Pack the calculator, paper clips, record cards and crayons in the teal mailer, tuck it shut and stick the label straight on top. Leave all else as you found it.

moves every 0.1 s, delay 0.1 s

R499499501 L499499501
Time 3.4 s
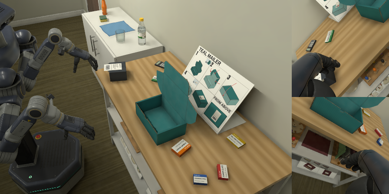C540 R426700422500600500598500520096t515488623i521606624m504606625r487607622l472604602e349704403 L414683527500600500402500480096t515512623i521394624m504394625r487393622l472396602e338684503

R499497501 L499497501
R499492501e500493500 L499493501e500493500
R499486500e499487500 L498486501e499487500
R498480500e500482500 L498480501e500482500
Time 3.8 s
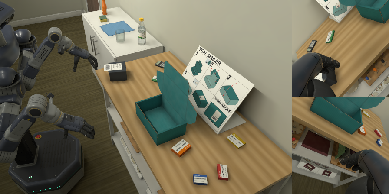C540 R426697422500600500598500520096t515488623i521606624m504606625r487607622l472604602e349700403 L415680527500600500402500480096t515512623i521394624m504394625r487393622l472396602e338681503

R498475501e502478499 L499476500e502478500
R499476501e502479499 L499477500e501479500
R499480501e501482500 L499481501e500482500
R499483501e499483501 L499483501e500483500
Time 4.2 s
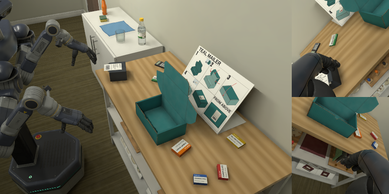C540 R426687422500600500598500520096t515488623i521606624m504606625r487607622l472604602e350691402 L414670527500600500402500480096t515512623i521394624m504394625r487393622l472396602e338672503

R499480501e499481501 L499480501e500481500
R499477501e500479500 L498477501e500478500
R499478501e500479500 L498478501e500479500
R499479501e500480500 L499479501e500480500
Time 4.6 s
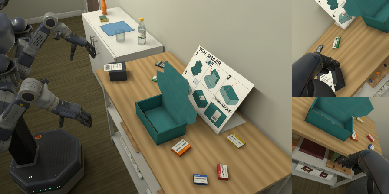C540 R426678422500600500598500520096t515488623i521606624m504606625r487607622l472604602e349682402 L414660527500600500402500480096t515512623i521394624m504394625r487393622l472396602e338663503

R499480500e500481500 L499480501e500481500
R498480500e500482500 L499481501e500482500
R498480501e500482500 L499481501e500482500
R499481501e499482500 L499482501e500482500
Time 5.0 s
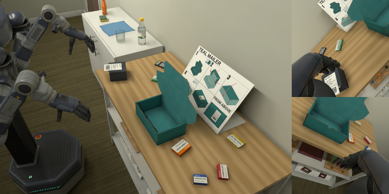C540 R426669422500600500598500520096t515488623i521606624m504606625r487607622l472604602e349673402 L415652527500600500402500480096t515512623i521394624m504394625r487393622l472396602e338654503

R499484501e498484501 L498485501e498484500
R499490501e498489502 L498490501e498489500
R499495501
hold
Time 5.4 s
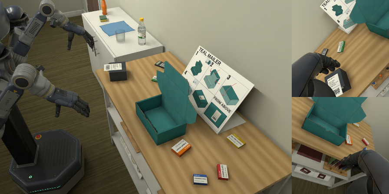C540 R426665422500600500598500520096t515488623i521606624m504606625r487607622l472604602e349668403 L414648527500600500402500480096t515512623i521394624m504394625r487393622l472396602e338649503

hold
L499498501
hold
R498499501
L500497501499500499500
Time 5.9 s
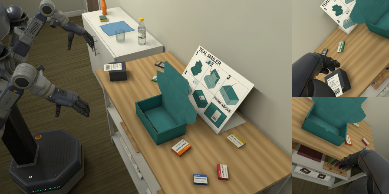C540 R426665422500600500598500520096t515488623i521606624m504606625r487607622l472604602e349668403 L414648527500600500402500480096t515512623i521394624m504394625r487393622l472396602e338649503

L503494501498499497500
L507491502497498495500e508502503
L511486504496497494500e514505505
L514482505495497492500e520505508
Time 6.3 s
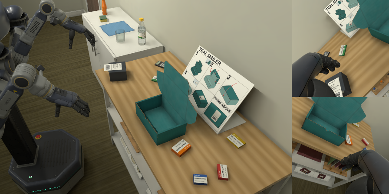C540 R426665422500600500598500520096t515488623i521606624m504606625r487607622l472604602e349668403 L418644528506600496403505477096t515512623i521394624m504394625r487393622l472396602e341649504

L517478505494497489500e521505509
L519474505494496488500e525505512
L520471506493496487500e528507515
L521469506493497485500e529508518
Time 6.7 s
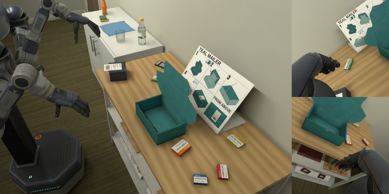C540 R426665422500600500598500520096t515488623i521606624m504606625r487607622l472604602e349668403 L427634529522597489406518472096t515512623i521394624m504394625r487393622l472396602e349651508

L520467506493498484500e532510523
L519467505493499485500e534510527
L519469503493500486500e535510532
L518472501494501487500e534509536
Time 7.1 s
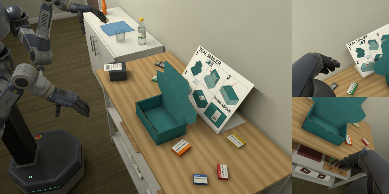C540 R426665422500600500598500520096t515488623i521606624m504606625r487607622l472604602e349668403 L438618531546586479414538466096t515512623i521394624m504394625r487393622l472396602e368655521

L516478500496502489500e532509540
L515486498497503491500e529510543
L515495498497504494500e526510547
L513503500497504497500e524509553
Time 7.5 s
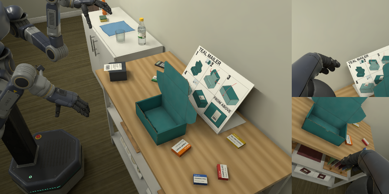C540 R426665422500600500598500520096t515488623i521606624m504606625r487607622l472604602e349668403 L445611529555579474418547467096t515512623i521394624m504394625r487393622l472396602e378658535

L507502508498501498500e521504555
L500497518500496497500e517497554
L494495523502493496500e513493554
L493501525503491497500e509490556
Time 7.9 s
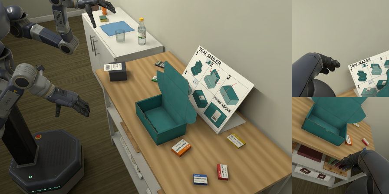C540 R426665422500600500598500520096t515488623i521606624m504606625r487607622l472604602e349668403 L448611536560576477422551464096t515512623i521394624m504394625r487393622l472396602e389659565

L495511526504490500500e504490557
L497519528505490502500e499489556
L498526531505489504500e495489554
L497532535505488506500e491489551
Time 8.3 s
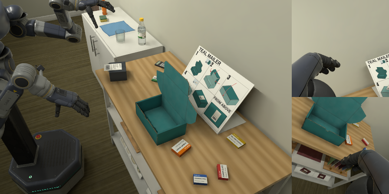C540 R426665422500600500598500520096t515488623i521606624m504606625r487607622l472604602e348668403 L447620548561579493428552455096t515512623i521394624m504394625r487393622l472396602e389654590

L496535538506488507500e488489547
L495537540506487507500e485489544
L493539542505486508500e483489540
L490538544504487509500e481490537
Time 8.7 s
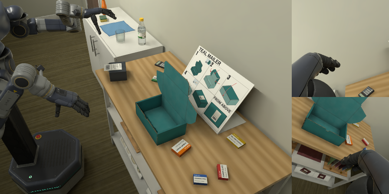C540 R426665422500600500598500520096t515488623i521606624m504606625r487607622l472604602e349668403 L445637567552585512432549445096t515512623i521394624m504394625r487393622l472396602e382649610

L488537544504487508500e481491531
L486534542504487508500e482491526
L485530539503488508500e483490522
L484526535503489507500e484494520
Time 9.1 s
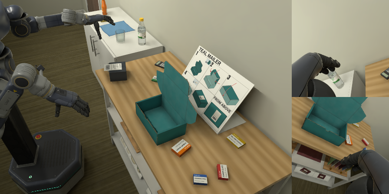C540 R426665422500600500598500520096t515488623i521606624m504606625r487607622l472604602e348668403 L439653586538589526439545435096t515512623i521394624m504394625r487393622l472396602e374645623

L485522530502490506500e486494516
L487518525502492505500e488496513
L488513520502494504500e491497509
L491510514501495503500e494497506
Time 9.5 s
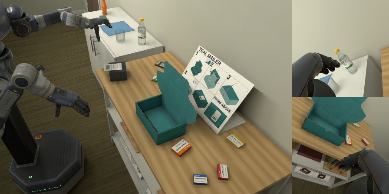C540 R426665422500600500598500520096t515488623i521606624m504606625r487607622l472604602e349668403 L433662598527590533444543429096t515512623i521394624m504394625r487393622l472396602e368644629

L495504507
hold
L499500501
hold
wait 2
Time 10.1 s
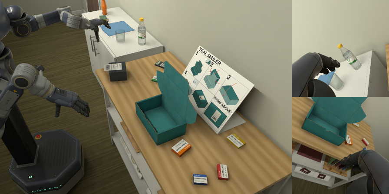C540 R426665422500600500598500520096t515488623i521606624m504606625r487607622l472604602e349668403 L432663600525591534445542428096t515512623i521394624m504394625r487393622l472396602e367643630

hold
L498499500
L497499501
L498499501
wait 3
B505496497
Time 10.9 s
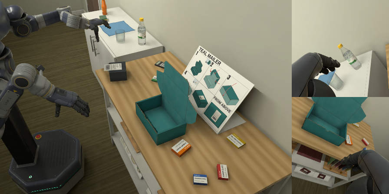C540 R426665422500600500598500520096t515488623i521606624m504606625r487607622l472604602e349668403 L432663600525591534445542428096t515512623i521394624m504394625r487393622l472396602e367643630

B512489493
B520482489
B527476485
B534471481
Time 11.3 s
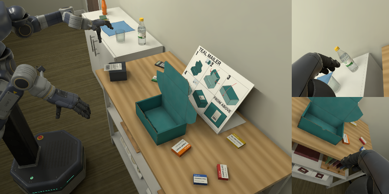C540 R430664415500600500598500518096t515488623i521606624m504606625r487607622l472604602e354668396 L441663593527591533443542429096t515512623i521394624m504394625r487393622l472396602e380643623

B539466478
B543462476
B546459474
B548457472
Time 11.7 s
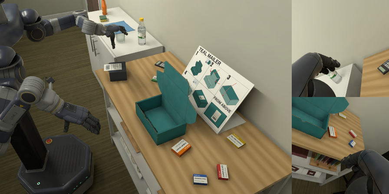C540 R444665395500600500599500511096t515488623i521606624m504606625r487607622l472604602e367668380 L467663571528591531438542433096t515512623i521394624m504394625r487393622l472396602e409643604

B549456472
B548457473
B546459474
B543463476
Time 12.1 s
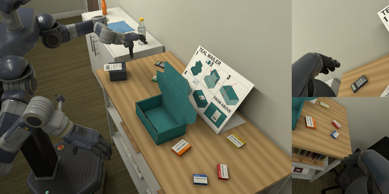C540 R458665368499600500600501502096t515488623i521606624m504606625r487607622l472604602e379668360 L496663541531591529433542439096t515512623i521394624m504394625r487393622l472396602e441643580

B539467478
B533471481
B526476485
B519483489
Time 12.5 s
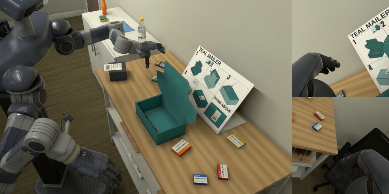C540 R466665347499600500600501495096t515488623i521606624m504606625r487607622l472604602e387668346 L516663518533591527429542443096t515512623i521394624m504394625r487393622l472396602e461643562

B512490493
hold
hold
hold
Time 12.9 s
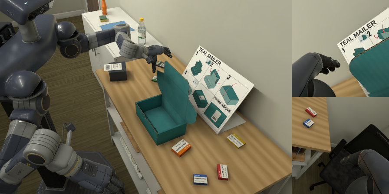C540 R468665342500600500600500494096t515488623i521606624m504606625r487607622l472604602e388668344 L520663512533591526428542445096t515512623i521394624m504394625r487393622l472396602e465643559

hold
hold
hold
hold
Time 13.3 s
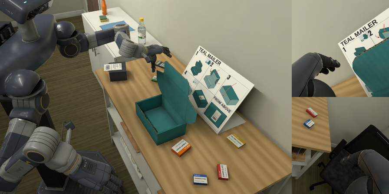C540 R468665342500600500600500494096t515488623i521606624m504606625r487607622l472604602e388668344 L520663512533591526428542445096t515512623i521394624m504394625r487393622l472396602e465643558

hold
L498500503t500499500i500501500m500501500r500501500
R499499501 L499504512499504501500t500496501i500502501r500504500l500503502
L500509524499508501500t500483504i500509503m500506501
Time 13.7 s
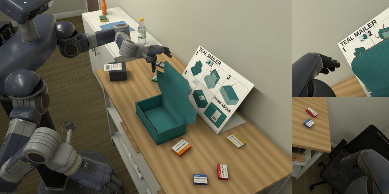C540 R468665342500600500600500494096t515488623i521606624m504606625r487607622l472604602e388668344 L520663512533591525427542445096t515511623i521395624m504394625r488394622l472396602e464644561

L499514538499512502500t500498501i500502501m500503500l500502501e460513545
L499518548498515502500e444516551
L499520551497514502500e438519544
L500520550497511503500e441518533
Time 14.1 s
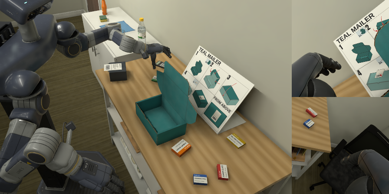C540 R468665342500600500600500494096t515488623i521606624m504606625r487607622l472604602e388668344 L521670530534592517417538459094t515507625i521398626m504398625r488397622l472400605e442651581

L502521549496507504500e449516522
L504522549496503504500e458514514
L506522549496498504500e472510507
L506522549496493505500e484507503
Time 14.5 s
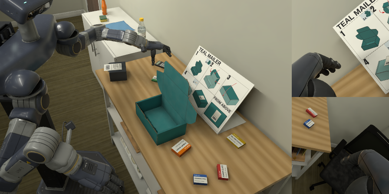C540 R468665342500600500600500494096t515488623i521606624m504606625r487607622l472604602e388668344 L522679548530595509412532465095t515508624i521398625m504397625r488397622l472400605e426655587

L507522548496489506500e493505501
L508522547496486506500e501504499
L508523547496485506500e507503497
L508523546496485506500e511503496
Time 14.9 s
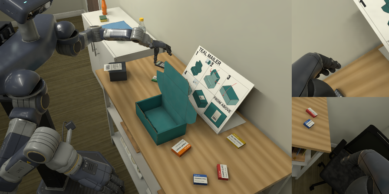C540 R468665342500600500600500494096t515488623i521606624m504606625r487607622l472604602e388668344 L526691573519598507417520448095t515508624i521398625m504397625r488397622l472400605e423658588

L508522547496484506500e515502495
L508522547496484506500e518500494
L509522547497485506500e521497493
L508522545497485506500
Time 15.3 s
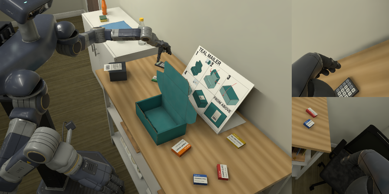C540 R468665342500600500600500494096t515488623i521606624m504606625r487607622l472604602e388668344 L529701593508600503431507428096t515508624i521398625m504397625r488397622l472400605e430658585

L506517536497487505500
L505511526498491503500
L502505514500496501500
L500501504501499500500
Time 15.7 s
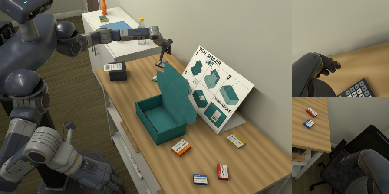C540 R468665342500600500600500494096t515488623i521606624m504606625r487607622l472604602e388668344 L532709608500600499443499418096t515508624i521398625m504397625r488397622l472400605e437658582

hold
hold
hold
hold
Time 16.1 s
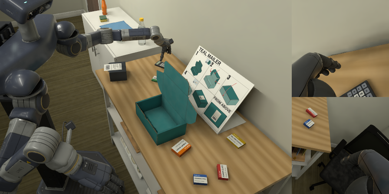C540 R468665342500600500600500494096t515488623i521606624m504606625r487607622l472604602e388668344 L532709608500600500444500417096t515508624i521398625m504397625r488397622l472400605e437658582

L499499499
hold
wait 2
L497506500t500492500i500506500m500508500r500508500l500505502
L495513501500501500500t500490500i500510500m500511500r500511500
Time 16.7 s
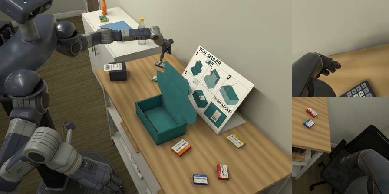C540 R468665342500600500600500494096t515488623i521606624m504606625r487607622l472604602e388668344 L532709608500600500443500417095t515508624i521398625m504398625r488397622l472401605e437659582

L493521502t500493501i500506500m500499500r500505500l500501501
L492525503500501500500t500492501i500501501m500499500r500502500l499498499e494509500
L493526502500501500500t500505499i500502500m500503500r500502500l499499500
L496523501t500501499i500502500m500505500
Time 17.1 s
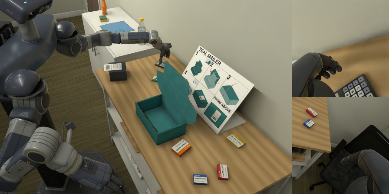C540 R468665342500600500600500494096t515488623i521606624m504606625r487607622l472604602e388668344 L529719609500600500442500418079t515498626i521405626m504402625r488405622l473407608e434663582

L498517500i500500499m500505500
L499511500t500500499i500501499
L499505500t500498500m500502500
Lt500489500i500505500m500503500
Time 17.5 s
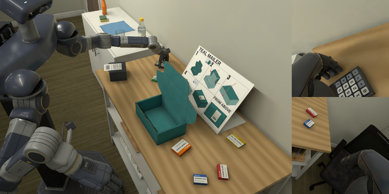C540 R468665342500600500600500494096t515488623i521606624m504606625r487607622l472604602e388668344 L529725609500600500442500419077t515500625i521408625m504408625r488408622l472407608e434666580

Lt501474500i500512501m500508500
Lt501472498i500514500m500509499
L499502500t501484499i500507500m500504500
L499504501t500514499i500492499m500494500
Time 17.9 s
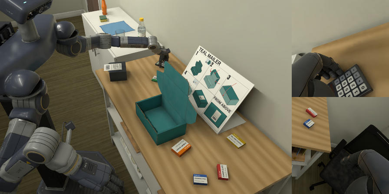C540 R468665342500600500600500494096t515488623i521606624m504606625r487607622l472604602e388668344 L529725609500600500442500419055t515485625i521416626m504414625r488408622l472407608e434666580

L499506501t500518499i500491500m500493501
Lt500519498i500491499
Lt499516498i500497500
L500500501t500504500i500501500
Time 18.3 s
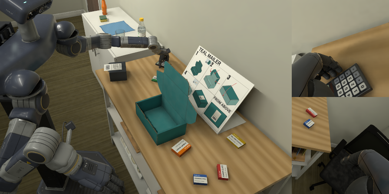C540 R468665342500600500600500494096t515488623i521606624m504606625r487607622l472604602e388668344 L529725609501600500442501419078t515501624i521407625m504409625r488408622l472407608e435666580

L500500501t500496501
Lt500493501
Li500501500
hold
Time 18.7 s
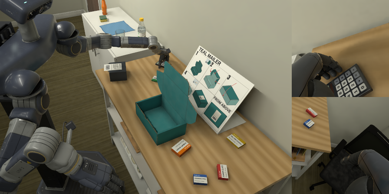C540 R468665342500600500600500494096t515488623i521606624m504606625r487607622l472604602e389668344 L529725609500600500442501418077t515500624i521408626m504409625r488408622l472407608e435666580

Lt500498500i500501500m500501500r500502500l500502501
Lt500495500i500505500m500505500r500505500l500505501
L499500500t500495500r500505500
Lt500495500i500504500m500505500r500505500l500506501
Lt500495500i500505500m500505500r500505500l500506500
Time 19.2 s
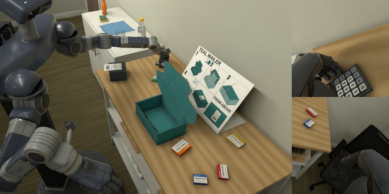C540 R468665342500600500600500494096t515488623i521606624m504606625r487607622l472604602e388668344 L529725609500600500442500419066t515494624i521413625m504412625r488413622l472412609e435666580

Lt500495500m500505500r500505500
Lt500495500i500505500m500505500r500505500l500504500
Lt500496500i500505500m500505500r500505500l500505500
Lt500496500i500505500m500505500r500505500l500505500
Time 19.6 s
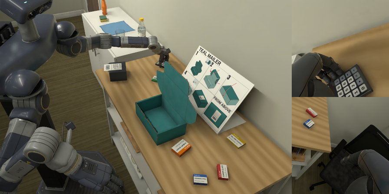C540 R468665342500600500600500494096t515488623i521606624m504606625r487607622l472604602e388668344 L529725609500600500442500419058t515489624i521417625m504416625r488418622l472418609e435666580

Lt500501500i500501500m500505500r500499500l500505500
Lt500498500i500501500m500500501r500501500l501500500
Lt500487499i500505500m500501500r500501500l500499500
Lt501476497i500511499m500504499r500503500
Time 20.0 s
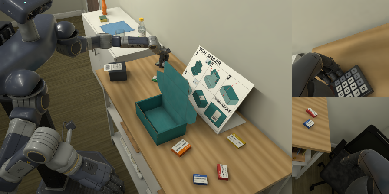C540 R468665342500600500600500494096t515488623i521606624m504606625r487607622l472604602e388668344 L529725609500600500442500418055t516489624i521419626m504419625r488419622l473422609e435666580

Lt501472495i500513498m500506498r500504499
Lt501474495i500514498
Lt501473495i500516498m500509499l500502500
hold
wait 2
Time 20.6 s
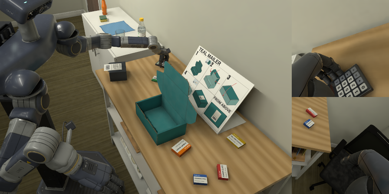C540 R468665342500600500600500494096t515488623i521606624m504606625r487607622l472604602e388668344 L529725609500600500442500418052t516487624i521419625m504419625r487420621l472424609e435666580

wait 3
L499492500
L499483499
L498471497
L496466492500501500500
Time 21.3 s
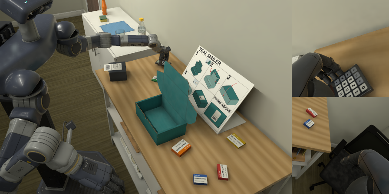C540 R468665342500600500600500494096t515488623i521606624m504606625r487607622l472604602e388668344 L529719609500600500442500418052t516487625i521419626m504420625r487420621l472424609e434664582

L492472477500503500500t500473495e491491507
L488483461500504500500e487495507
L486491453500504500500
L485494451499504500500
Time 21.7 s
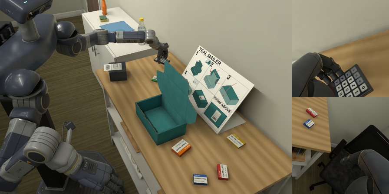C540 R468665342500600500600500494096t515488623i521606624m504606625r487607622l472604602e388668344 L525710594501600500438501422052t516487625i521419626m504420625r487420621l472424609e429662585

L484495451499504500500e494504501
L484494452499505500500e498502500
L484494451499505500500e500503499
L483494451500505500500e502503498
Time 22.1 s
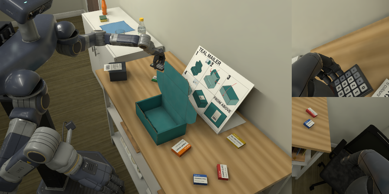C540 R468665342500600500600500494096t515488623i521606624m504606625r487607622l472604602e388668344 L519708575501600500433501425052t516487625i521419626m504420625r487420621l472424609e427663585

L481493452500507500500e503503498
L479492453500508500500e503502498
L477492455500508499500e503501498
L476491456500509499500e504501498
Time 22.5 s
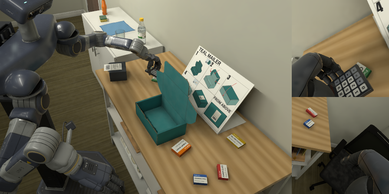C540 R468665342500600500600500494096t515488623i521606624m504606625r487607622l472604602e388668344 L510704554502600500426502433052t516487625i521419626m504420625r487420621l472424609e427664584

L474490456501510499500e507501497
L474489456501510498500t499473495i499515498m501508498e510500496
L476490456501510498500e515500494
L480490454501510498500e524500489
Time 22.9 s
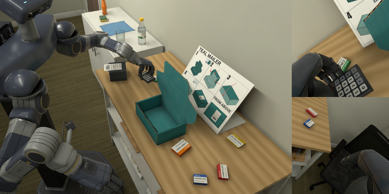C540 R468665342500600500600500494096t515488623i521606624m504606625r487607622l472604602e388668344 L498699532506600502416506446033t514473623i521428625m504424624r488422621l472424609e431665582

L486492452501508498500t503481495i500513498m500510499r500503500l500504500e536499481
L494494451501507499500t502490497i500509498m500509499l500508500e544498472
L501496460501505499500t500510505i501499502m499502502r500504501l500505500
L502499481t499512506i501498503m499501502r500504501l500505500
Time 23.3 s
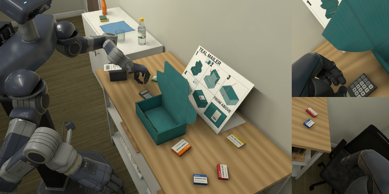C540 R468665342500600500600500494096t515488623i521606624m504606625r487607622l472604602e389668344 L495697511509600503411510456005t516457619i521440623m505434624r488425621l472430609e448664572

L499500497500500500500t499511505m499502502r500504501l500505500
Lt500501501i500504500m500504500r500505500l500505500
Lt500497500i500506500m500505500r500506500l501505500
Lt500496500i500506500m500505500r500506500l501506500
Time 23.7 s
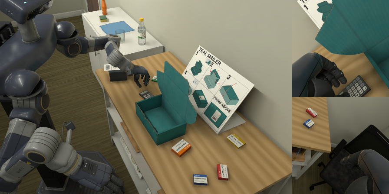C540 R468665342500600500600500494096t515488623i521606624m504606625r487607622l472604602e388668344 L495697510509600503411510455015t515467624i521438625m504435625r488430622l472435609e449664571

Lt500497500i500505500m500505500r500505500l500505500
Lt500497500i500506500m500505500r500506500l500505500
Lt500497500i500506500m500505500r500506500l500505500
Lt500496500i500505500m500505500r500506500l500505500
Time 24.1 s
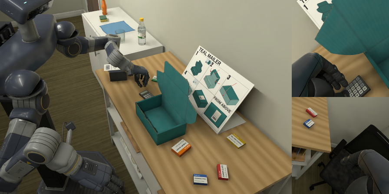C540 R468665342500600500600500494096t515488623i521606624m504606625r487607622l472604602e388668344 L495697510509600503411509455003t515463624i521446626m504442625r488439622l472442609e449664572

Lt500504500i500498500m500498500r500501500l500498500
L500500502t500513500i500484500m500488500r500491500l500486500
L501501503500499500500t500522500i500477500m500479500r500486500l499480500
L502503505500498501500t500526500i500474500m500477500r500481500l501478501
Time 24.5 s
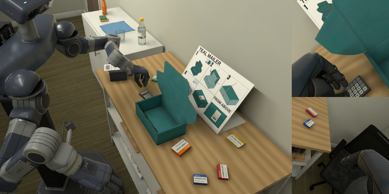C540 R468665342500600500600500494096t515488623i521606624m504606625r487607622l472604602e388668344 L495697511509600503411509455023t515472624i521435626m504433626r488433622l472432610e448665572

L502504506499498501500t500527500i500471499m500476500r500478500l498474498
L503503506499498501500t500527499i500471499m500475500r500472500l499476495
L503503507t500519500i499482500m500479500r500478500l501484495
L503504507500498501500t500511499r500486499l501491496
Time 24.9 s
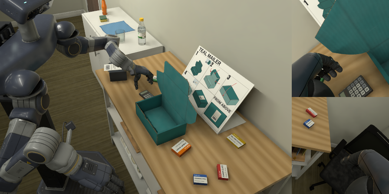C540 R468665342500600500600500494096t515488623i521606624m504606625r487607622l472604602e388668344 L497699513507600503412508453088t515505624i521400626m504403626r487403623l471402606e447665573

L503504506499498501500i500498500r500494499l501496498
L503503506499498501500
L503503507
L504504507500498501500
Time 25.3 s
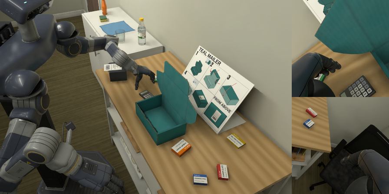C540 R468665342500600500600500494096t515488623i521606624m504606625r487607622l472604602e388668344 L499700516505600502414506450095t515508624i521399626m504397626r487397622l472399604e445666574

L504504507499498501500
L503503506499498500500
L503503506500498500500
L503504506500498501500
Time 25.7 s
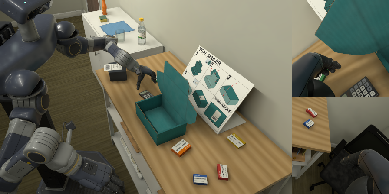C540 R468665342500600500600500494096t515488623i521606624m504606625r487607622l472604602e388668344 L501702518504600502415504447095t515508624i521399626m504397626r487397622l472399604e444667574

L503504507499498501500
L503504507499498501500
L503503506500498501500e499498503
L503503506500498501500
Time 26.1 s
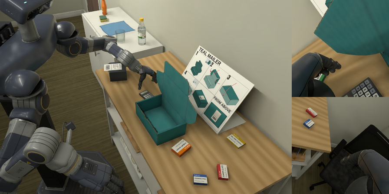C540 R468665342500600500600500494096t515488623i521606624m504606625r487607622l472604602e388668344 L502704521502600501417502445095t515508624i521399626m504397626r487397622l472399604e443667575

L503504506499498501500
L503504506499498501500
L503503506
L503502506500499500500
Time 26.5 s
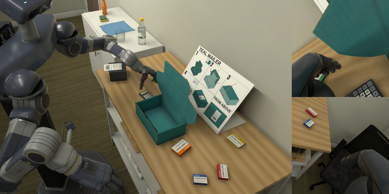C540 R468665342500600500600500494096t515488623i521606624m504606625r487607622l472604602e388668344 L504706524501600500418501442095t515508624i521399626m504397626r487397622l472399604e442668575

L502502504500498501500
L500501502
L499500501
hold
hold
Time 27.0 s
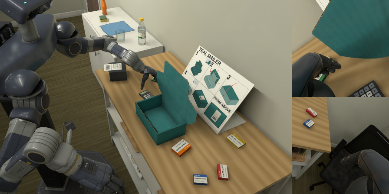C540 R468665342500600500600500494096t515488623i521606624m504606625r487607622l472604602e388668344 L505707525500600500419500441095t515508624i521399626m504397626r487397622l472399604e442668575

hold
hold
L499500501
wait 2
L497508498t500495501i500500499m500502500r500503500l500502501
L495518495t500493501i500502500m500504500r500505500l500504502
L495524495r500505500e497510497
L495527495t500495500i500499499m500504500r500505500e496510497
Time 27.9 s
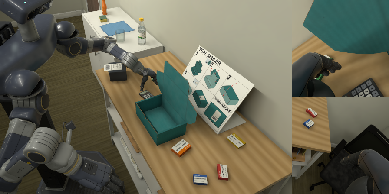C540 R468665342500600500600500494096t515488623i521606624m504606625r487607622l472604602e388668344 L503712523499600500419500441086t515503625i521403627m504400626r487401622l472401605e441671574

L496525496t499497500m500504500r500505500l500502501e496510497
L497522498t499497500i500496498m500504500r500505500e496509497
L498518500t500496500i500491498m500504500r500505500l500502501e496507499
L499512501m500504500r500505500l501503501
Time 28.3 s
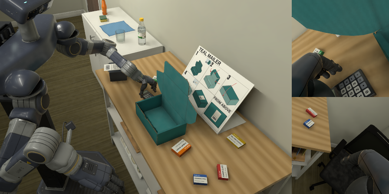C540 R468665342500600500600500494096t515488623i521606624m504606625r487607622l472604602e388668344 L502723522499600500419500441079t515499625i521405627m504405626r488407621l472404606e439675573

L499505501t500497500m500504500r500505500l501504502
Lt500497500m500505500r500505500
Lt500497500m500505500r500505500l500507502
L499500500t500497500m500505500r500505500l500505501
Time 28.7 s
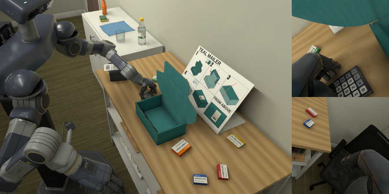C540 R468665342500600500600500494096t515488623i521606624m504606625r487607622l472604602e388668344 L502725522500600500419500441076t515495625i521398626m504410626r488413621l473409608e439675573

Lt500497500m500505500r500505500l499504500
Lt500497500m500505500r500505500l499500499
Lt500497500m500505500r500505500l499498499
Lt500497500m500505500r500505500l499497498
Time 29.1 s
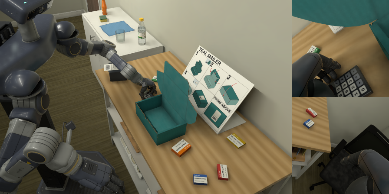C540 R468665342500600500600500494096t515488623i521606624m504606625r487607622l472604602e388668344 L502725522500600500419500441070t515492625i521398625m504416626r488419621l473417611e439676573

Lt500497500m500505500r500505500l499497498
Lt500502500m500505500r500499500l499497498
Lm500505500r500499500l499492498
Lm500502500
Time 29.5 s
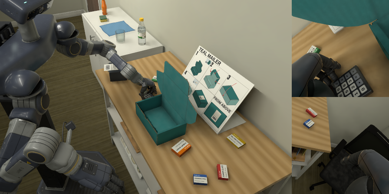C540 R468665342500600500600500494096t515488623i521606624m504606625r487607622l472604602e388668344 L502725522500600500419500441067t515492625i521398625m504421626r487421622l473418611e439676573

Lt500489499i500503501r500493500
Lt501478498i500508502m500503499l500498499
Lt501472496i500512503m500507498
Lt500478497m501511497l500501500
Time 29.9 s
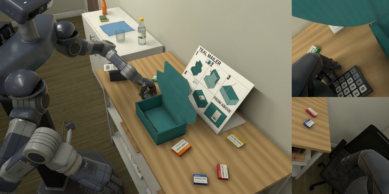C540 R468665342500600500600500494096t515488623i521606624m504606625r487607622l472604602e388668344 L502725522500600500419500441060t516486624i521403627m503418626r487415622l472411609e439676573

L500500501i500509501m501518497r500503500l500502501
Lt499482496m501522495
hold
L499500500t498480496i500502499m501522495r500503500l500499500
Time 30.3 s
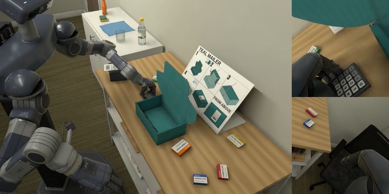C540 R468665342500600500600500494096t515488623i521606624m504606625r487607622l472604602e388668344 L503725522500600500419500441054t517483624i521412628m503417626r487416622l472412610e439675573

L499499500
L499498500r500504500
L499498501
L499496501i500502500m502520495r500502500
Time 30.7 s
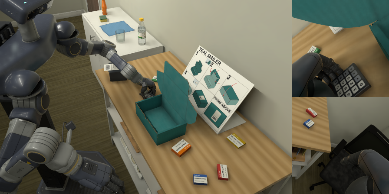C540 R468665342500600500600500494096t515488623i521606624m504606625r487607622l472604602e388668344 L502725522500600500419500441053t517484624i521413627m503418626r487418622l472412610e439675573

L499484501
L498470500
L492463495500503499500e508485503
L486461488500507499500t497479496e508483504
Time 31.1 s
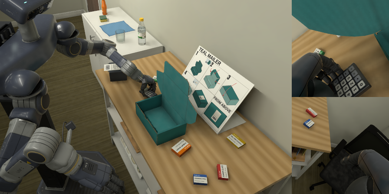C540 R468665342500600500600500494096t515488623i521606624m504606625r487607622l472604602e388668344 L502718522500600500419500441053t517484624i521414627m504418626r487418622l472412610e440674573

L480462480501511498500e510486501
L477466472501514497500e514488496
L487474463501512497500e527490483
L502483456502508498500e540492468
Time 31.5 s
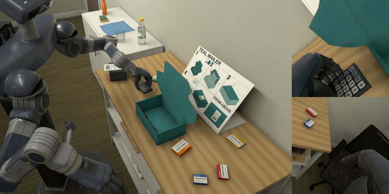C540 R468665342500600500600500494096t515488623i521606624m504606625r487607622l472604602e388668344 L494700511504600501410504457053t516484624i521414627m504418626r487418622l472412610e448666571

L514491453502503498500e543494458
L521496453501500497500t496479496e538495455
L525499455500499497500e531495454
L526500456501498497500e527493454
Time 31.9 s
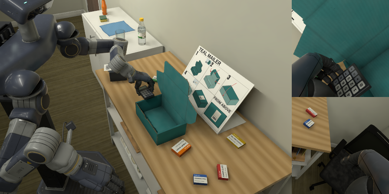C540 R468665342500600500600500494096t515488623i521606624m504606625r487607622l472604602e389668344 L501697490508600504409509461053t516484624i521414627m504418626r487418622l472412610e465663551

L526501457501498497500
L526501458500498497500
L522501465500498497500
L515501476
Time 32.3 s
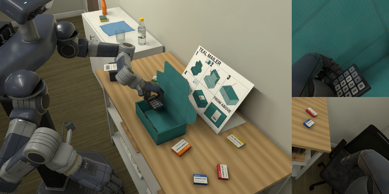C540 R468665342500600500600500494096t515488623i521606624m504606625r487607622l472604602e388668344 L513697470511599505410512458053t515484624i521414627m504418626r487418622l472412610e473661532

L508500488
L502499497500500499500
hold
hold
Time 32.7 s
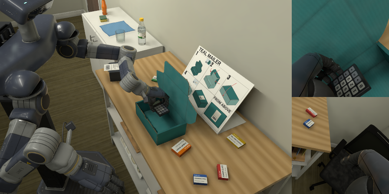C540 R468665342500600500600500494096t515488623i521606624m504606625r487607622l472604602e388668344 L516697465512599506411514457053t515484624i521414627m504418626r487418622l472412610e474661528

L501504503498500503500e500498503
L504511504497500506500t499478496r500503499
L506523505496500507500
L505534505496500508500
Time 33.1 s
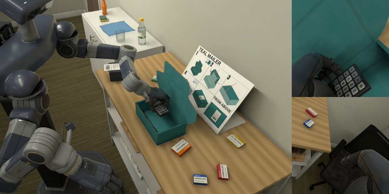C540 R468665342500600500600500494096t515488623i521606624m504606625r487607622l472604602e388668344 L517701466506600503410507457053t515484624i521414627m504418626r487418622l472412610e473663530

L502541503497500505500
L500542501e493517500
L499532501
L499519501
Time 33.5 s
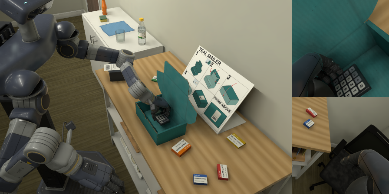C540 R468665342500600500600500494096t515488623i521606624m504606625r487607622l472604602e388668344 L518719467500600500410500457053t515484624i521414627m504418626r487418621l472412610e470670530

L498512501
L499506501
L499502501
L499500501
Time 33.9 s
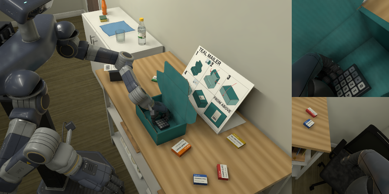C540 R468665342500600500600500494096t515488623i521606624m504606625r487607622l472604602e388668344 L518724467500600500410500457053t515484624i521414627m504418626r487418621l472412610e469672530

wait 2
Lt499489498m501511498r500501500
Lt501500500i500501500m500501500r500501500l500499500
Lt500502500i500498500m500499500r500498500
Lt500502500i500496500m500497500r500497500l500497499
Lt499503500i500495501m500496500r500495500l500496499
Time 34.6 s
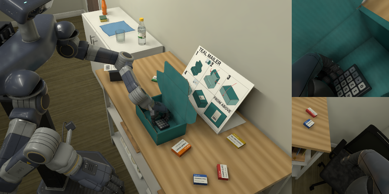C540 R468665342500600500600500494096t515488623i521606624m504606625r487607622l472604602e388668344 L518724467500600500410500457057t516487625i521414627m504416626r487417621l472411609e469672530

Lt499512500i500493500m500489499r500490500l500493497
Lt500517500i500488498m500486499r500487500l500492496
Li500488497r500489500
Li500489497m500495500
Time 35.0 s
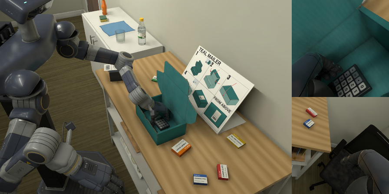C540 R468665342500600500600500494096t515488623i521606624m504606625r487607622l472604602e388668344 L518724467500600500410500457075t515497625i521407628m504407626r487407621l473407608e469672530

Li500495499l499496498
Li500501500
L499499501i500503501
L499486501i500505500
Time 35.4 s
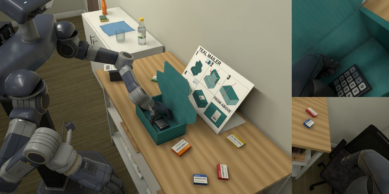C540 R468665342500600500600500494096t515488623i521606624m504606625r487607622l472604602e388668344 L518724467500600500410500457090t515505624i521398625m504401626r487401621l473405607e469672530

L499465501e507485500
L499451501e510477500
L499447501e510475498
L491453508500498501500i500499500e506480503
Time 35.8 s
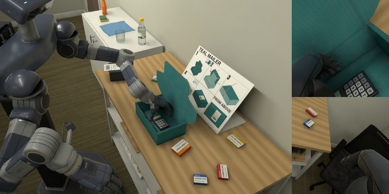C540 R468665342500600500600500494096t515488623i521606624m504606625r487607622l472604602e388668344 L518711467501600500410500456088t515505624i521402625m504402626r487401621l473405607e472666531

L477466519500495501500e501489512
L466478528500494500500e497492522
L460486532500493500500e497483527
L459490535500492500500e496476530
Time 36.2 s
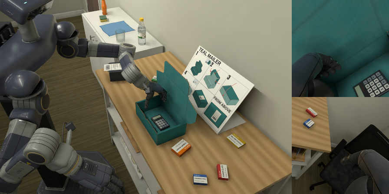C540 R468665342500600500600500494096t515488623i521606624m504606625r487607622l472604602e388668344 L507694475501600499413500450088t515505624i521401625m504402626r487401621l473405607e472657540

L460491536500491501500e494472530
L464493539500491501500e490470532
L471496545501490501500e485467537
L483500550500489501500e479464541
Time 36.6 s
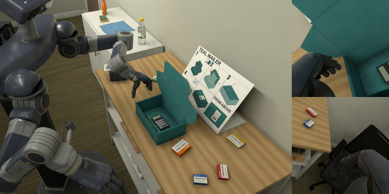C540 R468665342500600500600500494096t515488623i521606624m504606625r487607622l472604602e388668344 L493691489501600499420501441088t515505624i521401625m504402626r487401621l473405607e469648551

L497504552500489501500e472460539
L510508551500490501500e470461533
L519510548500491501500e472472526
L525510546500492501500e476488521
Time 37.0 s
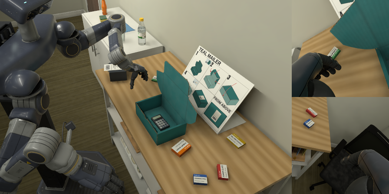C540 R468665342500600500600500494096t515488623i521606624m504606625r487607622l472604602e388668344 L492693514500600500431500427088t515505624i521401625m504402626r487401621l473405607e455629571

L527511545500492500500e480501518
L527511544500492499500e484504514
L527511544501492499500e488509511
L527511544501492500500e492515508
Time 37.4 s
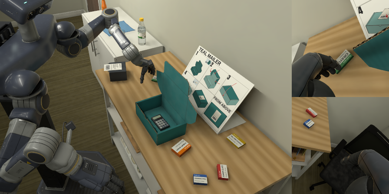C540 R468665342500600500600500494096t515488623i521606624m504606625r487607622l472604602e388668344 L505698534500600500441500419088t515505624i521401625m504402626r487401621l473405607e447630577

L527511544500492500500e494514506
L527511544500492499500e497510503
L527511543500492499500e501509500
L524510538500493499500e504510498
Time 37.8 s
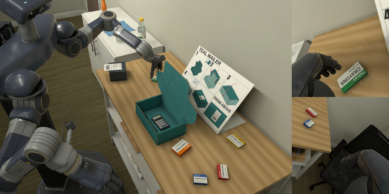C540 R468665342500600500600500494096t515488623i521606624m504606625r487607622l472604602e388668344 L517703553499600500451499413088t515505624i521401625m504402626r487401621l473405607e445635579

L518508529501495499500e505508497
L511505518501497499500e503504498
L504501507
hold
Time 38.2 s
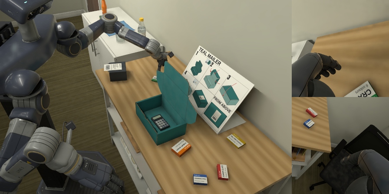C540 R468665342500600500600500494096t515488623i521606624m504606625r487607622l472604602e388668344 L525706565500600500458500409088t515505624i521401625m504402626r487401621l473405607e446637579

hold
hold
hold
L499500499
hold
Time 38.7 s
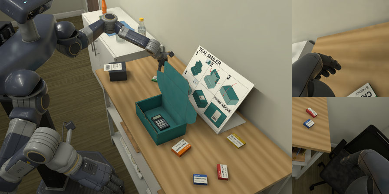C540 R468665342500600500600500494096t515488623i521606624m504606625r487607622l472604602e388668344 L525706565500600500457500410088t515505624i521401625m504402626r487401621l473405607e446637579

hold
hold
L497508499500499500500t500495500i500505500m500504500r500506500l500506502
L495518498
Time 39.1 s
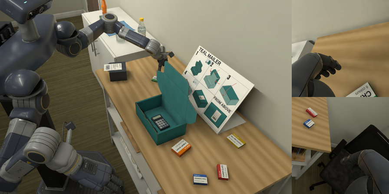C540 R468665342500600500600500494096t515488623i521606624m504606625r487607622l472604602e388668344 L524708564500600500458500409086t515504625i521403625m504402626r487402621l473406607e446638579

L493525497500499500500i500505500m500504500r500506500l499506502
L493527497t500496500i500505500m500504500r500506500l499502500e502513498
L495525498t500496500i500505500m500504500r500506500l499500499e503513497
L498522500500499500500t500496500i500505500m500505500r500506500l499498499e503511497
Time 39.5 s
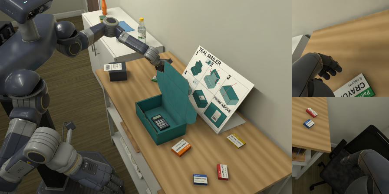C540 R468665342500600500600500494096t515488623i521606624m504606625r487607622l472604602e388668344 L522719563500600500459500409074t515498625i521410625m504408626r487411621l473417611e447644578

L499517501t500496500i500505500m500505500r500505500l499497498
L499512500t500496500i500505500m500505500r500505500l499497498
L499505500t500496500i500505500m500505500r500505500l499495498
Lt500496500i500505500m500505500r500505500l499492498
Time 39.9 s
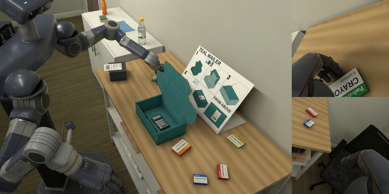C540 R468665342500600500600500494096t515488623i521606624m504606625r487607622l472604602e388668344 L522725563500600500460500409063t515493625i521416625m504414626r487417621l473417611e448647577

Lt500496500i500505500m500505500r500505500
Lt500496500i500505500m500505500r500505500
Lt500496500i500505500m500505500r500505500
Lt500495500i500505500m500506500r500505500
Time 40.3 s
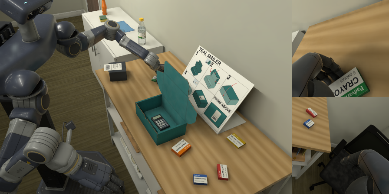C540 R468665342500600500600500494096t515488623i521606624m504606625r487607622l472604602e388668344 L522725563500600500460500409053t515489625i521422625m504420626r487423621l472410609e448647577

Li500505500m500506500r500505500
Lt500496500i500505500m500506500r500505500
Lt499500500i501500500m500506500r500499500
Li500499500m500503500
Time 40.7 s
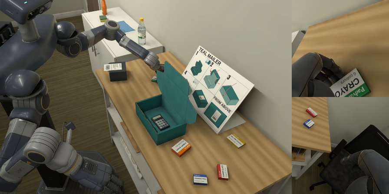C540 R468665342500600500600500494096t515488623i521606624m504606625r487607622l472604602e388668344 L522725563500600500460500409048t515488625i521425625m504426626r487426622l472410609e448647577

Lt500490499i500505499m500502499r500501500
Lt501478497i500511498m500504498l500501500
Lt502471494i500514497m500507497r500503499
Lr500504499l500501500
Li499515497m501509497l500502501
Lr500503500
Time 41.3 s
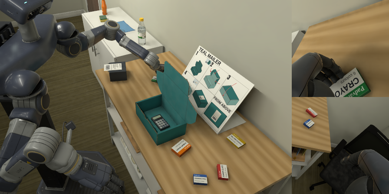C540 R468665342500600500600500494096t515488623i521606624m504606625r487607622l472604602e388668344 L522725563500600500460500409044t516485624i521426625m503426625r487427621l472411609e448647577

Li499516497
Lm500509498l500499500
L499492500
L499483500
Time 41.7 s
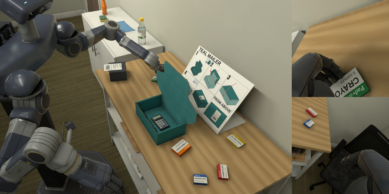C540 R468665342500600500600500494096t515488623i521606624m504606625r487607622l472604602e388668344 L522725563500600500460500409044t516485624i521426625m504426625r487427622l472412610e447647577

L498473499500501500500t500474495r501504499
L497465495499502500500e496480504
Re500499500 L492463483499504500500e497478502
L486466471499506500500e498481501
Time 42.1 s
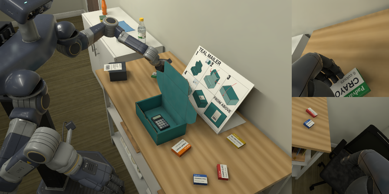C540 R468664342500600500600500494096t515488623i521606624m504606625r487607622l472604602e388668344 L521712561500600500458500409044t516485625i520426625m503426626r488427621l472412610e446639579

L482472463500508500500e500483499
L479476459501509499500e503486497
L475482457502509498500e506490495
L472487457504509496500e510492492
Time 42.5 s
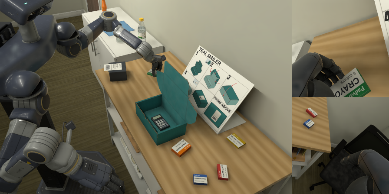C540 R468664342500600500600500494096t515488623i521606624m504606625r487607622l472604602e388668344 L513700544502600501447501416044t516486625i520426625m503427626r488428621l472412610e446633578

L470492457505509495500t499473494i500515497r500503500e516496486
L471495456506509495500e522498482
L476497454506510496500e529500473
L482498451505510497500e533495465
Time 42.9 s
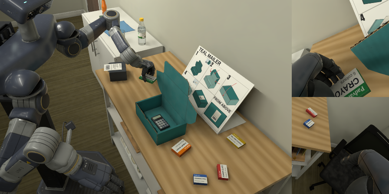C540 R468665342500600500600500494096t515488623i521606624m504606625r487607622l472604602e388668344 L500697524510599508435513425044t515486625i521426625m503426626r488427622l472412610e456631570

L492499449504510498500e534488457
L501499449502510499500e530486453
L510500451501510500500e523486456
L516500453500510501500e518495461
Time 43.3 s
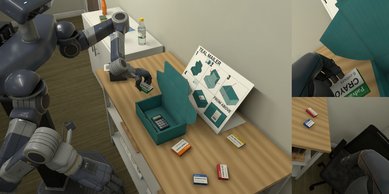C540 R468665342500600500600500494096t515488623i521606624m504606625r487607622l472604602e388668344 L498696504514598512426519435044t515486624i521426625m503426626r488427622l472412610e467627554

L520500454499510501500e514502467
L523501455498509502500e512506467
L523502455498509502500e510507469
L522501457498509501500e508506470
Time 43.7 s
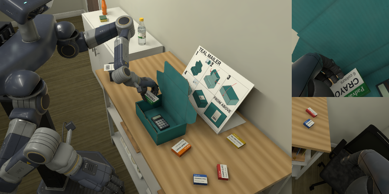C540 R468665342500600500600500494096t515488623i521606624m504606625r487607622l472604602e388668344 L508697480513599509416516448044t515486624i521426625m503426626r488427622l472412610e475627534

L519500465499508501500e505504475
L514500475499506501500
L507500488
L501499497
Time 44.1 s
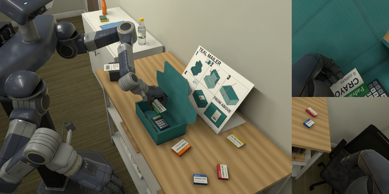C540 R468665342500600500600500494096t515488623i521606624m504606625r487607622l472604602e388668343 L516698466512599506411513457044t515486624i521426625m503426626r488427622l472412610e476629526

L499499501
hold
hold
hold
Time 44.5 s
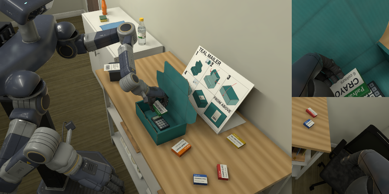C540 R468665342500600500600500494096t515488623i521606624m504606625r487607622l472604602e388668343 L516697465512599506411514457044t515486624i521426625m503426626r488427622l472412610e476629526

L499500502
L499500503t501473494r500504499
hold
hold
L499499501
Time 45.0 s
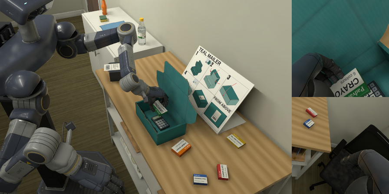C540 R468665342500600500600500494096t515488623i521606624m504606625r487607622l472604602e388668343 L516698466512599506411514457044t515486624i521426626m503426626r487427622l472412610e476629526

hold
L500501501499500501500
L502505502498500504500
L504514503497500506500
L505525504496500508500
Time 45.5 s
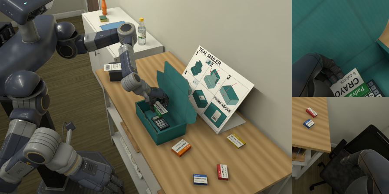C540 R468665342500600500600500494096t515488623i521606624m504606625r487607622l472604602e388668343 L517701466507600504410508456044t515486624i521426626m503426626r487428622l472412610e476632528

L504533503496500507500e501518504
L502538502e502520497
L499535501499501501500e501519496
L498523500
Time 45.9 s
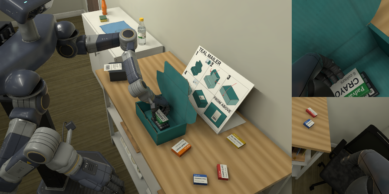C540 R468665342500600500600500494096t515488623i521606624m504606625r487607622l472604602e388668344 L518717467500600500410500457044t515486624i521426626m503426626r487428622l472412610e477640528

L499512500
L500507501
L499505501
hold
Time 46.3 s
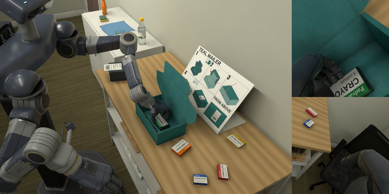C540 R468665342500600500600500494096t515488623i521606624m504606625r487607622l472604602e388668344 L518721466500600500410500457044t515486624i521426626m503426626r487427622l472412610e477643527

L499499501
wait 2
Lt501485498i500508499m501505499r500502500
Lt500499500i500501500m500501500r500501500l500499500
Lt500501500i500499500m500499500r500499500
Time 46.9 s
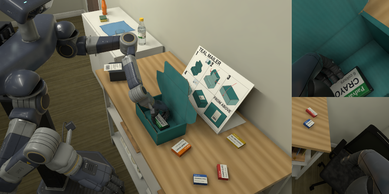C540 R468665342500600500600500494096t515488623i521606624m504606625r487607622l472604602e388668344 L518721466500600500410500457046t516486625i521426626m504426626r487427622l472412610e477643527

Lt499502500i500497500m500497500r500497500l500497499
Lt500503500i500496500m500496500r500495500l500496499
Lt500506500i500492500m500491500r500490500l500493497
Lt500512500i500485500m500485500r500485500l500489495
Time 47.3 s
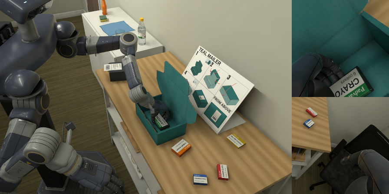C540 R468665342500600500600500494096t515488623i521606624m504606625r487607622l472604602e388668344 L518721466500600500410500457054t516490625i521421626m504421626r487422622l472408608e477643527

Lt500509500r500486500
Lt500505499m500492499l499493497
Ll500499500
L499499501l500503502
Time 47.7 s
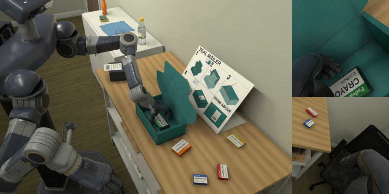C540 R468665342500600500600500494096t515488623i521606624m504606625r487607622l472604602e388668344 L518721466500600500410500457075t516499624i521408626m504409625r487408622l472399604e477643527

Ll500504502
L499488501l500505502
Re501501500 L499467501t500499501l500504502e500482503
L498452502e499474505
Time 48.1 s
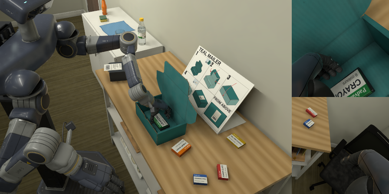C540 R468665342500600500600500494096t515488623i521606624m504606625r487607622l472604602e388668344 L518714466500600500410500457075t515499624i521408626m504408625r487408622l473407608e477639528

L496448504e497473509
L487458512500503499500e494474518
L473476524501506497500
L463490533501509496500
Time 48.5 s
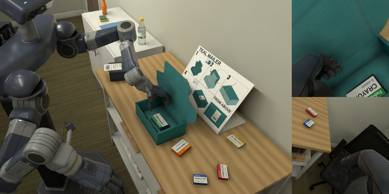C540 R468665342500600500600500494096t515488623i521606624m504606625r487607622l472604602e388668344 L512697472503600500408502461074t515498625i521408626m504408625r487408622l472406608e474628537

L461496537501510496500e483489542
L464497540501510497500e477486545
L469497544501510497500e470488548
L474497547501510496500e462497555
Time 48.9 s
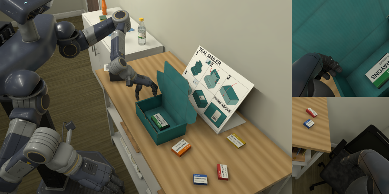C540 R468665342500600500600500494096t515488623i521606624m504606625r487607622l472604602e388668344 L498696487508600501404508474074t515498625i521408626m504408625r487408622l472406608e467624552

L478496549501510497500e451513562
L483495551500510497500e435517562
L488495553500510496500e422503552
L490494553501509496500e415490539
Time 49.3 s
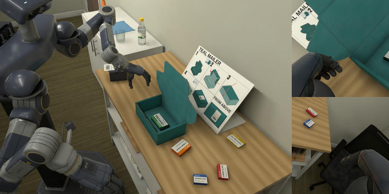C540 R468665342500600500600500494096t515488623i521606624m504606625r487607622l472604602e388668344 L490693512515599500401515492074t515498625i521408626m504408625r487408622l472406608e436626584

L491494553501509496500e410484525
L492495548501509496500e417486512
L494496538500507497500e437494503
L497497525500504499500e463500500
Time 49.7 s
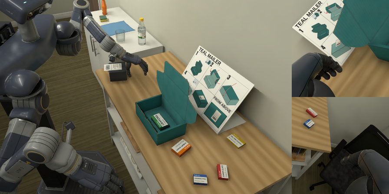C540 R468665342500600500600500494096t515488623i521606624m504606625r487607622l472604602e389668344 L487691532520598499402520505074t515498625i521408626m504408625r487408622l472406608e401621590

L499499511e485501500
Le498501500
hold
L499499500500500499500
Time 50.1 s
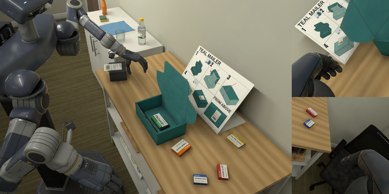C540 R468665342500600500600501494096t515488623i521606624m504606625r487607622l472604602e389668344 L487691535520598499402520506074t515498625i521408626m504408625r487408622l472406608e397621590

hold
hold
hold
Le498511502
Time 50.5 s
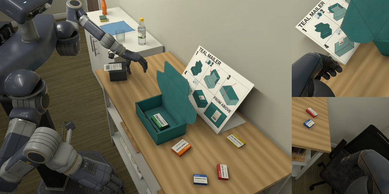C540 R468665342500600500600500494096t515488623i521606624m504606625r487607622l472604602e389668344 L487691535521598499402521506074t515498625i521408626m504408625r487408622l472406608e397622590

Le496522504
Le495519504
hold
hold
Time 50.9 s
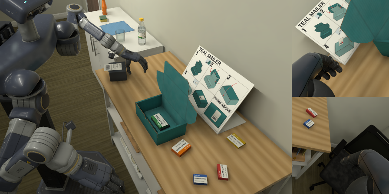C540 R468665342500600500600500494096t515488623i521606624m504606625r487607622l472604602e389668344 L487691535521598499402521506074t515498625i521408626m504408625r487408622l472406608e395629592

hold
hold
B500495506
B501488517
B503479528
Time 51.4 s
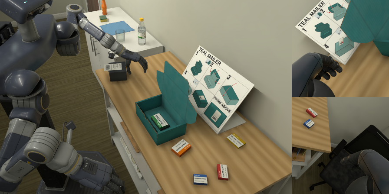C540 R469664343500600500600500494096t515488623i521606624m504606625r487607622l472604602e389668343 L486691535521598499402521506074t515498625i521408626m504408625r487408622l472406608e394629591

B504471538
B505463548
B506457557
B507452564
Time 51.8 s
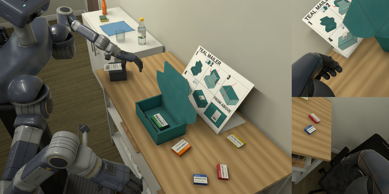C540 R484664341500600500600500506096t515488623i521606624m504606625r487607622l472604602e405668333 L479691535521598501402521494074t515498625i521408626m504408625r487408622l472406608e381629580

B507448570
B508446573
B509444575
B509444575
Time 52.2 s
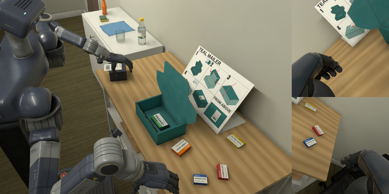C540 R514664344500600500595500530096t515488623i521606624m504606625r487607622l472604602e444668315 L463691530520598506407521471074t515498625i521408626m504408625r487408622l472406608e355629547

B509445574
B509448570
B507452565
B506457558
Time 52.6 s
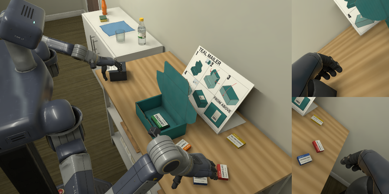C540 R542665353499600500586500550096t515488623i521606624m504606625r487607622l472604602e479668310 L450691523518598511415521451074t515498625i521408626m504408625r487408622l472406608e342629516

B505463549
B504470540
B502478530
B501486518
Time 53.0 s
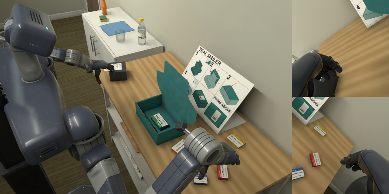C540 R558665362499600500578501562096t515488623i521606624m504606625r487607622l472604602e500668310 L443691517516598513423521439074t515498625i521408626m504408625r487408622l472406608e337629497

B501495507
hold
hold
hold
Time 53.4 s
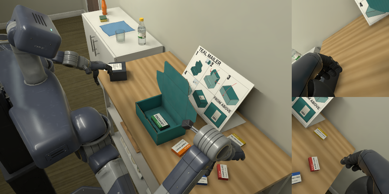C540 R560664364500600500577500564096t515488623i521606624m504606625r487607622l472604602e502668310 L442691517516598513425521438074t515498625i521408626m504408625r487408622l472406608e336629495

hold
hold
hold
hold
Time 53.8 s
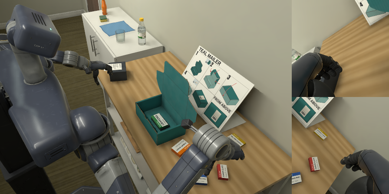C540 R560665364500600500577500564096t515488623i521606624m504606625r487607622l472604602e502668310 L442691517516598514425521438074t515498625i521408626m504408625r487408622l472406608e336629495

hold
R504504508t500505501i500495501m500495500r500495500l500497502
R510509517500501500500
R517515527i500495501m500495500r500495500l500497502
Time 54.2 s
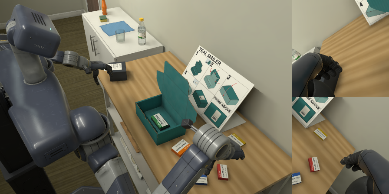C540 R562666366500600500577500564096t515490624i521603625m504604625r488604622l472603603e504669312 L442691517516598514425521438074t515498625i521408626m504408625r487408622l472406608e336629495

R521519535500501500500t500505501m500499500l500498501
R522520537t500501500m500498500e518502519
R522519537500502499500e517501519
R523519537t500499500e517502522
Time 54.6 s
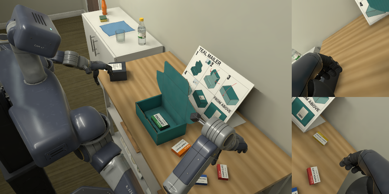C540 R572675381499600499578501562090t515495624i521600626m504601625r488601622l472600605e512670321 L442691517516598513425521438074t515498625i521408626m504408625r487408622l472406608e336629495

R523519537500502499500e517502524
R523520538e517501525
R523520538501501499500e516501526
R523520537501502499500e515501528
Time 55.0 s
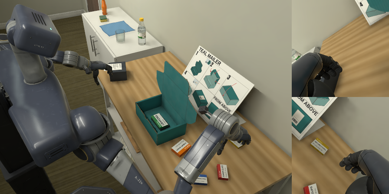C540 R581683396499600499579501561091t515494624i521600626m504600625r488601622l472600605e518670329 L442691517516598514425521438074t515498625i521408626m504408625r487408622l472406608e336629495

R523520537e515499530
R523519538500502499500e514497531
R523519537e513496533
R523520537e512495535
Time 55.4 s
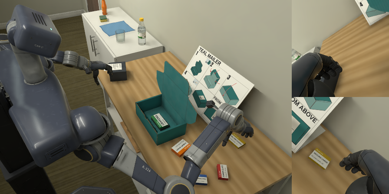C540 R593693416499600499581501559091t515494625i521600626m504600625r488601622l472600605e526668346 L442691517516598514425521438074t515498625i521408626m504408625r487408622l472406608e336629495

R524520537501502499500e511494537
R524519538
R522518536500502499500
R518514529
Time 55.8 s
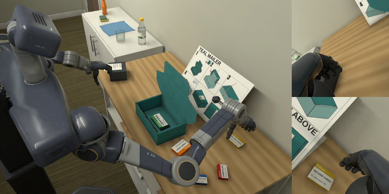C540 R604702432499600500582501557091t515494625i521600626m504600625r488601622l472600605e530665364 L442691517516598513425521438074t515498625i521408626m504408625r487408622l472406608e336629495

R513510520
R506504510
R501500502501501499500
hold
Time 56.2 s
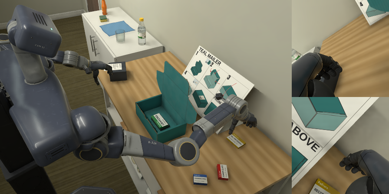C540 R608706440499600499583501556091t515494625i521600626m504600625r488601622l472600605e531663372 L442691517516598513425521438074t515498625i521408626m504408625r487408622l472406608e336628495

hold
hold
hold
hold
hold
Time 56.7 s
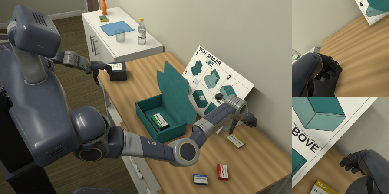C540 R609706440500600500583500556091t515494625i521600626m504600625r488601622l472600605e531663372 L442691517516598513425521438074t515498625i521408626m504408625r487408622l472406608e336628495

hold
R499508497t500504500i500496500m500495500r500495500l500499500
R500518496
R500525495t500504500i500496500m500495500r500495500l500501500
R499526496t500504500i500496500m500495500r500495500l500497502
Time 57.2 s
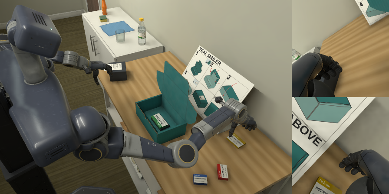C540 R609713439500600500583500556082t515498625i521595626m504595625r488596622l472600605e530666371 L442691517516598513425521438074t515498625i521408626m504408625r487408622l472406608e336628495

R499525497t500504500i500496500m500495500r500495500l501489505
R499521499t500504500i500496500m500495500r500495500l500499501
R499517499t500503500i500496500m500495500r500495500l500496501
R499511499t500503500i500496500m500495500r500495500l500495501
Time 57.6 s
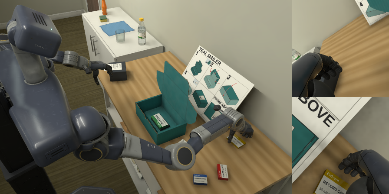C540 R609723438500600500583500556072t515503625i521590626m504589625r488590622l472594607e528670373 L442691517516598513425521438074t515498625i521408626m504408625r487408622l472406608e336628495

R499505499t500503500i500496500m500495500r500495500l500495502
Rt500503500i500496500m500495500r500495500l500496500
Rt500503500i500496500m500495500r500495500
Rt500504500i500496500m500495500r500495500l500498499
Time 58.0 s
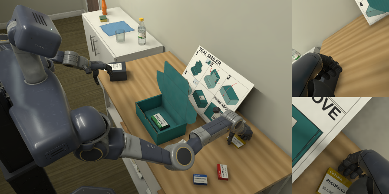C540 R609725438500600500583500556064t515505625i521586626m504584625r488584622l473586610e528671373 L442691517516598513425521438074t515498625i521408626m504408625r487408622l472406608e336628495

Ri500496500m500495500r500495500l500496500
Rt500504500i500496500m500495500r500495500l500494500
Rt500504500i500495500m500495500r500495500l500494500
Rt500504500i500495500m500495500r500495500l500495500
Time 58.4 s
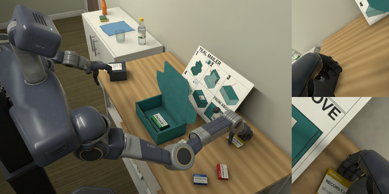C540 R609725438500600500583500556054t515510625i521580626m504577625r488578622l473580609e528671373 L442691517516598513425521438074t515498625i521408626m504408625r487408622l472406608e336628495

Rt500504500i500495500m500495500r500495500l500495500
Rt500499500i500494500m500500499r500495500l500495500
R499500499i500494500m500501500r500495500l500495500
Rt499501500i500499500m500499500r500499500l500496500
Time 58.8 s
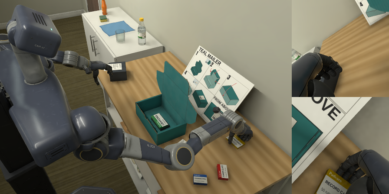C540 R609725438500600500583500556051t516509625i521574626m504576625r488572622l473574609e528671373 L442691517516598513425521438074t515498625i521408626m504408625r487408622l472406608e336628495

Rt500513499i500497499m500496500r500499500
Rt501524497i500492498m500493498r500498499
Rt502530495i500487497m500493498r500497499
R499500499t501528495m500492498r500496499
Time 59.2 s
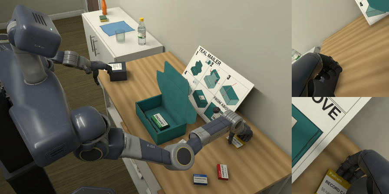C540 R609725438500600500583500556048t516512624i521575625m504574625r487573622l473572609e528671373 L442691517516598513425521438074t515498625i521408626m504408625r487408622l472406608e336629495

Rt501529495i500485497m500490498l500498500
hold
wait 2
R499492499e502494498
R498483499
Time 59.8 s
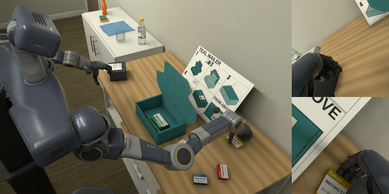C540 R609725438500600500583500556047t516512625i521575625m504574626r487572621l473570609e528670372 L442691517516598513425521438074t515498625i521408626m504408625r487408622l472406608e336629495

R497472498
R492466496
R480468490
R467475484500501500500
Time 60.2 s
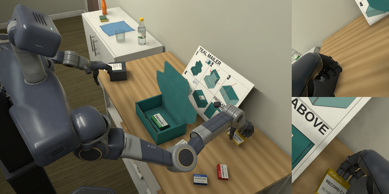C540 R606712437500600500583500556047t516512625i521575625m504574626r487571621l473570609e529669365 L442691517516598513425521438074t515498625i521408626m504408625r487408622l472406608e336629495

R459481480e492512463
R456484480500501501500e490511466
R455485480500502501500t500528495e488512471
R455486480e487512473
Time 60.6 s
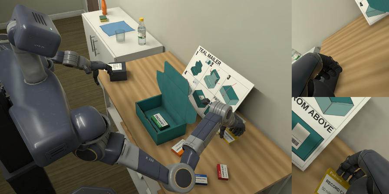C540 R588704429501600500584499554047t516512625i521575625m504574626r487571621l473570609e524675349 L442691517516598514425521438074t515498625i521408626m504408625r487408622l472406608e336628495

R454488481500501499500e485513475
R453489482501501498500e482515477
R452491483502501497500e478518478
R451493484503501496500e475520480
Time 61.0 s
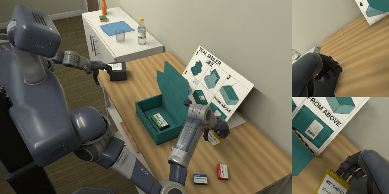C540 R568698421504600502585495552047t516512625i521575625m504574626r487570621l473570609e515682338 L442691517516598513425521438074t515498625i521408626m504408625r487408622l472406608e336628495

R450495488504501494500e473521484
R449497493504501494500e474521490
R451498505503501495500e484517502
R454499518502502496500e498511516
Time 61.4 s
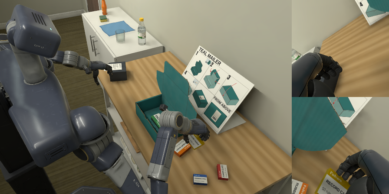C540 R546696417514599508586484549047t516512625i521575625m504574626r487570621l473570609e504691334 L442691517516598513425521438074t515498625i521408626m504408625r487408622l472406608e336629495

R460500530e512505530
R468501538500501500500e521500542
R473502542500501501500e523496548
R476501544499501502500t500528494m501489496e521493553
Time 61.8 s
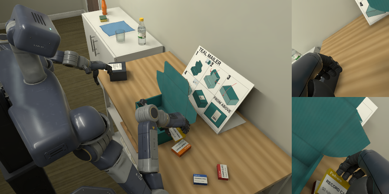C540 R530696431517598509586481547047t516512625i521575625m504574626r487570621l473570609e512692351 L442691517516598513425521438074t515498625i521408626m504408625r487408622l472406608e336629495

R478501544499501502500e516491555
R478501545499501502500e511490554
R478500545499501502500e505490553
R478500543500501502500e500490549
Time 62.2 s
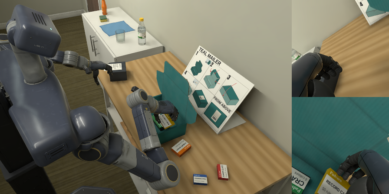C540 R521697452514599507588485546047t515512624i521575625m505574626r488570621l473570609e517687375 L442691517516598513425521438074t515498625i521408626m504408625r487408622l472406608e336629495

R482501534500501501500e498492538
R488500523e497494526
R494499511e497497513
R498499502e499499503
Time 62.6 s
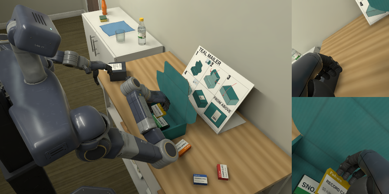C540 R514697465513599506589486544047t515512624i521575625m505574626r488570621l473570609e516684388 L442691517516598513425521438074t515498625i521408626m504408625r487408622l472406608e336628495

hold
hold
R500500499t502528495i499484497r500499500
hold
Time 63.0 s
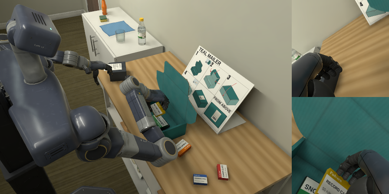C540 R514697466513599506588486545047t515512624i521575625m505574626r488570621l473570609e516684388 L442691517516598513425521438074t515498625i521408626m504408625r487408622l472406608e336629495

hold
R501499499
hold
hold
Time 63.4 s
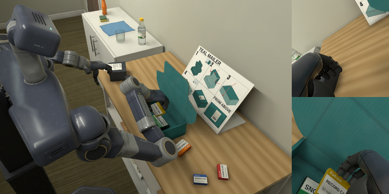C540 R514697466513599506588486545047t516512624i521575626m505574626r487570621l473570609e516684388 L442691517516598513425521438074t515498625i521408626m504408625r487408622l472406608e336629495

hold
R503505501498500504500
R506513504497500507500
R507528505496500508500
R507539505496500508500
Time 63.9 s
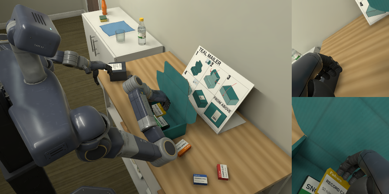C540 R515700467507600503589492545047t516512624i521575626m505574626r487570621l473570609e515685388 L442691517516598513425521438074t515498625i521408626m504408625r487408622l472406608e336629495

R504537502e494511491
R501528499
R500517499
R500509499
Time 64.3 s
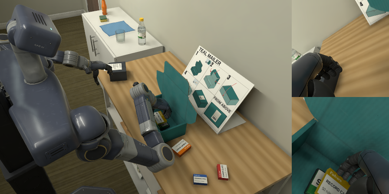C540 R517717468500600499589500545047t516512624i521575626m505574626r487570621l473570609e512690384 L442691517516598513425521438074t515498625i521408626m504408625r487408622l472406608e336629495

hold
Rm500489496r501501501
hold
R499502498
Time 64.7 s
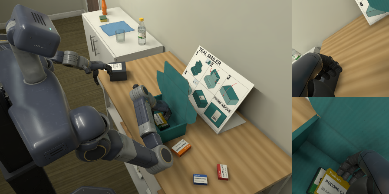C540 R517718469501600500589499545047t517512624i521574626m504574626r488570620l473570609e512691384 L442691517516598513425521438074t515498625i521408626m504408625r487408622l472406608e336629495

R500499499500500500500
Rt499528494r500502502
hold
hold
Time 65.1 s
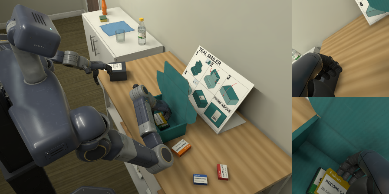C540 R517718469501600499589499545047t516512624i521574626m504574626r488570621l473570609e512690384 L442691517516598513425521438074t515498625i521408626m504408625r487408622l472406608e336629495

R500499499500500500500r500500501
hold
R500500499
hold
R500499499
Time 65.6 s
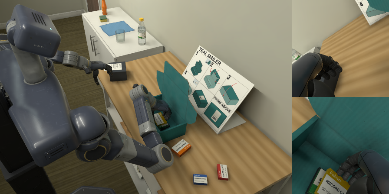C540 R517717469502600499589499545047t516512624i521574626m504574625r488570621l473570609e512690384 L442691517516598513425521438074t515498625i521408626m504408625r487408622l472406608e336629495

hold
hold
hold
hold
R500501498t500516498i500491498m500494498
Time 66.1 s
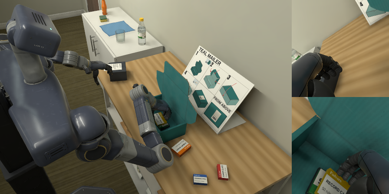C540 R517717469502600499589499545047t516512624i521574626m504574625r488570622l473570609e512690384 L442691517516598513425521438074t515498625i521408626m504408625r487408622l472406608e336629495

R499503498501500501500t500501500i500499500m500499500
R499503498t500499500i500501500m500501500r500502500l500502500
Rt500498500i500503500m500503500r500503500l500503500
R499502498500500501500t500497500i500504500m500504500r500505500l500505500
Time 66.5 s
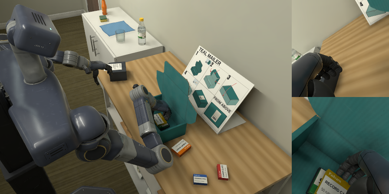C540 R517718469501600500589499545051t516509624i521576626m504576626r488570621l472571609e512691384 L442691517516598513425521438074t515498625i521408626m504408625r487408622l472406608e336629495

Rt500495500i500509500m500509500r500509501l500510500
Rt500488500i500515500m500516500r500518501l501517500
Rt500492500i500514500m500515500r500520500l501517499
hold
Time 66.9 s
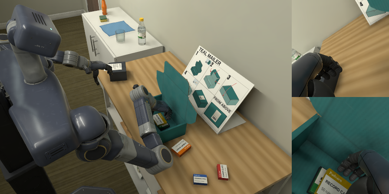C540 R517718469500600500589500545075t516500624i521590626m504590626r488588622l473589609e512691384 L442691517516598513425521438074t515498625i521408626m504408625r487408622l472406608e336629495

Rt499500500r500506499l499506498
hold
hold
R500489499
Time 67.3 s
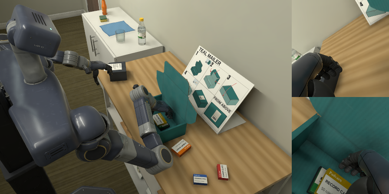C540 R517718469500600500589500545079t515500624i521593626m504594626r488594621l472595607e512691384 L442691517516598513425521438074t515498625i521408626m504408625r487408622l472406608e336628495

R500468499
R501453495
R502453487501500499500e514481506
R504464475501500498500
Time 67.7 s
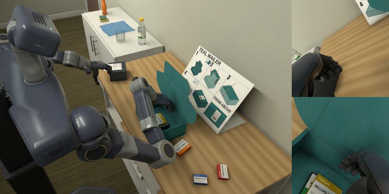C540 R517701466501600500589499545079t515500624i521593626m504594626r488594621l472595607e516685387 L442691517516598513425521438074t515498625i521408626m504408625r487408622l472406608e336629495

R508482459501500497500
R511494449502501496500
R512499446502502496500e495515451
R515500448502502497500e492513449
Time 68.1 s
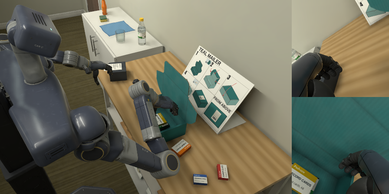C540 R522696446507600503590492543079t515500624i521593626m504594626r488594621l472595607e516689370 L442691517516598513425521438074t515498625i521408626m504408625r487408622l472406608e336628495

R520501451501503497500e487512450
R525502454500506498500e485510455
R531504458500508499500e483508461
R537506463500510501500e485506469
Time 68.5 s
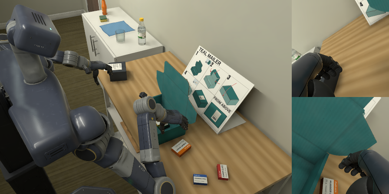C540 R533697426510599504593489536079t515500624i521593626m504594626r488594621l472595607e509694350 L442691517516598513425521438074t515498625i521408626m504408625r487408622l472406608e336629495

R542506467500511502500e490502478
R544507471500512502500e495499485
R545508474499513502500e501496491
R546508475499513503500e504493495
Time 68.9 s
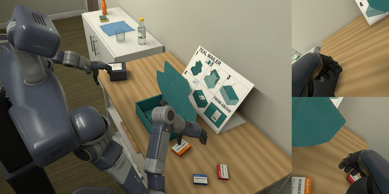C540 R553701413507600502598493518079t515500624i521593626m504594626r488594621l472595607e507694342 L442691517516598513425521438074t515498625i521408626m504408625r487408622l472406608e336629495

R547507475500513503500e507492497
R546508475500514502500e509491499
R546508476499514502500e511489501
R542506478499512502500
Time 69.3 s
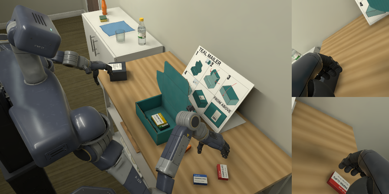C540 R574705402502600500600498497079t515500624i521593626m504594626r488594621l472595607e511689341 L442691517516598514425521438074t515498625i521408626m504408625r487408622l472406608e336628495

R532505483500509502500
R520503489500506501500
hold
R501499499
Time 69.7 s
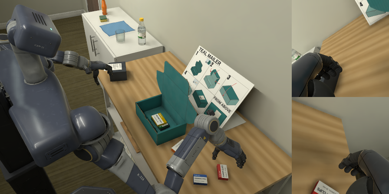C540 R584706396499600500599501488079t515500624i521593626m504594626r488594621l472595607e513687342 L442691517516598514425521438074t515498625i521408626m504408625r487408622l472406608e336629495

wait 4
R499499500
hold
hold
hold
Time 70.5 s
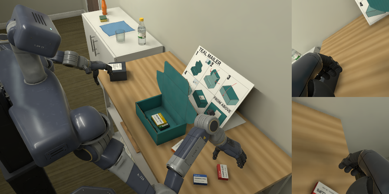C540 R584706397500600500599500488079t515500624i521593626m504594626r488594621l472595607e513687342 L442691517516598513425521438074t515498625i521408626m504408625r487408622l472406608e336629495

R498508497t500505500i500497500m500495500r500494500l501496502
R497518495
R497525494500499500500i500497500r500494500
R497527495t500504500i500497500m500495500r500495500l500493501e487511495
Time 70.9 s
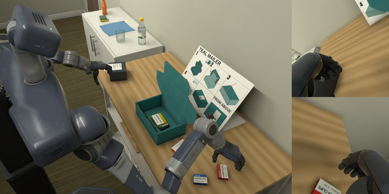C540 R583713395500600500599500488071t515504624i521591626m504589626r488588621l473591609e509691342 L442691517516598513425521438074t515498625i521408626m504408625r487408622l472406608e336629495

R498525496t500504500i500497500m500495500r500495500
R499522498t500504500i500497500m500495500r500495500l500494500
R499517499t500504500i500497500m500495500r500495500l500496500
R499512500t500504500i500497500m500495500r500495500l500496500
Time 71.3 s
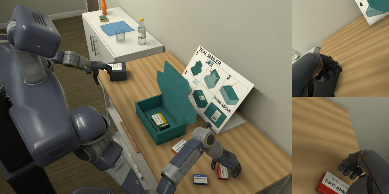C540 R582723394500600500599500489062t515508624i521587626m504584626r488582621l473583609e505694341 L442691517516598513425521438074t515498625i521408626m504408625r487408622l472406608e336629495

R500506500t500504500i500497500m500495500r500495500l500495500
Rt500504500i500496500m500495500r500495500l500495500
Rt500504500m500494500r499495500l500495500
Rt500504500i500496500m500494500r499495500l500495500
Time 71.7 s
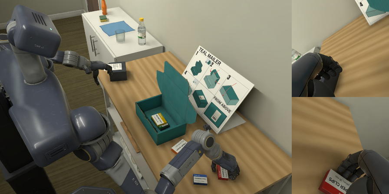C540 R583725394500600500599500489053t515513624i521583626m504578626r488577621l473578609e505695341 L442691517516598513425521438074t515498625i521408626m504408625r487408622l472406608e336629495

Rt500504500i500496500m500494500r500495500l500495500
R499499499t500504500i500496500m500494500r500495500l500495500
Rt500504500i500495500m500494500r500495500l500495500
Rt500505500i500495500m500494500r500495500l500495500
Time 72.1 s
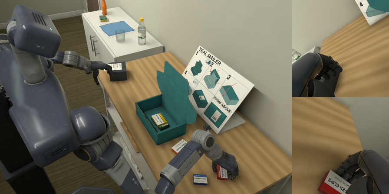C540 R583725394500600500599500489043t515517624i521579626m504571626r487570621l473572609e505695341 L442691517516598513425521438074t515498625i521408626m504408625r487408622l472406608e336629495

Rt500500499i500494500m500499500r500495500l500495500
Ri500494500m500500499r501500500l500495500
Ri500494500r500501500l500495500
Rt500501500i500493499l500495500
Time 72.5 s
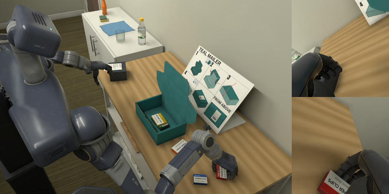C540 R582725394500600500599500489039t515516624i521571626m504569625r488568622l472565609e505695341 L442691517516598513425521438074t515498625i521408626m504408625r487408622l472406608e336629495

Ri500493500l500495500
Rt500506500i500497499m500499500r500499500l500502500
Rt501517498i500494498m500496499r500498500l500504500
Rt502527494i500490496m500494498r500497499
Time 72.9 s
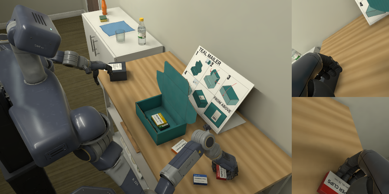C540 R582725394500600500599500489036t515517624i521569626m504569625r487568622l472564609e505695341 L442691517516598513425521438074t515498625i521408626m504408625r487408622l472406608e336629495

Rt502527493i500486496m500493498r500496499
R499498500t502527494i499484496m500492498l500499500
R499492500t501526494
R499483500
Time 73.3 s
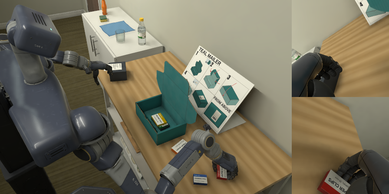C540 R582724394500600500599500489034t516519624i521569626m504568625r487567621l472564609e505695341 L442691517516598513425521438074t515498625i521408626m504408625r487408622l472406608e336629495

R497472501500499499500t501526493e510490497
R492464504500498499500e511488497
R478467512500496497500e504495499
R465475521501494495500e497504501
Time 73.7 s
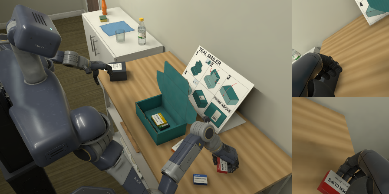C540 R580712396502600500600498491034t516519624i520569626m504568625r487567621l472564609e508691340 L442691517516598514425521438074t515498625i521408626m504408625r487408622l472406608e336628495

R458481525501492494500e494507503
R456482526500491494500e495507505
R455484527500492495500e499505509
R456485529500492495500e503503512
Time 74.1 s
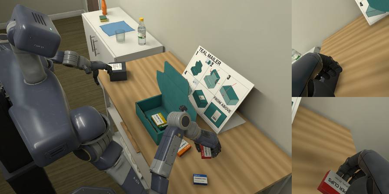C540 R559702409512599502599488504034t516519624i520569626m504568625r487567621l472564609e506694342 L442691517516598513425521438074t515498625i521408626m504408625r487408622l472406608e336629495

R458487532500491495500e507500516
R460489534500491497500e511498522
R462492537500491498500e513496527
R464494540500491499500e514495532
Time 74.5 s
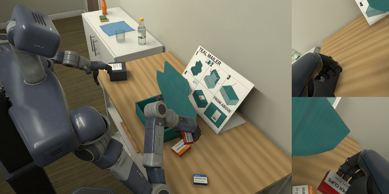C540 R542697425518598504597482518034t516519624i520569626m504568625r487567621l472564609e510693352 L442691517516598514425521438074t515498625i521408626m504408625r487408622l472406608e336629495

R468496542500491500500t500526493e513494537
R470499543500491501500e511493539
R471501544500491502500e508492540
R473500545499491502500e505491541
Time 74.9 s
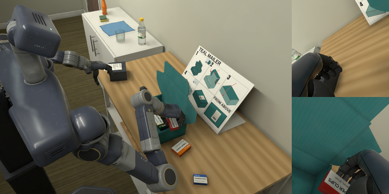C540 R528697445516599505594483531034t516519624i520569626m504568625r487567621l472564609e515690369 L442691517516598513425521438074t515498625i521408626m504408625r487408622l472406608e336629495

R473501545499491502500e502490540
R474501544500492502500e499490538
R478500536500493501500e498492531
R484500525500495501500e498494521
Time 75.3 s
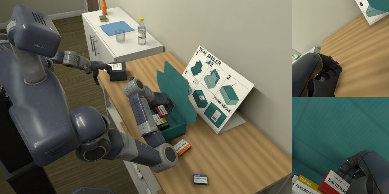C540 R517697464513599505589486543034t516519624i520569626m504568625r487567621l472564609e515686386 L442691517516598513425521438074t515498625i521408626m504408625r487408622l472406608e336629495

R492500512
R497499503501499500500
R500499499
hold
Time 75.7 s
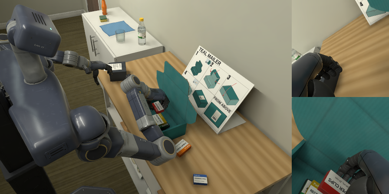C540 R514697468513599506588486545034t516519624i520569626m504568625r487567621l472564609e515685389 L442691517516598513425521438074t515498625i521408626m504408625r487408622l472406608e336628495

hold
Rt499526493
hold
R500500497
hold
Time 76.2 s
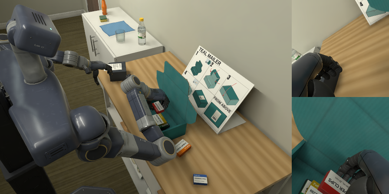C540 R515697468513599506588486545034t515519624i520569626m504568625r487567622l472564609e515685389 L442691517516598513425521438074t515498625i521408626m504408625r487408622l472406608e336629495

hold
R500499499
hold
R501501499499500502500
R504506499498500505500
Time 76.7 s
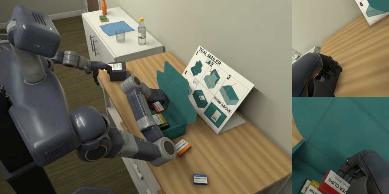C540 R515698467511599505589487545034t515519624i520569626m504568625r487568622l472564609e515685389 L442691517516598513425521438074t515498625i521408626m504408625r487408622l472406608e336629495

R506516499497500507500
R507529499496500508500
R506534499497500506500
R503528499499500503500
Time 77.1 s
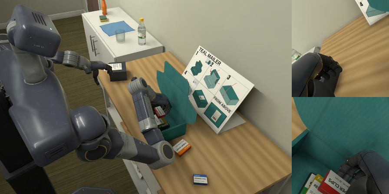C540 R517709467501600500589499545034t515519624i520569626m504568625r487568622l472564609e512689386 L442691517516598513425521438074t515498625i521408626m504408625r487408622l472406608e336629495

R501518499e497505494
R500510499
R500506499
hold
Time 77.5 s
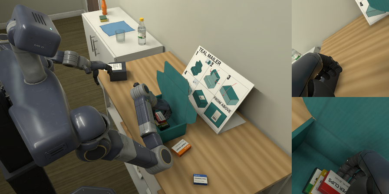C540 R517715468500600500589500545034t515519624i520569626m504568625r487568622l472564609e511691383 L442691517516598513425521438074t515498625i521408626m504408625r487408622l472406608e336628495

hold
hold
Le497517500
Le493536498
Le495542497
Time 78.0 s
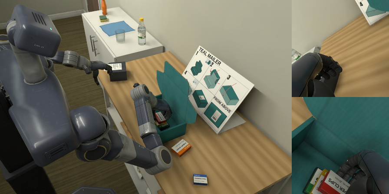C540 R518715468500600500589500545034t515519624i520569626m504568625r487568622l472564609e511692384 L442691517516598513425521438074t515498625i521408626m504408625r487408622l472406608e335636494

Le497544496
Le501546495
R500500498 Le505546494
Le508546493
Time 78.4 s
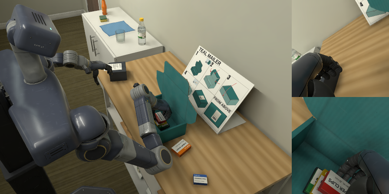C540 R517715468500600500589500545034t515519624i520569626m504568625r487568622l472564609e511691383 L442691517516598513425521438074t515498625i521408626m504408625r487408622l472406608e335656492

Le511545492
Le514544491
Le518542490
Le521541489
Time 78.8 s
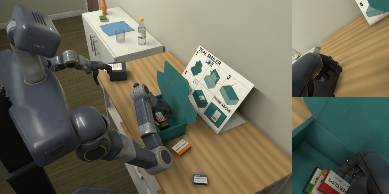C540 R517715467500600500589500545034t515519624i520569626m504568625r487568622l472564609e511691383 L442691517516598513425521438074t515498625i521408626m504408625r487408622l472406608e341676487

Le523538489
Le525536488
Le528533488
Le529530488
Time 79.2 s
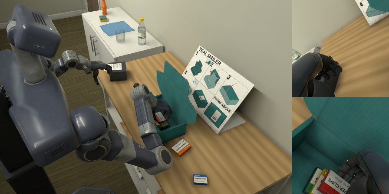C540 R517715467500600500589500545034t515519624i520569626m504568625r487568622l472564609e511691383 L442691517516598513425521438074t515498625i521408626m504408625r487408622l472406608e352693481

Le530527488
Le531524488
Le529520488
Le519512493
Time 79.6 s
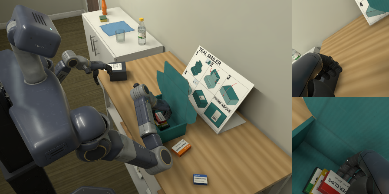C540 R517715467500600500589500545034t515519624i520569626m504568625r487568622l472564609e511691383 L442691517516598513425521438074t515498625i521408626m504408625r487408622l472406608e362702477

hold
hold
hold
Rt500514497i500492498m500496498r500498500
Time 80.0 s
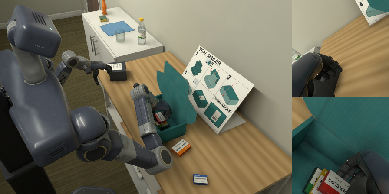C540 R517715467500600500589500545034t515519624i520569626m504568625r487568622l472564609e511692383 L442691517516598514425521438074t515498625i521408626m504408625r487408622l472406608e366705475

Rt500501500i500499500m500499500r500499500
Rt500499500i500502500m500502500r500502500l500502500
Rt500498500i500503500m500503500r500503500l500503500
Rt500497500i500504500m500504500r500505500l500505500
Rt500494500i500509500m500509500r500510500l500511500
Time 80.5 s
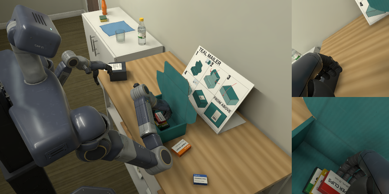C540 R517715467500600500589500545040t515517624i520572626m504571625r487570622l472566609e511691383 L442691517516598514425521438074t515498625i521408626m504408625r487408622l472406608e366705475

Rt500487500i500515500m500516500r501513500l498522500
Rt500486500i500518500m500518500r500519500l499523499
Rt500490500l501516498
Rt500496500l502506498
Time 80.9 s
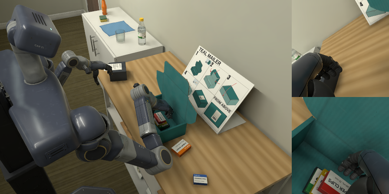C540 R517715467500600500589500545073t515502625i520591626m504590626r487590622l471592608e511691383 L442691517516598514425521438074t515498625i521408626m504408625r487408622l472406608e366705475

Rr500503499
hold
hold
R500498499
R500487499
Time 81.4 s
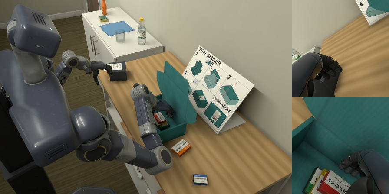C540 R518715467500600500589500545075t515502625i521592626m504591626r487593621l472593608e511691383 L442691517516598514425521438074t515498625i521408626m504408625r487408622l472406608e366705475

R499467499
R497453500501499499500e512479516
R492449501502497497500e513476517
R487451502504494494500e510479515
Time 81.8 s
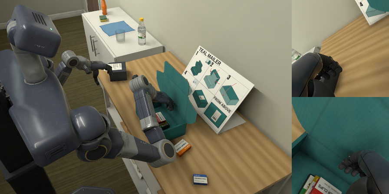C540 R517700468501600501589498546075t515502625i520592626m504592626r487593621l472593608e514686388 L442691517516598514425521438074t515498625i521408626m504408625r487408622l472406608e366705474

R482456504507491491500e507483512
R479459505508489489500
R478460505508488488500
R479460505509489489500
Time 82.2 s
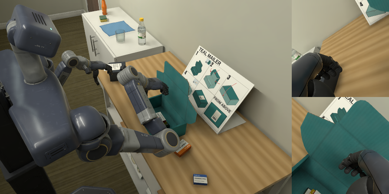C540 R508678471517597515578477559075t515502625i520592626m504592626r487593621l472593608e518676395 L442691517516598514425521438074t515498625i521408626m504408625r487408622l472406608e366705474

R479460505509489489500
R481464504508490490500e505481510
R486473503506492492500
R491483501503495495500
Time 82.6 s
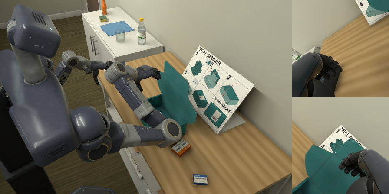C540 R500662474528591529564459566075t515502625i520592626m504592626r487593621l472593608e520669400 L442691517516598514425521438074t515498625i521408626m504408625r487408622l472406608e366705474

hold
R500499499501500500500
hold
hold
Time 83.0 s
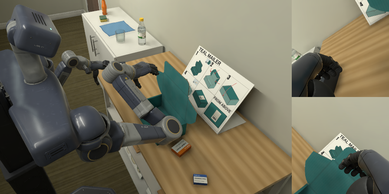C540 R500661474529591531562457566075t515502625i520592626m504592626r487593621l472593608e520668400 L442691517516598514425521438074t515498625i521408626m504408625r487408622l472406608e366705475

B499503495
B495510481
B490520464
B487529450
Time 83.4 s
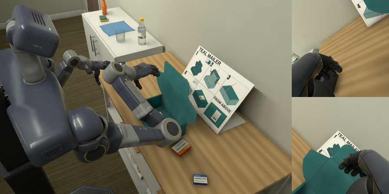C540 R501661471530591530565458563075t515502625i520592626m504592626r487593621l472593608e518668398 L444691517516598513422521441074t515498625i521408626m504408625r487408622l472406608e367705476

B486532445
B486530448
R501500500 B489523458
B494514475
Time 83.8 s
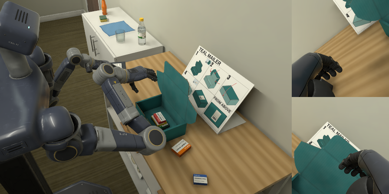C540 R497661463535590524574457551075t515502625i520592626m504592626r487593621l472593608e502668386 L450691517519598510413521455074t515498625i521408626m504408625r487408622l472406608e368705491

hold
hold
hold
hold
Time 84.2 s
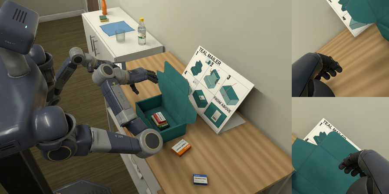C540 R499661462535591523575458550075t515502625i520592626m504592626r487593621l472593608e501668385 L452691517518598510412521456074t515498625i521408626m504408625r487408622l472406608e369704493

hold
hold
hold
hold
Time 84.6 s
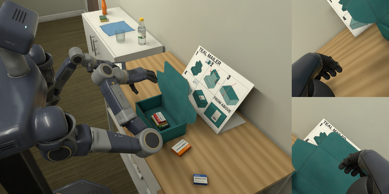C540 R498661462535591523575458550075t515502625i520592626m504592626r487593621l472593608e501668385 L451691517519598510413521456074t515498625i521408626m504408625r487408622l472406608e368705492

hold
hold
R507493502499500502500t500507500i501494500m500493500r500492500l500494501 L507497500497500499500t500494500i500506500m500508500r500507500l500507502
R516486507497499503500t500511500i501490500m500488500r500487500l500490501 L516493502492499497500t500490500i500510500m500512500r500512500l500511502
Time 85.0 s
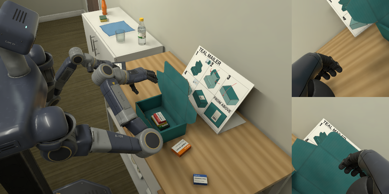C540 R500660462534591523576459550073t515503625i521591626m504590626r487591621l472592608e501667386 L453690517519598508413521456072t515497625i521409626m504410625r487409622l472408608e369704494

R526481511496499505500t500511500i500490500m500488500r500487500l500488501 L525490504488499495500t500490500i500510500m500512500r500512500l500511501
R534476514495499507500t500510500i500490500m500495500r500495500l500494500 L532488504485499494500t499491500i500511500m500511500r500511500l500510500
R537474514494498507500t500503500i500496500m500495500r500496500l500496500 L535487504484499494500t499491500i500504500m500505500r500505500l500503500
R538476513494498507500t500502500i500495500l500498500e505471507 L535486504483499493500t500498500i500505500m500504500r500504500l500504500
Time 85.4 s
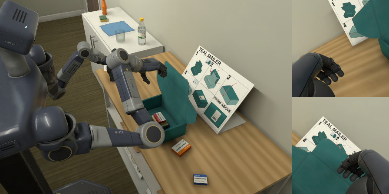C540 R513650468525596515578471555049t515515625i521579626m504579626r487580621l473581609e503658389 L467686518527595486415517450047t515485625i521422626m504424625r487424622l472421609e377698506

R541479512495498507500t500499500i500498500m500499500 L535486504483499493500t500497499i500504499
R541482510495499507500t501507499i500494499m500498499 L535486503484499493500i500503499e520488515
R534488507496499505500t500503500i500499500m500499500 L535487503484498493500t501489498i500506499m500503499
R524492505497499503500t500506499i500497499m500497499 L534488504484498493500t500498500i500501500m500501500
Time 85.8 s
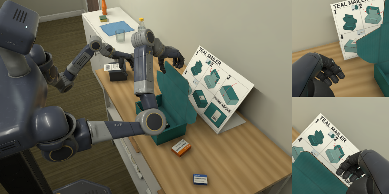C540 R530643473514599507579485559042t515519624i521574625m504576625r487578621l472579609e504646393 L483679520536586463417511445039t515481624i521426625m504426625r487425622l472423609e387693512

R512496502t500499500i500502500m501500500 L534488504483499493500t501491499i500505500m500503500
R503498499m500501500 L535488504483499493500t499504501i500498501m500499501
L535488503484498494500
L533488502485498494500
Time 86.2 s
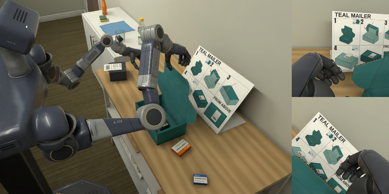C540 R533642474513599506579486559043t515518624i521576625m504576625r487577621l472579609e504644394 L499674521544569443419504442037t515479624i521427626m504427625r487425622l472423609e397689515

L527490502487499495500t500502500
L519493501491499496500
L509496500496499497500
L502498499499499499500
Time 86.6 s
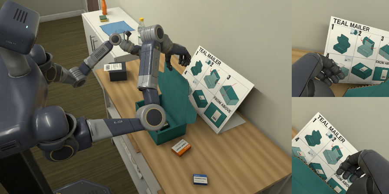C540 R534642474513599506579486559043t515518624i521576625m504577625r487577621l472579609e504644394 L509670522548558434419500441039t515481624i521426626m504426626r487425622l472423609e403688515

hold
hold
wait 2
L499499498
L500499497
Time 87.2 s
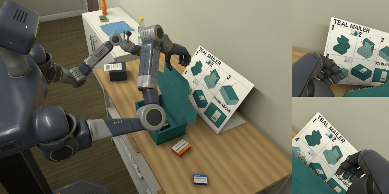C540 R534642474513599506579486559043t515518624i521576625m504577625r487577621l472579609e504644394 L509670522549557434420500440039t515481624i521426626m504426626r487425622l472423609e403688515

hold
hold
hold
R500503499t500504500i500495500m500495500r500495500l500495500
R501507499
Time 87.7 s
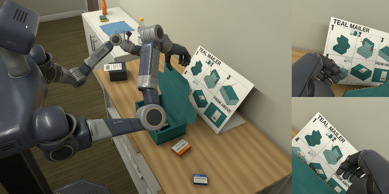C540 R534642474513599506579486559043t515518624i521576625m504577625r487577621l472579609e504644394 L509670521549557434420500440039t515481624i521426626m504426626r487425622l472423609e404688515

R502511499t500504500i500495500m500495500r500495500l500495500
R502514499t500504500i500495500m500495500r500495500l500495500
R502515499i500495500m500495500r500495500l500495500
R502514499500499500500t500503500i500495500m500495500r500496500l500495500
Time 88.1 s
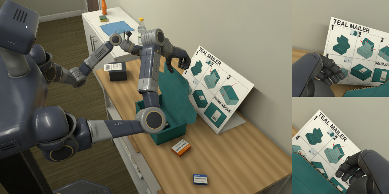C540 R535648474513599506579486559032t515523624i521569625m504570625r487571621l472572609e504649393 L509670521549557434420500440039t515481624i521426626m504426626r487425622l472423609e404688515

R501511499t500504500i500495500m500495500r500496500l500495500
R500508499i500495500m500495500r500496500l500495500
R500504498t499504500i500495500m500495500r500496500l500495500
Rt499504500i500495500m500495500r500496500l500495500
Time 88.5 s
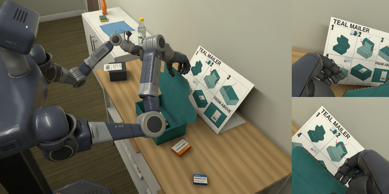C540 R535653474513599506579486560022t516527624i521563625m504563625r487565621l472566609e504652392 L509670521549557434420500440039t515481624i521426626m504426626r487425622l472423609e404688515

Rt500504500i500495500m500495500r500496500l500495500
Rt500504500i500495500m500495500r500496500l500495500
Rt500504500i500495500m500495500r500495500l500495500
Rt500504500i500495500m500495500r500495500l501495500
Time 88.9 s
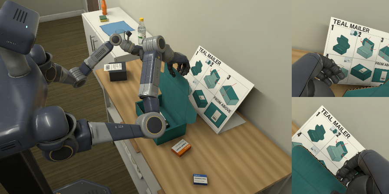C540 R535653474513599506579486560011t515531624i521557626m504557625r487561621l472560609e504652392 L509670521549557434420500440039t515481624i521426626m504426626r487425622l472423609e404688515

Rt500505500i500494500m500495500r500495500l501495500
Rt500505500m500495500r500495500l500495500
Rt500505500r500495500l500497500
Rt500505498i499495498m500499499r500492500l500495500
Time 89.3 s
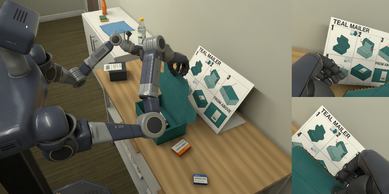C540 R535653474513599506579486560002t515535624i521553626m504552626r487555621l473554609e504652392 L509670521549557434420500440039t515481624i521426626m504426626r487425622l472423609e404688515

R496500497502500497500t502518493i499488495m501496497
R492502495504500493500t503529486i498482492m501493496
R488503493506500489500t504532484i498480491m501492496e502516485 L499499498
R485505492507500487500i497479490r502495498l500499500e501519482 Le498498502
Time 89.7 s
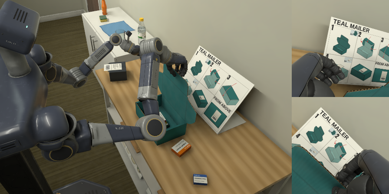C540 R534653473520597510578478559000t516539623i522552626m504550624r487548622l472550609e504656388 L509670521549557434420500440039t515481624i521426626m504426626r487425622l472423609e404688515

R486508492507500486500m500492496r502494497
R488510493507500485500i497478489m500491495
R490512494507500486500r501495497
R492515495507500486500
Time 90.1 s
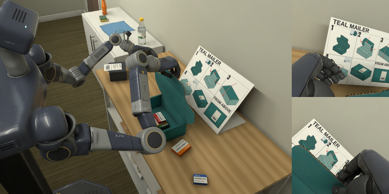C540 R528654471542588522569453555000t516540623i521552626m504550624r488548622l472549609e503666380 L509670521549557434420500440039t515481624i521426626m504426626r487425622l472423609e403687515

R493518495507500486500
R494520496507500486500t504530484i498479490m501492496r501496498e491526481
R496522497506501486500e490525481
R497523497506501487500e487526482
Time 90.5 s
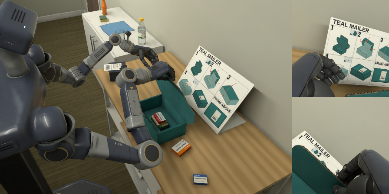C540 R525656469561572532555432548000t516540623i521553626m504550625r488548621l472549609e500676373 L508670521549557434420500440039t515481624i521426626m504426626r487425622l472423609e403687515

R498521497507500487500e486526482
R497520497508500486500e484525483
R497519497507501486500e484522484
R498518498507501486500e485519486
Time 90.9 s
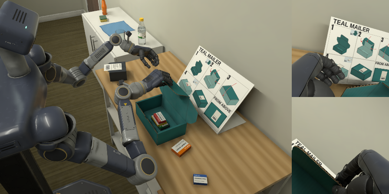C540 R524662469574556538541418540000t516540623i520553626m505550624r488547621l472549609e495684367 L509670521549557434420500440039t515481624i521426626m504426626r487425622l472423609e403687515

R500516499506500489500t503531484r500498499
R501514499504500493500
hold
R501506500500500500500
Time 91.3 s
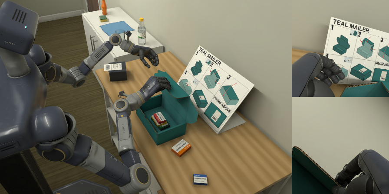C540 R523666468582537543525409532000t516539623i520553626m505551625r488547621l472549609e490690362 L509670521549557434420500440039t515481624i521426626m504426626r487425622l472423609e403687515

hold
hold
R501503499t502525489i500484493m500494497
R500501499t501509497i500494498m500498499r500499500
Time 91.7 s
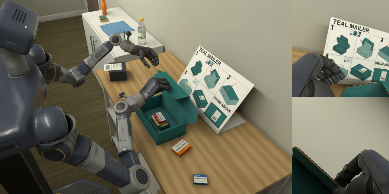C540 R523667468583536543524408531000t516539624i522553626m505550624r488547621l472549609e490691362 L509670521549557434420500440039t515481624i521426626m504426626r487425622l472423609e403687515

R500500499t500499500i498501500m500501500r500501500l500501500
R496497498t498499499i495503500m500503500r500503500l500503500
R487484490500500502500t499497499i498503499m500504500r500504500l500504500
R480472480502499505500t499496500i499504500m500505500r500505500l499505500
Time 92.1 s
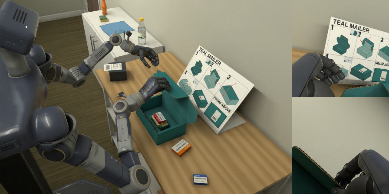C540 R520663466582538543526409531002t516537623i520555626m505553624r488549621l472551609e490691362 L509670521549557434420500440039t515481624i521426626m504426626r487425622l472423609e403687515

R489471472505498509500t499488501i500513500m500514501r500514500l500518500
R502477469508497513500t499483501i501519499m500516500r498524500l499519501e500498481
R509482469509497515500t499487500i501515499m500514500r500519500l500516500e500496478
R511485471508497516500t500493500m499510500r500513500l501510500
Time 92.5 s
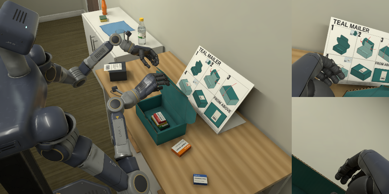C540 R519653454572547551541412523034t515521624i520572625m505569625r486571621l471570610e489690354 L509670521549557434420500440039t515481624i521426626m504426626r487425622l472423609e403687515

R513490475507496516500t500498500l501507499
R515494478507496516500
R517498480507496517500
R518502482506496517500e499493479
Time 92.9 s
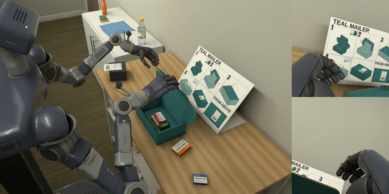C540 R525651444555557560561423517040t515519624i520574625m504574625r487575621l472577609e487689345 L509670521549557434420500440039t515481624i521426626m504426626r487425622l472423609e403687515

R519506484505496517500e499491479
R520507486504496517500
R521509487504496517500
R521510487504495517500
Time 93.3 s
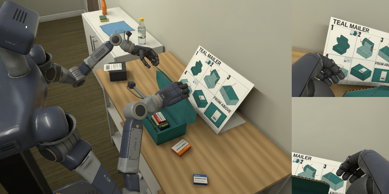C540 R534655439535565568578440517040t515519624i520574625m504574625r487575621l472577609e487685337 L509670521549557434420500440039t515481624i521426626m504426626r487425622l472423609e403687515

R522511488504495517500
R522512489504496517500
R522514490504496518500
R522514490504495518500e504488492
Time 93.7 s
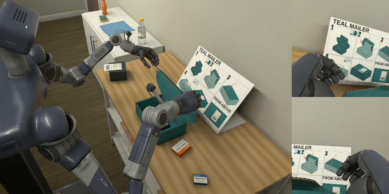C540 R542659434515567573589459519040t515519624i520574625m504574625r487575621l472577609e487683332 L509670521549557434420500440039t515481624i521426626m504426626r487425622l472423609e403687515

R523513490504495517500
R522514490503496517500
R522514490503496517500
R521514491504496516500
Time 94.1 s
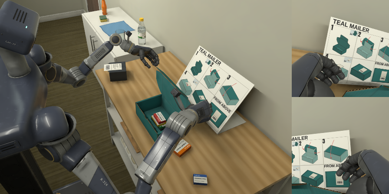C540 R553667430489563577596486525040t515519624i520574625m504574625r487575621l472577609e489678331 L509670521549557434420500440039t515481624i521426626m504426626r487425622l472423609e403687515

R517511492504496513500
R511507495502497510500
R505503497
R500500499500500501500
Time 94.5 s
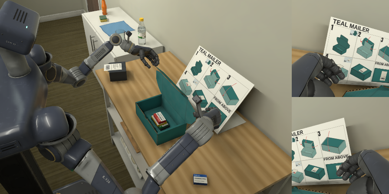C540 R559670427476557578596500529040t515519624i520574625m504574625r487575621l472577609e492676333 L509670521549557434420500440039t515481624i521426626m504426626r487425622l472423609e403687515

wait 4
R499500500
hold
hold
R497502504t500505500i501496500m500496500r500496500l500495500 L501502497t500496500i500505500m500505500r500505500l500504500
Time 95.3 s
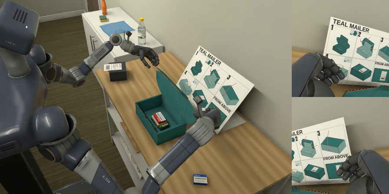C540 R559670428476557578596500529040t515519624i520574625m504574625r487575621l472577609e492676333 L509670521549557434420500440039t515481624i521426626m504426626r487425622l472423609e403687515

R495505507t500506500 L503505494t500495500i500506500m500506500
R492508511500501500500i500496500m500496500r500496500l500494500 L506508490i500507499r500506500l500505500
R491510514t500504500i500496500m500496500r500496500l500495500e499504503 L508510487t500496500i500507499m500506499r500506500l500505500
R490511515t500503500i500496500m500496500r500496500l500495500 L508511486500499500500t500497500i500506500m500506500r500506500l500505500
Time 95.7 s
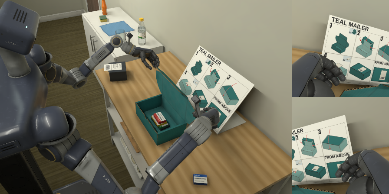C540 R557673431477557579596500528031t515524624i521571625m504570625r487571621l472572609e491678334 L511672519549558434420500440030t515476624i521432626m504432626r487430622l472427609e404689514

R490511514t500503500i500496500m500496500r500496500l500495500 L508511487t500496500r500506500l500505500
R492508512500501500500t500504500i500496500m500496500r500496500l500495500 L506508490t500496500i500504500m500505500r500506500l500506500
R494505509i500496500m500496500r500496500l500495500 L504506492t500496500i500506500m500506500r500506500l500506500
R496503504t500504500i500496500m500496500r500496500l500495500 Lt500496500m500506500r500506500l501506500
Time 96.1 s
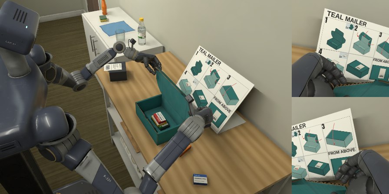C540 R553677437477557579596500528023t515528624i521566625m504566625r487567621l472566609e490680336 L515677513549558435420500440020t515472624i521438626m504438626r487437622l472434609e405691511

Rt500504500i500496500m500496500r500496500l500495500 Lt500496500i500505500m500505500r500506500l501506500
R499499499i500496500m500496500r500496500l500495500 Lt500496500i500506500m500506500r500504500l500506500
Rt500504500i500495500m500496500r500496500l500495500 Lt500495500i500506500m500506500r500500499l500506500
Rt499504500i500495500m500495500r500496500l500495500 Lt500495500i500506500l500506500
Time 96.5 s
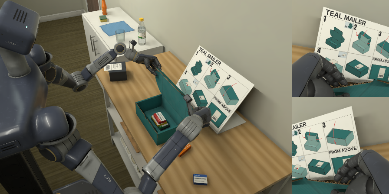C540 R553678438478557579596500527012t516533624i521560625m504560625r487561621l472559609e490681336 L515678512549558435420500440007t515467624i521445626m504446626r487444622l472442610e405692511

Rt499504500i500495500m500495500r500496500l501495500 Lt500495500m500501499
Rt500504500i500495500m500495500r500496500 Lt500499500m500502499l500503500
Rt500505500i500495500m500495500r500496500 L499500499500499500500t500495498i500504498m501504498l500505500
R496500499500504500500t500501500m500498500r501500500l500498500 L497500497500496500500t501490496i499506497m501506498r500501500
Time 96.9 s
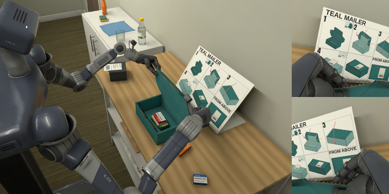C540 R553678438478557579596500527003t515536625i521554626m504555625r487557621l473553609e490681336 L515678512550558435421500439001t515464625i521449626m503447626r487442621l472448610e405692511

R492500499500509500500t501506498i500498499m500500499r501499500 L494500494500492500500t501486495i499507497
R487500498500513500500t501511496i499497498m500499499r501498499 L491500491500487500500
R484500498500516500500t502515494i499495497m500497498r500498499 L489500488500483500500m500506497r500501500
R482500500500518500500t502512495r500497499 L489500486500482500500i500507497
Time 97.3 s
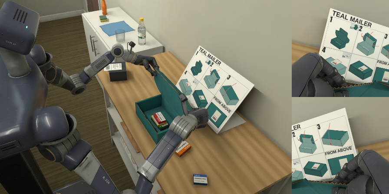C540 R550678437490558581599500512000t515539624i521552625m504555625r488557622l473552609e486685335 L513678511559558444431500428000t515462624i521450625m504447626r487443621l472451610e401697505

R481500502500518500500t502512496i500494498m501494498l500499500e492515509 L490500484500482500500
R479500505500518500500i500493498e494514515 L492500480500482500500
R478500508501518501500t503510497e496515522 L494500476499482500500
R476501511501518501500i499491496m500494497r500497499e499513526 L495501474499482500500
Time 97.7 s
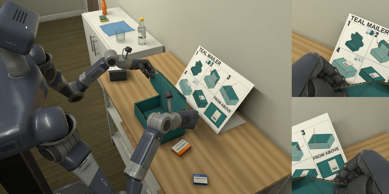C540 R544678437511558581599499487000t514541623i521554625m504555625r488556622l472551609e483691338 L509678506571558461452500413000t514462623i522449625m503448626r487444621l472452610e401702499

R476503513500517500500 L496503473500482500500t502489496i498510496r501501500
R475504515500517500500i499491496m500497498 L497504471500482500500i498509496m501504498
R475506515500517500500 L498506471500484500500
R476510509500511500500t500512496i500491497m500499500 L493510476500490500500m500502500r500501500e504504489
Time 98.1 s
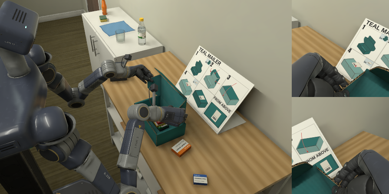C540 R536679441533557575592500460000t516539624i521555625m504552624r488554621l472551609e483695350 L507679497580557483479500402000t516463624i520447626m504450625r488444621l472452610e405705491

R477516502500504501500 L488515481500496500500
R477519498e485511496 L485519483499499501500
R478520497499499501500 L485520484
R482522498499499501500t498512496 L487522487500501501500t499488496m501504497r500501500
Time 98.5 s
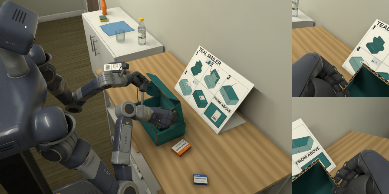C540 R526684440543556571585499448002t517539624i522558626m504553625r488554621l472551609e476701353 L501684490582557493491500400001t517463624i520445626m503449626r488445621l472452610e400710482

R484524498 L488523489
R485525498e475511489 L489525490499502501500
R487525498 L491524491
R490521499499497501500 L494520493499503501500
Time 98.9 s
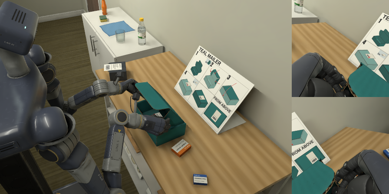C540 R520694437544556570585499447002t515538624i522558627m504553625r488554621l472551609e465707349 L495694487582557493492501400002t516464624i520445626m504449625r488446621l472452610e388714468

R493516500499496501500 L496515496
R496510502 L498509497500503501500t499487496i500513496m500503499r500501500
hold
hold
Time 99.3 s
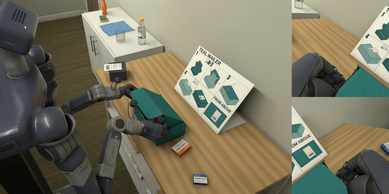C540 R519698436543556571586499449002t515538624i522558627m504553625r488554621l472551609e461708346 L493698486582557492490501401002t516464624i521445627m504450625r488447621l472452610e384715461

hold
Lt499486495m500501499r500501500
R497502503t500509497i499490497m500499500 Lt499489497i499510497m500501500
Rt500503499i500497499m501500500 Lt500496499i500503499m500501500
Rt500499500i500501500m500501500r500501500l500501500 Lt500501500i500499500m500499500r500499500l500499500
Rt500498500i500502500m500502500r500503500l500503500 Lt500502500i500496500m500498500r500497500l500497500
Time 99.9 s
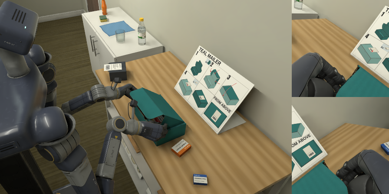C540 R518699436542556571586499449004t515537625i522559627m504553625r488554621l472551609e461708346 L493698486582557492490501401003t516465625i521444627m504450625r488448621l472452610e384715461

Rt499497500i500503500m499504500r500504500l500504500 Lt500503500m500496500r500495500l500496500
Rt499496500i500503500m500505500r500505500l500505500 Lt500504500i500497500m500495500r500494500l499495500
Rt500489500i499510499m500513500r500512501l500515500 Lt499511500i500488499m500488500r500488500l499481501
Rt500484500i499515498m500513500r500512501l500520500 Lt499518500i500479497m500477501r500485500l499477500
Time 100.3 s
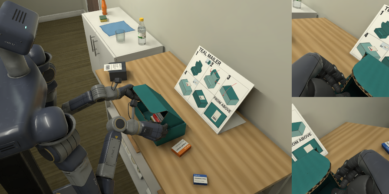C540 R518699437541557571587500450012t515534625i522564627m504557625r488558621l473556609e461708346 L493699485581557491489500401012t516469625i521439627m504446625r488442621l472447610e384715461

Rt500487500i499515497m500514500r500511501l500517500 Lt499519499i500475495m500481500r500482501l501475500
Ri499510497m500509500r500509500l500511500 Lt500511500i500483497m500485500l501485499
Ri500500499 Li500496500m500492499r500490500l501491499
Ri500496501 Li500504502m500495500
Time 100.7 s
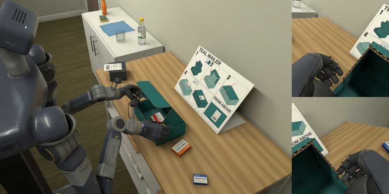C540 R518699437541557571587500450042t515520625i520580624m504573625r487572622l472576609e461708346 L493699485581558491488500401054t515487624i521414623m504424625r488423622l472420610e384715461

R499499499i501495502 Lt500499500
Ri500497501
L498499500
R499499499i500499500 L497499500i500501500
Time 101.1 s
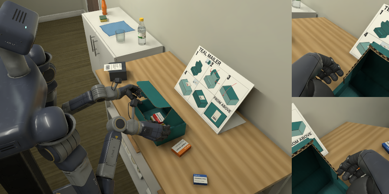C540 R518699437541557571587500450041t515519625i521575625m504574625r487575621l472577609e461708346 L493699485581558491488500401052t515487625i521419625m504420625r488419622l472417609e384715461

R497497495 L494496502
R493487479 L484485509501501501500
R492479466500499501500e494493474 L477475517503502502500
R504484472497495502500e506488474 L494477522506505504500
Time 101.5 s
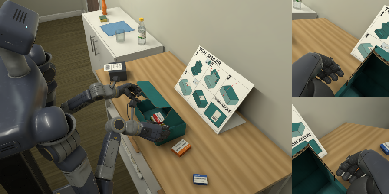C540 R516695431541557571587500450040t515519625i521574625m504574625r487575621l472577609e458706340 L489695488580559490487501401052t515487625i521420625m504420625r488419622l472417609e383715459

R519493485494491503500e517485480 L519482524509508507500
R531500497492487504500e527480484 L533482526510510509500e541486569
R537504504492485505500e535474487 L536478526511511509500e543477562
R538504508492485505500e538471491 L536473522511511509500e542469557
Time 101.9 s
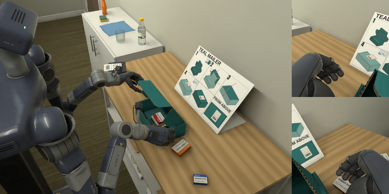C540 R526694425526566571594501465040t515519625i521574625m504574625r487575621l472577609e470698332 L497686499572568489474512404052t515487625i521420625m504420625r488419622l472417609e399709487

R536504510492485504500e539468496 L533468517511511509500
R533505513491485504500e538467501 L529467508510511509500
R530506517491485505500e536468508 L525469497510511509500
R527506521492485505500e534470515 L520473484512511509500
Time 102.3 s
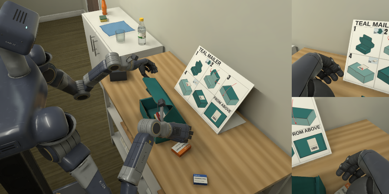C540 R541697430504576565599505487040t515519625i521574625m504574625r487575621l472577609e486683333 L511673505559580489455522413052t515487625i521420625m504420625r488419622l472417609e417692505

R525506524492485504500e532472521 L515477472512511508500
R522507525491485504500e529473528 L510481463512511508500
R521507527491485504500e527474535 L507483457513510508500
R521508528491485504500e524476539 L506485453513510508500e531469497
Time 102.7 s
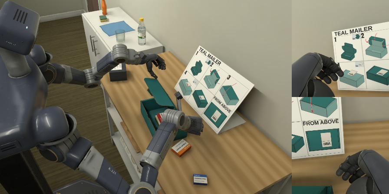C540 R551700441484583553599513510040t515519625i521574625m504574625r487575621l472577609e499671344 L517664492546589496438530428051t515486625i521420625m504420625r488419622l472417609e431679507

R521508528491486505500e520478545 L505486451513510508500e531468493
R517507525493488504500e514482544 L504486450513510508500e532470485
R512505519495490502500 L503486449512511508500e532471478
R506503510496494501500 L503488456511509507500e526475479
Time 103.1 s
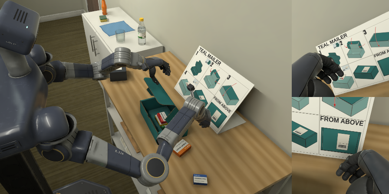C540 R559703452468587538593522528040t515519625i521574625m504574625r487575621l472577609e506663362 L520658470535593509424534445051t515486625i521420625m504420625r488419622l472417609e445665500

R501501503 L502491466509507505500
R499500500 L500494480505504503500
L499497493
hold
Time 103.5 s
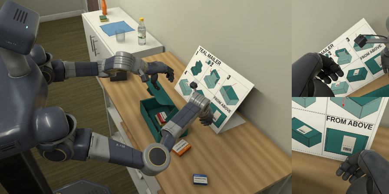C540 R561704453466587535592524531040t515519625i521574625m504574625r487575621l472577609e506662364 L521655458530594516417534456051t515486625i521420625m504420625r488419622l472417609e451659495

hold
hold
hold
hold
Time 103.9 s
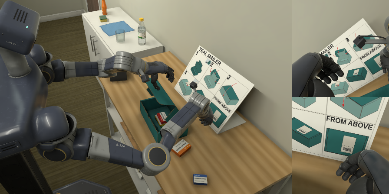C540 R561704453466588535592523531040t515519625i521574625m504574625r487575621l472577609e506662364 L521655458530594516417534456051t515486625i521420625m504420625r488419622l472417609e451659495

R498499500
L498499501
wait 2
L499500500
R498503500500502500500 L499502500500502500500
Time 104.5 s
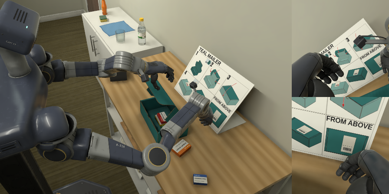C540 R560704454466588535592523531040t515519625i521574625m504574625r487575621l472577609e506662364 L520655458530594516417534456051t515486625i521420625m504420625r488419622l472417609e451659495

R498508500500505500500 L500505500500503500500
R498512501500507500500 L500507501500504500500
R497515501500508500500 L501509500499505501500
R495512500 L501511500499506501500
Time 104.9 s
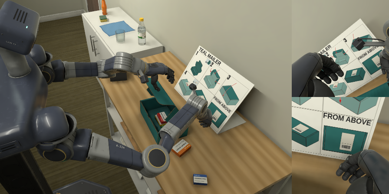C540 R560708454469587537594524523040t515519625i521574625m504574625r487575621l472577609e505665363 L521658458530594515415534460051t515486625i521420625m504420625r488419622l472417609e449662496

R494507498500502500500 L500511501500506500500
R495504498 L497513499500503501500
R495502499 L494516498
R497501499 L494517498499500501500
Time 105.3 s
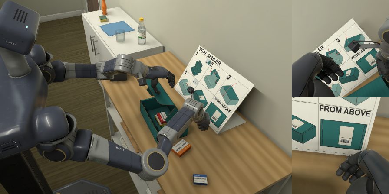C540 R558712453470587538595524520040t515519625i521574625m504574625r487575621l472577609e505667362 L521664457529595512412532465051t515486625i521420625m504420625r488419622l472417609e446667498

L495517499499500502500e494509503
L497518499499500502500e494509503
L499519500499500502500e495509501
L501519501499500502500
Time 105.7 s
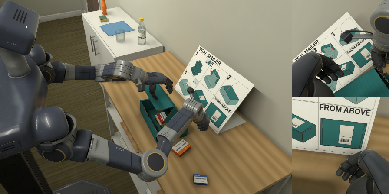C540 R558712453470587538595524520039t516520625i521574625m504574625r487575621l472577609e505667362 L519670457527596511411529465052t515487625i521420625m504420625r488419622l472417609e444670498

L502519501499500502500
Rt499498499 L502519501499500502500
L501519501
Rt498498499 L498519501t501497499
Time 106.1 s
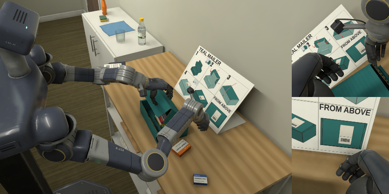C540 R558712453470587538595524520039t516521624i521574625m504574625r487575621l472577609e505667362 L520680457523597509410525465054t514489625i521420625m504420625r488419622l472417609e441675498

Rt498497500 L496518500501500499500t501496499
L495518498501500497500
Rt498496501 L494518498502500495500t501496500
L493519499503500494500e486513503
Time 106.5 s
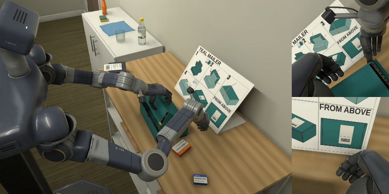C540 R558712453470587538595524520039t516520624i521574625m504574625r487575621l472577609e505667362 L519687456525596509410527465053t515488624i521420625m504420625r488419622l472417609e438679498

L493519498503499494500t501496501e485513503
L493519498502500495500e486513501
Rt498497500 L493517498501500497500t501495501
L494514498500500498500t501494500
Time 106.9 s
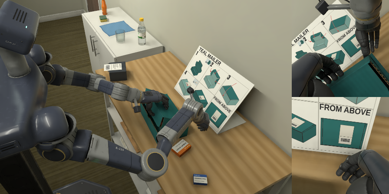C540 R558712453470587538595524520040t515519624i521574625m504574625r487575621l472577609e505667362 L516694455532594513413535466055t515489624i521419625m504419625r488419622l472417609e432685499

L495511498500500498500t500493500i500502500r500505500l500505500
Lt500490499i500504500m500503500
hold
Lr500501500
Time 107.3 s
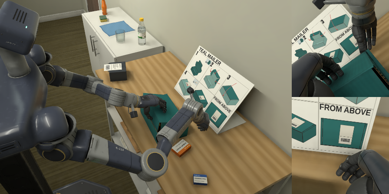C540 R558712453470587538595524520040t515519624i521574625m504574625r487575621l472577609e505667362 L514698455535593513414538466056t515490625i521420625m504418625r488422622l472422609e429688499

hold
hold
L497502499499500504500t500494500i500502500
L494503498497500508500t500498500i500501500m500501500
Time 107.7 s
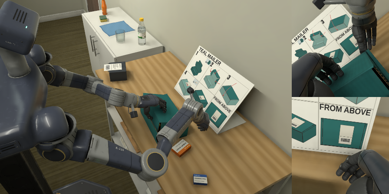C540 R558712453470587538595524520040t515519624i521574625m504574625r487575621l472577609e505667362 L514699455535593513413537466055t515488624i521420625m504418625r488422622l472422609e429688499

L494505498495500512500t500502500i500499500m500499500r500499500l500499500
L494507498495500514500t500504500i500498500m500498500r500497500l500497500
L494507498496500512500t500506500i500496500m500497500r500496500l500496500
L494508498496500509500t500506500i500496500m500497500r500495500l500495500
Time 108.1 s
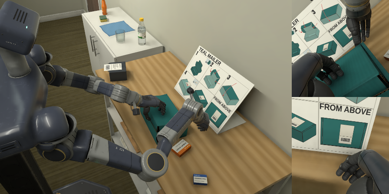C540 R558712453470587538595524520042t514517624i521574625m504574625r487575621l472577609e505667362 L511701454518598507408519465059t515490624i521418625m504414626r488421622l472420609e432687497

Rt500500501 L495509498497500507500t500508500i500490500m500494500r500488500l501489499
Rt500501500 L495509499498500505500t500506500i500493500m500495500
Rt501502500 L496507499499500503500t500503500
L498506500e499499502
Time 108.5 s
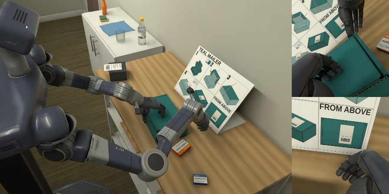C540 R558712453470587538595524520042t514518625i521574625m504574625r487575621l472577609e505667362 L509705453509600504407510464075t515498625i521409625m504407625r488409622l473409608e432687496

Lm501500500l500498499
L500502501
Lm501501500
Ll500501501
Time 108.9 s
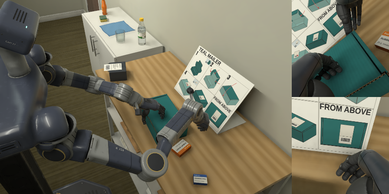C540 R558712453470587538595524520040t515519625i521574625m504574625r487575621l472577609e505667362 L509706453509600504407509464075t515498624i521409625m504407625r488408622l473407607e432687497

Lm500501501
Ll500501501
R499498499 L499499500t500496500i500504500m500505501r500504500l500507501
R503489497 L498490500t500489500i500511500m500512500r500511500l500509501
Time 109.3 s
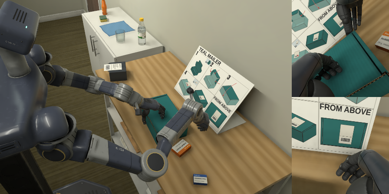C540 R558712453470587538595524520040t515519625i521574625m504574625r487575621l472577609e505667362 L509706453508600504407509464074t515497624i521409625m504407625r488409622l473410609e432687497

R506479493500499499500 L497480503m500512500l500504500
R502474483500497494500e502490482 L488475514500500498500t500496500i500505500m500505500r500505500
R495475475499495489500 L477477527500501497500t500497500i500502500m500503500r500502500l499501499
R486485472499493486500 L470485535501502496500t500497500i500502500m500501500e466508524
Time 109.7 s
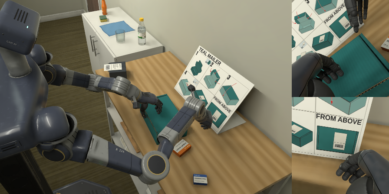C540 R559702446477590536596515524040t515519625i521574625m504574625r487575621l472577609e505663354 L504697459511599503407511465055t515489625i521419625m504418625r488418622l473415609e429686501

R479494472498491484500 L467493539501502496500t500498500i500501500m500502500l500502500e456512523
R473496468496492484500 L467497540501503496500t500497500i500503500e449515518
R469493463495494485500 L468497540501503496500t500501500i500499500e446515512
R467490459494497487500 L467497540502502496500i500499500e444514506
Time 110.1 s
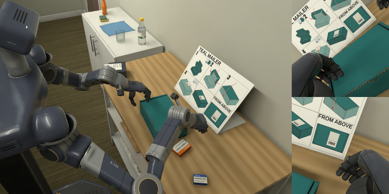C540 R549700431496595530594493534040t515519625i521574625m504574625r487575621l472577609e497667334 L490694477518598504407518469050t515486625i521421625m504419625r488419622l473417609e407692509

R467487458493499489500 L467497540502502496500t500501500i500499500e443513500
R467486458493501490500 L467496540501502496500e443512494
R468486458492501491500 L467497540501502496500e445510488
R469486458492502491500 L468497541501502496500e448508482
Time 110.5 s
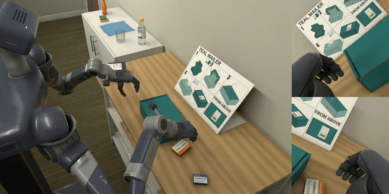C540 R535694412513597520592481535040t515519625i521574625m504574625r487575621l472577609e486667317 L476693495525597506407525472052t515487625i521420625m504420625r488419622l473417609e381698507

R470486459492502492500 L467497541501502496500e453505479
R475488467493502494500 L467497540501502496500e458503478
R482492477495501496500 L467497541501502496500e464501479
R491496488497500498500 L467497541501502496500e472500480
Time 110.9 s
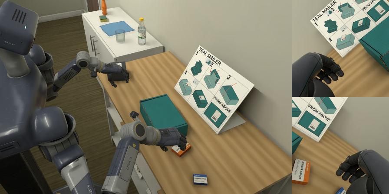C540 R525688397524597511590474535040t515519625i521574625m504574625r487575621l472577609e475664307 L462691513531595506408532476052t515487625i521420625m504420625r488419622l473417609e362700497

L467497541501502496500e487507478
L468497540501502496500e503513479
L468497540502502496500e511512486
L467497540502502496500e513508494
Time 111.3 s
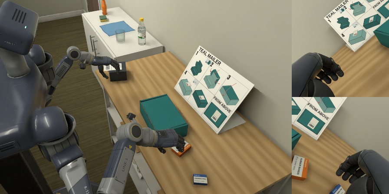C540 R524688397524597510590474536040t515519625i521574625m504574625r487575621l472577609e474664306 L450690529537593507410538479052t515487625i521420625m504420625r488419622l473417609e359703489

L467498539501503496500e513504502
L467498539501503496500e512500509
L467497540501502496500e510497514
L468497540501502496500
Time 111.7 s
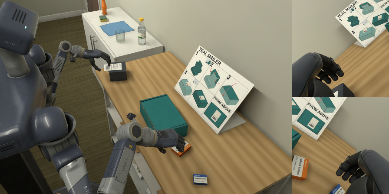C540 R524688397524597510590474536040t515519625i521574625m504574625r487575621l472577609e474664306 L434689549545589507412545484052t515487625i521420625m504420625r488419622l473417609e366705491

L468497539502502496500
L467498539502502496500
L468499538501502496500
L476502529501501497500
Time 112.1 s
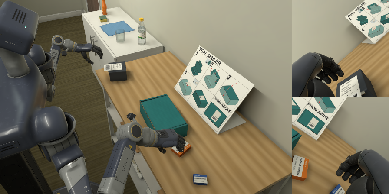C540 R524688397524597510590474536040t515519625i521574625m504574625r487575621l472577609e474664306 L420688567551586506415551488052t515487625i521420625m504420625r488419622l473417609e362698500

L485505518501501498500
L493504508
hold
L499500499
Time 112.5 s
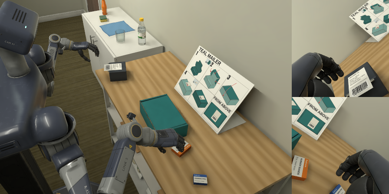C540 R524688397524597510590474536040t515519625i521574625m504574625r487575621l472577609e474664306 L416689572553585506416553489052t515487625i521420625m504420625r488419622l473417609e361695503

hold
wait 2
R500500498
R501500498
hold
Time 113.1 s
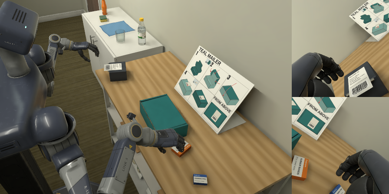C540 R525688396524597510590474536040t515519625i521574625m504574625r487575621l472577609e474664306 L416690572552585507416553489052t515487625i521420625m504420625r488419622l473417609e361696502

hold
hold
L503509499501500497500t500495500i500505500m500505500r500505500l500506500
L508520499501500494500
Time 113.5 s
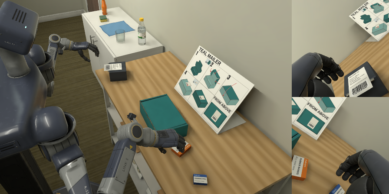C540 R525688396524597510590474536040t515519625i521574625m504574625r487575621l472577609e474664306 L417691572554584507417554489050t515486625i521421625m504420625r488420622l473418609e362697502

L513531500501500491500t500495500i500505500m500505500r500505500l500506500
L516537501502500489500t500496500i500505500m500505500r500505500l500506500e512515484
L519533501501500490500t500496500i500505500m500505500r500505500l500506500
L520523501501500494500t500496500i500505500m500505500r500505500l500506500
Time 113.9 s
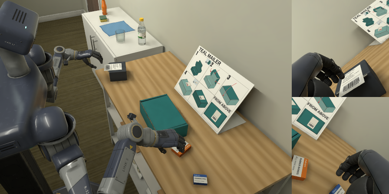C540 R525688396524597510590474536040t515519625i521574625m504574625r487575621l472577609e474664306 L424705573566575508426566490038t515480625i521428625m504427625r488427622l473427609e367703496

L519512501501500497500t500495500i500505500m500505500r500505500l500505500
L516504501t500495500i500505500m500505500r500505500l500505500
L512500501t500495500i500505500m500505500r500505500l500505500
L509499500t500495500i500505500m500505500r500505500l500505500
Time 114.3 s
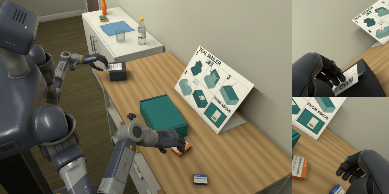C540 R525688396524597510590474536040t515519625i521574625m504574625r487575621l472577609e474664306 L431709573568573509427568491027t515475625i521433625m504433625r488432622l472432609e370703496

L505499500t500495500i500505500m500505500r500505500l500505500
Lt500495500i500505500m500505500r500505500l500505500
Lt500495500i500505500m500505500r500505500l500505500
Lt500495500i500506500m500505500r500505500l500505500
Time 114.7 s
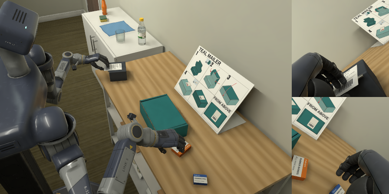C540 R525688396524597510590474536040t515519625i521574625m504574625r487575621l472577609e474664306 L433709574567573509427568491016t515470625i521439626m504439625r488438622l472438609e371703496

Lt500494500i500506500m500505500r500505500l500505500
Lt500494500i500506500m500503500r500506500l500505500
Lt500498499i500502499m500501499r500507500l500504500
Lt500493497i500504498m500503498
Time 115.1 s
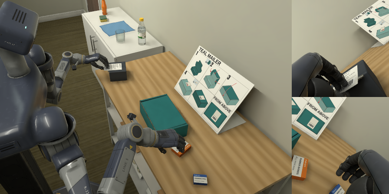C540 R525688396524597510590474536040t515519625i521574625m504574625r487575621l472577609e474664306 L433708574568573509428568491007t515465625i521444626m504442626r488446622l472445609e371703496

Lt501491496i500505497m500504498
Lt501489496i500506498r500503499l500501500
Lt501490497m500503499r500504498
Lt501490497i499506498m500504498
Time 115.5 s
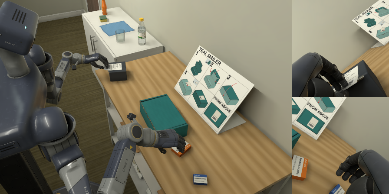C540 R525688396524597510590474536040t515519625i521574625m504574625r487575621l472577609e474664306 L433708574568573509428569491003t515462623i521445625m504443625r487447623l472447609e371703496

Lt501490497r501505498
Lt501490497i499507497
hold
L497502499
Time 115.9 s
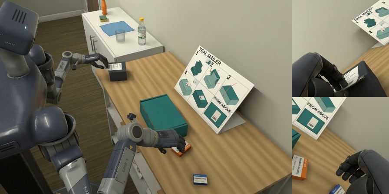C540 R525688396524597510590474536040t515519625i521574625m504574625r487575621l472577609e474664306 L433708574568573509428569491001t515461623i521446625m504444625r488447622l472447609e371703496

L494500499499499500500
L490497498
L485494498499500499500m500505498r501507497
L480491497
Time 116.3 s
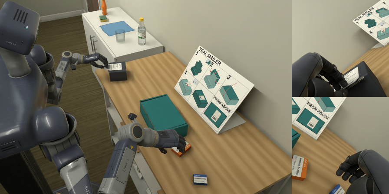C540 R525689396524597510590475535040t515519625i521574625m504574625r487575621l472577609e474664306 L431707573569572509428569491000t515459623i521446625m504445624r488448622l472447609e371704496

L479488497i500508498m500502500l500501500
L483488498i500506498r499500500
L485486498m500502499r499498501
L487482498m500503499
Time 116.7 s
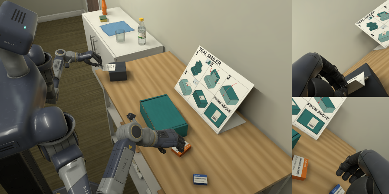C540 R525688396524597510590474536040t515519625i521574625m504574625r487575621l472577609e474664306 L423702572569572509429570490000t515459623i521448624m504446624r488452620l472448609e368703496

L488477498e491495503
L488474497e490494504
L489473498m500503498r500501500
L492470499
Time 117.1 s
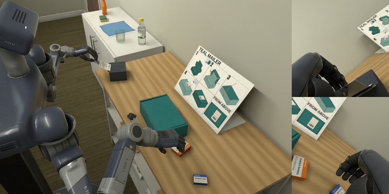C540 R525688396524597510590474536040t515519625i521574625m504574625r487575621l472577609e474664306 L418691572569572509429569490000t515459623i521448624m504447624r487451621l472448609e364700498

L497468497
L506468491500499500500
L517472483
L528482474501498499500
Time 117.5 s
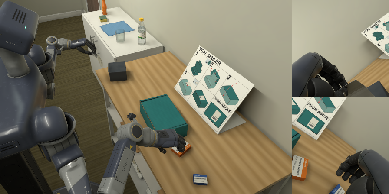C540 R525688396524597510590474536040t515519625i521574625m504574625r487575621l472577609e474664306 L421677568568572509428569490000t515459623i521448624m504447624r487452621l472448609e364699500

L536492468501497499500e511516479
L539496465500497499500
L538497465500497499500
L538497465500497500500
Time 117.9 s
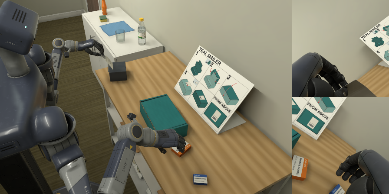C540 R525688396524597510590474536040t515519625i521574625m504574625r487575621l472577609e474664306 L438675553568572513430570487000t515459623i521448624m504447624r487452621l472448609e370706490

L538497465500497500500t501494498m501504498
L538497465500497499500
L538497466500497499500
L538497465500497500500e510506486
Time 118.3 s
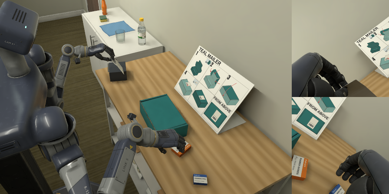C540 R525688396524597510590474536040t515519625i521574625m504574625r487575621l472577609e474664306 L455674538568572516430570483000t515459623i521448624m505447624r487452621l472448609e377711481

L537497465500497500500e509505487
L536498464500497499500e511505487
L536500463500497499500e511504488
L535500462501497499500
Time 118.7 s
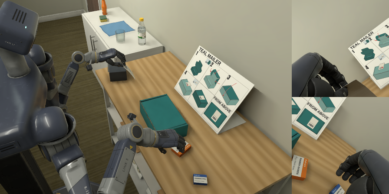C540 R525688396524597510590474535040t515519625i521574625m504574625r487575621l472577609e474664306 L470673524567572519431570480000t515459623i521448624m505447624r487452621l472448609e380713477

L534500462501497500500
L532502461500497500500
L531503460500497499500
L530503460500497499500
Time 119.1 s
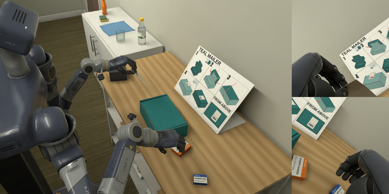C540 R525688396524597510590474536040t515519625i521574625m504574625r487575621l472577609e474664306 L487674504566571522433570477000t515459623i521448624m505447624r487452621l472448609e386714473

L530504460500497500500
L530504460501497500500
L530503459501497499500m500505497
L530504459500497499500e532491517
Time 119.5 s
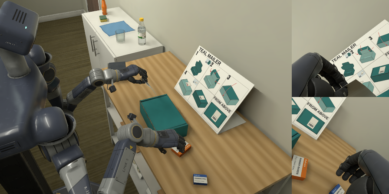C540 R525688396524597510590474536040t515519625i521574625m504574625r487575621l472577609e474664306 L501676486565571526434570474000t515459623i521448624m505447623r487452621l472448609e395712478

L530504459500496500500
L529503459500496500500
L528502460500497499500
L523502468500498499500
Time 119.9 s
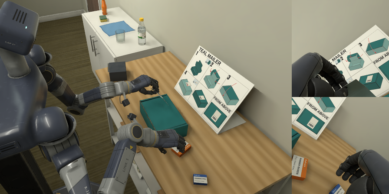C540 R525688396524597510590474535040t515519625i521574625m504574625r487575621l472577609e474664306 L515678468564571529435570471000t515459623i521448624m504448623r487452621l472448609e413707482

L516501477500499499500
L507500489
hold
hold
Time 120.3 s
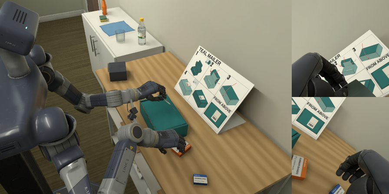C540 R525688396524597510590474535040t515519625i521574625m504574625r487575621l472577609e474664306 L520678461564570530436571470000t515459623i521448624m504448623r487452621l472448609e419705480

hold
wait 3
L499500501
hold
hold
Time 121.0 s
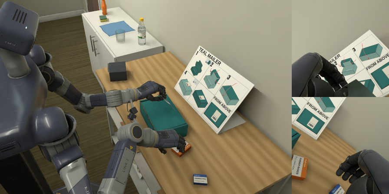C540 R525688396524597510590474535040t515519625i521574625m504574625r487575621l472577609e474664306 L520678462564571530436571470000t515459623i521448624m504448623r487452621l472448609e419705481

L498500500
hold
L498501500500501500500
L499504500500502500500
L499509500499504500500
L498513499499507500500
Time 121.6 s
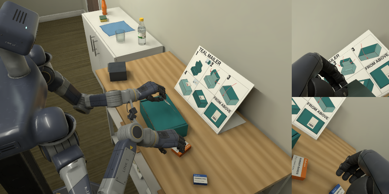C540 R525688396524597510590474536040t515519625i521574625m504574625r487575621l472577609e474664306 L520680461565571528435571471000t515459623i521448624m504448623r487452621l472448609e416706480

L495515498500506499500
L492516497500503499500e480507497
L489516496
L488516496500501500500
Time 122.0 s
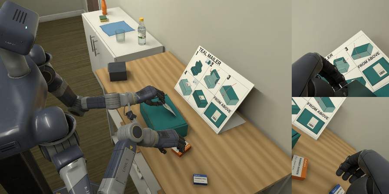C540 R525688396524597510590474536040t515519625i521574625m504574625r487575621l472577609e474664306 L518687460567570523434571476000t515459623i521448624m504448623r487452621l472448609e407710479

L487516496
L487515496
L488516496
L490517497
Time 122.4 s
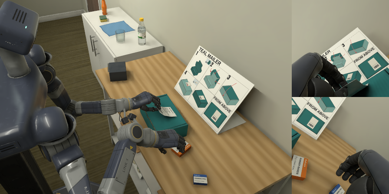C540 R525688396524597510590474536040t515519625i521574625m504574625r487575621l472577609e474664306 L513694458567571523434571476000t515459623i521448624m504448623r487452621l472448609e397713473

L492515498
L494512499
L496508499
hold
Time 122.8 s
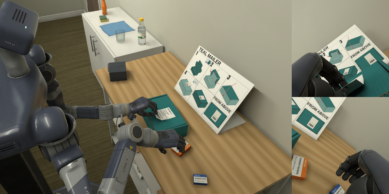C540 R525688396524597510590474536040t515519625i521574625m504574625r487575621l472577609e474664306 L510701457567570523434571476000t516459623i521448624m504448623r487451621l472448609e391714468

hold
L499500501
hold
L501499502498499504500t500497499i500502499m500502499
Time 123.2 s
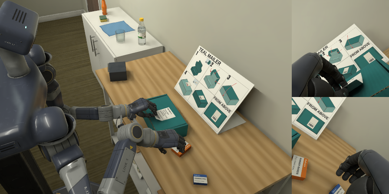C540 R525688396524597510590474536040t515519625i521574625m504574625r487575621l472577609e474664306 L510701457567571523434571476000t516459623i521448624m504448623r487451621l472448609e391714468

L504499503496499511500t499500500i500500501m500500501
L506499503494500515500t500501500i500498500m500498500r500499500l500498500
L507499503494500517500t500503500i500497500m500497500r500497500l500497500
L506498502494500517500t500503500i500495500m500495500r500496500l500495500
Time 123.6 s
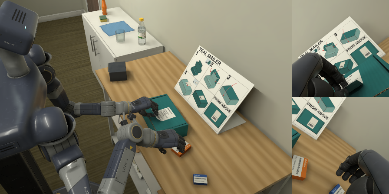C540 R525688396524597510590474535040t515519625i521574625m504574625r487575621l472577609e474664306 L511701457556580519425560472000t515461623i521447625m504448623r487450622l472448609e401712475

L506498502494500516500t500509500i500490500m500491501r500490500l499490500
L507500502494500516500t500521501i500482501m500486501r500480501l500481500e537481514
L507501502494500517500t500533500i500478501m500475502r500471500l499478501
L507501503494499517500t500540498i500473501m500472502r501475501l501475500
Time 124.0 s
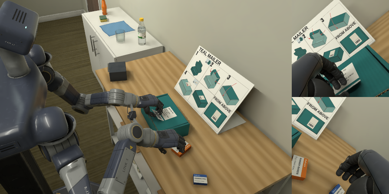C540 R525688396524597510590474535040t515519625i521574625m504574625r487575621l472577609e474664306 L514702458531595511411532467025t515474624i521433625m504435624r487435622l471432609e422702483

L507501503494499516500t500535496m500479501l500480499
L506501502494500516500t502525495m500489500r500488499l502488498
L506502502494500516500t502506498i500496499l501496499
L504503502495500512500t501489503m500498500l501498499
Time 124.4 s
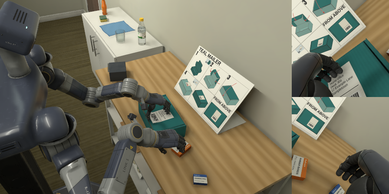C540 R525688396524597510590474535040t515519625i521574625m504574625r487575621l472577609e474664306 L517703459505600502406505465089t516514620i521410626m504410625r488412622l472408608e434694483

L500503501498500506500t500484504i500499500
L497502500t500487503
L496502499t498493501
L495502499
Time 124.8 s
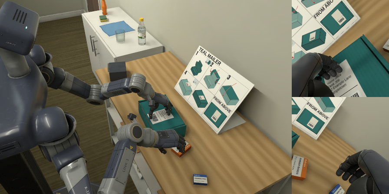C540 R525688396524597510590474536040t515519625i521574625m504574625r487575621l472577609e474664306 L517704459497600499406497465075t517499624i521409626m504408625r487408621l473410609e435693483

L495502499
L495502499m500502500
L495502499
L495502500m500503500
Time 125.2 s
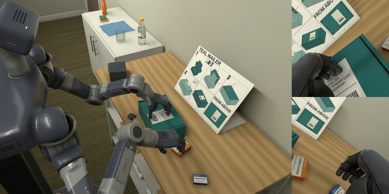C540 R525688396524597510590474536040t515519625i521574625m504574625r487575621l472577609e474664306 L516704458497600499406497465074t515498624i521409626m504407625r487408621l473410609e435693483

L495501500
L495501499m500503501
L495501499
L496501499
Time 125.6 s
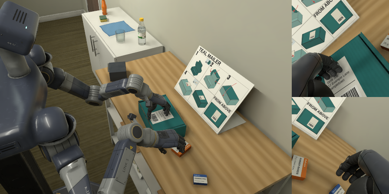C540 R525688396524597510590474536040t515519625i521574625m504574625r487575621l472577609e474664306 L514704458497600499406497465074t515498624i521409626m504409625r487408621l473410609e434694483

L496501500
L498498500500500500500m500503500
L502491502500500499500
L508489504501500498500m500500499
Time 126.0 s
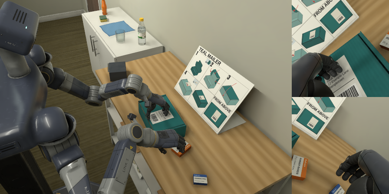C540 R525688396524597510590474536040t515519625i521574625m504574625r487575621l472577609e474664306 L514703457497600499406497465073t515498624i521409626m504411626r487408621l473410609e435693483

L514496506501500496500m500498500
L515502507501500495500m500498500
L511506506
L506508503501500498500
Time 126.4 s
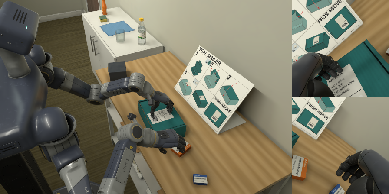C540 R525688396524597510590474535040t515519625i521574625m504574625r487575621l472577609e474664306 L520702460502600501406502465073t515498624i521409626m504409625r487408621l473410609e436692483

L501507501
L499504501
hold
L498501500
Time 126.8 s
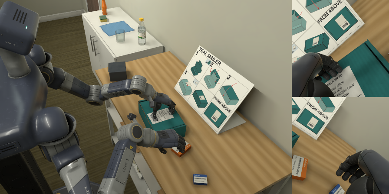C540 R525688396524597510590474536040t515519625i521574625m504574625r487575621l472577609e474664306 L522704460503600501406504465073t515498624i521409626m504410625r487408621l473410609e435693483

hold
hold
L499491501t500504500i500497500m500495500r500497500l499494498
L497480502e508490505
L491471509500500499500t500503500m500497500
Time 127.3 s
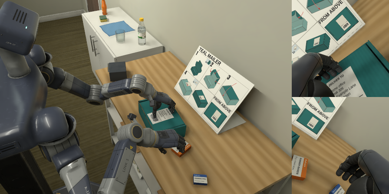C540 R525688396524597510590474536040t515519625i521574625m504574625r487575621l472577609e474664306 L521702460503600501406503465077t515499624i521407626m504407625r487407621l473407608e435693483

L483469518501500498500
L475479527501500496500
L469490534501500496500
L467496537502500496500
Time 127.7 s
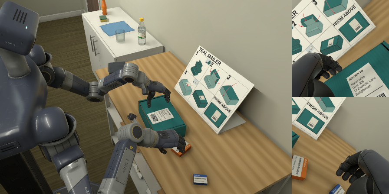C540 R525688396524597510590474536040t515519625i521574625m504574625r487575621l472577609e474664306 L512691472508600503407509465080t515501624i521406626m504405625r487406621l472404607e430694490

L467497536502500496500
L467497535502500496500e467515509
L467497536501500496500e466514507
L467497536501500496500e467513502
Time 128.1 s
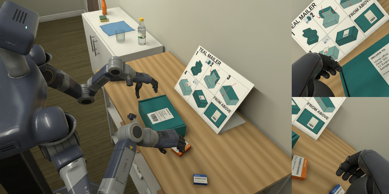C540 R525688396524597510590474536040t515519625i521574625m504574625r487575621l472577609e474664306 L498690488515599505408516465080t515501624i521406626m504405625r487406621l472404607e415701493

L468497536502500496500e469513498
L468497536502500496500e471512496
L469497534502500496500e473510494
L474497528502500497500
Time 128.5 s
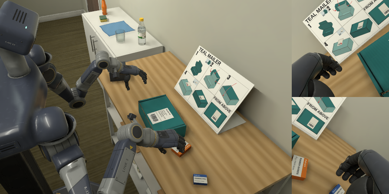C540 R525688396524597510590474536040t515519625i521574625m504574625r487575621l472577609e474664306 L484689504522597508409524466080t515501624i521406626m504405625r487406621l472404607e401706491

L481498520501500498500
L490499510
L497500503
hold
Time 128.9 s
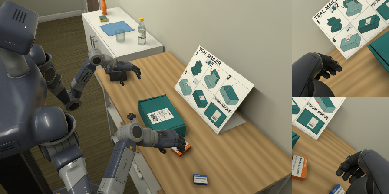C540 R525688396524597510590474536040t515519625i521574625m504574625r487575621l472577609e474664306 L479688510524597509409526467080t515501624i521406626m504405625r487406621l472404607e398708490

hold
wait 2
L499499499
hold
hold
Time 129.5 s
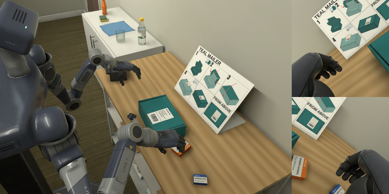C540 R525688396524597510590474536040t515519625i521574625m504574625r487575621l472577609e474664306 L479688509524597509409525466080t515501624i521406626m504405625r487406621l472404607e398707490

hold
hold
hold
hold
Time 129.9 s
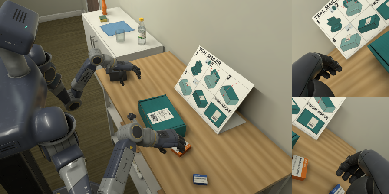C540 R525688396524597510590474536040t515519625i521574625m504574625r487575621l472577609e474664306 L479688509524597509409525466080t515501624i521406626m504405625r487406621l472404607e398707490

hold
hold
hold
hold
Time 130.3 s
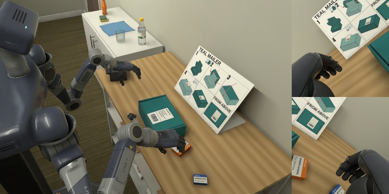C540 R525688396524597510590474536040t515519625i521574625m504574625r487575621l472577609e474664306 L479688509524597509409525466080t515501624i521406626m504405625r487406621l472404607e398707490

done
